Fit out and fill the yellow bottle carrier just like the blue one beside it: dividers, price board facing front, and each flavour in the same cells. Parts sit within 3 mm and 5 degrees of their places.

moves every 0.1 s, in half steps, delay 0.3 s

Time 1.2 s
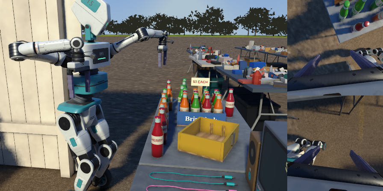C514 R418583580500600500462500407128e343526577 L542574803500600500462500407128e498507742

hold
L481500502
L454500505
L427498506
L407500508
L396500510
L394500510e475470483
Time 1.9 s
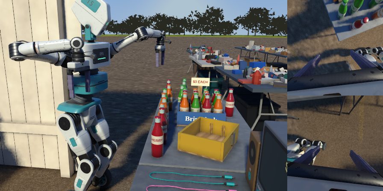C514 R418583580500600500462500407128e343526577 L535574804500600500462500408128e497505740

L394500510e476468489
L394498510e478472496
L406500510e482476500
L427500508
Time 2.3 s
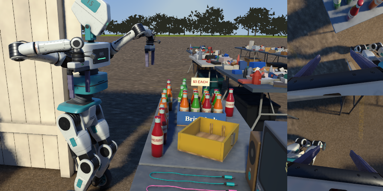C514 R418583580500600500462500407128e343526577 L513574806501600500462500408128e492499735

L454500505
L481500502
hold
hold
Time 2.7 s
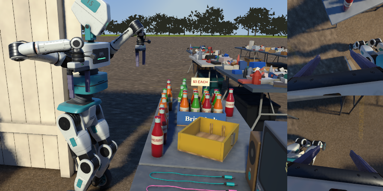C514 R418583580500600500462500407128e343526577 L494574809501600500462500408128e488493735

R500498500 L500498500
R500488500e500488500 L500488500e500488500
R500472500e500470500 L500472500e500470500
R500460500e500460500 L500460500e500460500
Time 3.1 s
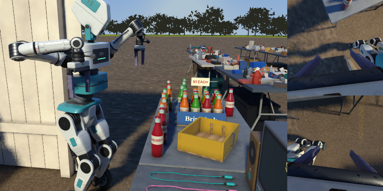C514 R418583580500600500462500407128e343526577 L493574809500600500462500408128e488493735

R500456500e500460500 L500456500e500458500
R500458500e500460500 L502458500e500460500
R500470500e500462500 L500470500e502466500
R500488500e500480500 L500488500e502482500
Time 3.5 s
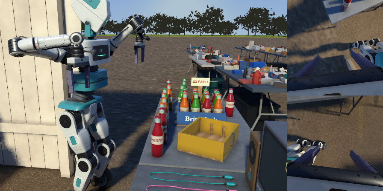C514 R418576580500600500462500407128e343521577 L493567809500600500462500408128e488488735

hold
hold
hold
hold
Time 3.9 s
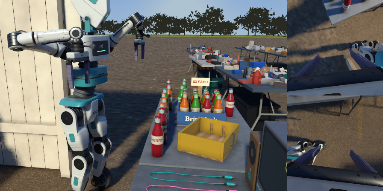C514 R418571580500600500462500407128e343514577 L493562809500600500462500407128e488481735

B503500504
B512500517
B525501534
R506500499 L504502501 B536502549
R508500502 L504502501 B543502559
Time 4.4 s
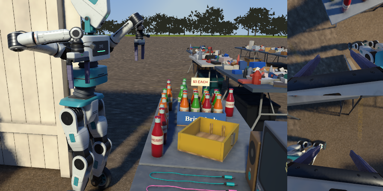C514 R418571580500600500463500407128e344514577 L493562809500600500462500407128e488481735

B547502564
R500500500 B546503563
B541503557
B533502546
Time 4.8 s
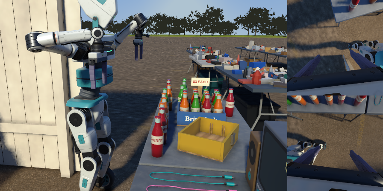C514 R444571579500600500473500404128e376514566 L491562816500600500473500404128e496481743

B522500531
B509500513
R494500497 L498498498 B501500499
B500500490
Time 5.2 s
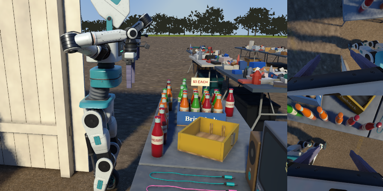C514 R488571586499600500493500400128e418515559 L487562827500600500493500400128e505481755

B502500483
B504500477
R500500500 L502500498 B506500471
B507500465
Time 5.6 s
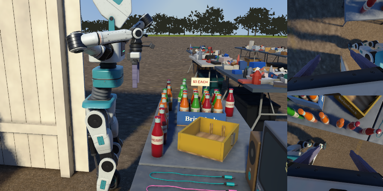C514 R491571586500600500495500400128e422514559 L487562827500600500495500400128e507481755

R498500500 B508500459
B509499454
B510499448
B510499443
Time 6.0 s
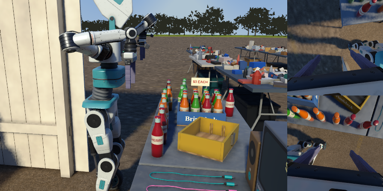C514 R483571581500600500486500401128e412514561 L502562821500600500485500401128e514481748

L502500498 B511500438
R498500500 B512500434
B512499430
B513499426
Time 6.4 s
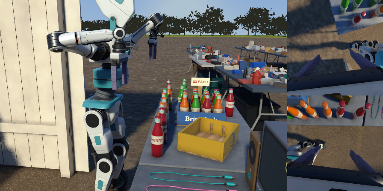C514 R469571573500600500470500405128e395514565 L525562807500600500470500405128e526481733

B514499423
B514499422
B514499420
B515499418
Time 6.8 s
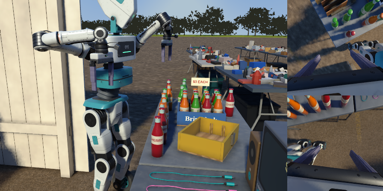C514 R447571567500600500450500413128e373514575 L553562783500600500450500413128e537481711

B515499417
B515499418
B515499418
B514499419
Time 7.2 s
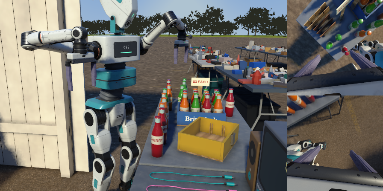C514 R421571566500600500430500428128e352514592 L577562749500600500430500428128e545481683

B514498420
B514499422
B514499425
B513499428
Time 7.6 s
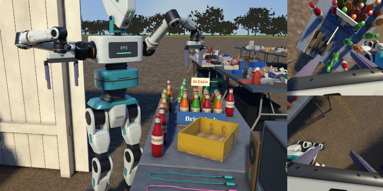C514 R399571570500600500416500445128e335514614 L592562714500600500416500446128e545481653

B512499431
B511499435
B511500440
B510500445
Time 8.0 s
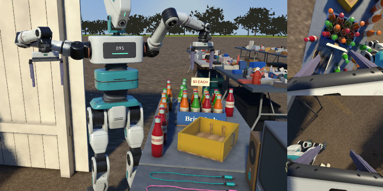C514 R374571581500600500405500469128e325514637 L598562670500600500405500470128e538481627

B509500450
R500500500 L500500502 B508499455
B507499461
B506500467
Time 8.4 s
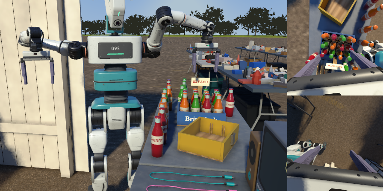C514 R359571593500600500401500488128e321514658 L595562638500600500401500488128e528481607

B505500473
L502500500 B504500480
R500500498 B502500487
L502500502 B501500494
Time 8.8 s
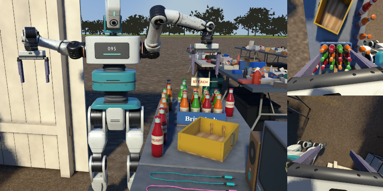C514 R349571603500600500400500500128e320514671 L590562618500600500400500501128e519481595

hold
hold
hold
L502498502500500500460
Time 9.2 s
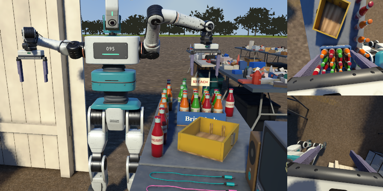C514 R347571606500600500400500505128e320514675 L588562611500600500400500505128e516481591

L511488514502500500460
L524484531504500501460
L541504551506502499460
L554530568508502500460
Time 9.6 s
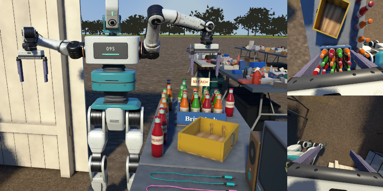C514 R347571606500600500400500505128e320514675 L588562611500600500400500505128e517481591

L561542573510502500460
L561544575511502498460e579512515
L559544575511502498460e576514519
L558542577511502498472e575520521
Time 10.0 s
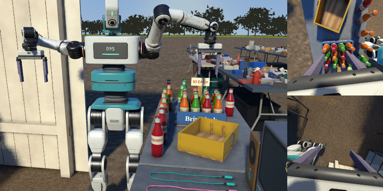C514 R347571606500600500400500505128e320514675 L595562619500600504400500506088e528481593

L558542577511502498500
L556544578511502498500
L552544579511502496500
L549542581511502496500
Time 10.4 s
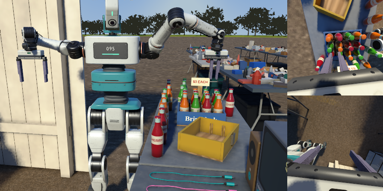C514 R347571606500600500400500505128e320514675 L610573638500599512400499508022e546484597

L549542583511502498500
L547542584511502498500
L543542584509502498500
L540542585509502498500
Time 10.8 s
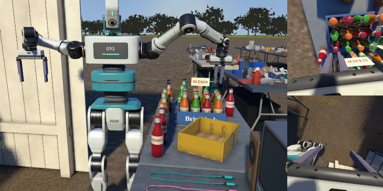C514 R347571606500600500400500505128e320514675 L622582656501598520400499509022e562492603

L538542587511502498500
L536542588511502496500
L534542588511502496500
L531542590511502498500
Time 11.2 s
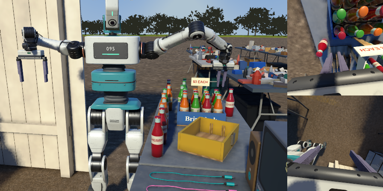C514 R347571606500600500400500505128e320514675 L632592675502596527401499510022e575500613

L529542591511502498500
L527542593511502498500
L525542592509502498500
L523540592509502496500
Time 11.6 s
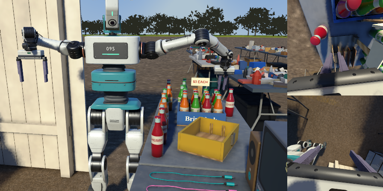C514 R347571606500600500400500505128e320514675 L639601694503594534401499512022e585511625

L523540592511502496500
L524540588511502498500
L520534573509502498500
L516524554507502497500
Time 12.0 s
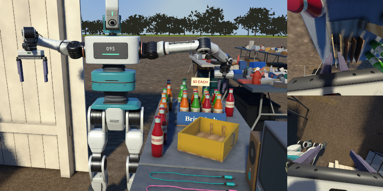C514 R347571606500600500400500505128e320514675 L645611715505591541401499513022e591522639

L509512528
hold
hold
hold
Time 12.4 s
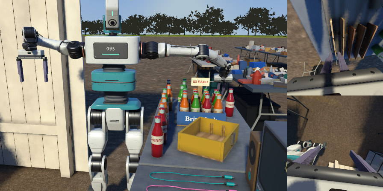C514 R347571606500600500400500505128e320514675 L650618731506588546401500514022e592533654

L478488486
L456474473
L449470468
L454474475
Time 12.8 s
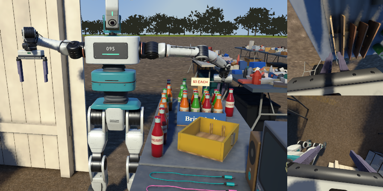C514 R347571606500600500400500505128e320514675 L650619732507588547401500514022e592534655

L474486487
L493496497
hold
L500500500
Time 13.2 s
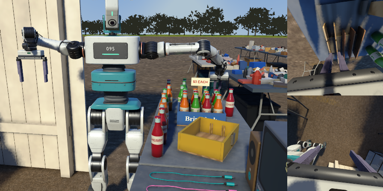C514 R347571606500600500400500505128e320514675 L640613727507588547401501514022e591524642

B499500501
B491500509
B478500521
R501498504 L499502506 B470499528
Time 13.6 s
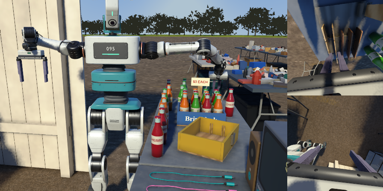C514 R347571606500600500400500505128e320514675 L639612726507588547401500514022e591523641

B474499525
B487500512
L502496492
hold
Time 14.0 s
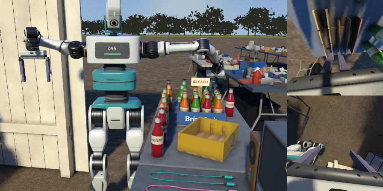C514 R351571608500600500400500499128e320514676 L636612744504588547400500509022e592523656

hold
hold
hold
hold
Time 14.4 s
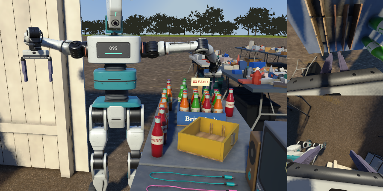C514 R352571609500600500400500497128e320514676 L634612751503588547400500507022e593523662

hold
hold
L506508481492504500500
L514516462485508501500
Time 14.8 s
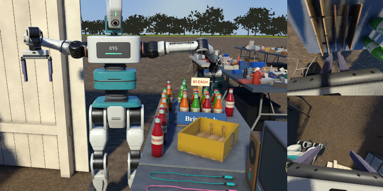C514 R352571609500600500400500497128e320514676 L634612751503588547400500507022e593523662

L521520447479510502500
L520522437475510503500
L517520446477510504500
L514516460484508501500
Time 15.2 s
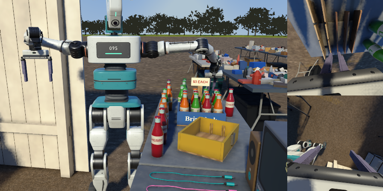C514 R352571609500600500400500497128e320514676 L636615745504591540401500511022e593523662

L506510479492504500500
L502504492
hold
hold
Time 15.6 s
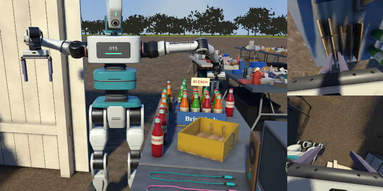C514 R352571609500600500400500497128e320514676 L639618735505596526401500517022e593523663

L500524500498500500500
L500548500
L500554502
L500548500500500500478
L500530500
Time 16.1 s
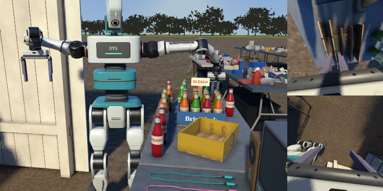C514 R352571609500600500400500497128e320514676 L639621734505597525402500517022e593524664

L500514500
hold
hold
hold
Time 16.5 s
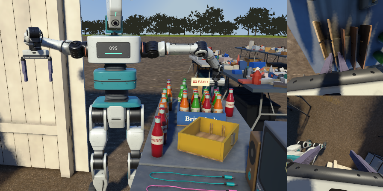C514 R352571609500600500400500497128e320514676 L639631735504597525401500517022e593528668

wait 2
L500472500
L500440500
L500412500
L498398500
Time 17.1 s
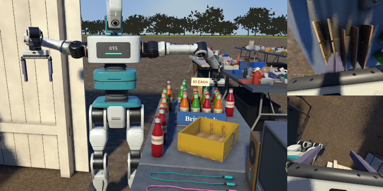C514 R352571609500600500400500497128e320514676 L639631734504597525401500517004e593529669

L498394498
L499394494
L497398483
L494402468
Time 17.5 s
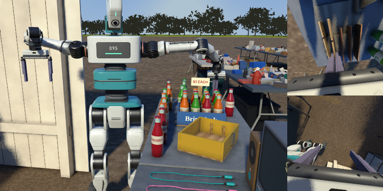C514 R352571609500600500400500497128e320514676 L639614734505597525402500517004e593522662

L492412449500504500500
L489424433
L487440420502504502500
L485458408502506502500
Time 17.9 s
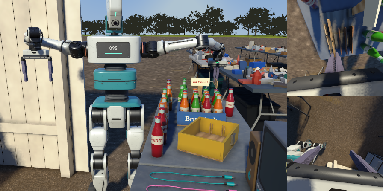C514 R352571609500600500400500497128e320514676 L639591730505597525402501517004e591515654

L483476401502506500500
L481488397500506500500
L481496397500506502500
L481498397500506502500
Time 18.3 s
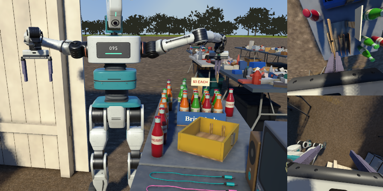C514 R352571609500600500400500497128e320514676 L636577713506596526402500522004e584507638

L479498396500506502500
L478498396500506500500
L475498397500506500500
L475498397500506500500
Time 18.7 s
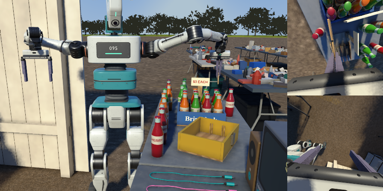C514 R352571609500600500400500497128e320514676 L632575693507596526403500526004e572504621

L473498399500506502500
L471498399500506502500
L471498399500508500500
L469498398500508500500
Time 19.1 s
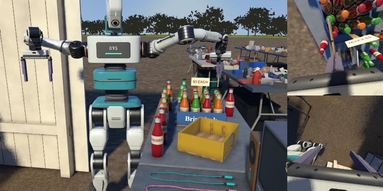C514 R352571609500600500400500497128e320514676 L626575667509596527405501531004e558505607

L467498400500506500500e434504473
L466498402500506500500
L464496401500506500500
L462498401500506500500
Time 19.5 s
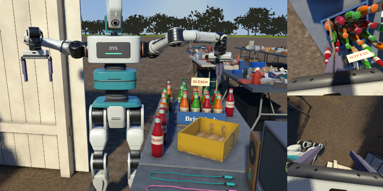C514 R352571609500600500400500497128e320514676 L619575644511596527407500536004e542508598

L460498401500506500500
L460498403500506502500
L458498404500508502500
L458498404500508500500
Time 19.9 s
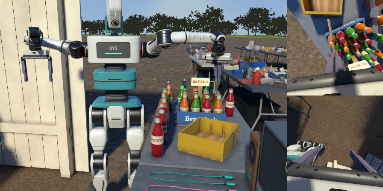C514 R352571609500600500400500497128e320514676 L611574622512595527408500540004e528510593

L456498404500506500500
L453498405500506500500
L453502407500506500500e469504500
L453506407500506500500
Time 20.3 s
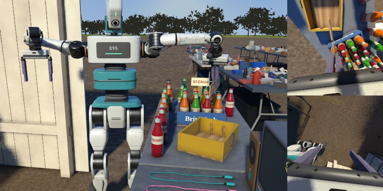C514 R352571609500600500400500497128e320514676 L602574604513595527411500545004e517514591

L452516409500506500500
L454532414500506500500
L460552423500506500500
L468572435498506500500
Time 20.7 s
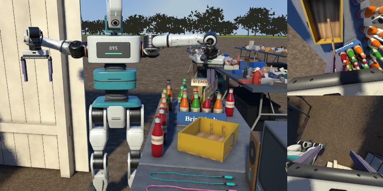C514 R352571609500600500400500497128e320514676 L590574580515595527413500549004e511515591

L477588453
L484594468
L493582482
L497562493
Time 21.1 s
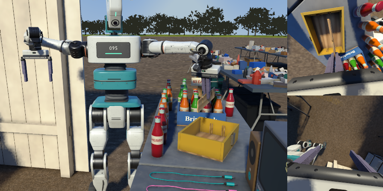C514 R352571609500600500400500497128e320514676 L581585563517595527415500553004e510523590

L498532500500502502500
L500508500
L502500500500500500500
hold
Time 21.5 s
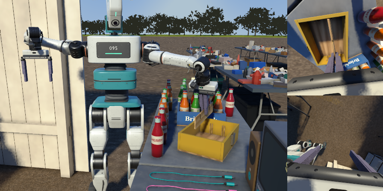C514 R352571609500600500400500497128e320514676 L579603559517595527415500553004e511532590

L500502500
L500512498
L503522496500500498500
L502524498
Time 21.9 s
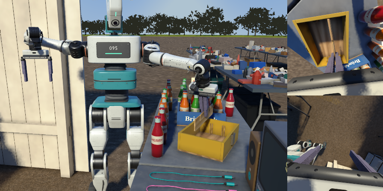C514 R352571609500600500400500497128e320514676 L579604559517595527416500554004e511533590

L500520498
L497516495
L497514495
L498516498495500503500
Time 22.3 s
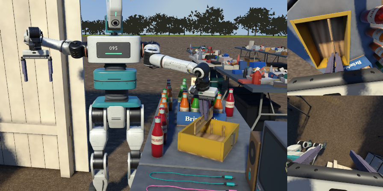C514 R352571609500600500400500497128e320514676 L579608558518595527416500554004e512535590

L500518502491500504500
L502524502491500504500
L502530502495500503500
L502542502498500502500
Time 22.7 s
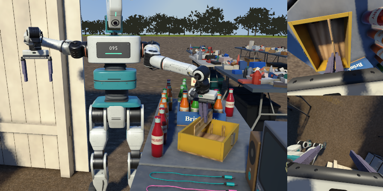C514 R352571609500600500400500497128e320514676 L579612557516596525416500553004e512536590

L502552502
L500564500
L500568498
L500544500
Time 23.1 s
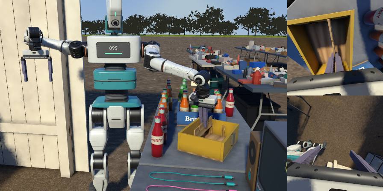C514 R352571609500600500400500497128e320514676 L579620558514597521416501554004e512539590

L500514500
hold
hold
hold
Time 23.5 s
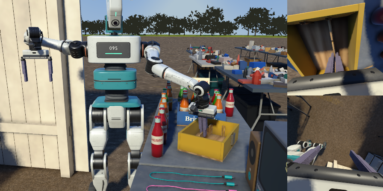C514 R352571609500600500400500497128e320514676 L579631558514597522416501554004e515546591

hold
L500502498500500502519
hold
L500502500
L500502500498500500500
hold
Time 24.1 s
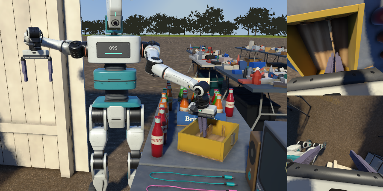C514 R352571609500600500400500497128e320514676 L579631558514597522416500554004e516546591

hold
L500482500e499482496
L500454500
L502424500
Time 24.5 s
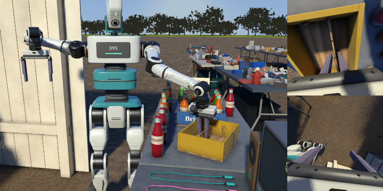C514 R352571609500600500400500497128e320514676 L579632558514597521416501554023e515546591

L504404503500502500500
L510394510500506502500
L516396521500510502500
L530404534497518504500
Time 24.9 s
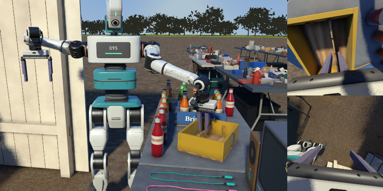C514 R352571609500600500400500497128e320514676 L579622558514597521416501554023e513540590

L542418547495526505500
L552438557495530505500
L557462562495534505500
L559480564495536507500
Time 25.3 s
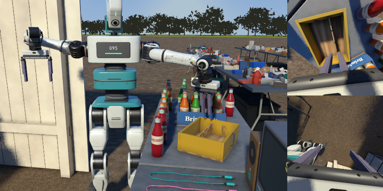C514 R352571609500600500400500497128e320514676 L583599562514597518421500561023e510527590

L560492567495538507500
L560498567495538507500e555468509
L558500566497536507500e565468513
L556500568498536510500e570474516
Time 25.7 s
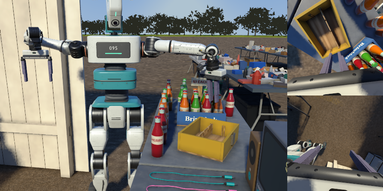C514 R352571609500600500400500497128e320514676 L594590574513599510436501576023e515518591

L556500568498538510500
L554500568497538507500
L552500569497536507500
L549498571498536508500
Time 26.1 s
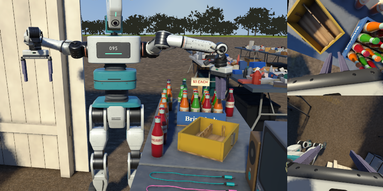C514 R352571609500600500400500497128e320514676 L608589590508600503463500593023e529511593

L547498572500538510500
L545500574500536510500
L542500575500536508500
L538498577500536508500
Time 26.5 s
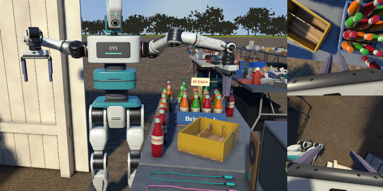C514 R352571609500600500400500497128e320514676 L620589606501600500490501600023e546508599

L535498580502536509500
L533500580502536509500
L531500581504536509500
L529498583504536509500
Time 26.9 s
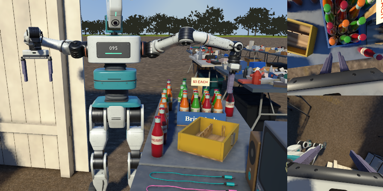C514 R352571609500600500400500497128e320514676 L630589622493600501518501598023e562507609

L526498585505536507500
L522500586505536507500
L520500585507538507500
L520500587507536507500
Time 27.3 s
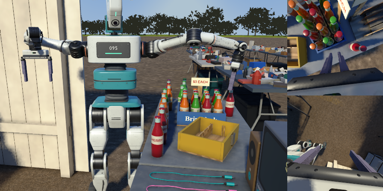C514 R352571609500600500400500497128e320514676 L637589641487599506545500589023e574509620

L517498591507536507500
L515498592507536505500
L513498592507536503500
L509498591509536504500
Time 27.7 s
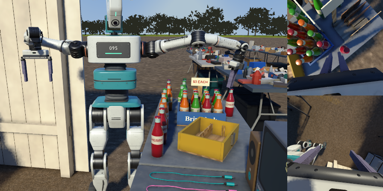C514 R352571609500600500400500497128e320514676 L641589657484598514566500576023e581511630

L506500593509536506500
L508500595509536504500
L508498595509538504500
L506498595512538502500
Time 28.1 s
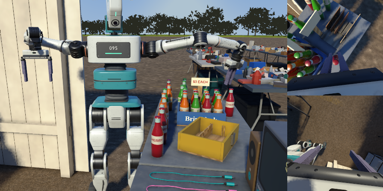C514 R352571609500600500400500497128e320514676 L644588678485596523584500555023e585513637

L506500595512536502500
L508506595510536502500
L508518593510536500500
L509538589510534500500
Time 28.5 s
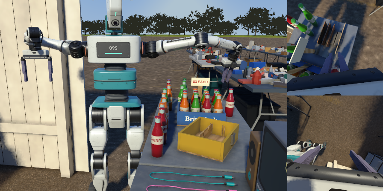C514 R352571609500600500400500497128e320514676 L646588702491593535597500526023e587514643

L509560581510532500500
L506582564508526500500
L504596542504518499500
L504592523502510498500
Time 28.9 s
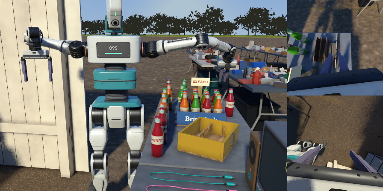C514 R352571609500600500400500497128e320514676 L648592722500590543600500499023e590515649

L502576511502504498500
L501550504
L500522500
hold
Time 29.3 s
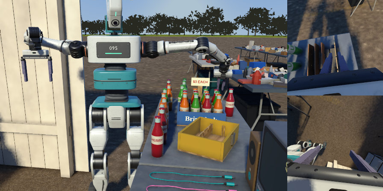C514 R352571609500600500400500497128e320514676 L649612733507589546599501484023e592522657

hold
L500524500
L500548500500502500500
L500556502
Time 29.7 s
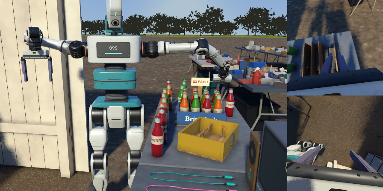C514 R352571609500600500400500497128e320514676 L649619733507588547599500484023e593524660

L500548500498500500477
L500530500498500500500
L500514498
L500506498
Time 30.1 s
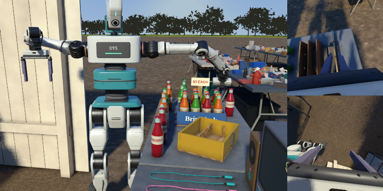C514 R352571609500600500400500497128e320514676 L649625733508588546599500483023e593528664

hold
hold
hold
hold
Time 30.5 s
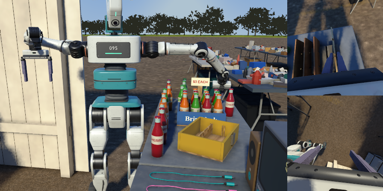C514 R352571609500600500400500497128e320514676 L649631733508589546599500483005e593530666

L500470500
L500436500
L500410500
L498398500
L500392500
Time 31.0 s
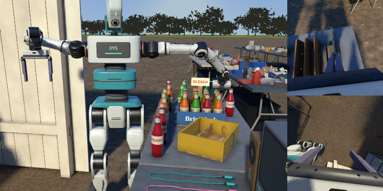C514 R352571609500600500400500497128e320514676 L649631733508589546599500483004e593528665

L500392500
L500392502
L498392500
L497392495502498500500
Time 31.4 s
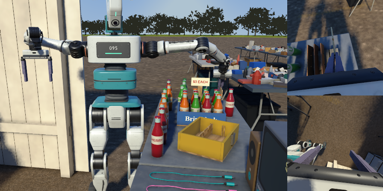C514 R352571609500600500400500497128e320514676 L650607733508589545599500483004e592520656

L496394489502494500500
L491398474500488500500
L486406458500482500500
L479422441500474500500
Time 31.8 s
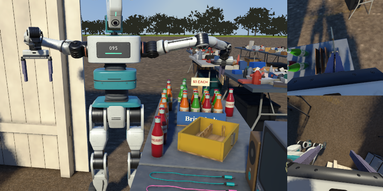C514 R352571609500600500400500497128e320514676 L649583733508589546599500483004e590514651

L474440426500466502500
L471464417500464502500
L470484415498462502500
L468496414498462500500
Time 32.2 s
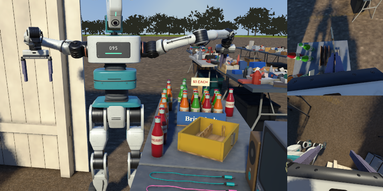C514 R352571609500600500400500497128e320514676 L646562724502589546600499497004e587508645

L470500415498462500500
L470504413498462502500
L470504413498462502500e489514473
L470504413498462500500
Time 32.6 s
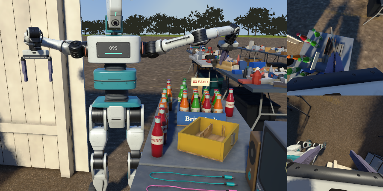C514 R352571609500600500400500497128e320514676 L639557705489589545597499525004e583508636

L470504413498462500500
L472504411498464500500
L472506411498464500500e481484480
L471508411498462500500e478464486
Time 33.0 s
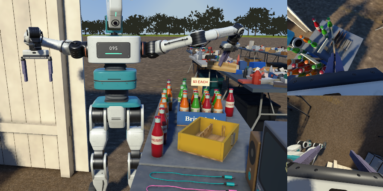C514 R352571609500600500400500497128e320514676 L632558686477589539585500552004e580510629

L471508411498462500500e477456491
L472508411498462500500e479460494
L474508411498462498500e481468492
L474510411498462498500e482476490
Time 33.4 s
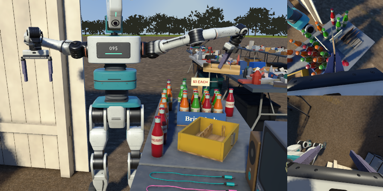C514 R352571609500600500400500497128e320514676 L626559666467590530567500574004e576507624

L472510411500462500500e481476494
L473510409500462500500e482474497
L475512410498462498500e482480490
L474514411498462498500e479492482
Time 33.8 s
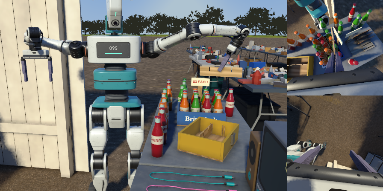C514 R352571609500600500400500497128e320514676 L620561649462590521547500588004e571500622

L474514411498462500500e480500478
L475516410500462500500e480490486
L477518410500462498500e476488485
L476516412498462498500
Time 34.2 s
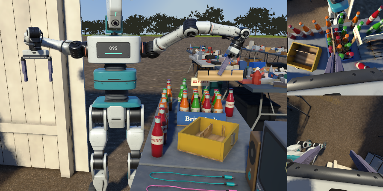C514 R352571609500600500400500497128e320514676 L613564626458590507516500599004e567496620

L474518411498462500500
L477518410500462500500
L477520410500462498500
L479520410500464498500
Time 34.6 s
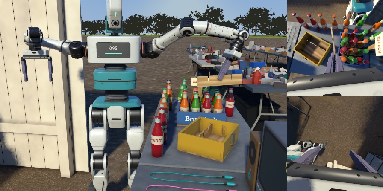C514 R352571609500600500400500497128e320514676 L608567609458591497491499600004e562495615

L476520412500464500500
L478520412500462500500
L478522412500462498500
L478522412500462498500
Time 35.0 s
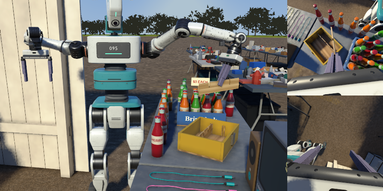C514 R352571609500600500400500497128e320514676 L602572586462591484460499592004e555497609

L478526412500462500500
L480542417498464500500
L481562421498468498500
L486580438500474498500
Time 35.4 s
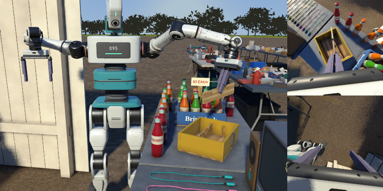C514 R352571609500600500400500497128e320514676 L597577567469592474435499576004e547500603

L490590459500482500500
L496582479500490500500
L500564492
L498534498498498500500
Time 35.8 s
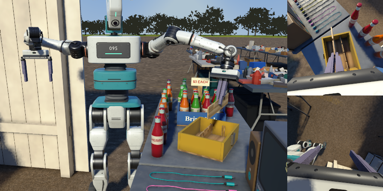C514 R352571609500600500400500497128e320514676 L592590550477592468419500558004e541508597

hold
hold
hold
L502514502
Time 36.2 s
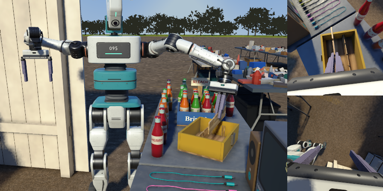C514 R352571609500600500400500497128e320514676 L592604547478592466416500554004e541516595

L502526500502500500500
L500526500
L498520498
L498516498
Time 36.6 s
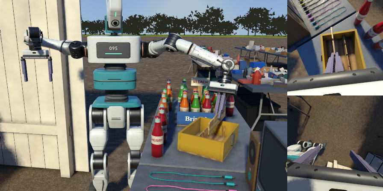C514 R352571609500600500400500497128e320514676 L592605547478592466416500554004e541516595

L497514495498500500500
L498514498495500503500
L500516500493500505500
L502524502493500505500
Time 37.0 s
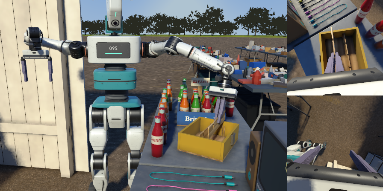C514 R352571609500600500400500497128e320514676 L592610547478592467416499554004e542520595

L501532504493500503500
L502542502
L502552502
L500564500
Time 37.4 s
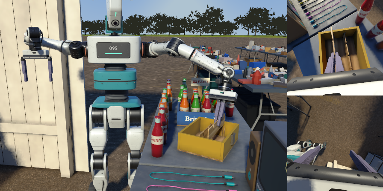C514 R352571609500600500400500497128e320514676 L591614547476590463416499554004e544522596

L502568500
L500544500
L500514500
hold
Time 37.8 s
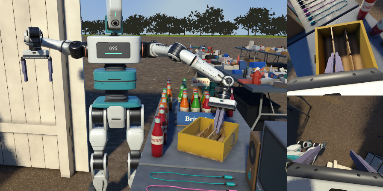C514 R352571609500600500400500497128e320514676 L592626547475589461416500554004e547530596

hold
L500502500500500500519
hold
hold
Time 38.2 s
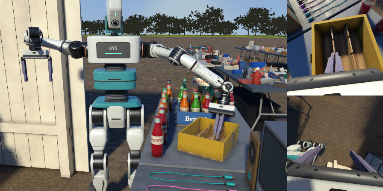C514 R352571609500600500400500497128e320514676 L592631547475589461416500554004e548534597

hold
L500494498
L500468500
L497442504
L486432518
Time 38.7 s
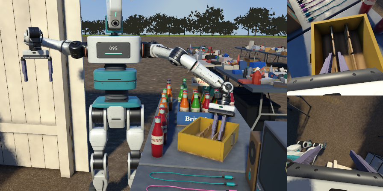C514 R352571609500600500400500497128e320514676 L592632547475589461416500554023e548534597

L475434536
L469460545
L469488545
L480500529
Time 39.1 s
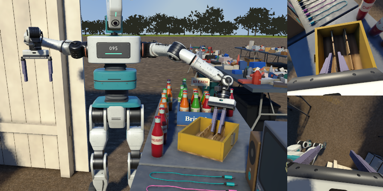C514 R352571609500600500400500497128e320514676 L591621549475589461416500554023e545525596

hold
hold
hold
hold
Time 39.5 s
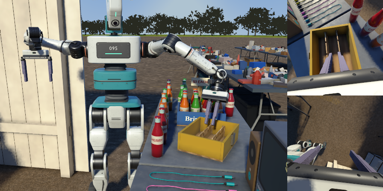C514 R352571609500600500400500497128e320514676 L585616557476589461416501554023e538516594

hold
B502500505
B506500517
B509500530
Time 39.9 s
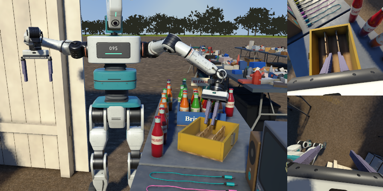C514 R352571609500600500400500497128e320514676 L585616557475589461416500554023e539516594

R503500496 L502502500 B510500532
B506500521
R498500502 L498498500
hold
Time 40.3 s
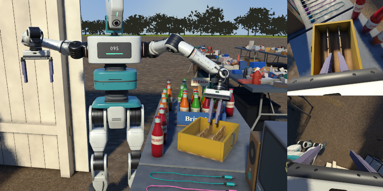C514 R355571602500600500400500493128e320514668 L590616561477589460413500550023e543517596

hold
hold
hold
hold
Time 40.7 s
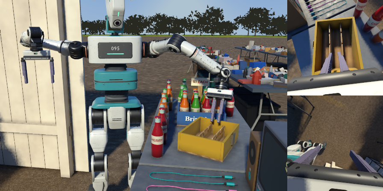C514 R358571597500600500401500489128e321514661 L595616565479589459411500547023e546516598

L500494500
L500470500
L500440500
L501414504
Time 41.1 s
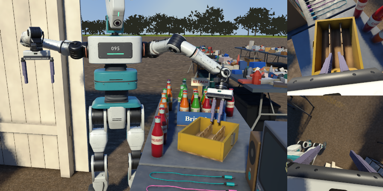C514 R358571597500600500401500489128e321514661 L595616565479589459412500547023e546516598

L502400513
L502398523502498500500
L505402536504498499500
L508412554504498499500
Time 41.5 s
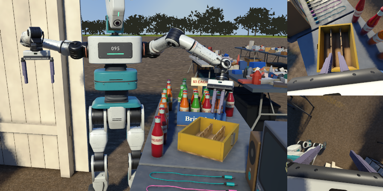C514 R358571597500600500401500489128e321514661 L595601566479589459411501547023e543509599

L510426573504496499500
L511444588507496497500
L513458598509496498500
L515474603509496498500
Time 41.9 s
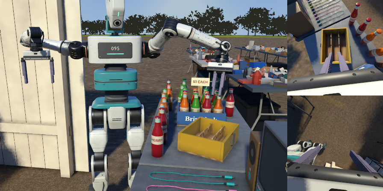C514 R358571597500600500401500489128e321514661 L596580576481590461410501544023e538496602

L516486607509494498500e516478521
L515492609509494498500e520480522
L515492609509496498500e524486521
L515494609511496496500e529490520
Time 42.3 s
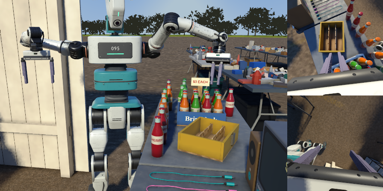C514 R358571597500600500401500489128e321514661 L600572598485592465409501541023e539489607

L515496609511494496500
L515498609509494498500
L515500609509494498500
L515502609511494498500
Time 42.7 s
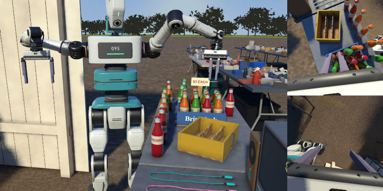C514 R358571597500600500401500489128e321514661 L603570622489595470407501537023e544485612

L515502609511494498500
L515502609509494498500
L515504609509494496500e545498543
L513506609511494496500e542500545
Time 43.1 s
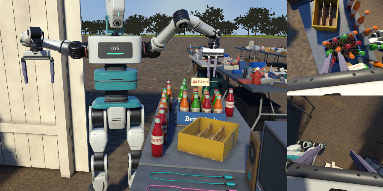C514 R358571597500600500401500489128e321514661 L607570646492597476405500533023e553484618

L513506609511494498500
L515508609511496498500
L517510609509496498500
L515510609509494498500
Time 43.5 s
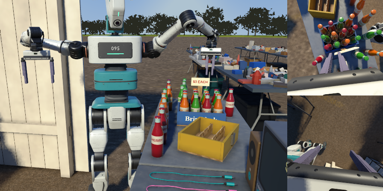C514 R358571597500600500401500489128e321514661 L610571670495598482404500528023e564484627

L513512609511494498500
L513514609511494496500
L514518607509494496500
L514528605509494498500
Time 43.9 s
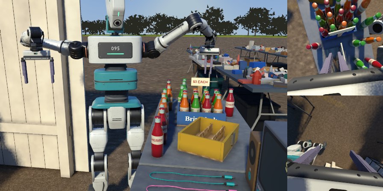C514 R358571597500600500401500489128e321514661 L613573692496599487403500525023e575488640

L513542600511494498500
L513558590509494498500
L511572578509496498500
L509586561
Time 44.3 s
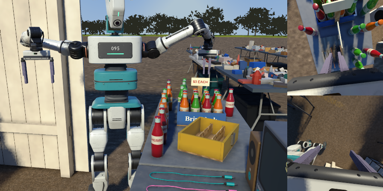C514 R358571597500600500401500489128e321514661 L617578718499600494402500520023e584494655

L508596544504498499500
L505602527504498499500e515558527
L504602513
L501586506
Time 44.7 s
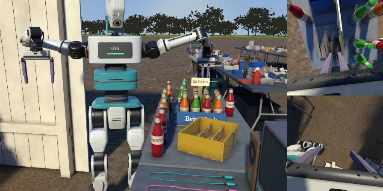C514 R358571597500600500401500489128e321514661 L619596734499600498402499518023e590506667

L500564500
L500534500
hold
hold
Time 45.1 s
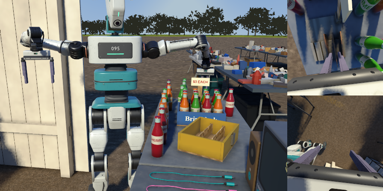C514 R358571597500600500401500489128e321514661 L619616737499600500401499517023e593518673

hold
hold
L500524500500498500500
L500548500
L500556498
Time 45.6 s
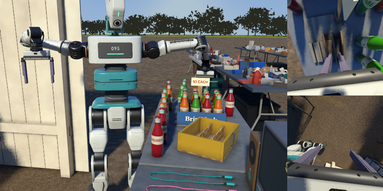C514 R358571597500600500401500489128e321514661 L620619737500600500401500517023e593519674

L500548498500500498477
L500530500
L500514500
L500504500
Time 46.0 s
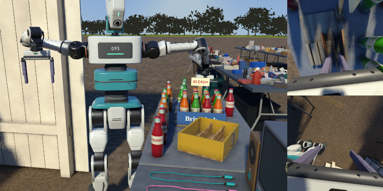C514 R358571597500600500401500489128e321514661 L620628737500600500401500516023e593523676

hold
hold
hold
hold
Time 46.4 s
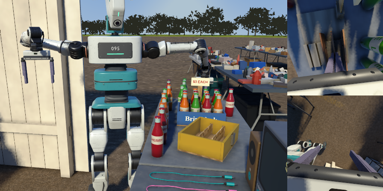C514 R358571597500600500401500489128e321514661 L620631737500600500401500516004e593525677

L500470500
L500436500
L500410500
L498398500
L500392500
L500390500
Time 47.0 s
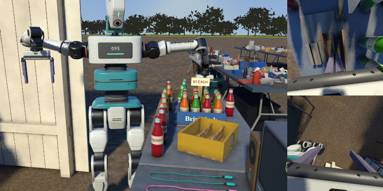C514 R358571597500600500401500489128e321514661 L620624737501600500401501516004e593522675

L500392500
L500392498
L499392494500502502500
L497396485498504502500
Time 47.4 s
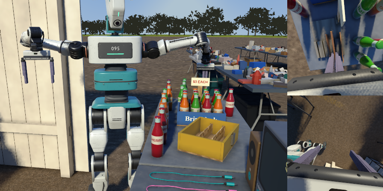C514 R358571597500600500401500489128e321514661 L620604737501600500401501516004e592513669

L494402468498510500500
L492408449500516500500
L489422431500522502500
L486442414498526502500
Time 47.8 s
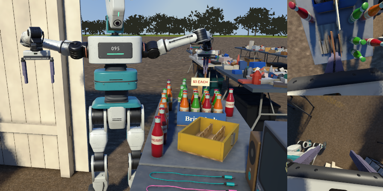C514 R358571597500600500401500489128e321514661 L619577735500600500402500518004e591507666

L482464403498528502500
L481480397498532502500
L482494393498534502500
L482502393498532502500
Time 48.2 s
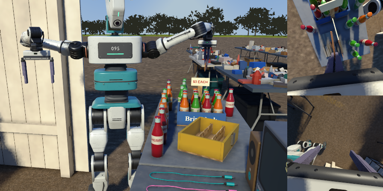C514 R358571597500600500401500489128e321514661 L617560720501600500406501533004e585497653

L480504392497532504500
L480506392497532504500
L482508393498532502500
L482508395498532502500
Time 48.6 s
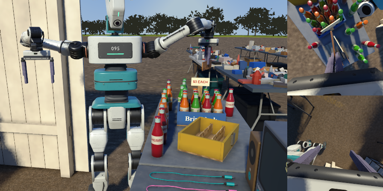C514 R358571597500600500401500489128e321514661 L612557697500600499417500555004e574493633

L482508395498532502500
L482510393498532502500
L482510393498532502500
L480512394498534502500
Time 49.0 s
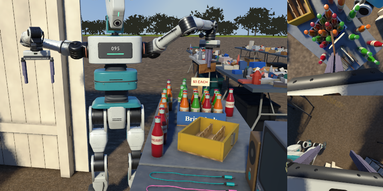C514 R358571597500600500401500489128e321514661 L608559673498600499433500574004e560493617

L482514395498534502500
L482514395498532502500
L482514395498532502500
L482516395498532502500
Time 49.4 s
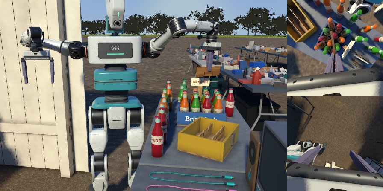C514 R358571597500600500401500489128e321514661 L603562650497600499454500589004e545495606

L482518395498532502500e454510485
L482518395498532502500
L481518397498530502500
L481520397500530502500
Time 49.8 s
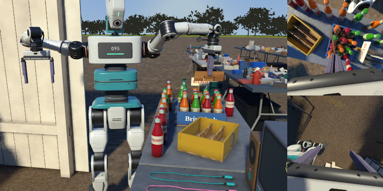C514 R358571597500600500401500489128e321514661 L599565626495600499478500597004e532499599

L483522397500532502500
L484524395498532502500
L481524397498532502500
L481524397498532502500
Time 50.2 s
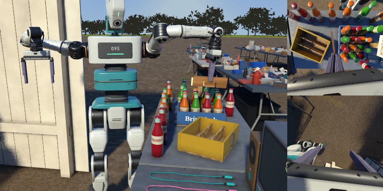C514 R358571597500600500401500489128e321515661 L595569603493600501502499600004e524503597

L483528399500532502500
L485534401500530502500
L485546408498528500500
L488562416498524500500
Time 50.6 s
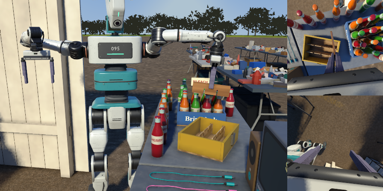C514 R358571597500600500401500489128e321515661 L591574583492600502524500597004e522508595

L490580435498520502500
L497590455498514500500
L499582475498506500500
L500564490498502500500
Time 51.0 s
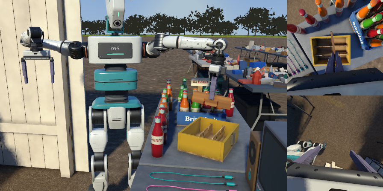C514 R358571597500600500401500489128e321514661 L586585559492600505547499588004e527516593

L502536498
hold
hold
hold
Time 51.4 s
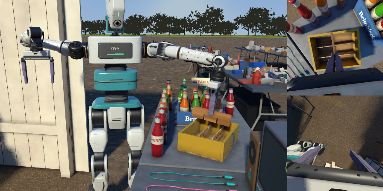C514 R358571597500600500401500489128e321514661 L585603553492600505553500585004e530526593

hold
hold
L498512498500502500500
L498524498
L498526500
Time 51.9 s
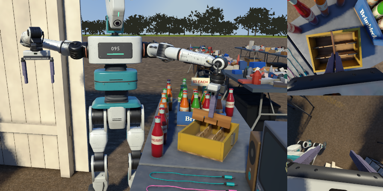C514 R358571597500600500401500489128e321515661 L586604553492600505553500585004e530527592

L500522500
L504516499
L507514497
L503516496497500495500
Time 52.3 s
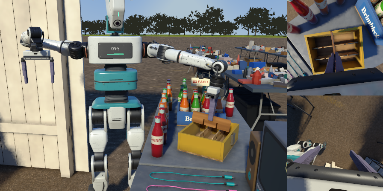C514 R358571597500600500401500489128e321515661 L585609552492600505554500584004e530529592

L500518502494500489500
L498522502492500488500
L498532502496500491500
L500544502499500496500
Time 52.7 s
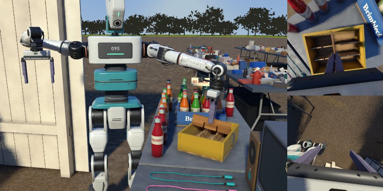C514 R358571597500600500401500489128e321515661 L586612552494600503554500584004e530531592

L500552502
L500564500
L500568500
L500544500
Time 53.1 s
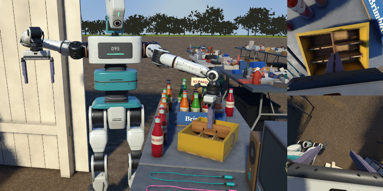C514 R358571597500600500401500489128e321515661 L585620552500600500554500584004e524534592

L500514500
hold
hold
L500500500500500500518
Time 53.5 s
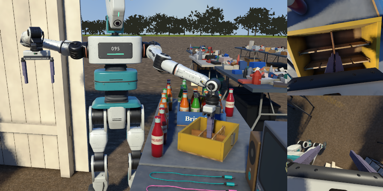C514 R358571597500600500401500489128e321515661 L585631552500600500554500584004e526541593

hold
hold
hold
L500496500
L500470500
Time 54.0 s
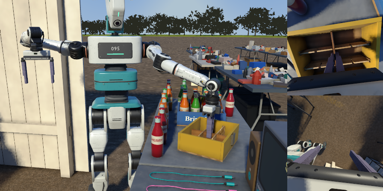C514 R358571597500600500401500489128e321515661 L585631553500600500554500584018e526541593

L500438500
L501412504e487442493
L504398511500502500500
L510396522500506500500
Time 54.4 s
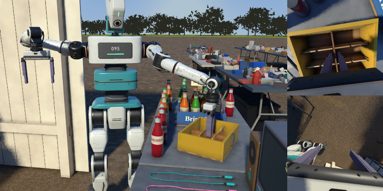C514 R358571597500600500401500489128e321515661 L585627553500600500554500584022e525539592

L515400538502508500500
L522412555502510500500
L529428571500512500500
L535448584500516500500
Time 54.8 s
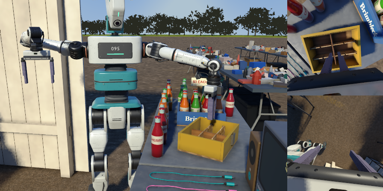C514 R358571597500600500401500489128e321515661 L586607555500600499556500583022e522526592

L539464593502518500500
L540478599502518500500
L541486602502520500500
L539492601502520500500
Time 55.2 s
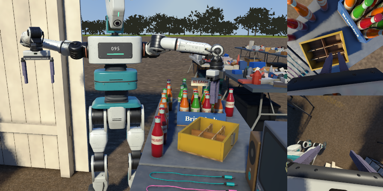C514 R358571597500600500401500489128e321515661 L594590573500600499565501576022e521515593

L539494601502520500500
L537494603502520500500
L535494605500520500500
L533494604500520500500
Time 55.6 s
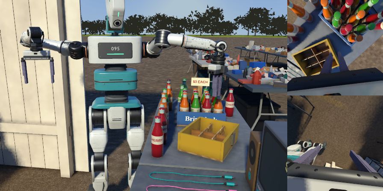C514 R358571597500600500401500489128e321515661 L602587592500600499574501567022e527511594

L533492604502520498500
L531494604502520498500
L528494605500518500500
L528492607502518500500
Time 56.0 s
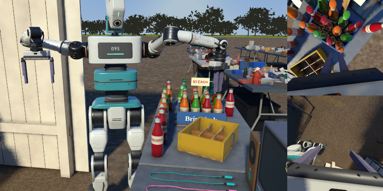C514 R358571597500600500401500489128e321515661 L610586615499600499583501555022e538506598

L526494607502520500500
L524494605500520500500
L522492606500520498500
L520492606502520498500
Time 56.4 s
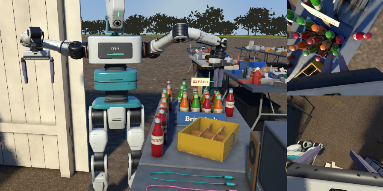C514 R358571597500600500401500489128e321515661 L617584642500600500591500541022e551502605

L518494607502520500500
L518494607500520500500
L515494609500520500500
L513494609502518498500
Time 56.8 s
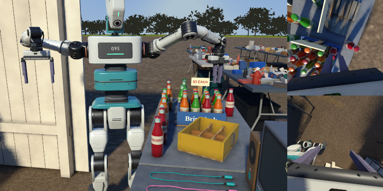C514 R358571597500600500401500489128e321515661 L622583665500600500596500526022e564499617

L512494608502518498500
L510494608502520500500
L510496608500520500500
L510504608500518498500
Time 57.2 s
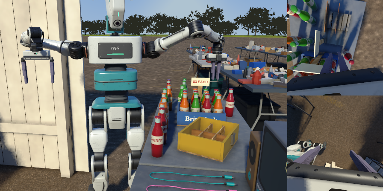C514 R358571597500600500401500489128e321515661 L625582686500600500599500514022e576497632

L508514605500518498500
L507534599502518498500
L507556591502516498500
L506576573502512498500
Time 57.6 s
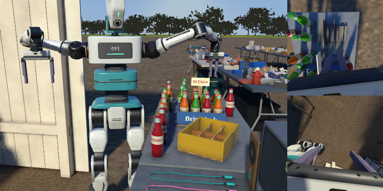C514 R358571597500600500401500489128e321515661 L628581713500600499600500497022e586500650

L504590554502508500500
L504600533502504498500
L503602517500502498500
L503588507
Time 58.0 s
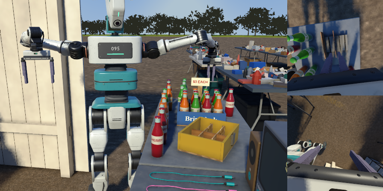C514 R358571597500600500401500489128e321515661 L629593730499600500599500486022e592510667

L502566500
L500534498
hold
L500500500
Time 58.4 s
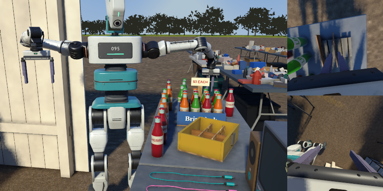C514 R358571597500600500401500489128e321515661 L630616735499600500599501484022e593521675

hold
L500504500
L500522500500502500500
L500544502
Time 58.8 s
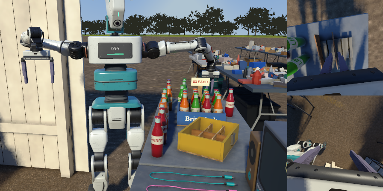C514 R358571597500600500401500489128e321515661 L629619735500600500599500484022e593523676

L502554502
L502550500500500500478
L500532500
L498512502
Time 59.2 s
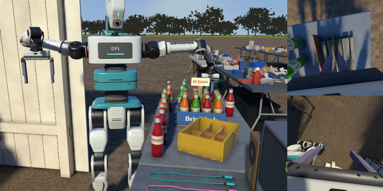C514 R358571597500600500401500489128e321515661 L629625735500600500599500483022e593525677

L500502500
hold
hold
hold
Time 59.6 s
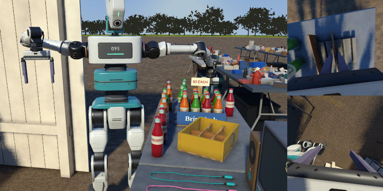C514 R358571597500600500401500489128e321515661 L629631735500600500599500483012e593529679

hold
L500470500
L500436500
L500408500
L500396500
L500390498
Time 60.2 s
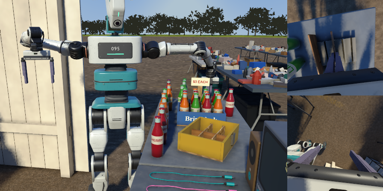C514 R358571597500600500401500489128e321515661 L630629735500600500599500483004e593528678

L500392492
L500394478500496500500
L501400462500494500500
L503412442502490502500
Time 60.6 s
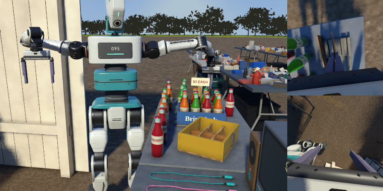C514 R358571597500600500401500489128e321515661 L630607735500600500599500483004e593518672

L505428423502488502500
L505446409500486500500
L505464399500484500500
L507480393500484502500
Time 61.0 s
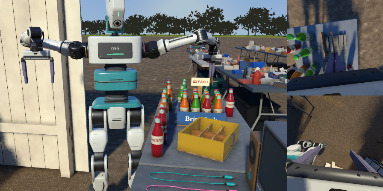C514 R358571597500600500401500489128e321515661 L630585727500600501599500488004e590508663

L507492391500484502500
L505498391500482500500
L503498391500482500500e466502426
L501498390500482500500
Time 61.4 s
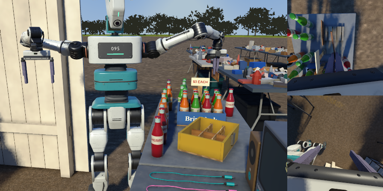C514 R358571597500600500401500489128e321515661 L631576708500600502600500498004e584499646

L499498390500482500500
L495498391500484500500
L491496390500484500500
L488496392500482502500
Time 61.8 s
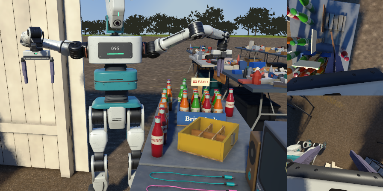C514 R358571597500600500401500489128e321514661 L632575681500600503599500513004e576499629

L487498391500482502500
L483498391500482500500
L480498392500482500500
L476498393500482500500
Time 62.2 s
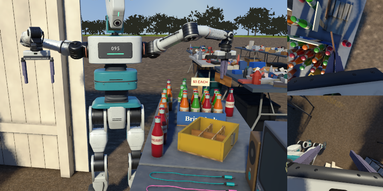C514 R358571597500600500401500489128e321514661 L629575656499600504596500526004e565501616

L474498395500482500500
L470496394500482502500
L465498395500482502500
L463498397500482502500
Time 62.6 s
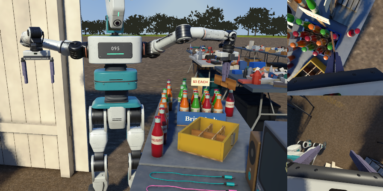C514 R358571597500600500401500489128e321514661 L625574635498600505593500538004e554504606

L461498399500482500500
L456498400500482500500
L454498401500482502500
L452498401500482502500
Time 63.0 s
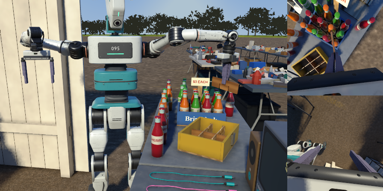C514 R358571597500600500401500489128e321514661 L618574612497600505586500550004e544507600

L450498403500482500500
L445498404500482500500
L443498405500482502500
L443500407500482502500
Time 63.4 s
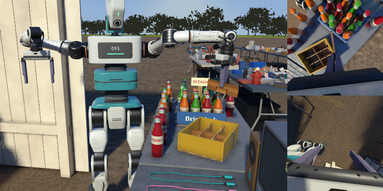C514 R358571597500600500401500489128e321514661 L607574587496600505578500563004e536510596

L443502407500482502500
L442514409500482502500
L446530412500484502500
L450550421500486502500
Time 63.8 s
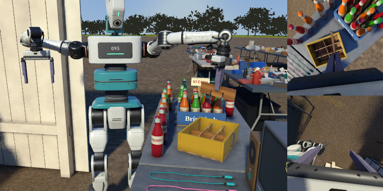C514 R358571597500600500401500489128e321514661 L594573566494600506568500573004e530512595

L458570433498486502500
L471588450498488500500
L482596466
L491586482498496500500
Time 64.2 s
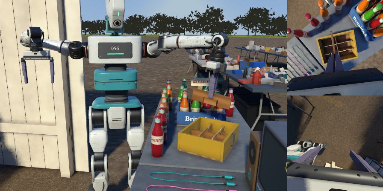C514 R358571597500600500401500489128e321514661 L583578549493600506560499580004e531517594

L498566491
L498534498
L500510500
hold
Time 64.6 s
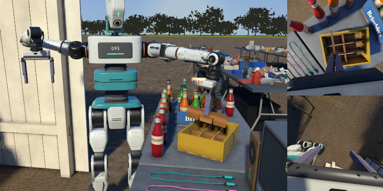C514 R358571597500600500401500489128e321514661 L576597539492600505555500584004e533528593

hold
L502514500502500502500
L502526500
L502526500
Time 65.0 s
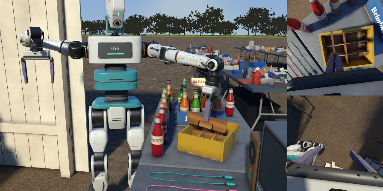C514 R358571597500600500401500489128e321514661 L576604538493600504554500584004e533530593

L500520498
L505516497
L507514495498500498500
L503514496495500495500
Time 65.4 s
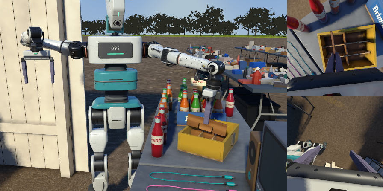C514 R358571597500600500401500489128e321514661 L577608539491599505554500584004e536533594

L498516500494500489500
L498524502494500487500
L497534504496500491500
L499544504
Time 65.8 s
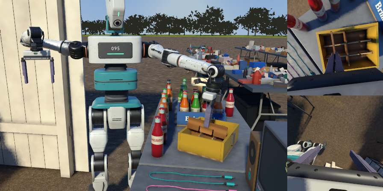C514 R358571597500600500401500489128e321514661 L577612538493600504554501584004e535535594

L500552502
L500564500
L500568498
L500544500
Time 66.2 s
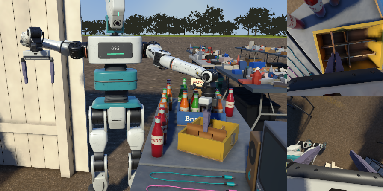C514 R358571597500600500401500489128e321514661 L576617538499600500554500584004e526537592

L500514500
hold
hold
L500502500500500498519
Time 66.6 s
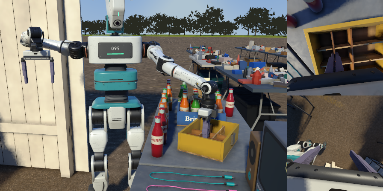C514 R358571597500600500401500489128e321514661 L577631539499600501554500584004e530544594

hold
hold
L500502500
hold
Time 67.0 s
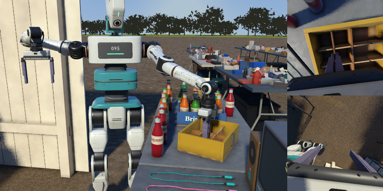C514 R358571597500600500401500489128e321514661 L576631539499600501554500584004e530545594

hold
L500494498
L500470498
L500440500
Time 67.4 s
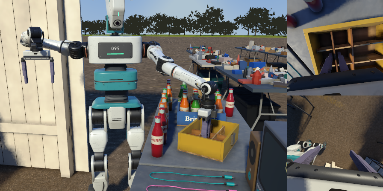C514 R358571597500600500401500489128e321514661 L576631539500600501554499584023e530545594

L503414505
L508402512500498500500
L519402526500492500500
L533412541500486500500
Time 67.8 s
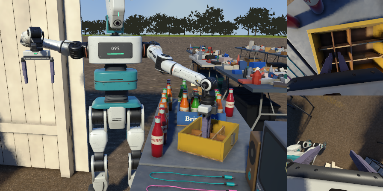C514 R358571597500600500401500489128e321514661 L576627538500600501554500584023e527541593

L546432558502482500500
L555452572502478500500
L562472581502476500500
L563486584500474500500
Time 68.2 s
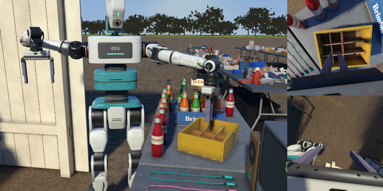C514 R358571597500600500401500489128e321514661 L581604544500600500549500587023e523529591

L565494586500474500500
L565494584502474500500
L565496584502474500500
L563496586500474500500
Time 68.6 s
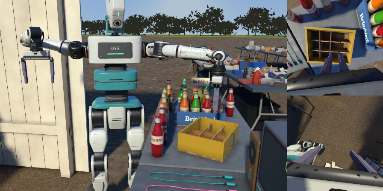C514 R358571597500600500401500489128e321514661 L594596561500600500532500595023e526524592

L560496587500472500500
L558494589502472500500
L555494592502472500500
L551496593500472498500
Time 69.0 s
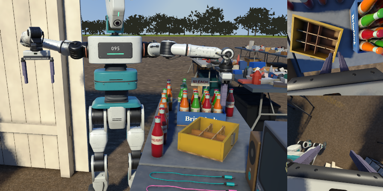C514 R358571597500600500401500489128e321514661 L607596577499600500515500599023e535523594

L546496597500472498500
L540494597500472500500
L535494601500472500500
L531494602502470500500
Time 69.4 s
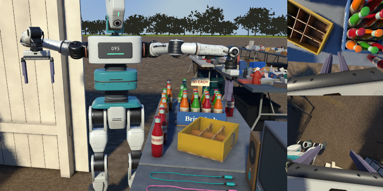C514 R358571597500600500401500489128e321514661 L621594600499600500491500600023e546522598

L525496603502470500500
L521496604500470498500
L514494607500470498500
L508494605500472500500
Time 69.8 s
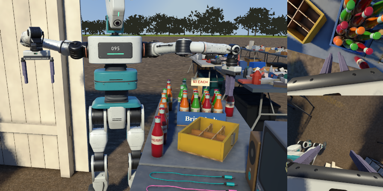C514 R358571597500600500401500489128e321514661 L629593622499600500469500595023e557521603

L502494604502472500500
L498494606502470500500
L492496606500470500500
L487496608500472500500
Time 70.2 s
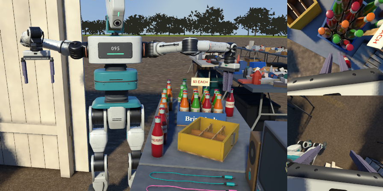C514 R358571597500600500401500489128e321514661 L633592646500600499448501585023e567520611

L484494605502474500500
L478494604502472500500
L472496603502472500500
L468496602500474500500
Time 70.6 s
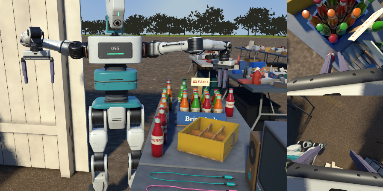C514 R358571597500600500401500489128e321514661 L632591666500600499432500573023e576519620

L466494599500474500500
L466496599502474500500
L464498599502474500500
L464502601500474500500
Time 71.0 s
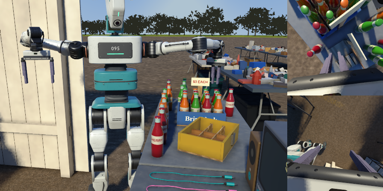C514 R358571597500600500401500489128e321514661 L626590689499600499418500558023e583519631

L464514599500474500500
L468528594502476500500
L471548584502478500500
L476568571500482500500
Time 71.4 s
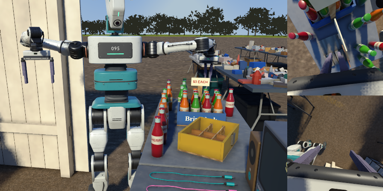C514 R358571597500600500401500489128e321514661 L618589715500600499407500537023e590520646

L481586553500486498500
L489594535502492498500
L495582517502496500500
L497562506502498500500
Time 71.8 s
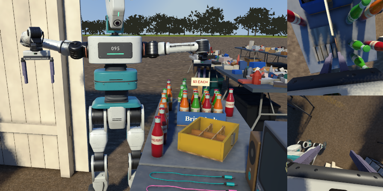C514 R358571597500600500401500489128e321514661 L611600733499600498402500521023e594524662

L500534502
hold
hold
hold
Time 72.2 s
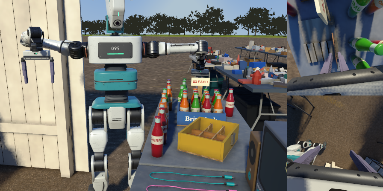C514 R358571597500600500401500489128e321514661 L610616738499600499401500517023e594527669

L500524500
L500548500
L498554500
L500546500502500498477
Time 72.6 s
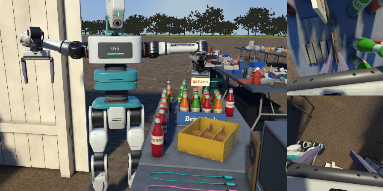C514 R358571597500600500401500489128e321514661 L610619738500600499401500517023e594527670

L500530500
L500514500
hold
hold
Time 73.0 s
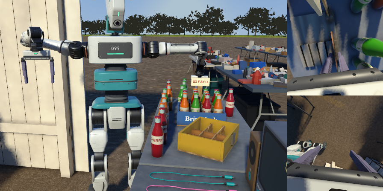C514 R358571597500600500401500489128e321514661 L610629738500600500401500517023e594528673

L500502500
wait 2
L502472500502500498500
L502438500505500495500
L507410493511502486500
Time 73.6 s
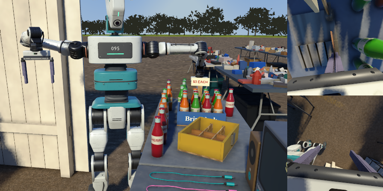C514 R358571597500600500401500489128e321514661 L610631738500600500401500517004e594529674

L515398485514506480500
L527400468514512480500e490478417
L534410452512516482500
L542426433509522487500
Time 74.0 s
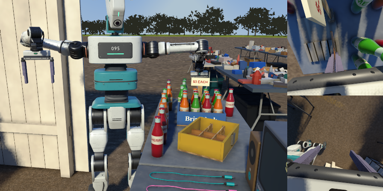C514 R358571597500600500401500489128e321514661 L610619738506600505402505517004e594525666

L548440420506526491500
L549454414505528495500
L551464408503528496500
L551468406503528496500
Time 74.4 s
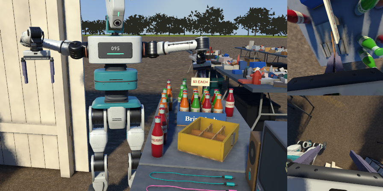C514 R358571597500600500401500489128e321514661 L618599727521597512406516530004e590520646

L553470406503530496500
L551470404501530496500
L549470404501530496500
L543468403501530496500
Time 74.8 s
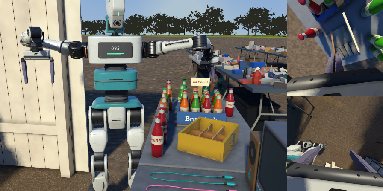C514 R358571597500600500401500489128e321514661 L629590707527596511416518550004e583516631

L540466400500530498500
L532466398500532498500
L527466395500532498500
L519464394500534498500
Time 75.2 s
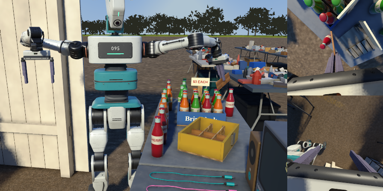C514 R358571597500600500401500489128e321514661 L639583686531595505430519569004e575513621

L510464394500534500500
L500464394500534500500e465492473
L494464395500534500500
L486466395500534502500
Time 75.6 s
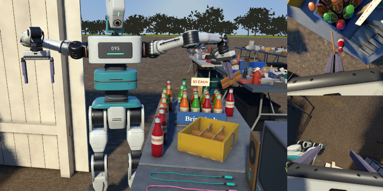C514 R358571597500600500401500489128e321514661 L645574659533594497452519586004e567511613

L478466396500534502500
L469464398502532502500
L460464401501532504500
L454466403501532504500
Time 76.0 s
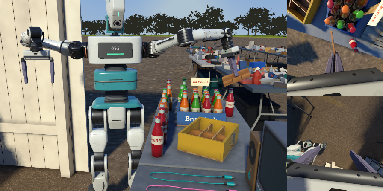C514 R358571597500600500401500489128e321514661 L643567636530595489476518595004e558508607

L449468407503532505500
L442468409503530505500
L440468413503530505500
L437470414503530505500
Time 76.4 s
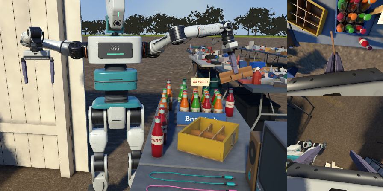C514 R358571597500600500401500489128e321514661 L635560617525596485497517599004e547505602

L435472414505530505500
L433474416505528505500
L433480416505528507500
L433498416507530507500
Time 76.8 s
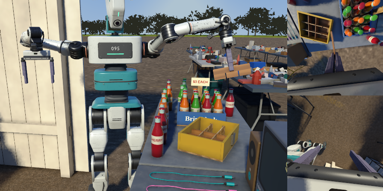C514 R358571597500600500401500489128e321514661 L621553597519597483519514597004e536503599

L434518418509530508500
L444550430511524508500
L457576447511518508500
L472596468510512510500
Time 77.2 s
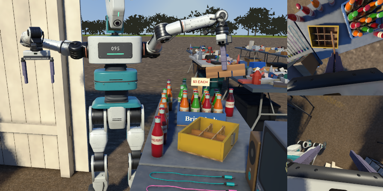C514 R358571597500600500401500489128e321514661 L604550576510598485543509590004e527502597

L483604484508508510500
L493608497509504508500
L498610502509500506500
L497610504509500508500
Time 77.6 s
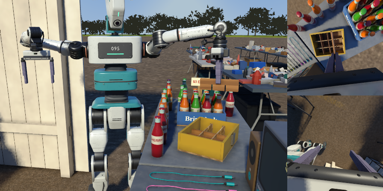C514 R358571597500600500401500489128e321514661 L595567566501600494553505585004e524511594

L498606502509500508500
L500588502507500505500
L500564502506500503500
L500534502
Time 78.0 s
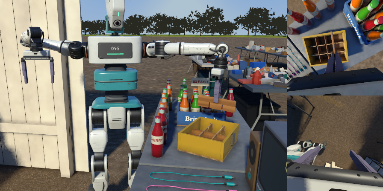C514 R358571597500600500401500489128e321514661 L594589566496600500554502584004e527523592

hold
L500500500500500500500
hold
L500498500
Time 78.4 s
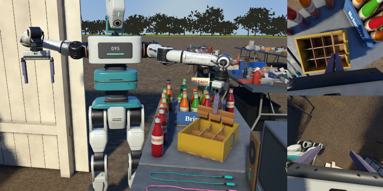C514 R358571597500600500401500489128e321514661 L594604567493600505554500584004e530531592

hold
hold
hold
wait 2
L498512500
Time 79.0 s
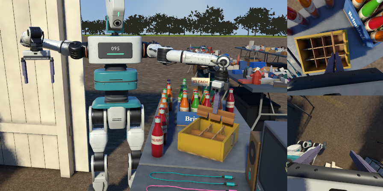C514 R358571597500600500401500489128e321514661 L594604567493600505554500584004e530531592

L498524500
L500526500
L502522498
L505516497
L507514497
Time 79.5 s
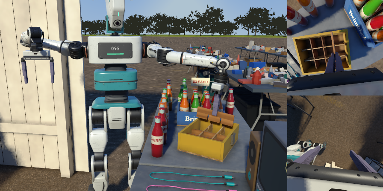C514 R358571597500600500401500489128e321514661 L594607567493600505554500584004e530532592

L502516498497500495500
L498518502494500491500
L498524502492500488500
L498532502496500491500
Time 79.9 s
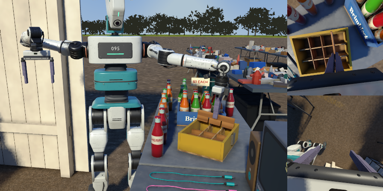C514 R358571597500600500401500489128e321514661 L595611566493600504554500584004e531534593

L498542502
L498552502
L500564502
L500568500
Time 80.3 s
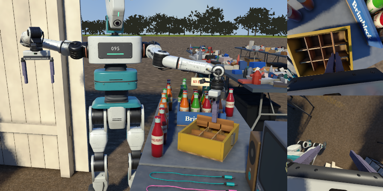C514 R358571597500600500401500489128e321514661 L594617566500600500554500584004e525537592

L500544500
L500514500498500500500
hold
hold
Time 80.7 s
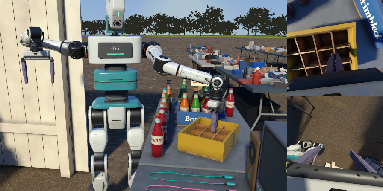C514 R358571597500600500401500489128e321514661 L594630567500600501554500584004e526544593

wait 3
L500502498
hold
L502502500
hold
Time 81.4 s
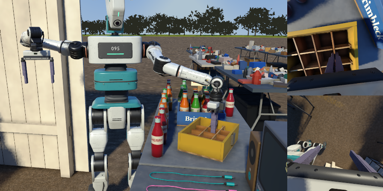C514 R358571597500600500401500489128e321514661 L594631567500600500554500584004e526545593

hold
L500502500500500500518
hold
hold
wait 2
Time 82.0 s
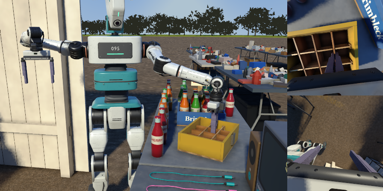C514 R358571597500600500401500489128e321514661 L594631567500600500554500584004e526545593

hold
L500484500
L500454500
L502428511
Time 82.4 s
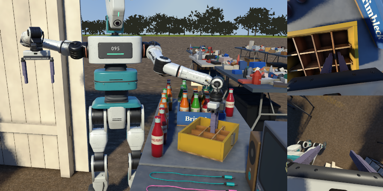C514 R358571597500600500401500489128e321514661 L594631567500600500554500584022e526545593

L503414527
L506426552
L511458582
L513484602
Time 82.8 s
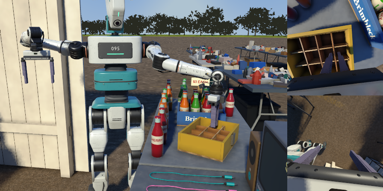C514 R358571597500600500401500489128e321514661 L595620568500600499554500584022e525540592

L513496609
L512502596
L509502577
L507500550
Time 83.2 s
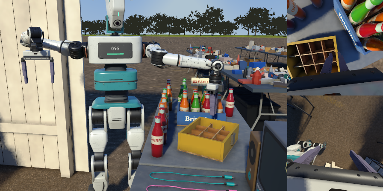C514 R358571597500600500401500489128e321514661 L597611587500600499554501584022e522535592

L504500523
hold
hold
hold
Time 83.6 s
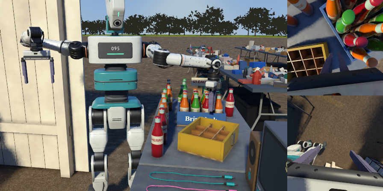C514 R358571597500600500401500489128e321514661 L599611602500600499554501584022e525535592

B504500497
B517500487
B531499477
L498502491 B538499472
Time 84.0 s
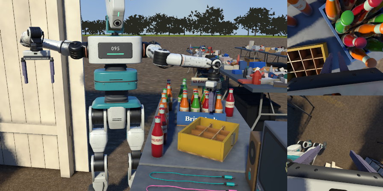C514 R358571597500600500401500489128e321514661 L599611602500600499554500584022e525535592

B534499475
B520500485
L503498507
hold
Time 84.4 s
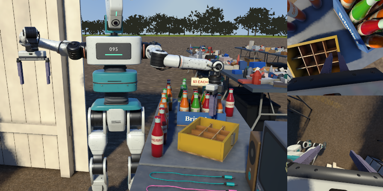C514 R354571590500600500400500496128e321514658 L594612578500600500560500580022e521535577

hold
hold
hold
hold
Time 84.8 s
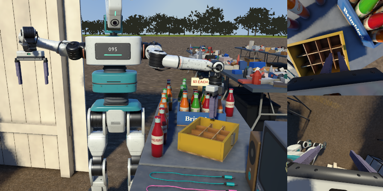C514 R353571589500600500400500497128e321514656 L593611573500600500561500579022e519535570

L503498505500498500506
L519494520500490500500
L539488538502480502500
L556482556501472504500
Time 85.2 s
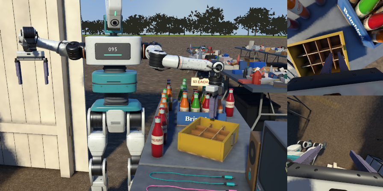C514 R353571589500600500400500497128e321514656 L593611574500600500561500579022e519535570

L566478568501466504500
L569476573503464505500
L570476571503464505500
L570476571502464502500
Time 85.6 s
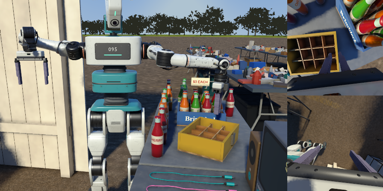C514 R353571589500600500400500497128e321514656 L603608583498600500546501589028e528534571

L570478571500464502500
L567476572501464504500
L564476571501464504500
L558478570499464504500
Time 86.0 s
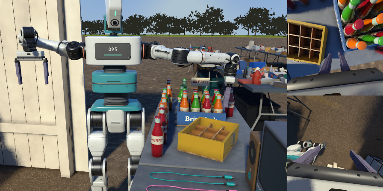C514 R353571589500600500400500497128e321514656 L617604597495600501524500597028e548531576

L549476571499466504500
L539476571500466502500
L531478571500464502500
L520476573499464504500
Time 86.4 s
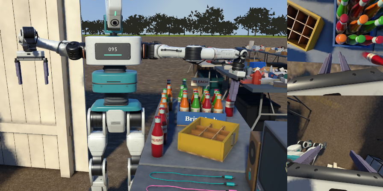C514 R353571589500600500400500497128e321514656 L632598615490600499492500600028e567529588

L512476574499464504500
L502476574499464504500
L494476572497464504500
L485476575497464504500
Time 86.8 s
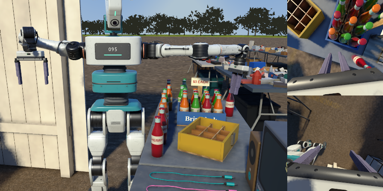C514 R353571589500600500400500497128e321514656 L639592631488599495465500594028e578526600

L477478575497464504500e516480534
L465478575497464504500e514478531
L456476577497466504500e510470531
L450476578497466504500e508464532
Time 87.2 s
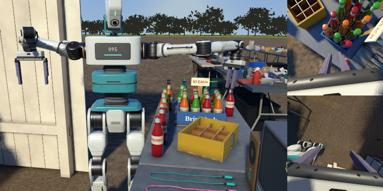C514 R353571589500600500400500497128e321514656 L637587647487599490441500580028e584523609

L444478579497464504500e510472534
L440476578497464504500e511476539
L440476576497464504500e510470545
L440476578497464504500e508468551
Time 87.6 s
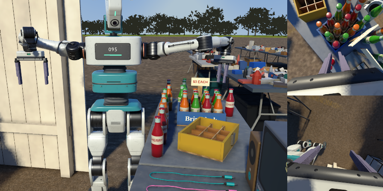C514 R353571589500600500400500497128e321515656 L627582664489598484421501561028e587517616

L440476580497466504500e507470556
L442480578497466504500e507476560
L445486573498466502500e507486560
L459510553498476502500e505494548
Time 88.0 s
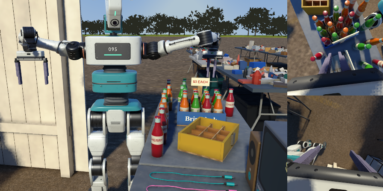C514 R353571589500600500400500497128e321514656 L615577680492597479408501540028e589510626

L478530530498486502500e504504529
L491524513
L499510504
hold
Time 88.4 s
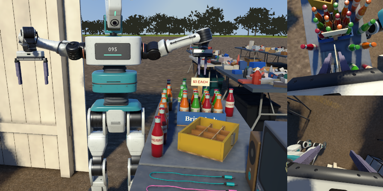C514 R353571589500600500400500497128e321514656 L603576696496596474401500516028e591507639

hold
L500498500
hold
L500514500
L502540500
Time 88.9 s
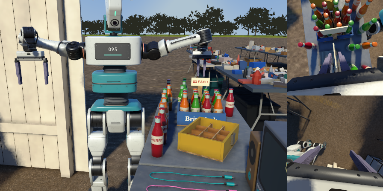C514 R353571589500600500400500497128e321514656 L603578697496596474401500515028e591508641

L502556502502502500500
L502558502
L502544500502500498472
L502524500
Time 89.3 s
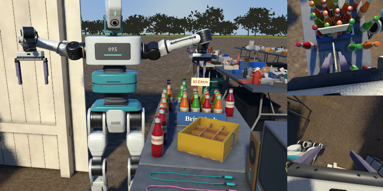C514 R353571589500600500400500497128e321514656 L603584697496597474401500515028e591509641

L500508500500500500500
hold
hold
hold
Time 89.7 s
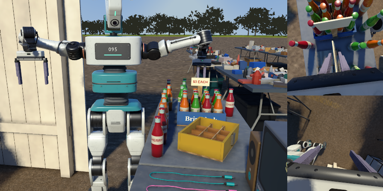C514 R353571589500600500400500497128e321514656 L603592697496597475401500516028e592510642

hold
hold
L502500500
hold
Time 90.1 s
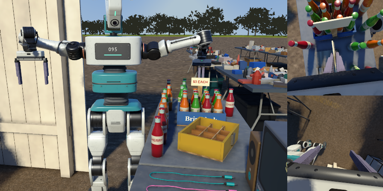C514 R353571589500600500400500497128e321514656 L603592697496597475401500516004e592511642

hold
hold
hold
hold
L502500502
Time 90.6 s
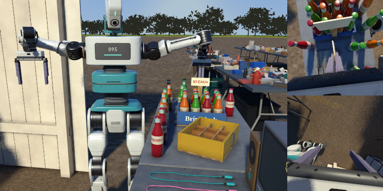C514 R353571589500600500400500497128e321514656 L603592697495597475401499516004e592511642

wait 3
L502468500
L502436500
L502410500503500494500
L502398500504500491500
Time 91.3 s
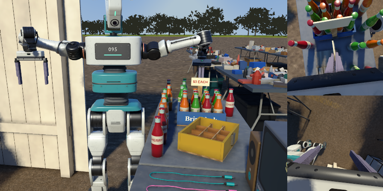C514 R353571589500600500400500497128e321514656 L603592697495597475401499516004e592511642

L505390497505500485500
L503392493507500485500e474442475
L506394479507502485500e464428466
L509400465505504483500e453422458
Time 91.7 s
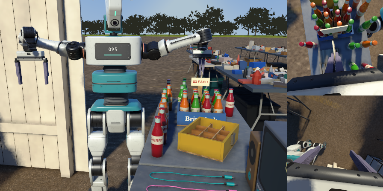C514 R353571589500600500400500497128e321514656 L604577697498597477401501516004e590506639

L511414441503506482500e441422446
L511432421499508484500e433430436
L513454403494510487500e429442435
L513476392492512488500e435464434
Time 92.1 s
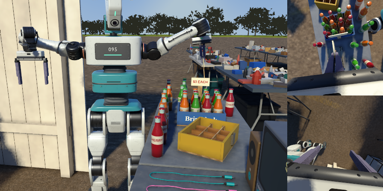C514 R353571589500600500400500497128e321514656 L605550693511598482403514518004e583492632

L511494390489512492500e439478437
L512504388489510494500e439482445
L512508388489510496500e448494445
L510510388490510498500
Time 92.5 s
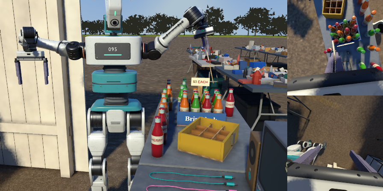C514 R353571589500600500400500497128e321514656 L608540672521595479406526524004e568480617

L510512388490510500500
L512514388490510500500
L509516390491510502500
L509518392493510505500
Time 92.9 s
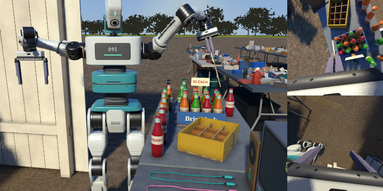C514 R353571589500600500400500497128e321515656 L610541647522593470409531529004e556479604

L509520392493508505500
L509522392495508507500
L507522393496508509500
L507524393496508509500
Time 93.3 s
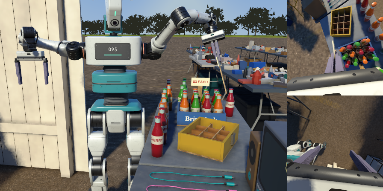C514 R353571589500600500400500497128e321515656 L612545623517591463411530534004e548484594

L507526393496510509500
L506528395498510512500
L506530395499508514500
L506532397499508516500
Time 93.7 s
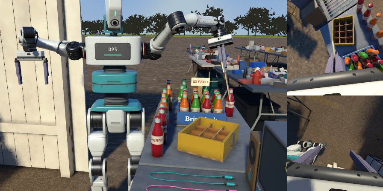C514 R353571589500600500400500497128e321515656 L613550599508591460411525539004e543489587

L506532397499508516500
L508532398499508514500
L507534400501508515500
L507532403501508515500
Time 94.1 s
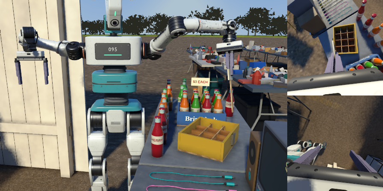C514 R353571589500600500400500497128e321515656 L614556578497592460412517545004e544495584

L508526418500508512500
L506520438498506510500
L504508468
L503500493
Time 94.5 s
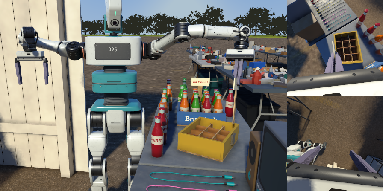C514 R353571589500600500400500497128e321515656 L614565553481591463414503552004e552503584

hold
hold
L502500500
hold
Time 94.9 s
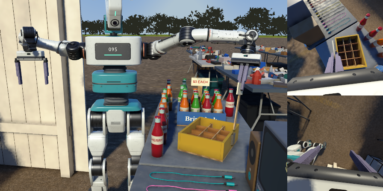C514 R353571589500600500400500497128e321515656 L615568544476590463416500554004e558506586

L502508500
L502520498
L502524498
L500516500
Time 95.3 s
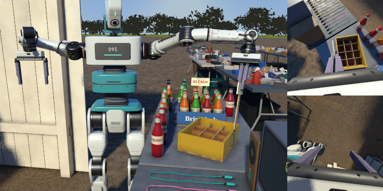C514 R353571589500600500400500497128e321515656 L615568544476590462416500554004e558506586

L496508501
L489502504
L491504506
L497508504
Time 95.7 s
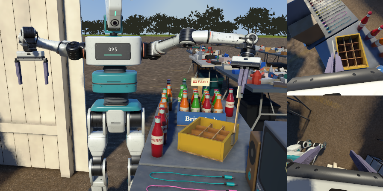C514 R353571589500600500400500497128e321515656 L615572544476590462416500554004e558508585

L502510502
L505508505
L505506505
hold
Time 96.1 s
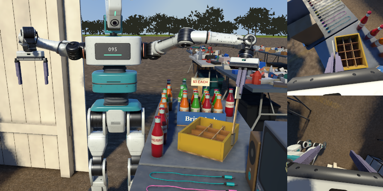C514 R353571589500600500400500497128e321515656 L614573545476590462416500554004e556508584

hold
hold
L491504484509500494500
L480512468519500487500
L474520458525500485500
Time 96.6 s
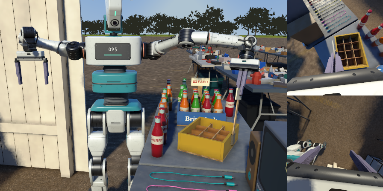C514 R353571589500600500400500497128e321515656 L615574546476590462416500554004e557509584

L475526459523500486500
L487528475514500492500
L497526493
L502524500
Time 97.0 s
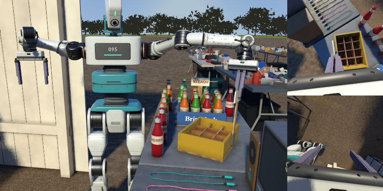C514 R353571589500600500400500497128e321515656 L612576541482594471416500554004e551512580

L500522502
L500512500
hold
hold
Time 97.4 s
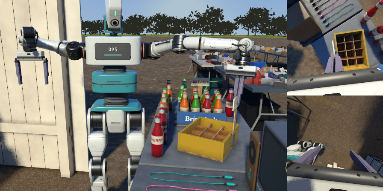C514 R353571589500600500400500497128e321515656 L609583537487597480416500554004e548516578

hold
L500502500500500500518
hold
hold
L500500500
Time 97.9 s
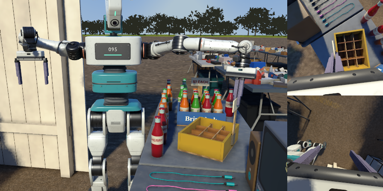C514 R353571589500600500400500497128e321515656 L609584537487597480416500554004e548516578

L500484500
L500454500
L496432509500498500500
L493424527500496498500
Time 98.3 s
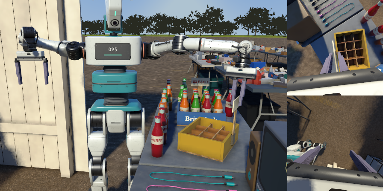C514 R353571589500600500400500497128e321515656 L609584537487597480416500554022e548517578

L488438553502490498526
L480470582504484499500
L475494599504482499500
L476502603504482499500
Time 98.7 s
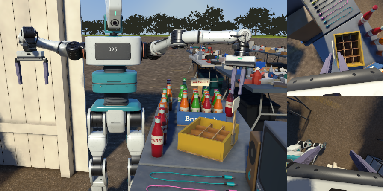C514 R353571589500600500400500497128e321515656 L608570541488597479414501552022e546510579

L476502603506482499500
L475502605508480500500
L473502605506480499500
L473502607506480499500
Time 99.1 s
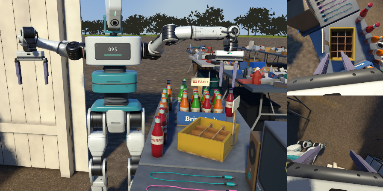C514 R353571589500600500400500497128e321515656 L603568562492598480408501539048e535504576

L475500607506480499500
L475500605508482502500
L475502605508482502500
L475502605506480499500
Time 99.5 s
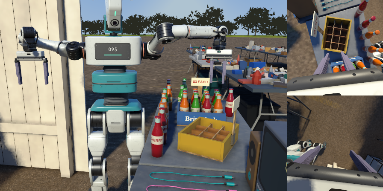C514 R353571589500600500400500497128e321515656 L598568585496598482403501524048e529503576

L475500607506480499500e518486510
L475500607508480502500e528482514
L475502607508480502500e538488514
L475502605508480502500e546490517
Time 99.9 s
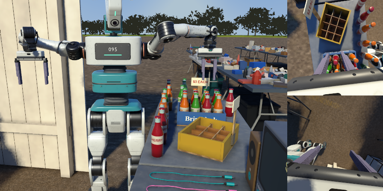C514 R353571589500600500400500497128e321515656 L593568606499599485401501511048e530501577

L475500605506480501500
L475500607506480501500
L475500607508482502500
L475500607508482502500
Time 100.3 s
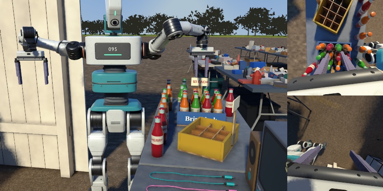C514 R353571589500600500400500497128e321514656 L588568629500599489400500496048e537497580

L473500607506480501500
L473500607506480501500
L475502605508480502500
L475504605507480503500
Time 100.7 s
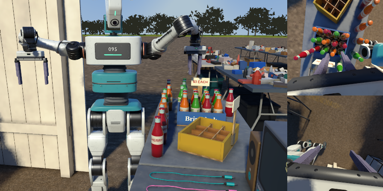C514 R353571589500600500400500497128e321514656 L581567655501600493402500479048e552493588

L474514603506482503500
L475530599506482501500
L479552586506484501500
L486576562506488501500
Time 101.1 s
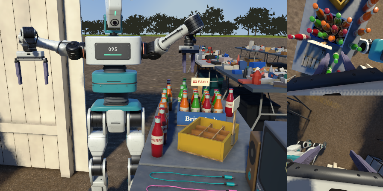C514 R353571589500600500400500497128e321514656 L576568675501600496406500466048e568491604

L492582539504492501500
L496572520
L501548506
L502520500
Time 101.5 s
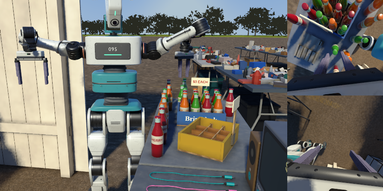C514 R353571589500600500400500497128e321514656 L572579694500600499410499455048e581495622

hold
L500500500
hold
L500514500
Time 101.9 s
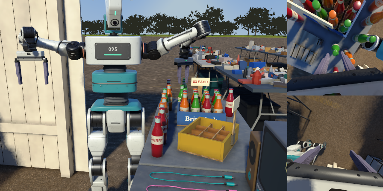C514 R353571589500600500400500497128e321514656 L571590696500600500411500454048e584498627

L498542500
L498560500
L498562500
L498548502502500500460
L500524500502500500460
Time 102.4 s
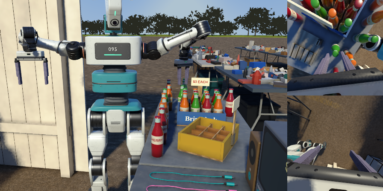C514 R353571589500600500400500497128e321514656 L571594696500600500411500454048e585499628

L502508500500500500460
L500502500500500500464
hold
hold
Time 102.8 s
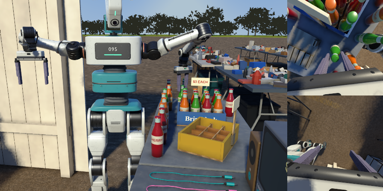C514 R353571589500600500400500497128e321514656 L571605696499600500411500454036e587501632

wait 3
L500472500
L500440500
L502410502500500498500
L500392500
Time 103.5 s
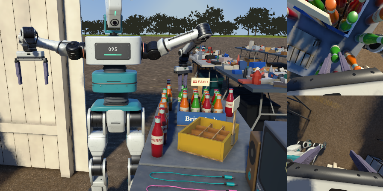C514 R353571589500600500400500497128e321514656 L571605696500600500411500454029e587501632

L500386500e476474467
L500390502
L500392502
L500392500
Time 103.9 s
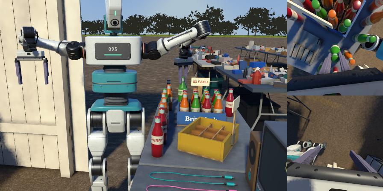C514 R353571589500600500400500497128e321514656 L571590696500600500411500454029e584497626

L500392500
L500394500
L501394494
L503396482
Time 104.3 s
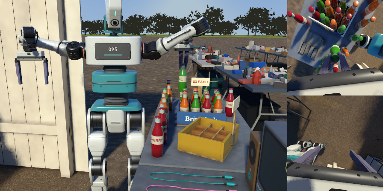C514 R353571589500600500400500497128e321514656 L571563696500600500411500454029e580493622

L506406460e452458464
L510422439e426448441
L512448417e415460424
L515478403e416484416
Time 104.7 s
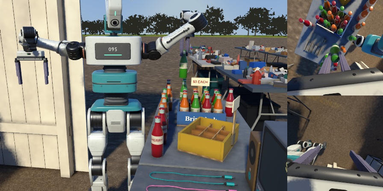C514 R353571589500600500400500497128e321514656 L571540694500600500411500454029e576488621

L518504398e422504418
L518520399e433520424
L515528401e436528431
L515532401e433528438
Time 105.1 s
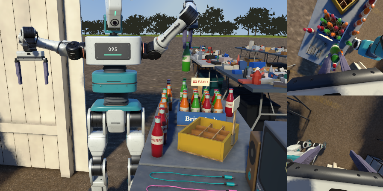C514 R353571589500600500400500497128e321514656 L574529677500600501411500454029e559480605

L517532401e427524447
L517532401e423518456
L515532401e430522464
L515532401e436524471
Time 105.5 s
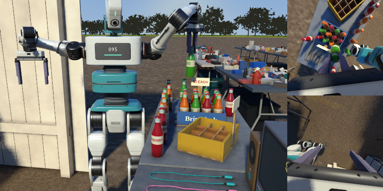C514 R353571589500600500400500497128e321514656 L577535655500600501411500454029e544486589

L517532401e441524476
L518530399e453530479
L517530401e456520485
L517532401e462520488
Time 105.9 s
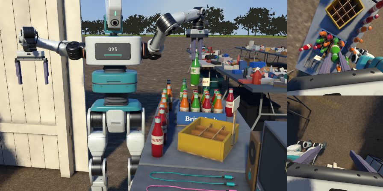C514 R353571589500600500400500497128e321515656 L580543633500600501411500454029e528492581

L517530401e474530485
L518530399e485536485
L519532400e490534488
L519532402e494534489
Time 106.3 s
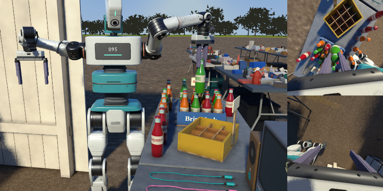C514 R353571589500600500400500497128e321515656 L584551611500600501411500454029e518498577

L517528401e500530490
L517528401e503524493
L519530400
L521530400498500500500
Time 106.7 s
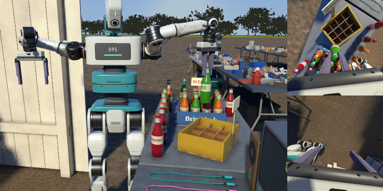C514 R353571589500600500400500497128e321515656 L587559589500600501411500454029e515507573

L521530402
L519528402
L519528400
L521526404
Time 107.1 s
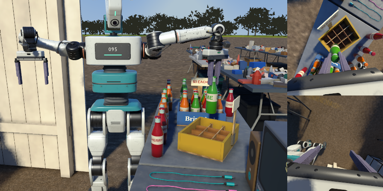C514 R353571589500600500400500497128e321514656 L590567566499600502411500454029e517513572

L520522420
L516512440
L510502467
hold
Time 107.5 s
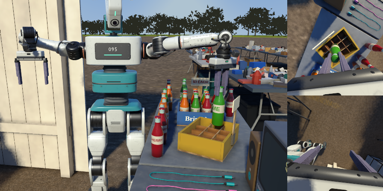C514 R353571589500600500400500497128e321514656 L593575545499600502411500454029e524518571

hold
L502492502500500500500
hold
L502498500
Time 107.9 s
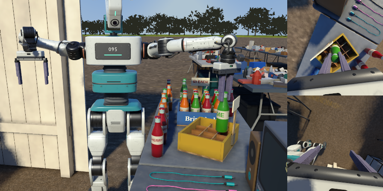C514 R353571589500600500400500497128e321514656 L595578536499600501411500454029e529520571

L504518501
L504542501
L502558500
L500564502
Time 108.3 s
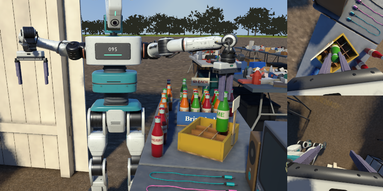C514 R353571589500600500400500497128e321514656 L595578536499600501411500454029e530519572

L500566502
L498562500
L498546500
L500528502
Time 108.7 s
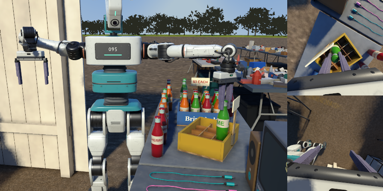C514 R353571589500600500400500497128e321514656 L596591536499600501411500454029e529526571

L500510502
L500498500498500500500
hold
hold
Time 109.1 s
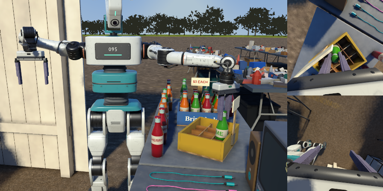C514 R353571589500600500400500497128e321514656 L595602537499600501411500454029e529532571

hold
hold
hold
L498494502
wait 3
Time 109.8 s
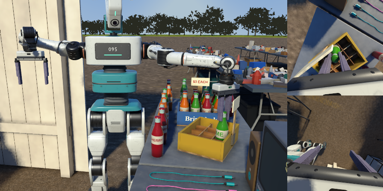C514 R353571589500600500400500497128e321514656 L595602536500600500411500454029e529532571

L500500500500500500519
hold
hold
hold
hold
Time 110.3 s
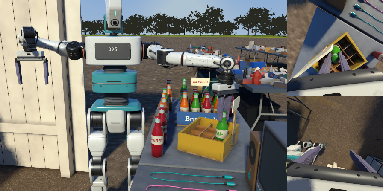C514 R353571589500600500400500497128e321514656 L595602537500600500411500454029e529532571

hold
L500486500
L500458500
L500428502
L499408506
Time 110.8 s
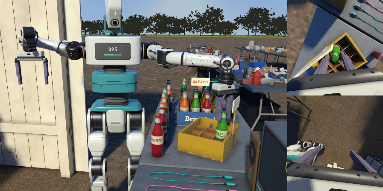C514 R353571589500600500400500497128e321514656 L595602537500600500411500454048e529532571

L497410526
L493426556
L491448580
L488470593
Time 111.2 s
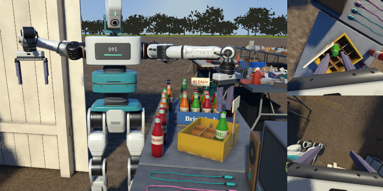C514 R353571589500600500400500497128e321514656 L595588537500600500411500454048e528524571

L488486602
L488490604
L486490605
L486490605e485482503
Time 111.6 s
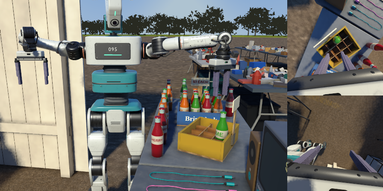C514 R353571589500600500400500497128e321514656 L594576550500600499411500454048e521518571

L486490605e493484503
L484490605e498488502
L482490604e502486502
L480488604e506482503
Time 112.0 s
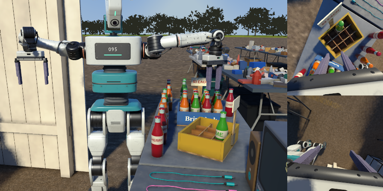C514 R353571589500600500400500497128e321514656 L591573576500600499411499454048e516515571

L478488604e513480505
L476488603e519478506
L476490603e525474507
L474490603e531470510
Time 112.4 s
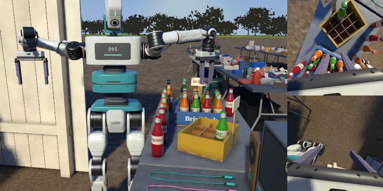C514 R353571589500600500400500497128e321514656 L587571596500600499411499454048e517511572

L470488602
L470488604
L468488602
L466488601504500499500
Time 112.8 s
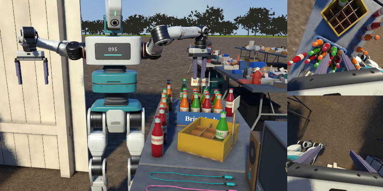C514 R353571589500600500400500497128e321515656 L581568621500600499411499454048e523505574

L464488601e552452539
L462488601e558448550
L460488600e560450559
L458488600e558450566
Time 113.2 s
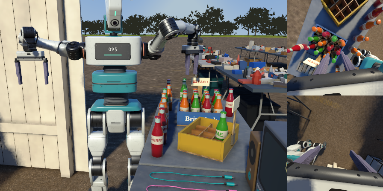C514 R353571589500600500400500497128e321515656 L574565643500600499411500454048e534496580

L456488599e555448576
L454492599e551452583
L455500597e547456593
L455512597e543460602
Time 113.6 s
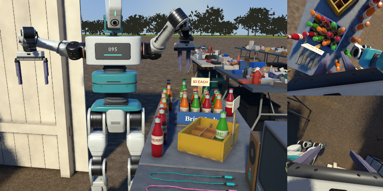C514 R353571589500600500400500497128e321514656 L566563661501600499411500454048e546483593

L456532591
L460554580
L471574566
L481590547e550516597
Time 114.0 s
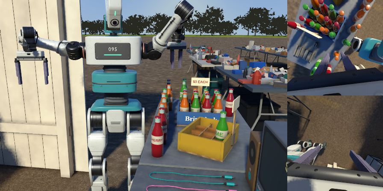C514 R353571589500600500400500497128e321514656 L556562682501600499411500454048e557472614

L488588528e565544572
L495572515e567558546
L497546507e551552522
L499520504502500500500e525528507
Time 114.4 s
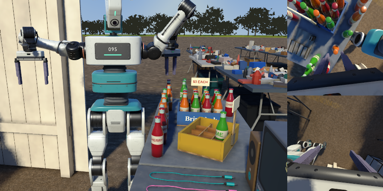C514 R353571589500600500400500497128e321514656 L549576697501600499411500454048e565470638

Le506508499
hold
hold
L500516502e519526506
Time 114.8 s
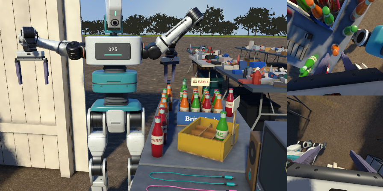C514 R353571589500600500400500497128e321514656 L548589700500600500411500454048e576480645

L498536502e540552512
L500548502e548570513
L500552500e546576513
L500546500e534564513
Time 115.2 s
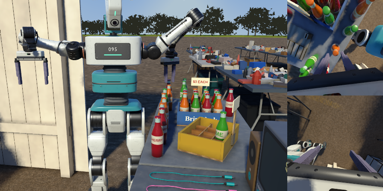C514 R353571589500600500400500497128e321514656 L548591700500600500411500454048e578482645

L500536500500500500460e523548509
L500522500500500500460e516534503
L500510500500500500460e508522500
L500504500e504510499
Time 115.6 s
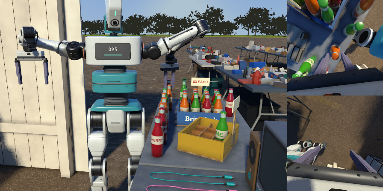C514 R353571589500600500400500497128e321514656 L547600700500600500411500454048e587497648

L500502500500500500470
hold
hold
hold
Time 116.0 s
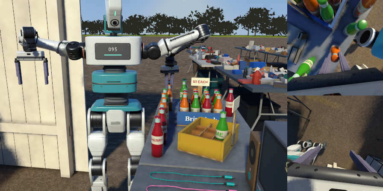C514 R353571589500600500400500497128e321514656 L548604700500600500411500454029e589502648

hold
L500472500e500500482
L500438500e499500463
L500410502e492484458
L500392500e486472458
L503386496
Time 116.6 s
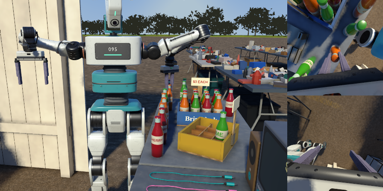C514 R353571589500600500400500497128e321514656 L548604700500600500411500454029e590503647

L504390491
L509396477
L513400464
L521410447
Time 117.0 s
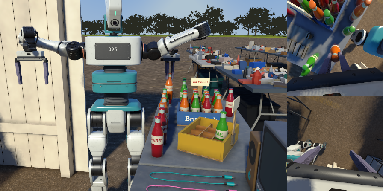C514 R353571589500600500400500497128e321515656 L548580700499600500411499454029e587498637

L528424432
L534442419500500498500
L538458410
L539472404e432522391
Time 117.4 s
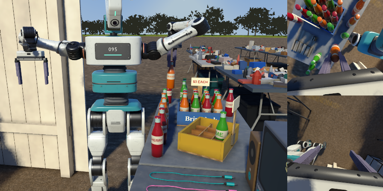C514 R353571589500600500400500497128e321514656 L550559692499600500411499454029e581494623

L540482400e401506389
L538488399e387502401
L538490399e382504418
L540492400e382504436
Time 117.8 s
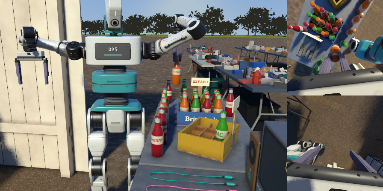C514 R353571589500600500400500497128e321514656 L557550675499600501412500453029e570499600

L542494398e387500454
L542494398e394492469
L542496398e405486484
L542498398e417480496
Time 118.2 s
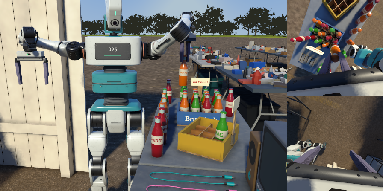C514 R353571589500600500400500497128e321515656 L566547650499600501411500454029e544501581

L542498398e430474505
L542500398e452482505
L542502398e471490504
L543504396e485494503
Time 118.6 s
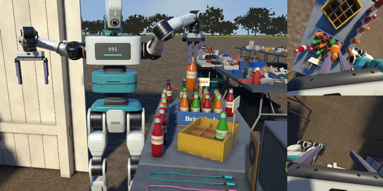C514 R353571589500600500400500497128e321514656 L575547628499600502411500454029e523500576

L543504394e500504498
L543504396e508500500
L542506398e513492505
L543508396e522496502
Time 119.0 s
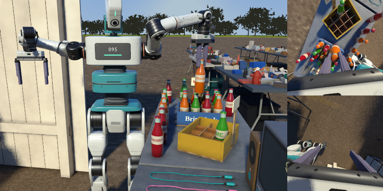C514 R353571589500600500400500497128e321515656 L583549606499600502411500454029e516498577

L543510396
L542510398
L542512398
L542514398
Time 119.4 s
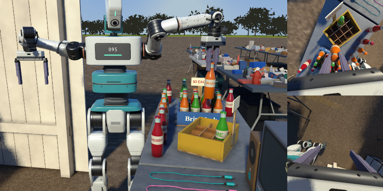C514 R353571589500600500400500497128e321515656 L591551583499600502411500454029e518499576

L539518406496500499500
L528530432
L517536463
L509522483
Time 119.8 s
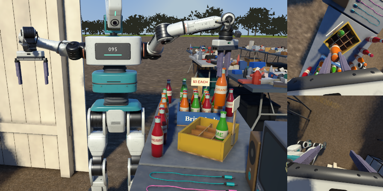C514 R353571589500600500400500497128e321514656 L600555561500600502411501454029e528504575

hold
hold
hold
L502520500
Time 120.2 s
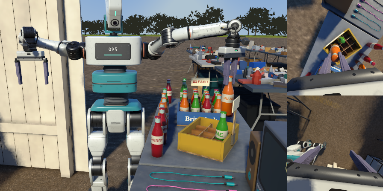C514 R353571589500600500400500497128e321514656 L604562551500600501411500454029e534508575

L502546500498500498500
L500560498
L500560500
L500562502
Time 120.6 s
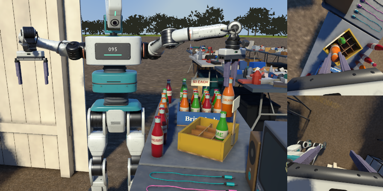C514 R353571589500600500400500497128e321514656 L604566551500600500411500454029e534509575

L500564500
L498566500
L498566500
L500566502
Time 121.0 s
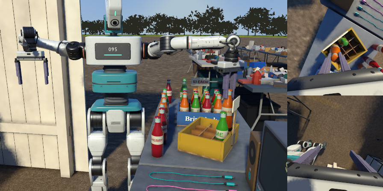C514 R353571589500600500400500497128e321514656 L604581551501600500411501454029e532516572

L500562502
L500546502
L498528500
L500510500
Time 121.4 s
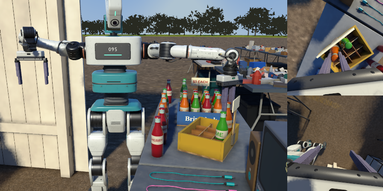C514 R353571589500600500400500497128e321514656 L604597551501600500411501454029e531524571

hold
hold
L498500500500500500519
hold
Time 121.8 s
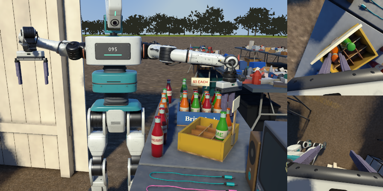C514 R353571589500600500400500497128e321514656 L604602551501600500411501454029e532528571

hold
L500500500
hold
hold
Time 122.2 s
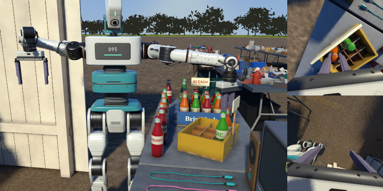C514 R353571589500600500400500497128e321514656 L604602551501600500411501454029e532528571

L500484500
L500456500
L501430506
L507414518
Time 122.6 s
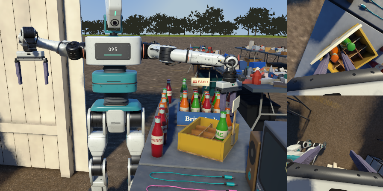C514 R353571589500600500400500497128e321514656 L604602551501600500411501454048e532528571

L516426542e509452508
L526458574
L535482594500500502500
L537488601
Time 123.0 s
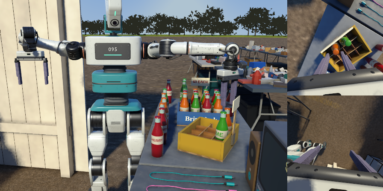C514 R353571589500600500400500497128e321514656 L605586554501600500411501454048e531521572

L536490599
L536492599
L538492599
L537494601
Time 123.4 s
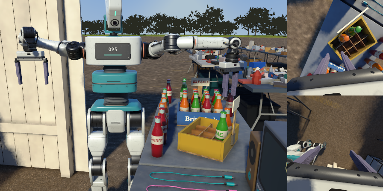C514 R353571589500600500400500497128e321514656 L613582574500600499411500454048e537515574

L537498601
L536500599
L536502599
L538504599
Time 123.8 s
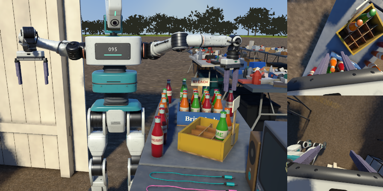C514 R353571589500600500400500497128e321514656 L620580593500600499411500454048e547513578

L538508599
L536510599
L536512599
L536514599
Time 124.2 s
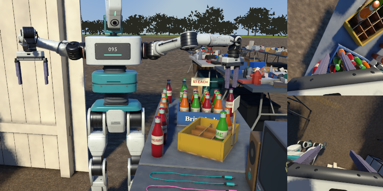C514 R353571589500600500400500497128e321514656 L630581618500600499411500454048e560512585

L538516599
L538518599
L536520597
L534520596
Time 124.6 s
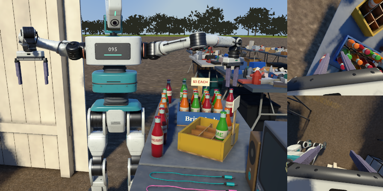C514 R353571589500600500400500497128e321514656 L638584640500600499411499454048e574513597

L532518588
L525514570
L516508542
L509502518
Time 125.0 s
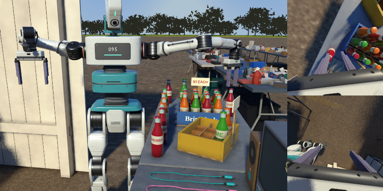C514 R353571589500600500400500497128e321514656 L645588659500600499411499454048e586516614

hold
L500500498
hold
hold
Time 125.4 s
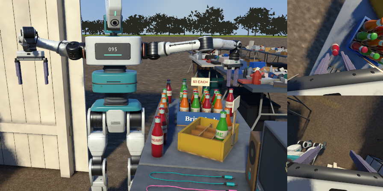C514 R353571589500600500400500497128e321514656 L649590670500600500411500454048e590518624

L500530500
L498558500
L500564502502500500500
L500558500502500500460
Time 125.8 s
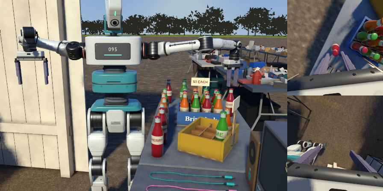C514 R353571589500600500400500497128e321514656 L649590670500600500411500454048e590518623

L498538500500500500460
L500514500500500500460
L500502500
L500500500500500500470
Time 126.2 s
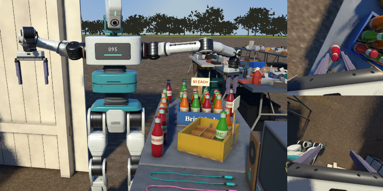C514 R353571589500600500400500497128e321514656 L649604669500600500411500454048e590521624

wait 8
L500502500
hold
hold
L498474498
L499444494
L496420479
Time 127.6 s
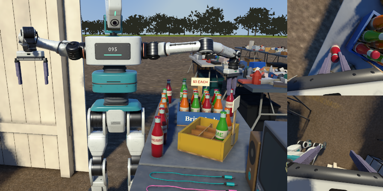C514 R353571589500600500400500497128e321514656 L649605670500600500411500454029e591521625

L491408464
L488420438
L485440422
L481460409
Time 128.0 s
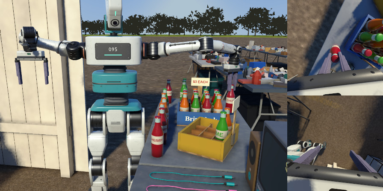C514 R353571589500600500400500497128e321514656 L648595668500600500411500454029e589519622

L478472404
L474476401
L472476403
L469476406
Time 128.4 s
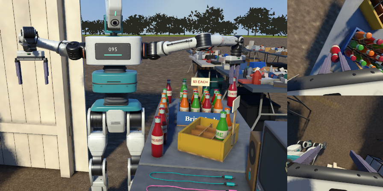C514 R353571589500600500400500497128e321514656 L646582654500600500411500454029e582513609

L463478407
L459476408
L456476410
L452476411
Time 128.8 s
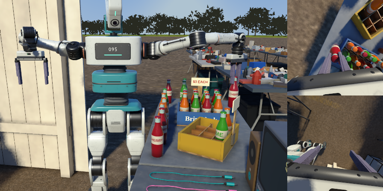C514 R353571589500600500400500497128e321514656 L640577632500600501411500454029e571511596

L447476414
L445476418
L440476421
L436476422
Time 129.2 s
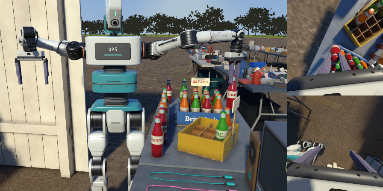C514 R353571589500600500400500497128e321514656 L629572609500600500411500454029e558510585

L433476424
L433476426
L436476429
L446480443
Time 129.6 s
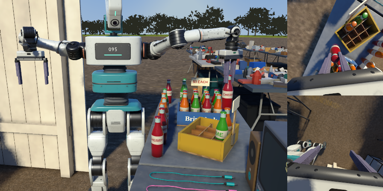C514 R353571589500600500400500497128e321514656 L618568594500600500411500454029e542509577

L459486457
L478492477
hold
hold
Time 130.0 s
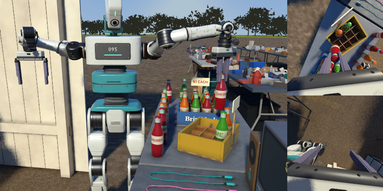C514 R353571589500600500400500497128e321514656 L602564576500600501411500454029e528509573

hold
hold
L500520502
L500544502
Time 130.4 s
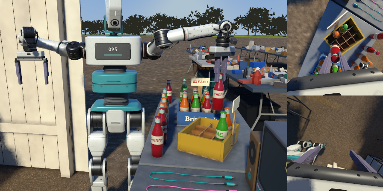C514 R353571589500600500400500497128e321514656 L599563574500600500411500454029e525510573

L498558500500502500500
L500562500
L498562500
L498562500
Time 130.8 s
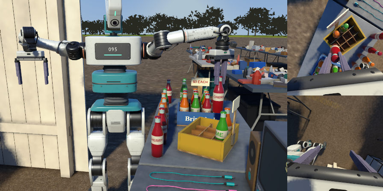C514 R353571589500600500400500497128e321514656 L599568574500600500411500454029e525512572

L500564500
L500568502
L500566502
L498562500
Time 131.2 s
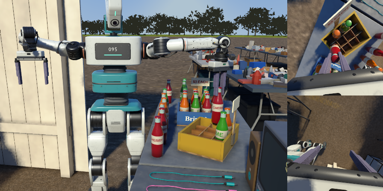C514 R353571589500600500400500497128e321514656 L599583573500600500411500455029e524520571

L498546500
L498526500
L500508500
L500500502
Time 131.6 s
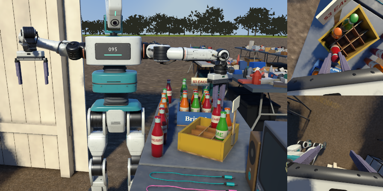C514 R353571589500600500400500497128e321514656 L599599574500600500411500454029e524528570

hold
hold
L500500500500500500519
hold
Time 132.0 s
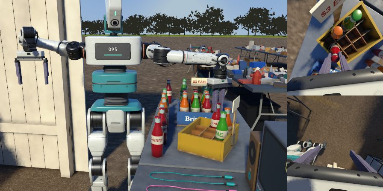C514 R353571589500600500400500497128e321514656 L599603574500600500411500455029e524530570

hold
hold
hold
hold
L500496500
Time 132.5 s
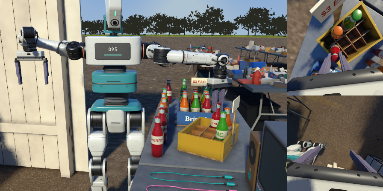C514 R353571589500600500400500497128e321514656 L599603574500600500411500454031e524530570

L500472500
L500442500
L499416504500498500500
L498404512500494500500
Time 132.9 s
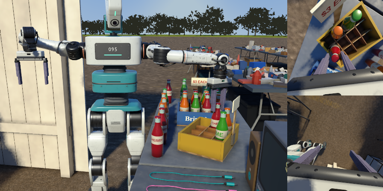C514 R353571589500600500400500497128e321514656 L599602574500600500411500454048e524530570

L495414538498486500500
L492432564494476497500
L490456582493468495500
L489474589493466495500e497478504
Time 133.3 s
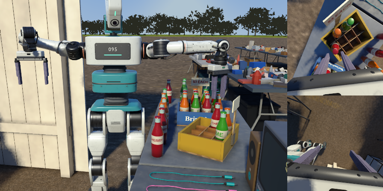C514 R353571589500600500400500497128e321514656 L599583576501600499413500452048e524521571

L490484592495466495500e507478505
L490484594495464495500
L490484594495464493500
L490484594495464493500
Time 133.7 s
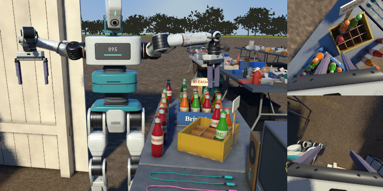C514 R353571589500600500400500497128e321514656 L597574594505600494427500432048e523514572

L492484594497464493500
L492484594497466493500
L492486594498466491500
L490488594500464492500
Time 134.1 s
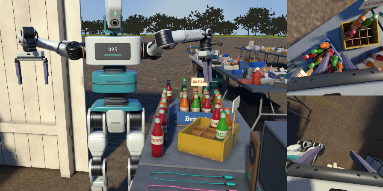C514 R353571589500600500400500497128e321515656 L595570615513599491448499414048e527510573

L490490594500464492500
L491492596500464492500
L491492596500466492500
L490492596502466492500
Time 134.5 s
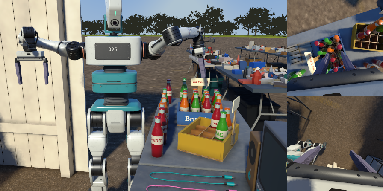C514 R353571589500600500400500497128e321514656 L593567636521598494473500404048e537506576

L489494598502464490500
L489496598502464490500
L489496598502464490500
L491496596504464491500
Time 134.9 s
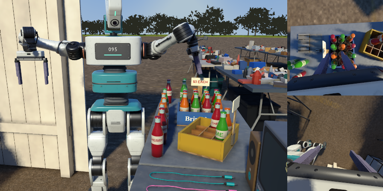C514 R353571589500600500400500497128e321514656 L591566657529596500499500400048e551502583

L489498598503464493500
L489500598503464493500
L489502600506466491500
L487502599506466491500
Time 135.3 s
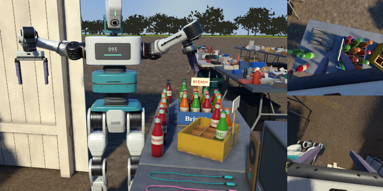C514 R353571589500600500400500497128e321514656 L589565679534593509527500404048e566499596

L487504597505464493500
L487504597507464493500
L487506599508464491500
L487510599508464491500
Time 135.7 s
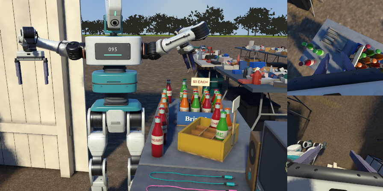C514 R353571589500600500400500497128e321514656 L586565701536591521552500414048e579500612

L485526597507466493500
L485544589509468496500
L489568569507474497500
L493584547505482497500
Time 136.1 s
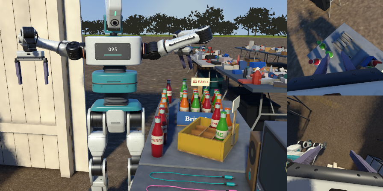C514 R353571589500600500400500497128e321514656 L583568723533587535573500432048e588505627

L497580526504490499500
L498562510502496498500
L500534500
hold
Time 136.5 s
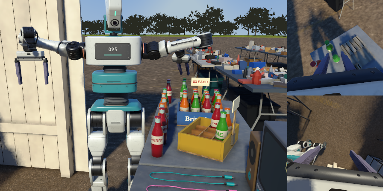C514 R353571589500600500400500497128e321514656 L581583737528585544584500445048e592513639

L500500500
hold
L500504500
L503526505
L506550511
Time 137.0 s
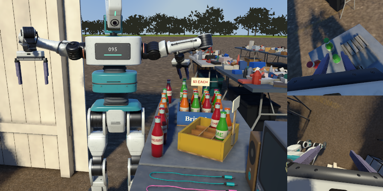C514 R353571589500600500400500497128e321514656 L581589737529585544584500446048e593515641

L508560512
L506554509502498500460
L503534507502500500460
L502516502500500500460
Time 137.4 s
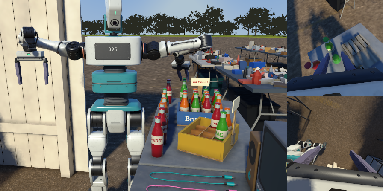C514 R353571589500600500400500497128e321515656 L582595739529585544584500446048e593517643

hold
hold
L500500500500500500470
hold
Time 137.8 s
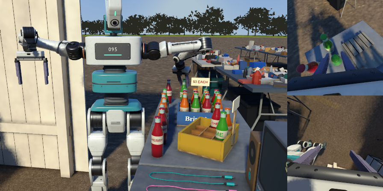C514 R353571589500600500400500497128e321514656 L583603740528585545584500446048e594520646

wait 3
L500470498
L503436496
L509406494500504500500
L516396483500506500500
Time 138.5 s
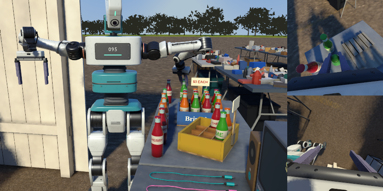C514 R353571589500600500400500497128e321514656 L583603740528585545584500446029e594520646

L528398469502510500500
L541408457502516500500
L556426444500520498500
L566444433498522498500
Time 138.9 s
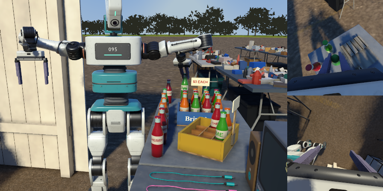C514 R353571589500600500400500497128e321515656 L584589739529585544583500445029e592514640

L572464424500526500500
L575478421500528500500
L577486419500528498500
L577490419500528498500
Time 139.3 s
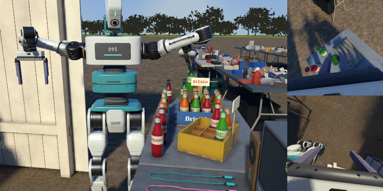C514 R353571589500600500400500497128e321514656 L594571728534585541576501435029e587504626

L575494417498528500500
L572494414498528500500
L568492411500530498500
L563492408500530498500
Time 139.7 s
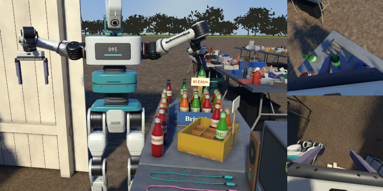C514 R353571589500600500400500497128e321515656 L613567708542585532559501419029e578498612

L556492403498530500500
L552492400498532500500
L544492399500532500500
L537492395500532500500
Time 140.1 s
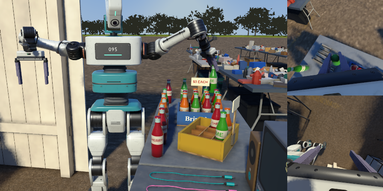C514 R353571589500600500400500497128e321515656 L628566688549585522539501408029e571496603

L527492391500532500500
L519492390498532500500
L512492388498532500500
L505492389500532500500
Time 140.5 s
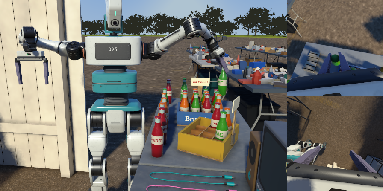C514 R353571589500600500400500497128e321515656 L638565665552585509516501401029e564495596

L497492389500532500500
L489492390500532500500
L481492390498532500500
L474492391498530500500
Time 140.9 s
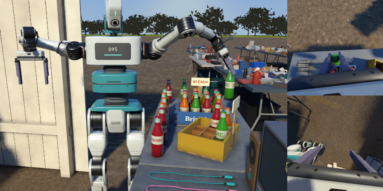C514 R353571589500600500400500497128e321514656 L641564644553585498495501400029e554495589

L468492392500528500500
L463494395500528500500
L459494396500528500500
L459492396500528500500
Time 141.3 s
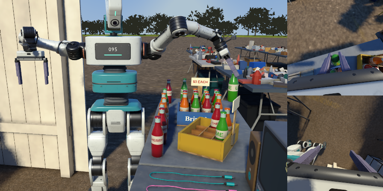C514 R353571589500600500400500497128e321515656 L638563616550585483468500405029e543494584

L459492396500528500500
L459492396498528500500
L459492398498528500500e458498496
L460492403500526500500e462498497
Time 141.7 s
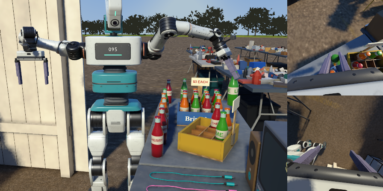C514 R353571589500600500400500497128e321515656 L630563596547585475451501413029e530496579

L465494416500522500500
L473496438500518500500
L486496469
L496494491
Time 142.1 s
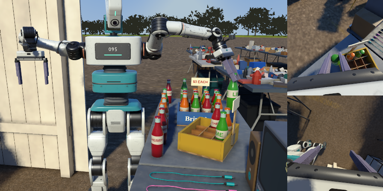C514 R353571589500600500400500497128e321514656 L621562573540585465434501425029e520496578

hold
hold
hold
hold
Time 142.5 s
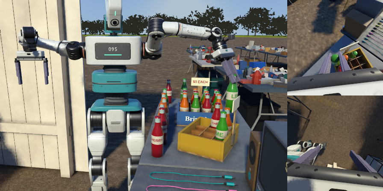C514 R353571589500600500400500497128e321514656 L616562561536585462426501432029e517497577

L499496504
hold
hold
L500496502
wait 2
L498520500500500502500
L498546500
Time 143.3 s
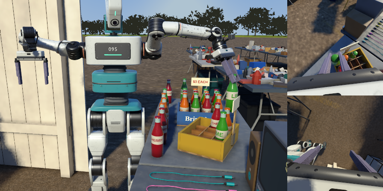C514 R353571589500600500400500497128e321514656 L616561562536585462426501432029e518497577

L500560500
L498562502
L498564502
L498566502
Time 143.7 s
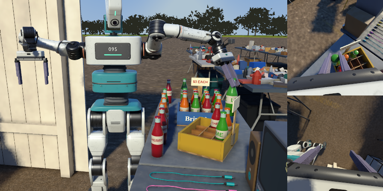C514 R353571589500600500400500497128e321514656 L616568561536585461427500432029e519499576

L500566502
L498568502
L498568502
L498564500
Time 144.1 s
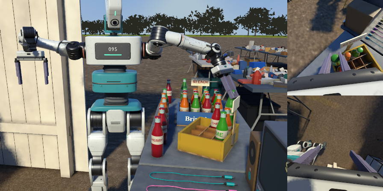C514 R353571589500600500400500497128e321514656 L616584561536585461426500432029e520506574

L500546502
L498528502
L498510502
hold
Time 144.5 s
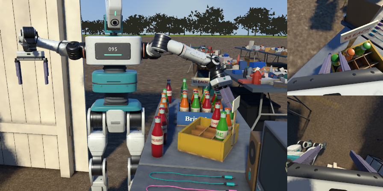C514 R353571589500600500400500497128e321514656 L616598561536585461426500432029e523515571

hold
L500500500500502502519
hold
hold
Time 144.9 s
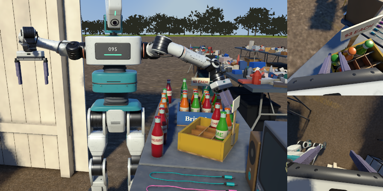C514 R353571589500600500400500497128e321514656 L616601562536585461426500432029e524517571

L498502500
hold
hold
hold
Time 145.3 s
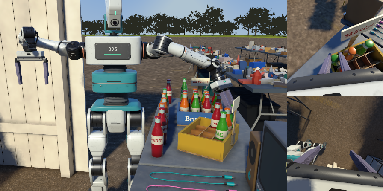C514 R353571589500600500400500497128e321514656 L616601562535585461426500433029e525517571

hold
L500494500
L500470500
L500442502
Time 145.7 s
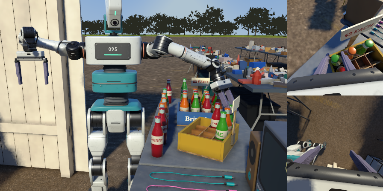C514 R353571589500600500400500497128e321514656 L616602562535585461426500433048e524517571

L502420511500496500500
L505414525500490500500
L511442559500480498500
L519476591498470498500
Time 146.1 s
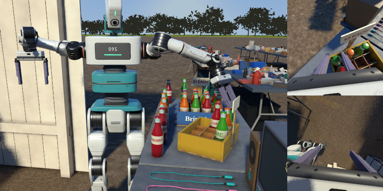C514 R353571589500600500400500497128e321514656 L616593562535585461426499433048e523513572

L524494607498466498500e521484508
L523498610498466498500e525488507
L521496610499464496500
L521496610499464496500
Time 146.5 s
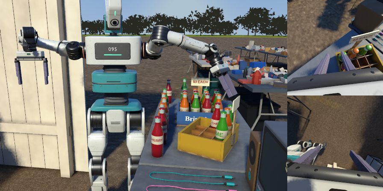C514 R353571589500600500400500497128e321514656 L619582577543584467439500421048e522506574

L519498610500466498500
L519496610500464498500
L515496611499464496500
L511496612499464496500
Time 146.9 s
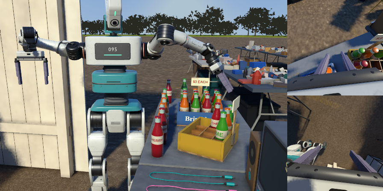C514 R353571589500600500400500497128e321515656 L624581601552583479462500407048e529504575

L507496611501464496500
L503496611501464496500
L501496612501462496500
L497496611501462496500
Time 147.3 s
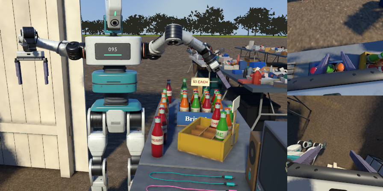C514 R353571589500600500400500497128e321515656 L628580626558581493489499401048e539504578

L493496611503464496500
L489496610503464496500
L487496610503464496500
L483496609501464496500
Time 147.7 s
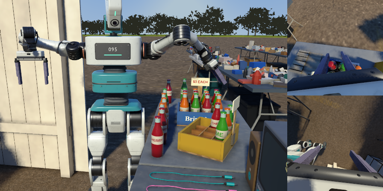C514 R353571589500600500400500497128e321515656 L628580648560580508514499401048e549505582

L477496608503462496500
L473496607503462496500
L471496606502464498500
L467496608502464498500
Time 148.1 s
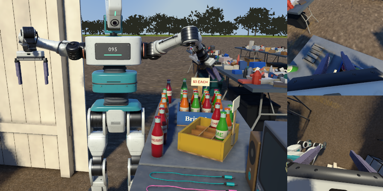C514 R353571589500600500400500497128e321515656 L624579676557578527544499410048e561506588

L463496605503464496500
L459496604505464497500
L457496604504464499500
L454496601504464499500
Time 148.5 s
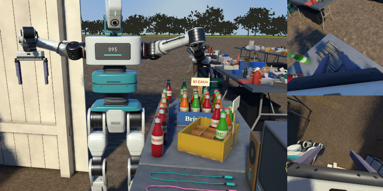C514 R353571589500600500400500497128e321515656 L617578699548576543567500426048e572507597

L450494600505464497500
L446494600505464497500
L446496598502464498500
L445496595504464499500
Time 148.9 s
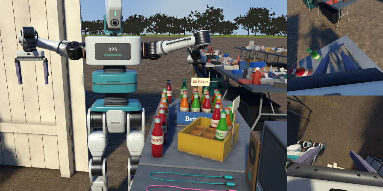C514 R353571589500600500400500497128e321515656 L608577722535574557585500447048e581510609

L445496595504466499500
L445502593504466499500
L451526586504468501500
L460548572504474501500
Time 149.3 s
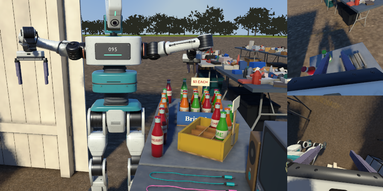C514 R353571589500600500400500497128e321515656 L596576744519572566596500472048e589515624

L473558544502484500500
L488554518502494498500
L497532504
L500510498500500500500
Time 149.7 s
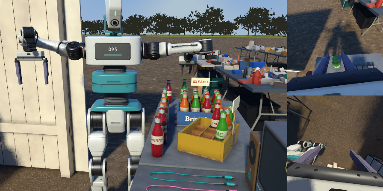C514 R353571589500600500400500497128e321515656 L586583762504571570600500494048e594523640

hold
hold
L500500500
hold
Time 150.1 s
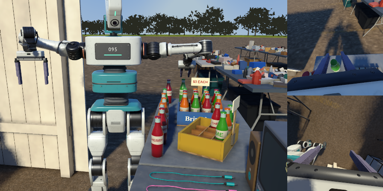C514 R353571589500600500400500497128e321515656 L585589763504571571600500495048e594524643

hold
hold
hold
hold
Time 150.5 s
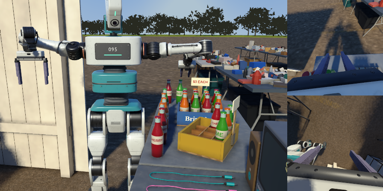C514 R353571589500600500400500497128e321515656 L585589763504571571600500495048e594524643

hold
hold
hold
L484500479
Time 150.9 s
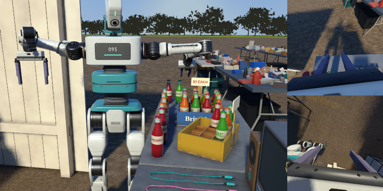C514 R353571589500600500400500497128e321515656 L585589763504571571600500495048e594524643

L468500455
L455500436
L448506431500498502500
L460526455
L478550486
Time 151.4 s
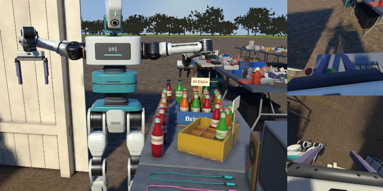C514 R353571589500600500400500497128e321515656 L582589758504571571600500495048e594522639

L491558506
L497550514500500500460
L500532510500500500460
L499514504500500500460
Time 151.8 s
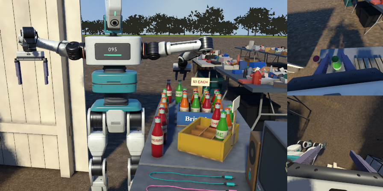C514 R353571589500600500400500497128e321515656 L573595748503571571600500496048e593520634

L502504500500500500460
L500500500500500500471
hold
hold
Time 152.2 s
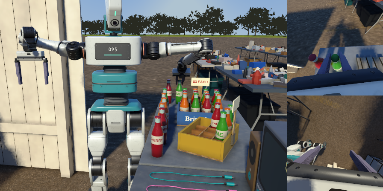C514 R353571589500600500400500497128e321515656 L573602751503570571600500496029e594523638

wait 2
L502476502
L506452511
L519440536
L532446555
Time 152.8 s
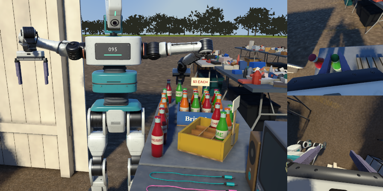C514 R353571589500600500400500497128e321515656 L573602750503571571600501496029e594523638

L532458557
L524470545
L512482523
hold
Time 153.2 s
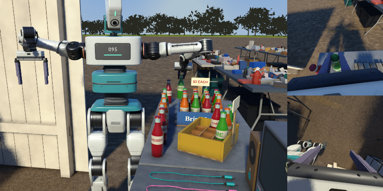C514 R353571589500600500400500497128e321515656 L578591759502571570600501496029e594523640

hold
L500498500
L500498500 B498500501
B490500507
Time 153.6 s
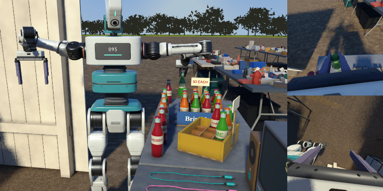C514 R353571589500600500400500497128e321515656 L580588764503570571600500496029e594525644

B476500517
B463499526
B460499527
R500500502 B469499521
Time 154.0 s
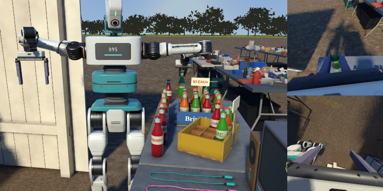C514 R354571590500600500400500497128e321515657 L580588766502570571600500497029e594525647

B486500510
hold
hold
hold
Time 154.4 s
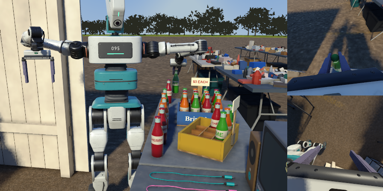C514 R358570599500600500401500489128e321515662 L570589791497571570600500504029e594525673

hold
hold
hold
hold
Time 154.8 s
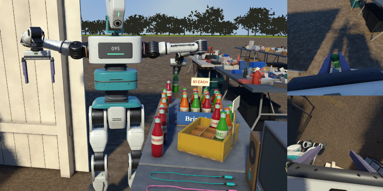C514 R359571598500600500401500489128e321515662 L570588791497571571600500504029e594525673

hold
B499500496
B495500484
B491500470
L500498500 B490500466
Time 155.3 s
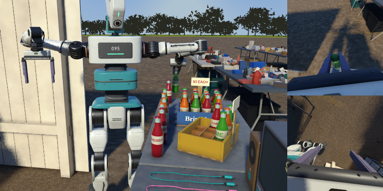C514 R359571598500600500401500489128e321515662 L570589791497571571600500504029e594525673

R498500502 L500498498 B493500476
hold
L498496498
hold
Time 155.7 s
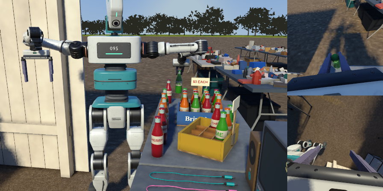C514 R353571609500600500400500496128e320515675 L578589786502571571600500497029e593525666

R500500500
hold
hold
L512476482500510500500
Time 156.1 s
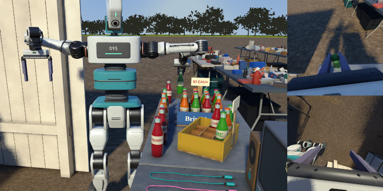C514 R352571611500600500400500498128e320514678 L579589784503571571600500495029e593525664

L524454462500522500500
L533436447500530500500
L538428440500534500500
L543424437500536500500
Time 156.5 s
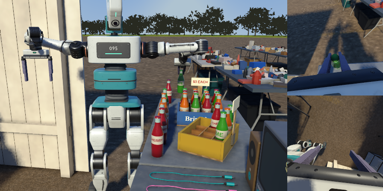C514 R352571611500600500400500498128e320515678 L581585782507571570599500490029e593524663

L543422437502538500500
L541424435500538500500
L540428432500538500500
L540432428500538500500
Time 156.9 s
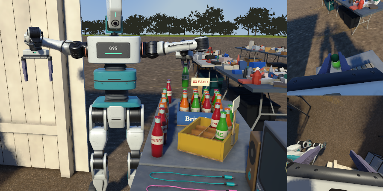C514 R352571611500600500400500498128e320515678 L590570768525571566593500464029e590519652

L541436424500538500500
L540440422500538500500
L538446418500538500500
L537450414500538500500
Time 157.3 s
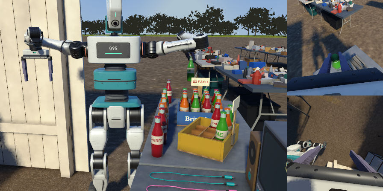C514 R352571611500600500400500498128e320515678 L599555753543571556579500439029e588516643

L538454412500538500500e482492466
L536460407500538500500e479492461
L535464405500538498500e475488461
L534466401500538498500e472488458
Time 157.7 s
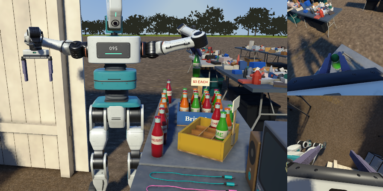C514 R352571611500600500400500498128e320515678 L607544734557571542558501419029e584513635

L534470399500538500500e470490457
L534472399500538500500e465484459
L532474398500538500500e452464456
L530472398500538500500e449464458
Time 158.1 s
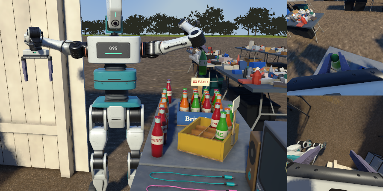C514 R352571611500600500400500498128e320515678 L615536713567570524533501405029e578511627

L528472397500538500500e446462463
L528472397498538500500e445460469
L526474399498538498500e454470475
L521476400500538498500e453470479
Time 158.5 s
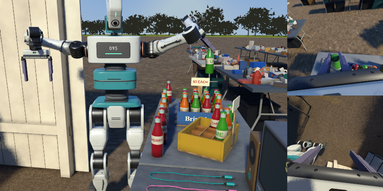C514 R352571611500600500400500498128e320514678 L622531690570571504504501400029e568506617

L516482399500538500500e448462484
L507486402500538500500
L498490404500536500500e453472489
L492494403498536500500e449468490
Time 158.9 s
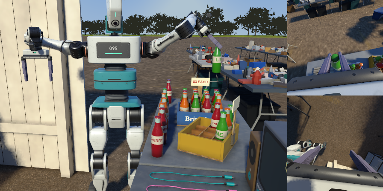C514 R352571611500600500400500498128e320514678 L627527670569570485478501402029e557498611

L486496404498538500500e459478492
L480502406500538500500e465488491
L475508408500538500500e454476495
L467512408500538500500e452478495
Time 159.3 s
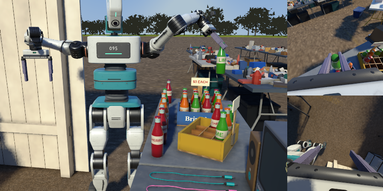C514 R352571611500600500400500498128e320515678 L627525648562571466452500412029e546492608

L460514411500538500500
L458518412500538500500e460490494
L456520410500538500500e457480502
L454518412500538500500e464490497
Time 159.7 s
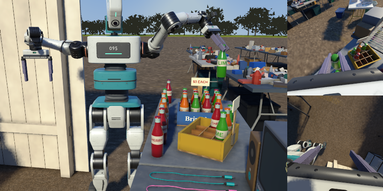C514 R352571611500600500400500498128e320514678 L620528625548571448426500433029e537488607

L454516414500538500500e475504491
L456518412500536500500e479504494
L458520414500536500500e476488506
L456518414500538500500e480488506
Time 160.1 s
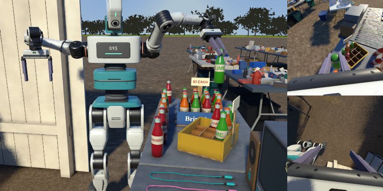C514 R352571611500600500400500498128e320514678 L611533605531571436410501457029e528486605

L453516416500538500500e490502498
L455518416500536500500e494512491
L455520416500536500500
L454520414498538500500
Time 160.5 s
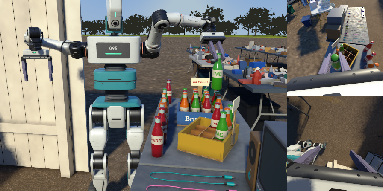C514 R352571611500600500400500498128e320515678 L601538585511571430401500485029e524486605

L454524414498538500500
L452526411500536500500
L450530411500534500500
L450532411500532500500
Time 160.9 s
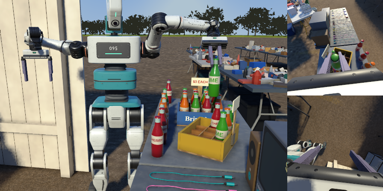C514 R352571611500600500400500498128e320515678 L592542568493571430401500510029e522489603

L452534413500530500500
L454536414498528502500
L455538418498524502500
L462532432500520500500
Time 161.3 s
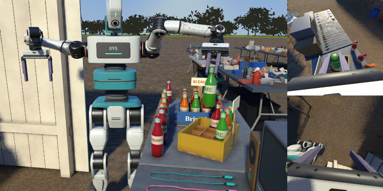C514 R352571611500600500400500498128e320515678 L579551545472571435408500539029e523495599

L473524450500514498500
L489512475
L499500494
hold
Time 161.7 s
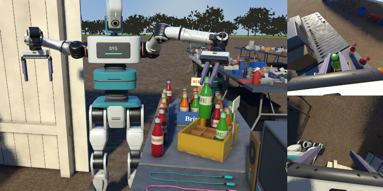C514 R352571611500600500400500498128e320515678 L569559529460571441417499556029e526503596

L502496502500500500500
L502500502
L502520502
L502544502502500498500
L502560502
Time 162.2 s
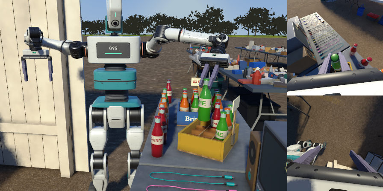C514 R352571611500600500400500498128e320515678 L569560526460571441417500556029e527505596

L500564502502500498500
L500564502
L502564502
L502566502
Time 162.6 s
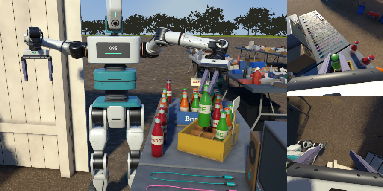C514 R352571611500600500400500498128e320515678 L569569527460571442418500557029e527509594

L500566502
L500566502
L500564502
L500548502
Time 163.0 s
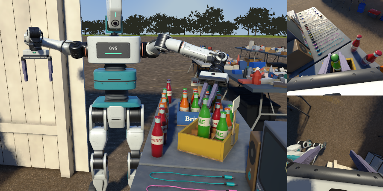C514 R352571611500600500400500498128e320515678 L569585527461572443418500557029e528517593

L500528502
L502510502
hold
hold
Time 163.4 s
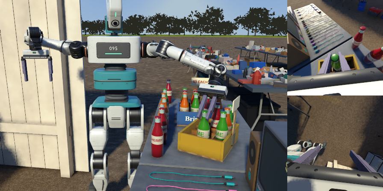C514 R352571611500600500400500498128e320515678 L569599527461572443418500557029e530524592

L500498500
L500500500500500500519
hold
hold
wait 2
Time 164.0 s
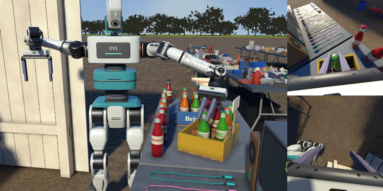C514 R352571611500600500400500498128e320515678 L569600527460572443418500557029e530525592

hold
L500496500
L500474500
L498448500
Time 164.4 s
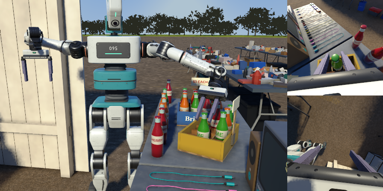C514 R352571611500600500400500498128e320515678 L569600527460572443418500557048e530525592

L492426500500502500500
L480420500500508500500
L454450497500520500500
L428488494500528500500
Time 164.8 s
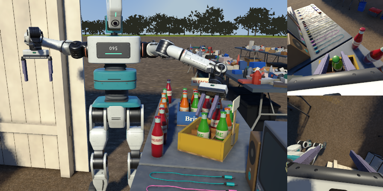C514 R352571611500600500400500498128e320515678 L569594527461572443418500557048e529522592

L416508492500534502500
L416512494500536502500
L417512496500534502500
L417510496500534502500
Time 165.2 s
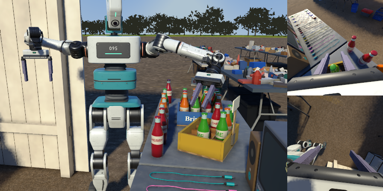C514 R352571611500600500400500498128e320515678 L562583526455572447424500565048e525516592

L415510496500534500500
L417512496500534500500
L419510496500534502500
L423510495500532502500
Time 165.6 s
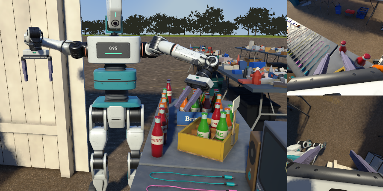C514 R352571611500600500400500498128e320515678 L540586525441571462446500584048e520519592

L438508496500526502500
L453506499500520500500
L476502499500510500500
hold
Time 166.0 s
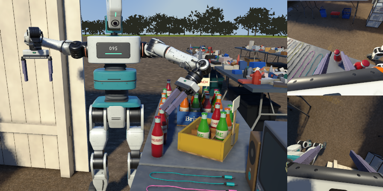C514 R352571611500600500400500498128e320515678 L523588524433571479469500595048e517522591

hold
hold
hold
hold
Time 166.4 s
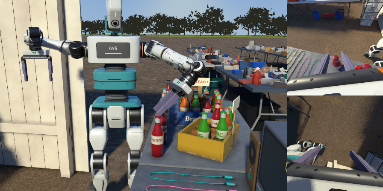C514 R352571611500600500400500498128e320515678 L516589524431571485478499598048e516524591

hold
L500500498
hold
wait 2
L492526498
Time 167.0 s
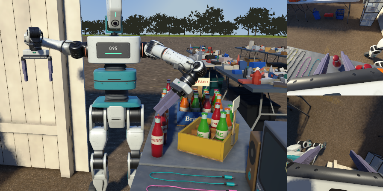C514 R352571611500600500400500498128e320515678 L516589524431571485478500598048e517524591

L484550497498502500500
L480558496
L483550495500500500460
L488532498500500500460
L496514499500498500460
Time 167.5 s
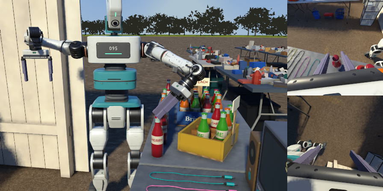C514 R352571611500600500400500498128e320515678 L515594524431571485479500598048e516527591

L498504500500500500466
hold
hold
hold
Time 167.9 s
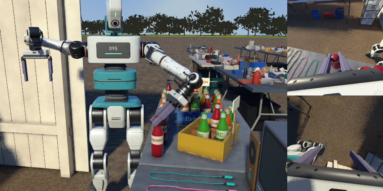C514 R352571611500600500400500498128e320514678 L512602523431570485479500598029e516531591

hold
L502474498500498500500
L506442499500496500500
L517410497498490500500
L535400497500482500500
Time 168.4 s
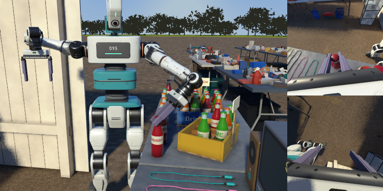C514 R352571611500600500400500498128e320515678 L512602523431570485479500598029e516531591

L552406494500474500500
L567420493500466500500
L571428493500464500500
L571428493500464500500e502464509
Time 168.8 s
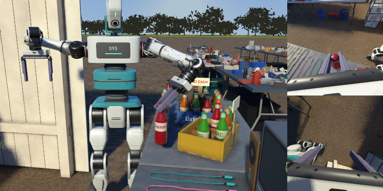C514 R352571611500600500400500498128e320515678 L517583522433571478468500595029e513521591

L571430493498464500500e502466509
L569434493498464500500e506464509
L571438493500464500500e508466512
L571442493500464500500e510470510
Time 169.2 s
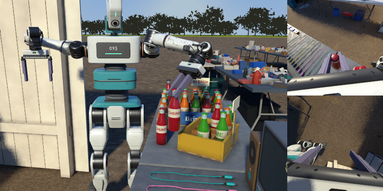C514 R352571611500600500400500498128e320515678 L531569521440571462446500584029e514511593

L573446494500464500500e510472510
L572452496500464500500e510476510
L572458496498464500500
L572460496498464500500
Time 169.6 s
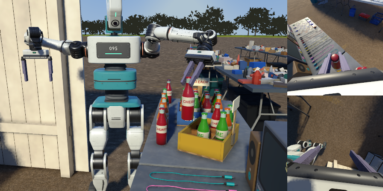C514 R352571611500600500400500498128e320515678 L547556519453571447425500566029e515503595

L572464496500464500500
L572470498500464500500
L572480498498462500500
L571500500498464500500
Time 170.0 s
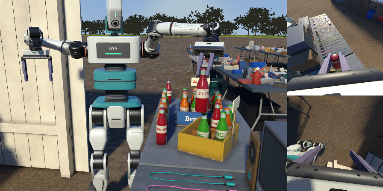C514 R352571611500600500400500498128e320515678 L565546517472571435408500540029e518499597

L561538500500470500500
L547570499500476500500
L527574499500486500500
L508556502
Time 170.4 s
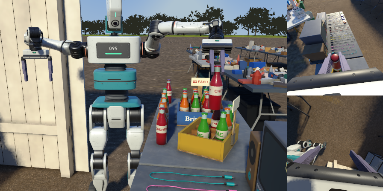C514 R352571611500600500400500498128e320515678 L581545517491570429401501514029e519499597

L500530502
hold
L500496502
hold
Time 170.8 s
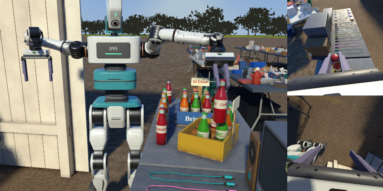C514 R352571611500600500400500498128e320515678 L586559516497570429400501505029e520505595

hold
hold
L498494502
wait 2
L498496502
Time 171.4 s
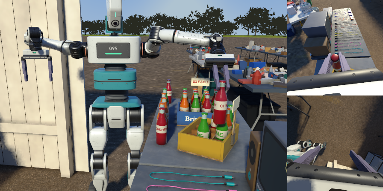C514 R352571611500600500400500498128e320515678 L586560516497570429400500505029e520506595

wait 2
L500520502500498500500
L499546504502496500500
L500562502502498502500
L500564502
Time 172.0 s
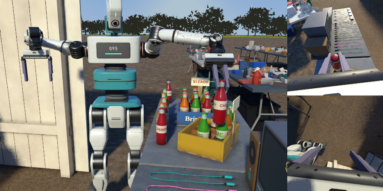C514 R352571611500600500400500498128e320515678 L586560516497570429400501505029e519506595

L500566502
L500564502
L500566502
L500568502
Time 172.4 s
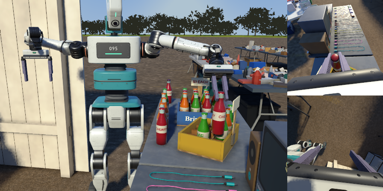C514 R352571611500600500400500498128e320515678 L586574516497570429400500504029e519512593

L500568502
L500564502
L500546502
L497528504
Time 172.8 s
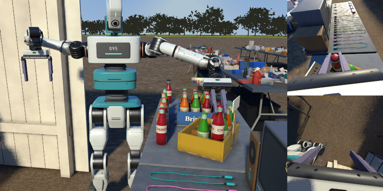C514 R352571611500600500400500498128e320515678 L586588516497571429400500504029e521520592

L498510502
L500500502
hold
hold
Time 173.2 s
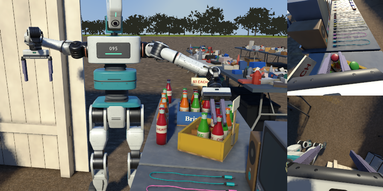C514 R352571611500600500400500498128e320515678 L586600517497570429400500504029e522526591

L500500500500500500519
hold
hold
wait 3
L500484502
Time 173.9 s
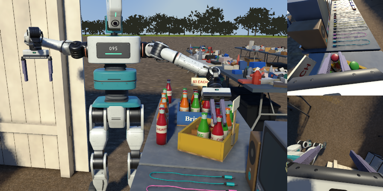C514 R352571611500600500400500498128e320515678 L586600517497570429400500504039e523526591

L500456500
L496430509500502500500
L493418527502506500500
L490434553502512498500
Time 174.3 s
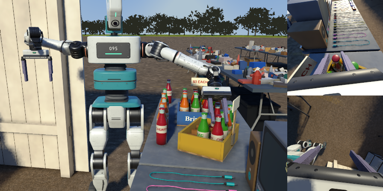C514 R352571611500600500400500498128e320515678 L586597517497570429400500504048e522525591

L486470585502520498500
L480496604504526501500
L478504612504526501500
L478504612504526501500
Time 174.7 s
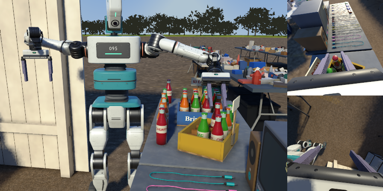C514 R352571611500600500400500498128e320515678 L584583523494571430400500508048e519515592

L478502612504528501500
L480502612504528499500
L480502612504526499500e535476511
L480502614504526501500e546448523
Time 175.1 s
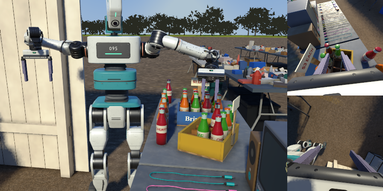C514 R352571611500600500400500498128e320515678 L580582550480573434404500529048e521511593

L478502614504528501500e553440531
L478504614504528499500e552448535
L480504614504528499500e550456534
L480504614504528499500e552458539
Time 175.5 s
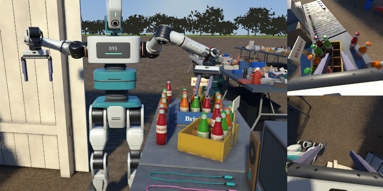C514 R352571611500600500400500498128e320515678 L576582571470574440411501545048e528505596

L481502617504526499500e548472534
L481502617504526499500e542492523
L480504614505528497500e541502518
L482504615505528497500
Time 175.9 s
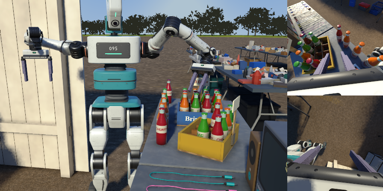C514 R352571611500600500400500498128e320515678 L571582599459576449423501564048e539494604

L481502617504528499500
L481502617502528498500
L483502617503526496500
L483502617505526497500
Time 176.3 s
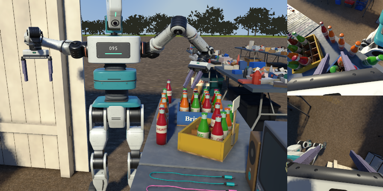C514 R352571611500600500400500498128e320514678 L567583624451578460437500578048e549493609

L483502617505528497500
L483502617503528496500
L483502617503528496500
L483502617502528498500
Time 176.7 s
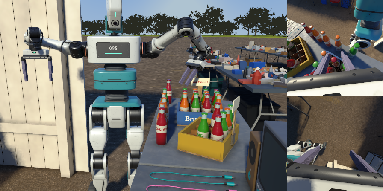C514 R352571611500600500400500498128e320514678 L563583650446579471453501588048e559494615

L483502617502528498500
L483502617503526496500
L485502617505526497500
L485500617505528497500
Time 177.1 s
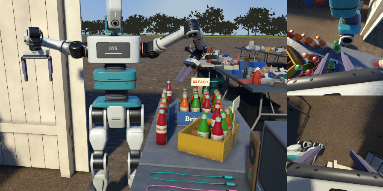C514 R352571611500600500400500498128e320514678 L559583675443580482472501596048e569496623

L485500617503528496500
L485502617501528496500
L486502615501528496500
L486500615503526496500
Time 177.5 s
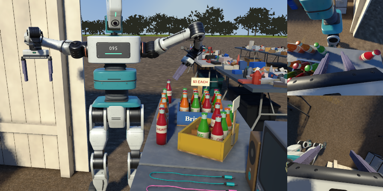C514 R352571611500600500400500498128e320514678 L556583700443582494491501600048e578500634

L487500618503526496500
L487502618503528496500
L486504615501528496500
L490516596501522496500
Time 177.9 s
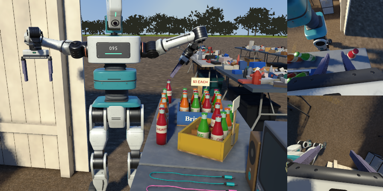C514 R352571611500600500400500498128e320514678 L553583725445583505510501599048e586505648

L494534560502514498500
L498536530502508498500
L500520510
hold
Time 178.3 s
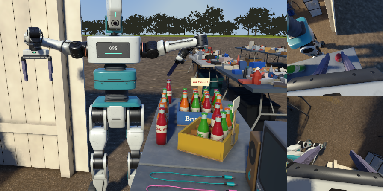C514 R352571611500600500400500498128e320514678 L550586747449585514527501596048e591515663

hold
hold
hold
hold
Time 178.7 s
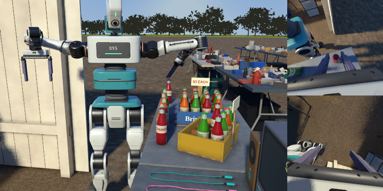C514 R352571611500600500400500498128e320514678 L550589749450585515530500595048e592519666

hold
L502500500
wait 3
L494528501
L487554504
L487562504
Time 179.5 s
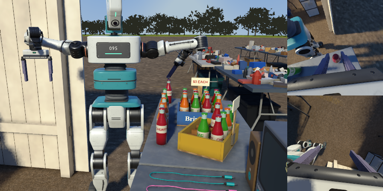C514 R352571611500600500400500498128e320514678 L550589749450585516530500595048e592518665

L489554504502502500460
L493534503502502500460
L498516500500500500460
L500506500500500500460
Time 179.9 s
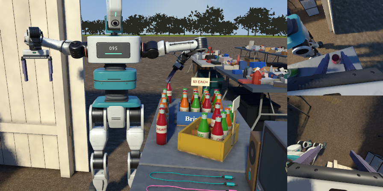C514 R352571611500600500400500498128e320514678 L549597750450585515530500596048e593521668

L500502500500500500490
L500502500500500500490
L500502500500500500490
hold
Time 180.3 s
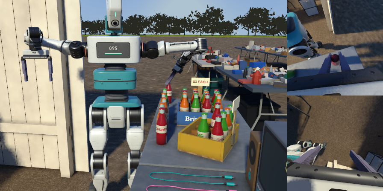C514 R352571611500600500400500498128e320514678 L547603750449585516530500595029e593523669

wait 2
L500472500
L500440500
L500408502
L500390500
L501384496
L502390488502498500500
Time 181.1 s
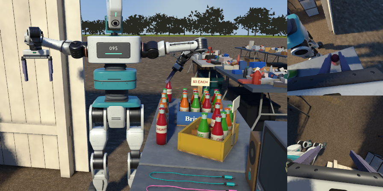C514 R352571611500600500400500498128e320514678 L548598750449585516530500595029e593521668

L503394474502494500500
L508400459500490500500
L512414439500488502500
L515430421502486502500
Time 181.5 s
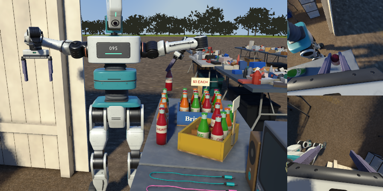C514 R352571611500600500400500498128e320514678 L548574749450585516530500596029e592517664

L518450406502482500500
L520466398500480500500
L521482394498478500500
L523492392498478500500
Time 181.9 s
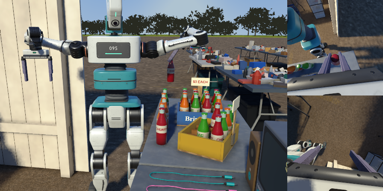C514 R352571611500600500400500498128e320514678 L550557738448584512523500597029e589510654

L523496390500478500500e466500426
L523496390500478500500
L524498388498478498500e450482433
L523498390498478498500e435456438
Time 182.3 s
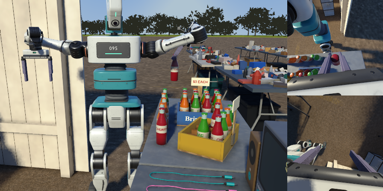C514 R352571611500600500400500498128e320514678 L554550716447584504508500600029e582505637

L523498390498478500500e429446447
L523496390498478500500e427446457
L525496391498478498500e425448467
L525496391498478498500e427452476
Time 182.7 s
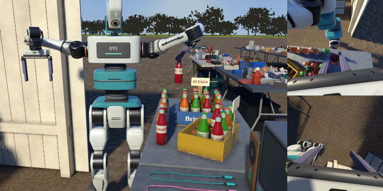C514 R352571611500600500400500498128e320515678 L559550689447584495490499599029e570502621

L523496390498478500500e432454485
L525496391498478500500e436454494
L526496389498478500500e441456501
L526494389498478498500e446458506
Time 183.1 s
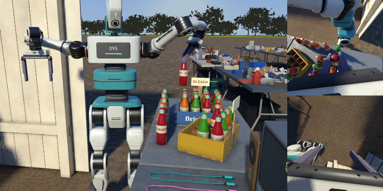C514 R352571611500600500400500498128e320515678 L564550664448584487474499597029e554491613

L527494391496478497500e453460513
L527496391496476499500e462462519
L528496389498476500500e469464523
L528494389498478498500e475464526
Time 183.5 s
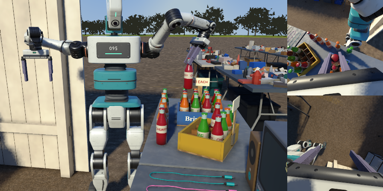C514 R352571611500600500400500498128e320514678 L568549643450584480461498592029e541483612

L526494389496478497500e484466529
L526494389496478499500e495474527
L528492389496478499500e499494506
L530492388496476499500e501514486
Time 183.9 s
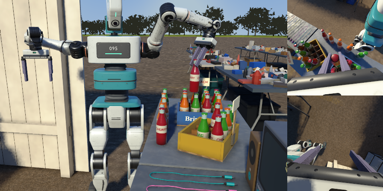C514 R352571611500600500400500498128e320515678 L573549619454585473446498584029e533475616

L528494387498476500500e501522476
L528494389498478500500e505526474
L528494389496478499500e507526477
L529500392496478499500e510528478
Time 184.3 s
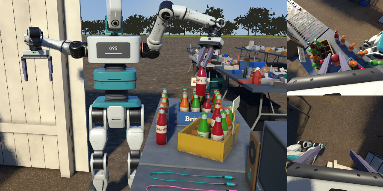C514 R352571611500600500400500498128e320515678 L579548592461585464431499573029e532474617

L525522401498480500500e513534474
L523544415498482498500e514540472
L517554446496488499500
L511550476
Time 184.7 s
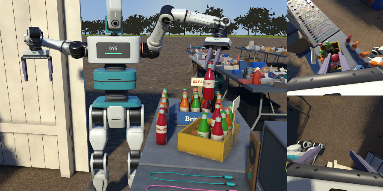C514 R352571611500600500400500498128e320514678 L583548571466585459422499562029e534481611

L507528493
L504506499
L500496500
hold
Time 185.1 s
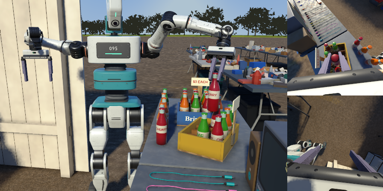C514 R352571611500600500400500498128e320515678 L587560556470584455416499554029e536488606

hold
hold
hold
L500494502
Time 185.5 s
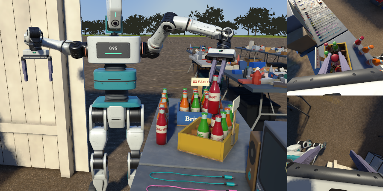C514 R352571611500600500400500498128e320515678 L587562556471584455416500554029e536489606

hold
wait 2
L500522502502500498500
L500546502
L500560500
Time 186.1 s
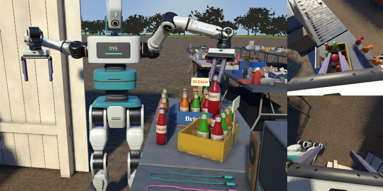C514 R352571611500600500400500498128e320515678 L587561556471584455416500554029e536489606

L502564502
L500564502
L500564502
L500566502
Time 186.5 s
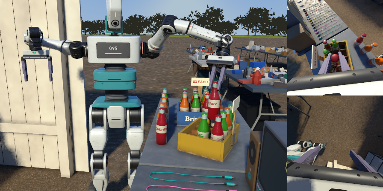C514 R352571611500600500400500498128e320515678 L587572556471585455416500554029e537492604

L500568502
L500568502
L500562502
L500546502
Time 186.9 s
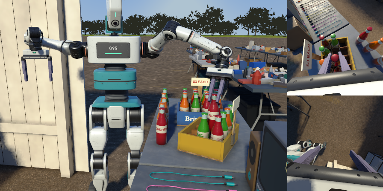C514 R352571611500600500400500498128e320515678 L587588556471585455416500554029e539500601

L500528502
L500510502
hold
hold
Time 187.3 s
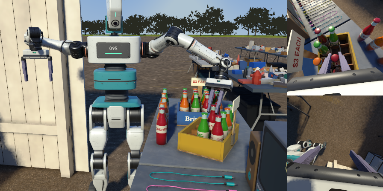C514 R352571611500600500400500498128e320515678 L587601556471585455416500554029e542507599

L500502500500500498519
hold
hold
hold
hold
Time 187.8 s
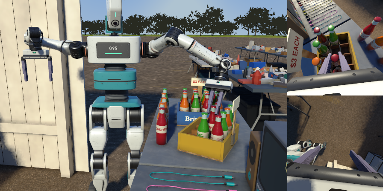C514 R352571611500600500400500498128e320514678 L587601556471585455416500554029e542508599

hold
L500496500
L500478500
L500458500
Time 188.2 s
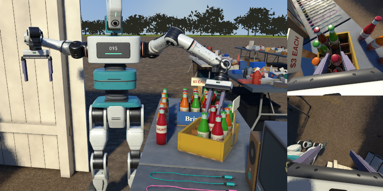C514 R352571611500600500400500498128e320515678 L587602556472585455416500554048e542508598

L500440500
L500430500
L498438500
L498456500
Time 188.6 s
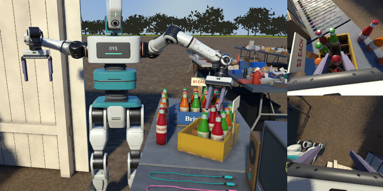C514 R352571611500600500400500498128e320515678 L587597556472585455416501554048e541506599

L500476500
hold
hold
hold
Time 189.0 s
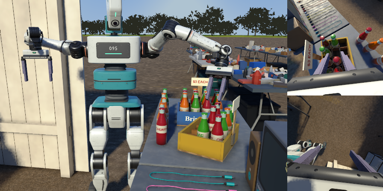C514 R352571611500600500400500498128e320515678 L587583556472585455416501554048e538499601

hold
hold
L500502498
hold
L500502500
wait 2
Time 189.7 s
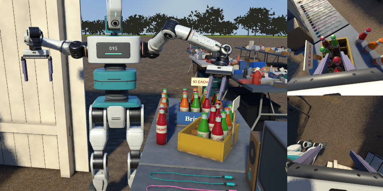C514 R352571611500600500400500498128e320515678 L587583556472585455416500554048e538499601

hold
B500500504
B501500512
B502500521
L502500500 B502500529
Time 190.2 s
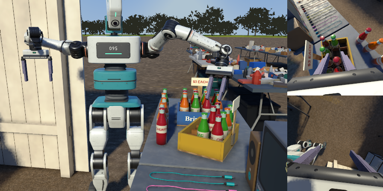C514 R352571611500600500400500498128e320515678 L587583556472585455416500554048e538499601

R502500498 B503500536
L502500502500498500500 B504500544
R500500498 B504500551
B504500557
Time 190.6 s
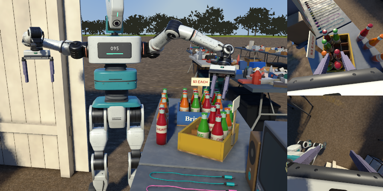C514 R357571603500600500400500490128e320515669 L596583565475585454412500548048e542499605

L502500502 B505501563
B505501568
B506500572
B506500575
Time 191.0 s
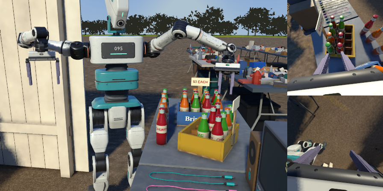C514 R371571586500600500403500474128e323515647 L613583588484585450405500532048e553499618

R500500500 B506500578
B506501580
R502500500 B506501581
B506501580
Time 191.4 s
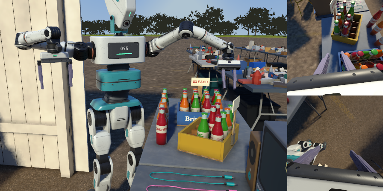C514 R391571569500600500410500456128e334515616 L628583619494585448401500513048e564499639

B506500579
B506500578
B506500576
B506500572
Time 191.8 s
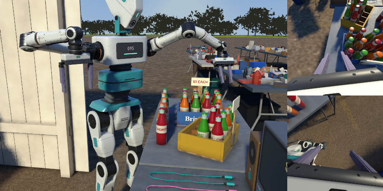C514 R425571553500600500426500433128e354515585 L639583666508585448401500485048e572499664

B505500567
B505501562
B505501556
B504500550
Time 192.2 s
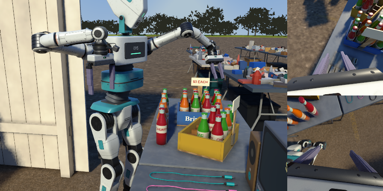C514 R456571546500600500443500418128e379515561 L637583706520585451407500462048e572499689

R498500500 B503500544
L500498498 B503500536
L500500498 B502500528
B501500520
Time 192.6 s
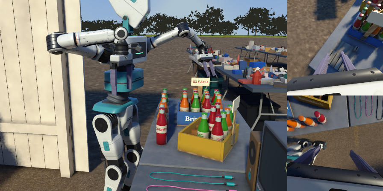C514 R476571547500600500456500410128e402515548 L632583732527585455414500449048e569499708

L500500498 B501500512
R498500500 L500498498
R498500498
hold
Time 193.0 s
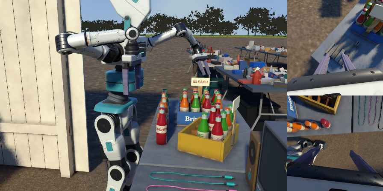C514 R488571548500600500465500406128e414515543 L626583747531585458419500441048e566499717

hold
hold
R523504507499506494460
R549508512499514485460
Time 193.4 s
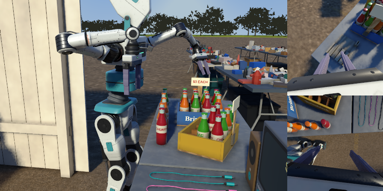C514 R488571548500600500466500406128e414514543 L626583747532585458420500441048e566499718

R568512515498520479460
R580514520495524475460
R584514520493524472460
R584514518493524472460
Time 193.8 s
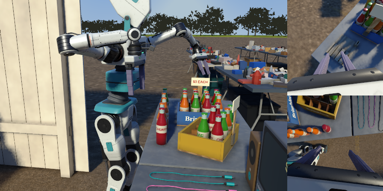C514 R495572549507600499459502409107e416516541 L626583748532585458420500441048e566499718

R586514519491524474500
R586514521491524474500
R581516526489526475500
R575518535488528479500
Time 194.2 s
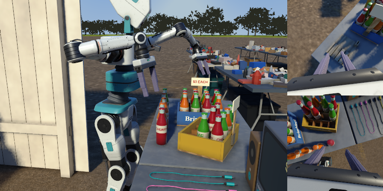C514 R514575553526596490443507418083e425524536 L626583748532585458420500441048e566499718

R563518553491532486500e647580508
R548518568491534492500e655548520
R528518577494532499500e645510528
R513518582499528504500e623468526
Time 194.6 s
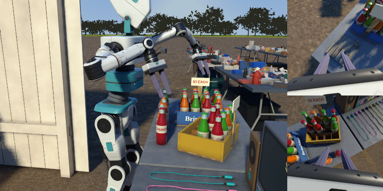C514 R531579560537590476429511430048e447542532 L626583747532585458420501441048e566499718

R500520586503528507500e614438532
R488522593506530509500e611434546
R481522600508532512500e609448560
R478522604509532514500e599456568
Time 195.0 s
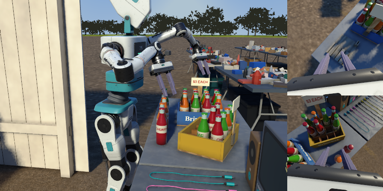C514 R537583578530589465415509448048e479545537 L626583748532585458420501441048e566498718

R482520594510528512500e579458564
R485516577511522508500e551458551
R490512549507514505500e530468534
R496504522e510482510
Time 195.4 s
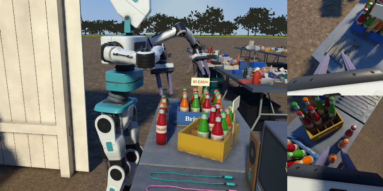C514 R533588600513592464405502470048e504533549 L626583748532585458420501441048e566498718

Re500496500
hold
R500500500502500500500
R500516498e495496493
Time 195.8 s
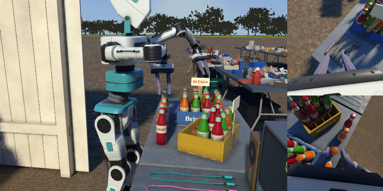C514 R532590608507594465402500479048e512526558 L626583748532585458420500441048e566499718

R501542494502500500500e495492495
R502558490e495486495
R502560490502498500500e495500495
R502546492502498500460e495516493
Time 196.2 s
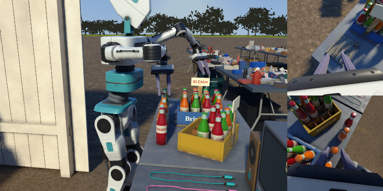C514 R532591608507594467402500479048e511526557 L626583748532585458420500441048e565499718

R501524496502500500460e497512495
R500508498500500500460
R500502500500500500460
hold
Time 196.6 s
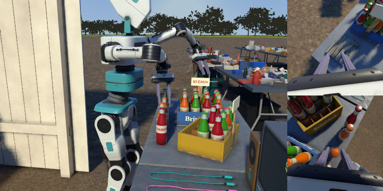C514 R532603606507594467402500478048e511526556 L626583748531585458420500441048e566499718

hold
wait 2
R500472498
R503442493
R521422476
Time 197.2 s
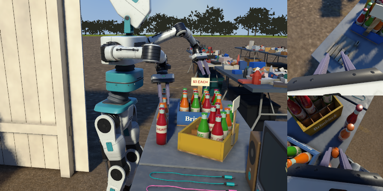C514 R532604606507594468402500478030e510526556 L626583748532585458420500441048e566499718

R535418456e464442475
R551432439e458444474
R561452428e459466472
R564462425e464482475
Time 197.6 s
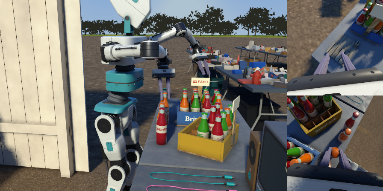C514 R534594603506594468402499478030e508521554 L626583748532585458420500441048e566499718

R562460422500500498500
R562460422
R562462422
R562462422
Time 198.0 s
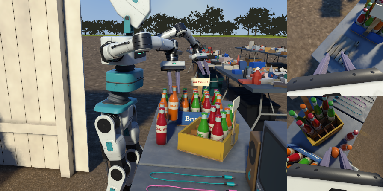C514 R546583588506595468402499478030e499513548 L626583747532585458420500441048e566499718

R562460424
R564460425
R564462425
R564462425
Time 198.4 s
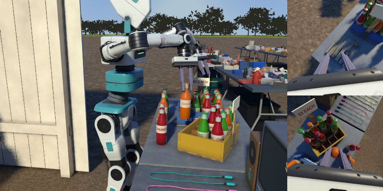C514 R559575571506595469402499478030e496512546 L626583747532585458420500441048e566499718

R561462426
R551468439
R537474456
R521484478
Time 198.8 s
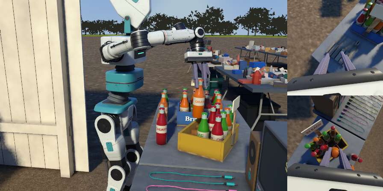C514 R571568555506595469402499479030e499511548 L626583747532585458420500441048e566499718

hold
hold
hold
R502520502
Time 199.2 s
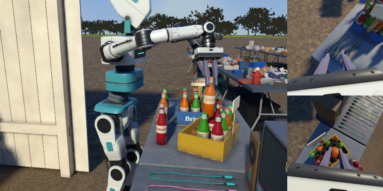C514 R581562543507595469402500479030e503510552 L626583747532585458420500441048e566499718

R503546505
R502562502498500500500
R500564502
R498564502
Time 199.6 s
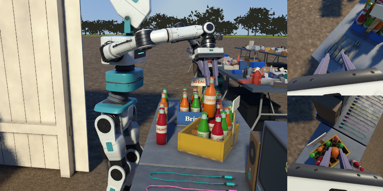C514 R581564543507595468402500478030e503510552 L626583747532585458420500441048e566499718

R498564502e499524494
R500566502502500500500e501522496
R500566502
R498568500
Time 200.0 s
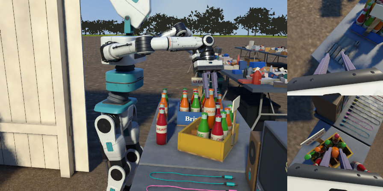C514 R582579543508594467402501478030e503517550 L626583747531585458420500441048e566499718

R498564500
R500548502
R500528502
R500510502
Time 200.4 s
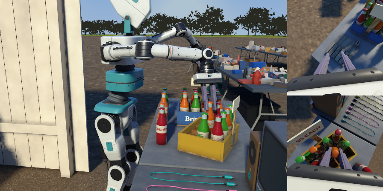C514 R582594543508594468402501478030e503523549 L626583747531585458420500441048e566498718

hold
hold
hold
R500502500500500500518
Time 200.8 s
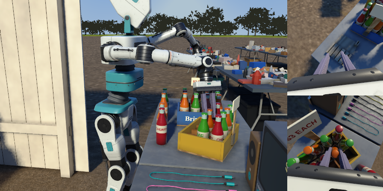C514 R582602543508594468402501478030e504527550 L626583748532585458420500441048e566498718

hold
hold
hold
hold
hold
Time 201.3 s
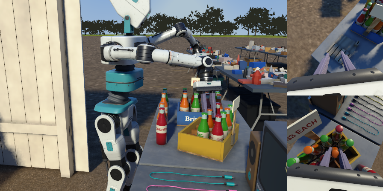C514 R582602543508594468402500478030e504527550 L626583748532585458420500441048e566498718

R500486500
R500462500
R498434502
R491414502
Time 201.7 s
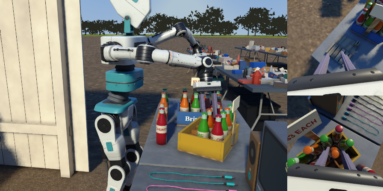C514 R582602543507594468402500478048e504527550 L626583748532585458420500441048e566498718

R468426506506500501500
R436460516511500504500
R410486521515500505500
R402496524517500505500
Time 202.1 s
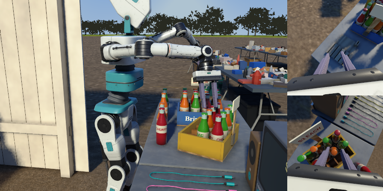C514 R581589543508594468402501478048e502521549 L626583748532585458420500441048e566498718

R401502526517500505500
R401502526517502505500e423500467
R401500526517502505500
R401502526517500505500
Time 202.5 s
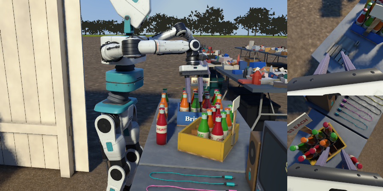C514 R561584548506598479402501478048e488519540 L626583747531585458420500441048e566498718

R402504524517500505500
R404508524517500507500
R420518521515500507500
R453534513509500504500
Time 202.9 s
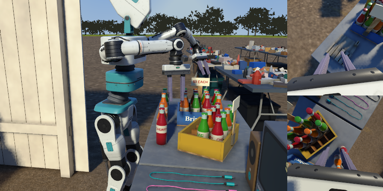C514 R539584554503600491402501478048e470520533 L626583748531585458420500441048e566499718

R478534506
R493518503502500502500
hold
hold
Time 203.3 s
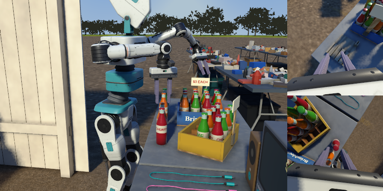C514 R525589558501600500402501478048e455524531 L626583748532585458420500441048e566499718

hold
R500530498
R501558496
R499566496
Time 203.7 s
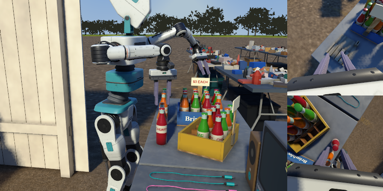C514 R525590558500600500402500478048e455525531 L626583748532585458420500441048e566499718

R498558498500500498460
R500536500500500498460
R500514500500500500460
R500504498
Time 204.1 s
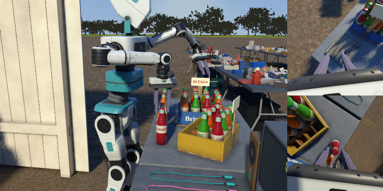C514 R525601557500600500402500478048e455528531 L626583747531585458420500441048e566499718

R500502500500500500460
R500500500
hold
hold
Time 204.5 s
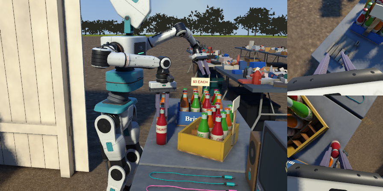C514 R525605557500600500402500478030e455529531 L626583748532585458420500441048e566499718

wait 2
R502470500e498488500
R508438500e502480500
R529416497e520474502
R549408497e542472504
R572414496e565466511
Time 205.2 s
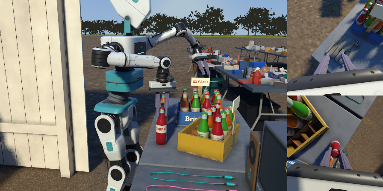C514 R524604557500600500402500478030e455528531 L626583748531585458420500441048e566498718

R584428496e576466517
R589436495e577472521
R591436495e578470527
R591438495e579466536
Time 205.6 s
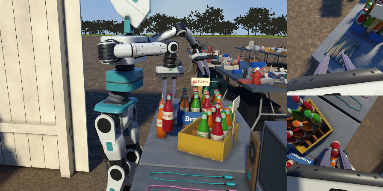C514 R532586557499600501402499478030e464522532 L626583747532585458420500441048e566498718

R589440495
R574448496
R554460496
R527478497
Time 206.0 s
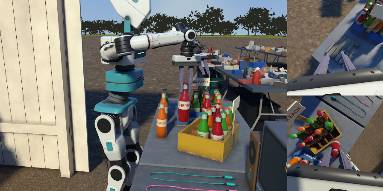C514 R554571555499600501402499478030e483515538 L626583747532585458420501441048e566499718

hold
hold
R500496500
hold
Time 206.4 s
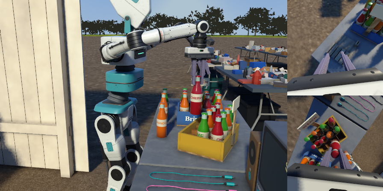C514 R567563555500600500402500478030e494511545 L626583747532585458420500441048e565499718

R500500500
R500520500
R500544500
R498558502
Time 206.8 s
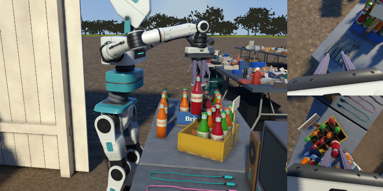C514 R567563554500600500402500478030e494511545 L626583747531585458420500441048e565499718

R500562500
R500564500
R498566502
R498566500
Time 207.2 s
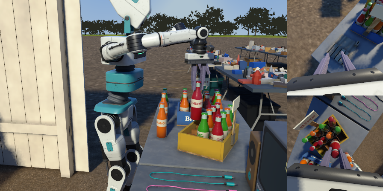C514 R567572554500600500402500478030e493515544 L626583747531585458420500441048e565499718

R500566500
R500566502
R498564500e498522498
R498546500e502512500
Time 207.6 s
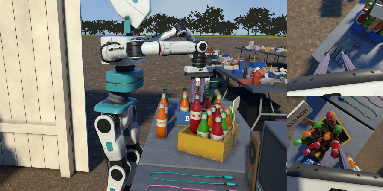C514 R567587554500600500402500478030e493522542 L626583747531585458420500441048e565499718

R500526500
R500510502
hold
hold
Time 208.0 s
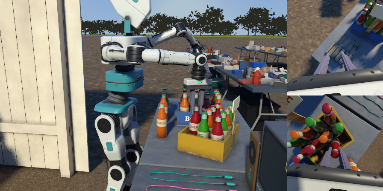C514 R567600554500600500402500478030e493527542 L626583747531585458420500441048e566499718

R500498500
R500502500500500500518
hold
hold
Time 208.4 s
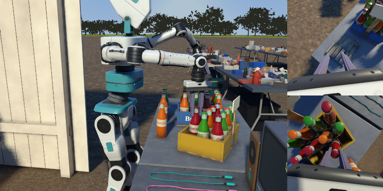C514 R567603554500600500402500478030e493527542 L626583747532585458420500441048e565499718

hold
hold
hold
R500496500
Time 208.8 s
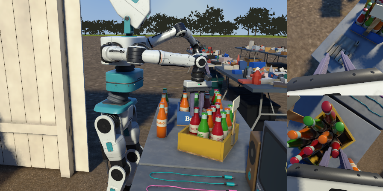C514 R567603554500600500402500478044e493527542 L626583748532585458420500441048e565499718

R500474500
R500450500
R498428502
R489420506
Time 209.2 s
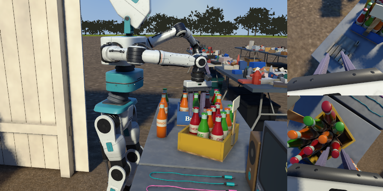C514 R567602555500600500402500478048e493527542 L626583748531585458420500441048e565499718

R463444523
R435480540
R421502548
R419508551
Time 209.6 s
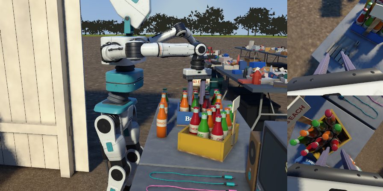C514 R566588555500600500402500478048e492522541 L626583748531585458420500441048e565499718

R419512551e451498480
R419512551
R419512551
R421512548
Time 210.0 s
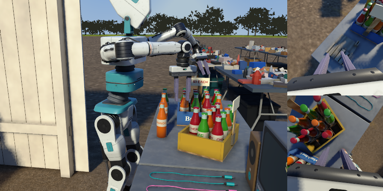C514 R548587566501600500402501478048e481521536 L626583748531585458420500441048e565499718

R435510538
R453508530
R474504517
hold
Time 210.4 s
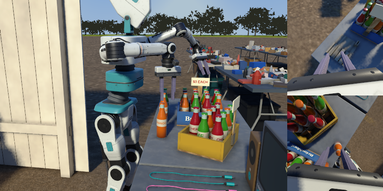C514 R533589576501600500402501478048e471522533 L626583748531585458420500441048e566498718

hold
hold
R500530500
R500558500
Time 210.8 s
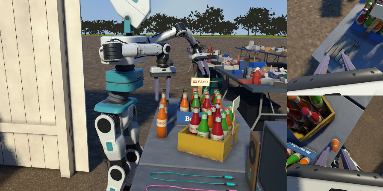C514 R526590580500600500402500478048e468522532 L626583748532585458420500441048e566498718

R500566500
R500558500502500500460e504514501
R498538500500500500460
R500514500500500500460
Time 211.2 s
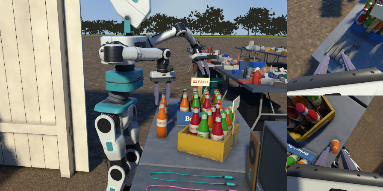C514 R526596580500600500402500478048e469525532 L626583748532585458420500441048e566498718

R500504502500500500460
R500502500500500500490
R498502500500500500490
R498502500500500500490
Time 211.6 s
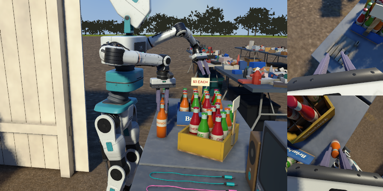C514 R526605580499600501402500478030e469527532 L626583748532585458420500441048e566498718

hold
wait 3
R500474498
R503446494
R518422481
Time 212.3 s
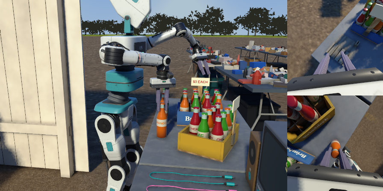C514 R526605580500600500402500478030e469527532 L626583748532585458420500441048e566498718

R529412467
R542420449
R551436439
R556446433
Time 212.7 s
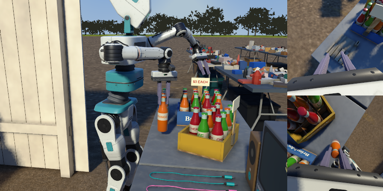C514 R528595578499600501402499478030e469524532 L626583748532585458420500441048e566498718

R556448431e521480508
R557448430e524476511
R556448431e528480512
R556448431e538482515
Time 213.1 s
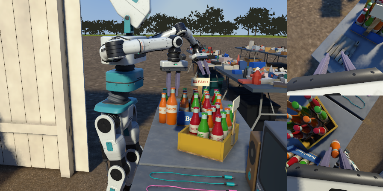C514 R538580565499600501402499478030e471520533 L626583747532585458420500441048e566498718

R553450435e541476520
R545458446
R534466460
R516480479
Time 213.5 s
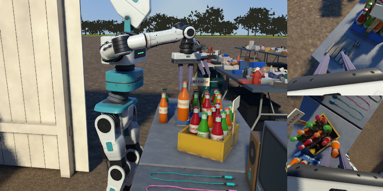C514 R550569550499600501402499478030e478515536 L626583747532585458420501441048e566498718

R505492495500500500500
hold
R500498500
R500500500
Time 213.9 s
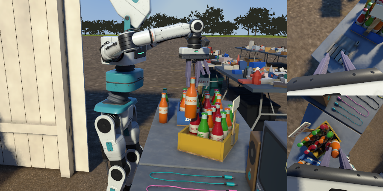C514 R558563540499600501402500478030e485512540 L626583747532585458420500441048e566499718

R500520500
R500544500498502498500
R498558500
R498562500
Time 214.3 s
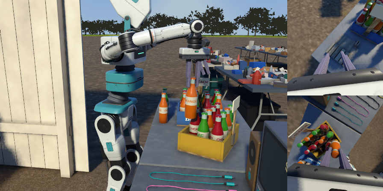C514 R558564540499600501402500478030e485512540 L626583747531585458420500441048e566499718

R498564502
R500566502
R500566502
R500566500
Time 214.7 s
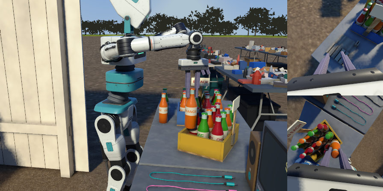C514 R558575540500600500402500479030e483518538 L626583747531585458420500441048e566499718

R500566500
R498562500
R498546500
R500528502
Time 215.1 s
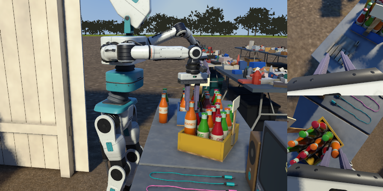C514 R558593540500600500402500479030e482524537 L626583747531585458420500441048e566499718

R500510502
hold
hold
R500502500500500500519
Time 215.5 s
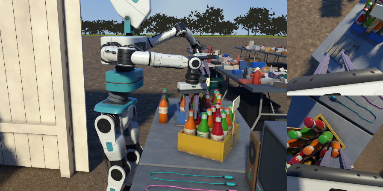C514 R558603540500600500402500479030e483528536 L626583747531585458420500441048e566499718

hold
hold
hold
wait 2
R500494500
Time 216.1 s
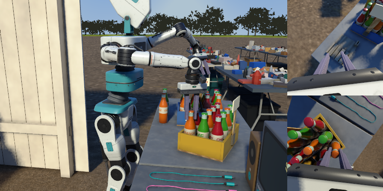C514 R558603540500600500402500479039e483528537 L626583748532585458420500441048e566499718

R500472500e502484500
R500444502e500474500
R498424510e496466501
R494420521
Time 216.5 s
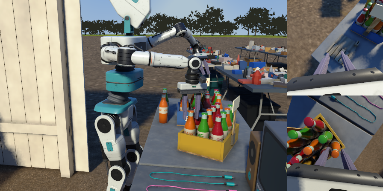C514 R558602540500600500402500479049e483528537 L626583748531585458420500441048e566499718

R484446552
R478482583
R473504599
R472506601
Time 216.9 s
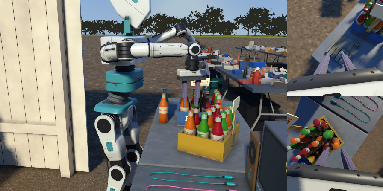C514 R557586544501600500402501479049e482522537 L626583748532585458420500441048e566499718

R472506601
R475506599
R475506599
R474506601e531490516
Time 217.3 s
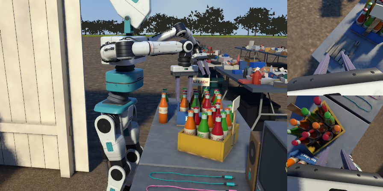C514 R552586563501600500402500479049e481521536 L626583748532585458420500441048e565499718

R473506599
R473506599
R475506599
R475504599
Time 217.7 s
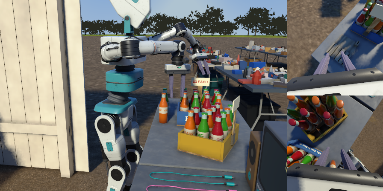C514 R545587588500600500402500479049e487519539 L626583748532585458420500441048e566499718

R473504599
R473506599e558488550
R475506599
R475504595
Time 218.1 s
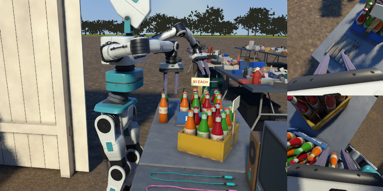C514 R540588610500600500402500479049e497518546 L626583748532585458420500441048e566499718

R478504579
R485504558
R492502531
hold
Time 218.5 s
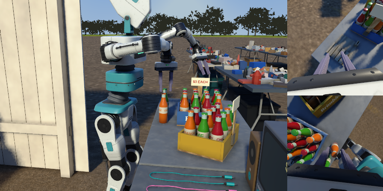C514 R534590631500600500402500479049e511516558 L626583748532585458420500441048e566498718

hold
hold
R500528498
R500556498500498500500
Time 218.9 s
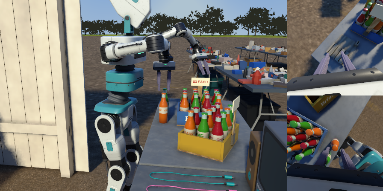C514 R533590637500600500402500479049e515516564 L626583748532585458420500441048e566498718

R500564498
R500558498500498500460
R500538500500500500460
R502516500500500498460
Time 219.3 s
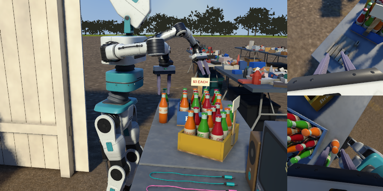C514 R533598637500600500402500478049e516519564 L626583748532585458420500441048e566498718

R502504500500500498500
hold
R500498500500500500470
hold
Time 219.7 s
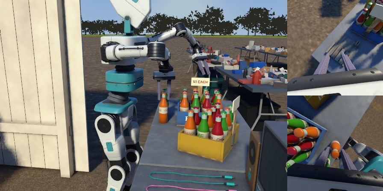C514 R533605636500600500402501478037e517524564 L626583748532585458420500441048e566498718

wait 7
R500468500
R503436496e492460498
R512414488e485448493
R523402478
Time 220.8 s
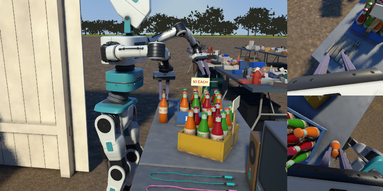C514 R533605636500600500402500478030e517524564 L626583748532585458420500441048e566498718

R538406463
R548420450
R556434442
R563444437
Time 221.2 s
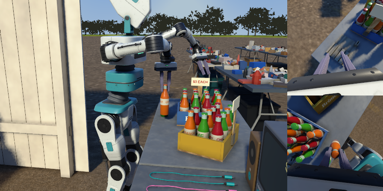C514 R535588634500600500402500478030e513515562 L626583748532585458420500441048e566498718

R568452432
R569458430
R569464430
R571470428
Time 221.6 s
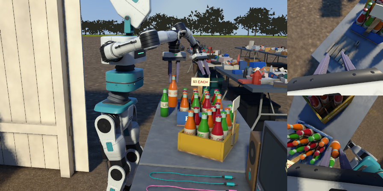C514 R547573621500600501402500478030e508510557 L626583748532585458420500441048e566498718

R573478427e506492509
R573484427
R573486427
R571492428
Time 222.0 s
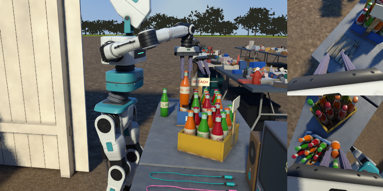C514 R563565605500600501402500478030e507510556 L626583747532585458420500441048e566498718

R560496440
R545498456
R523496476
R507496495498500500500
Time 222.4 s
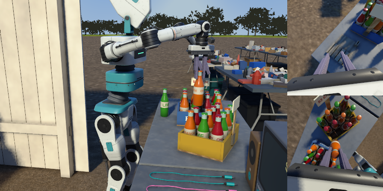C514 R579562589500600501402500478030e511510560 L626583747532585458420500441048e566498718

hold
R500496502
R500500500
R500520502
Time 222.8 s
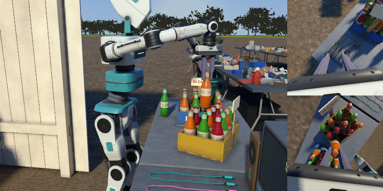C514 R585563582500600501402500478030e513510563 L626583747532585458420500441048e566498718

R499544504
R500560502
R500564500
R498564500
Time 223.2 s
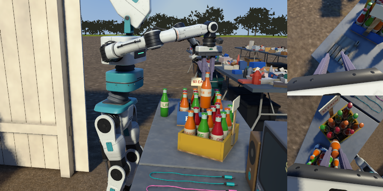C514 R585565583500600500402500478030e513511563 L626583747531585458420500441048e566498718

R498564502
R500566502
R500568500
R498568498
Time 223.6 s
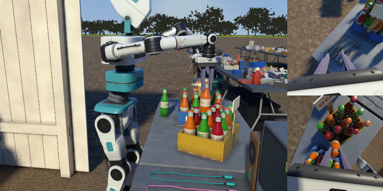C514 R585579583500600500402500478030e513518560 L626583747531585458420500441048e566499718

R498564500
R500546502
R500526502
R500510502
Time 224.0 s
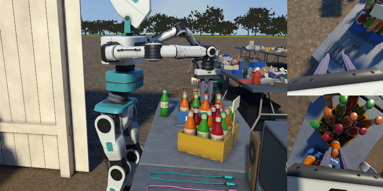C514 R585593583500600500402500478030e513526559 L626583748531585458420500441048e566499718

hold
hold
hold
hold
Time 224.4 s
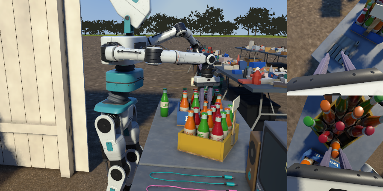C514 R585603583500600500402500478030e514529559 L626583748531585458420500441048e566498718

R500500500500502498518
hold
R500500500500500500500
hold
hold
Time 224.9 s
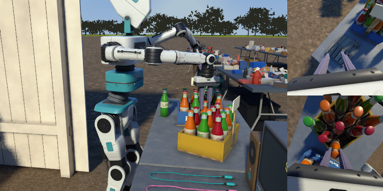C514 R585603583500600500402500479031e513529559 L626583748532585458420500441048e566498718

hold
R500486500
R500460500
R497432504
R494414509e496452501
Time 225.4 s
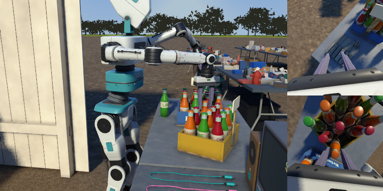C514 R585603583500600500402500478048e513529559 L626583748532585458420500441048e566499718

R484422529
R466452561
R454476581
R449484586
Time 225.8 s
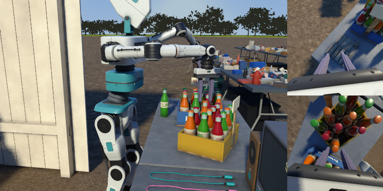C514 R584589584501600500402501479048e513522559 L626583747532585458420500441048e566498718

R448488588
R450490590
R450494590
R450498588
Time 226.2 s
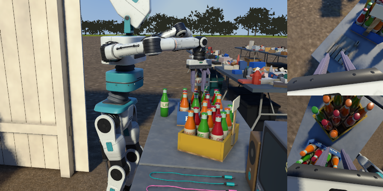C514 R575582600501600500402501479048e512517559 L626583748531585458420500441048e566498718

R448502588
R448506588
R450510588e523490541
R450512588
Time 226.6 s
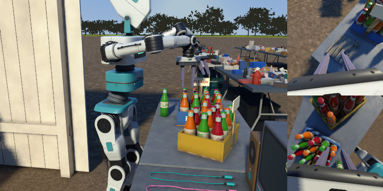C514 R564580620501600500402501479048e515515563 L626583748531585458420500441048e566498718

R451516586
R451520586
R451524586
R453526587
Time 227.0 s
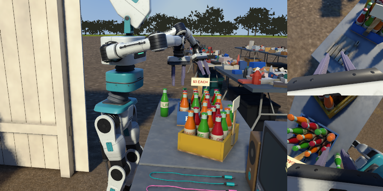C514 R553582639500600499402500479048e520514572 L626583748532585458420500441048e566499718

R457522575
R466518559
R478512539
R491504517
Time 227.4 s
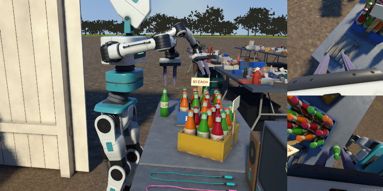C514 R542587659500600500402500479048e526515586 L626583748532585458420500441048e565499718

hold
hold
hold
R500500500
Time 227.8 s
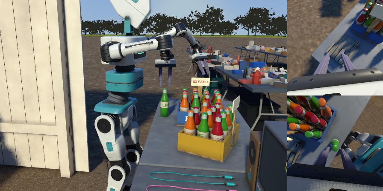C514 R537590668500600500402500479048e528515594 L626583748532585458420500441048e566499718

hold
R500502500
hold
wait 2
R500528500
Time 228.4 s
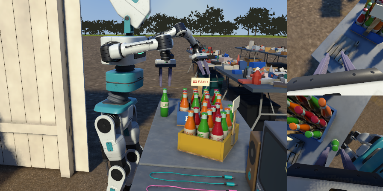C514 R537590668500600500402500479048e528516593 L626583748532585458420500441048e566499718

R500556500
R500564500
R500556500500498500460
R500536500500498500460
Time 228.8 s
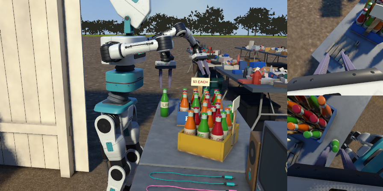C514 R537592668500600500402500479048e528517593 L626583748532585458420500441048e566499718

R500516500500500500460
hold
R500500500500500500464
hold
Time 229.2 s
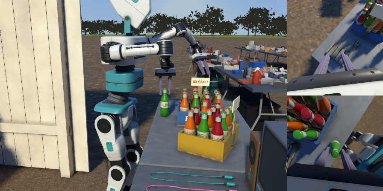C514 R537604668500600500403500478046e529523594 L626583748532585458420500441048e565499718

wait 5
R500474498
R501444494
R503420482
R503410464
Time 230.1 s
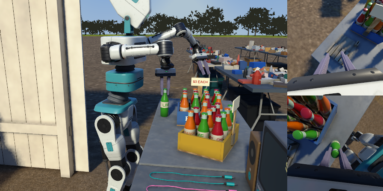C514 R537605668500600500403500478030e529523594 L626583748532585458420500441048e566499718

R506420440
R509440422
R511460411
R510472404
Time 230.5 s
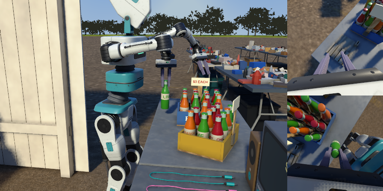C514 R538587662500600500403500478030e527516589 L626583748531585458420500441048e565499718

R513476401
R519478402e453494428
R523478405e453494438
R527478405e454500444
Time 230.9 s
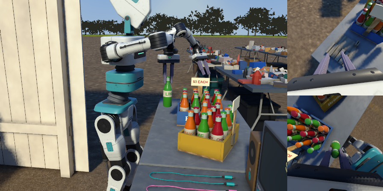C514 R540579641500600500403500478030e519512572 L626583748531585458420500441048e565499718

R531476406e455502450
R534476409e459502459
R538476410e467502469
R543476413e472498476
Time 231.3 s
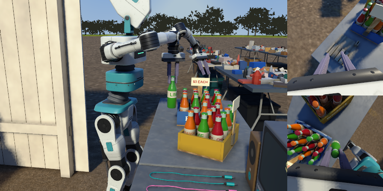C514 R544575622500600500403500478030e508512557 L626583748531585458420500441048e566498718

R547478413
R551478416
R556476419
R558476422
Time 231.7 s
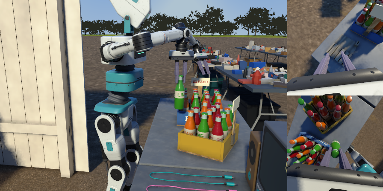C514 R554570600500600500403500478030e500513549 L626583747532585458420500441048e566498718

R560478424
R559478426
R549482438
R535484456
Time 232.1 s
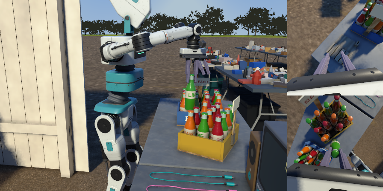C514 R566566581499600500403499478030e500513549 L626583747532585458420500441048e566498718

R519490477
hold
hold
R500496502
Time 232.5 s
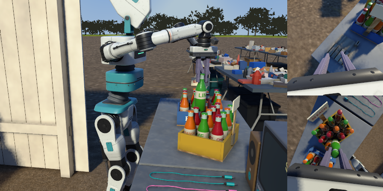C514 R575563569500600500402500478030e504512552 L626583747532585458420500441048e566498718

R500500502
R502520502498502500500
R502542502
R500558502
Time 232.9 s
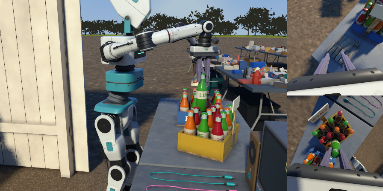C514 R576563569500600500403500478030e504512553 L626583747531585458420500441048e566498718

R500562502
R498564502
R500564500
R500566500
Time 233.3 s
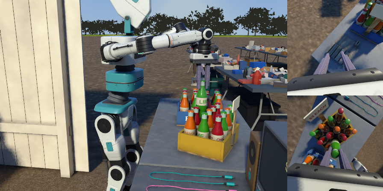C514 R576574569500600499402500478030e504516551 L626583747531585458420500441048e566498718

R500566500
R498566502e495526495
R498564502e496522497
R500548500500500500500
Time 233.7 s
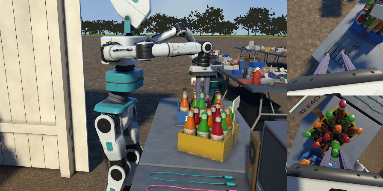C514 R576587569500600499402500479030e504523550 L626583747531585458420500441048e566498718

R500528500
R500508500
hold
hold
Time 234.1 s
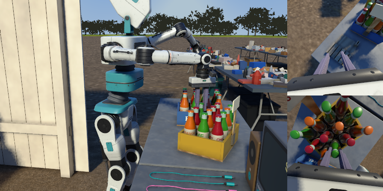C514 R576601569500600499402500479030e504529549 L626583747531585458420500441048e566499718

R500500500500500500518
hold
hold
hold
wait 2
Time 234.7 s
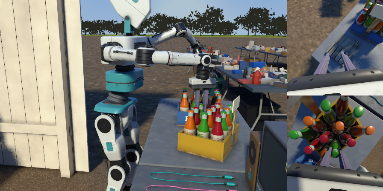C514 R576603569500600499402500479030e504529549 L626583748532585458420500441048e566498718

R498496500
R500474500
R500446500
R495424503
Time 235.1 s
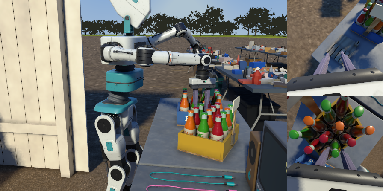C514 R576603569501600499402500479048e504529549 L626583748532585458420500441048e566499718

R485414505
R457426512
R429444521
R413458526
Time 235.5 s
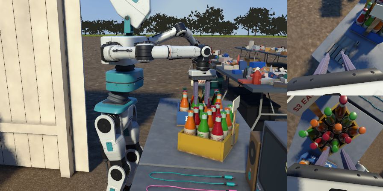C514 R575590569501600499402501479048e503525549 L626583748531585458420500441048e566499718

R411462528
R409464527e446480473
R409464529
R409464529
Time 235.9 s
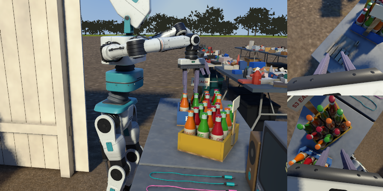C514 R560577574501600499402501478048e494519543 L626583747531585458420500441048e566499718

R413466528
R428470523
R448478516
R472490509
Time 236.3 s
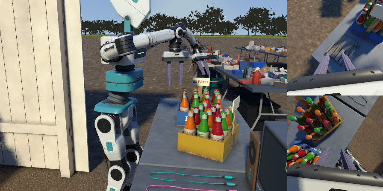C514 R540569581502600499402501478048e481516537 L626583748531585458420500441048e566499718

hold
hold
hold
hold
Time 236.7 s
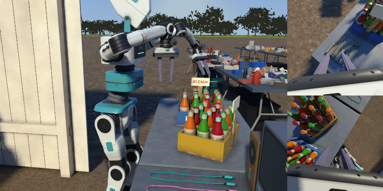C514 R531565583501600499402501479048e475514536 L626583748532585458420500441048e566499718

hold
hold
hold
hold
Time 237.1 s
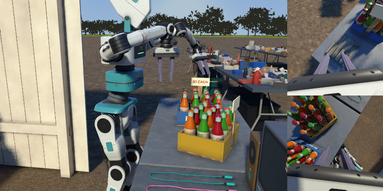C514 R531565583501600499402500479048e475514536 L626583748532585458420500441048e566498718

hold
hold
hold
hold
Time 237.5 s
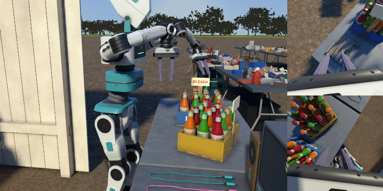C514 R531565583500600499402500479048e476514536 L626583748532585458420500441048e566498718

hold
hold
hold
hold
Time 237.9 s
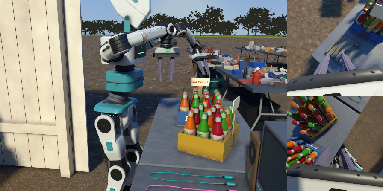C514 R531565583500600499402500479048e476514536 L626583748532585458420500441048e566498718

done
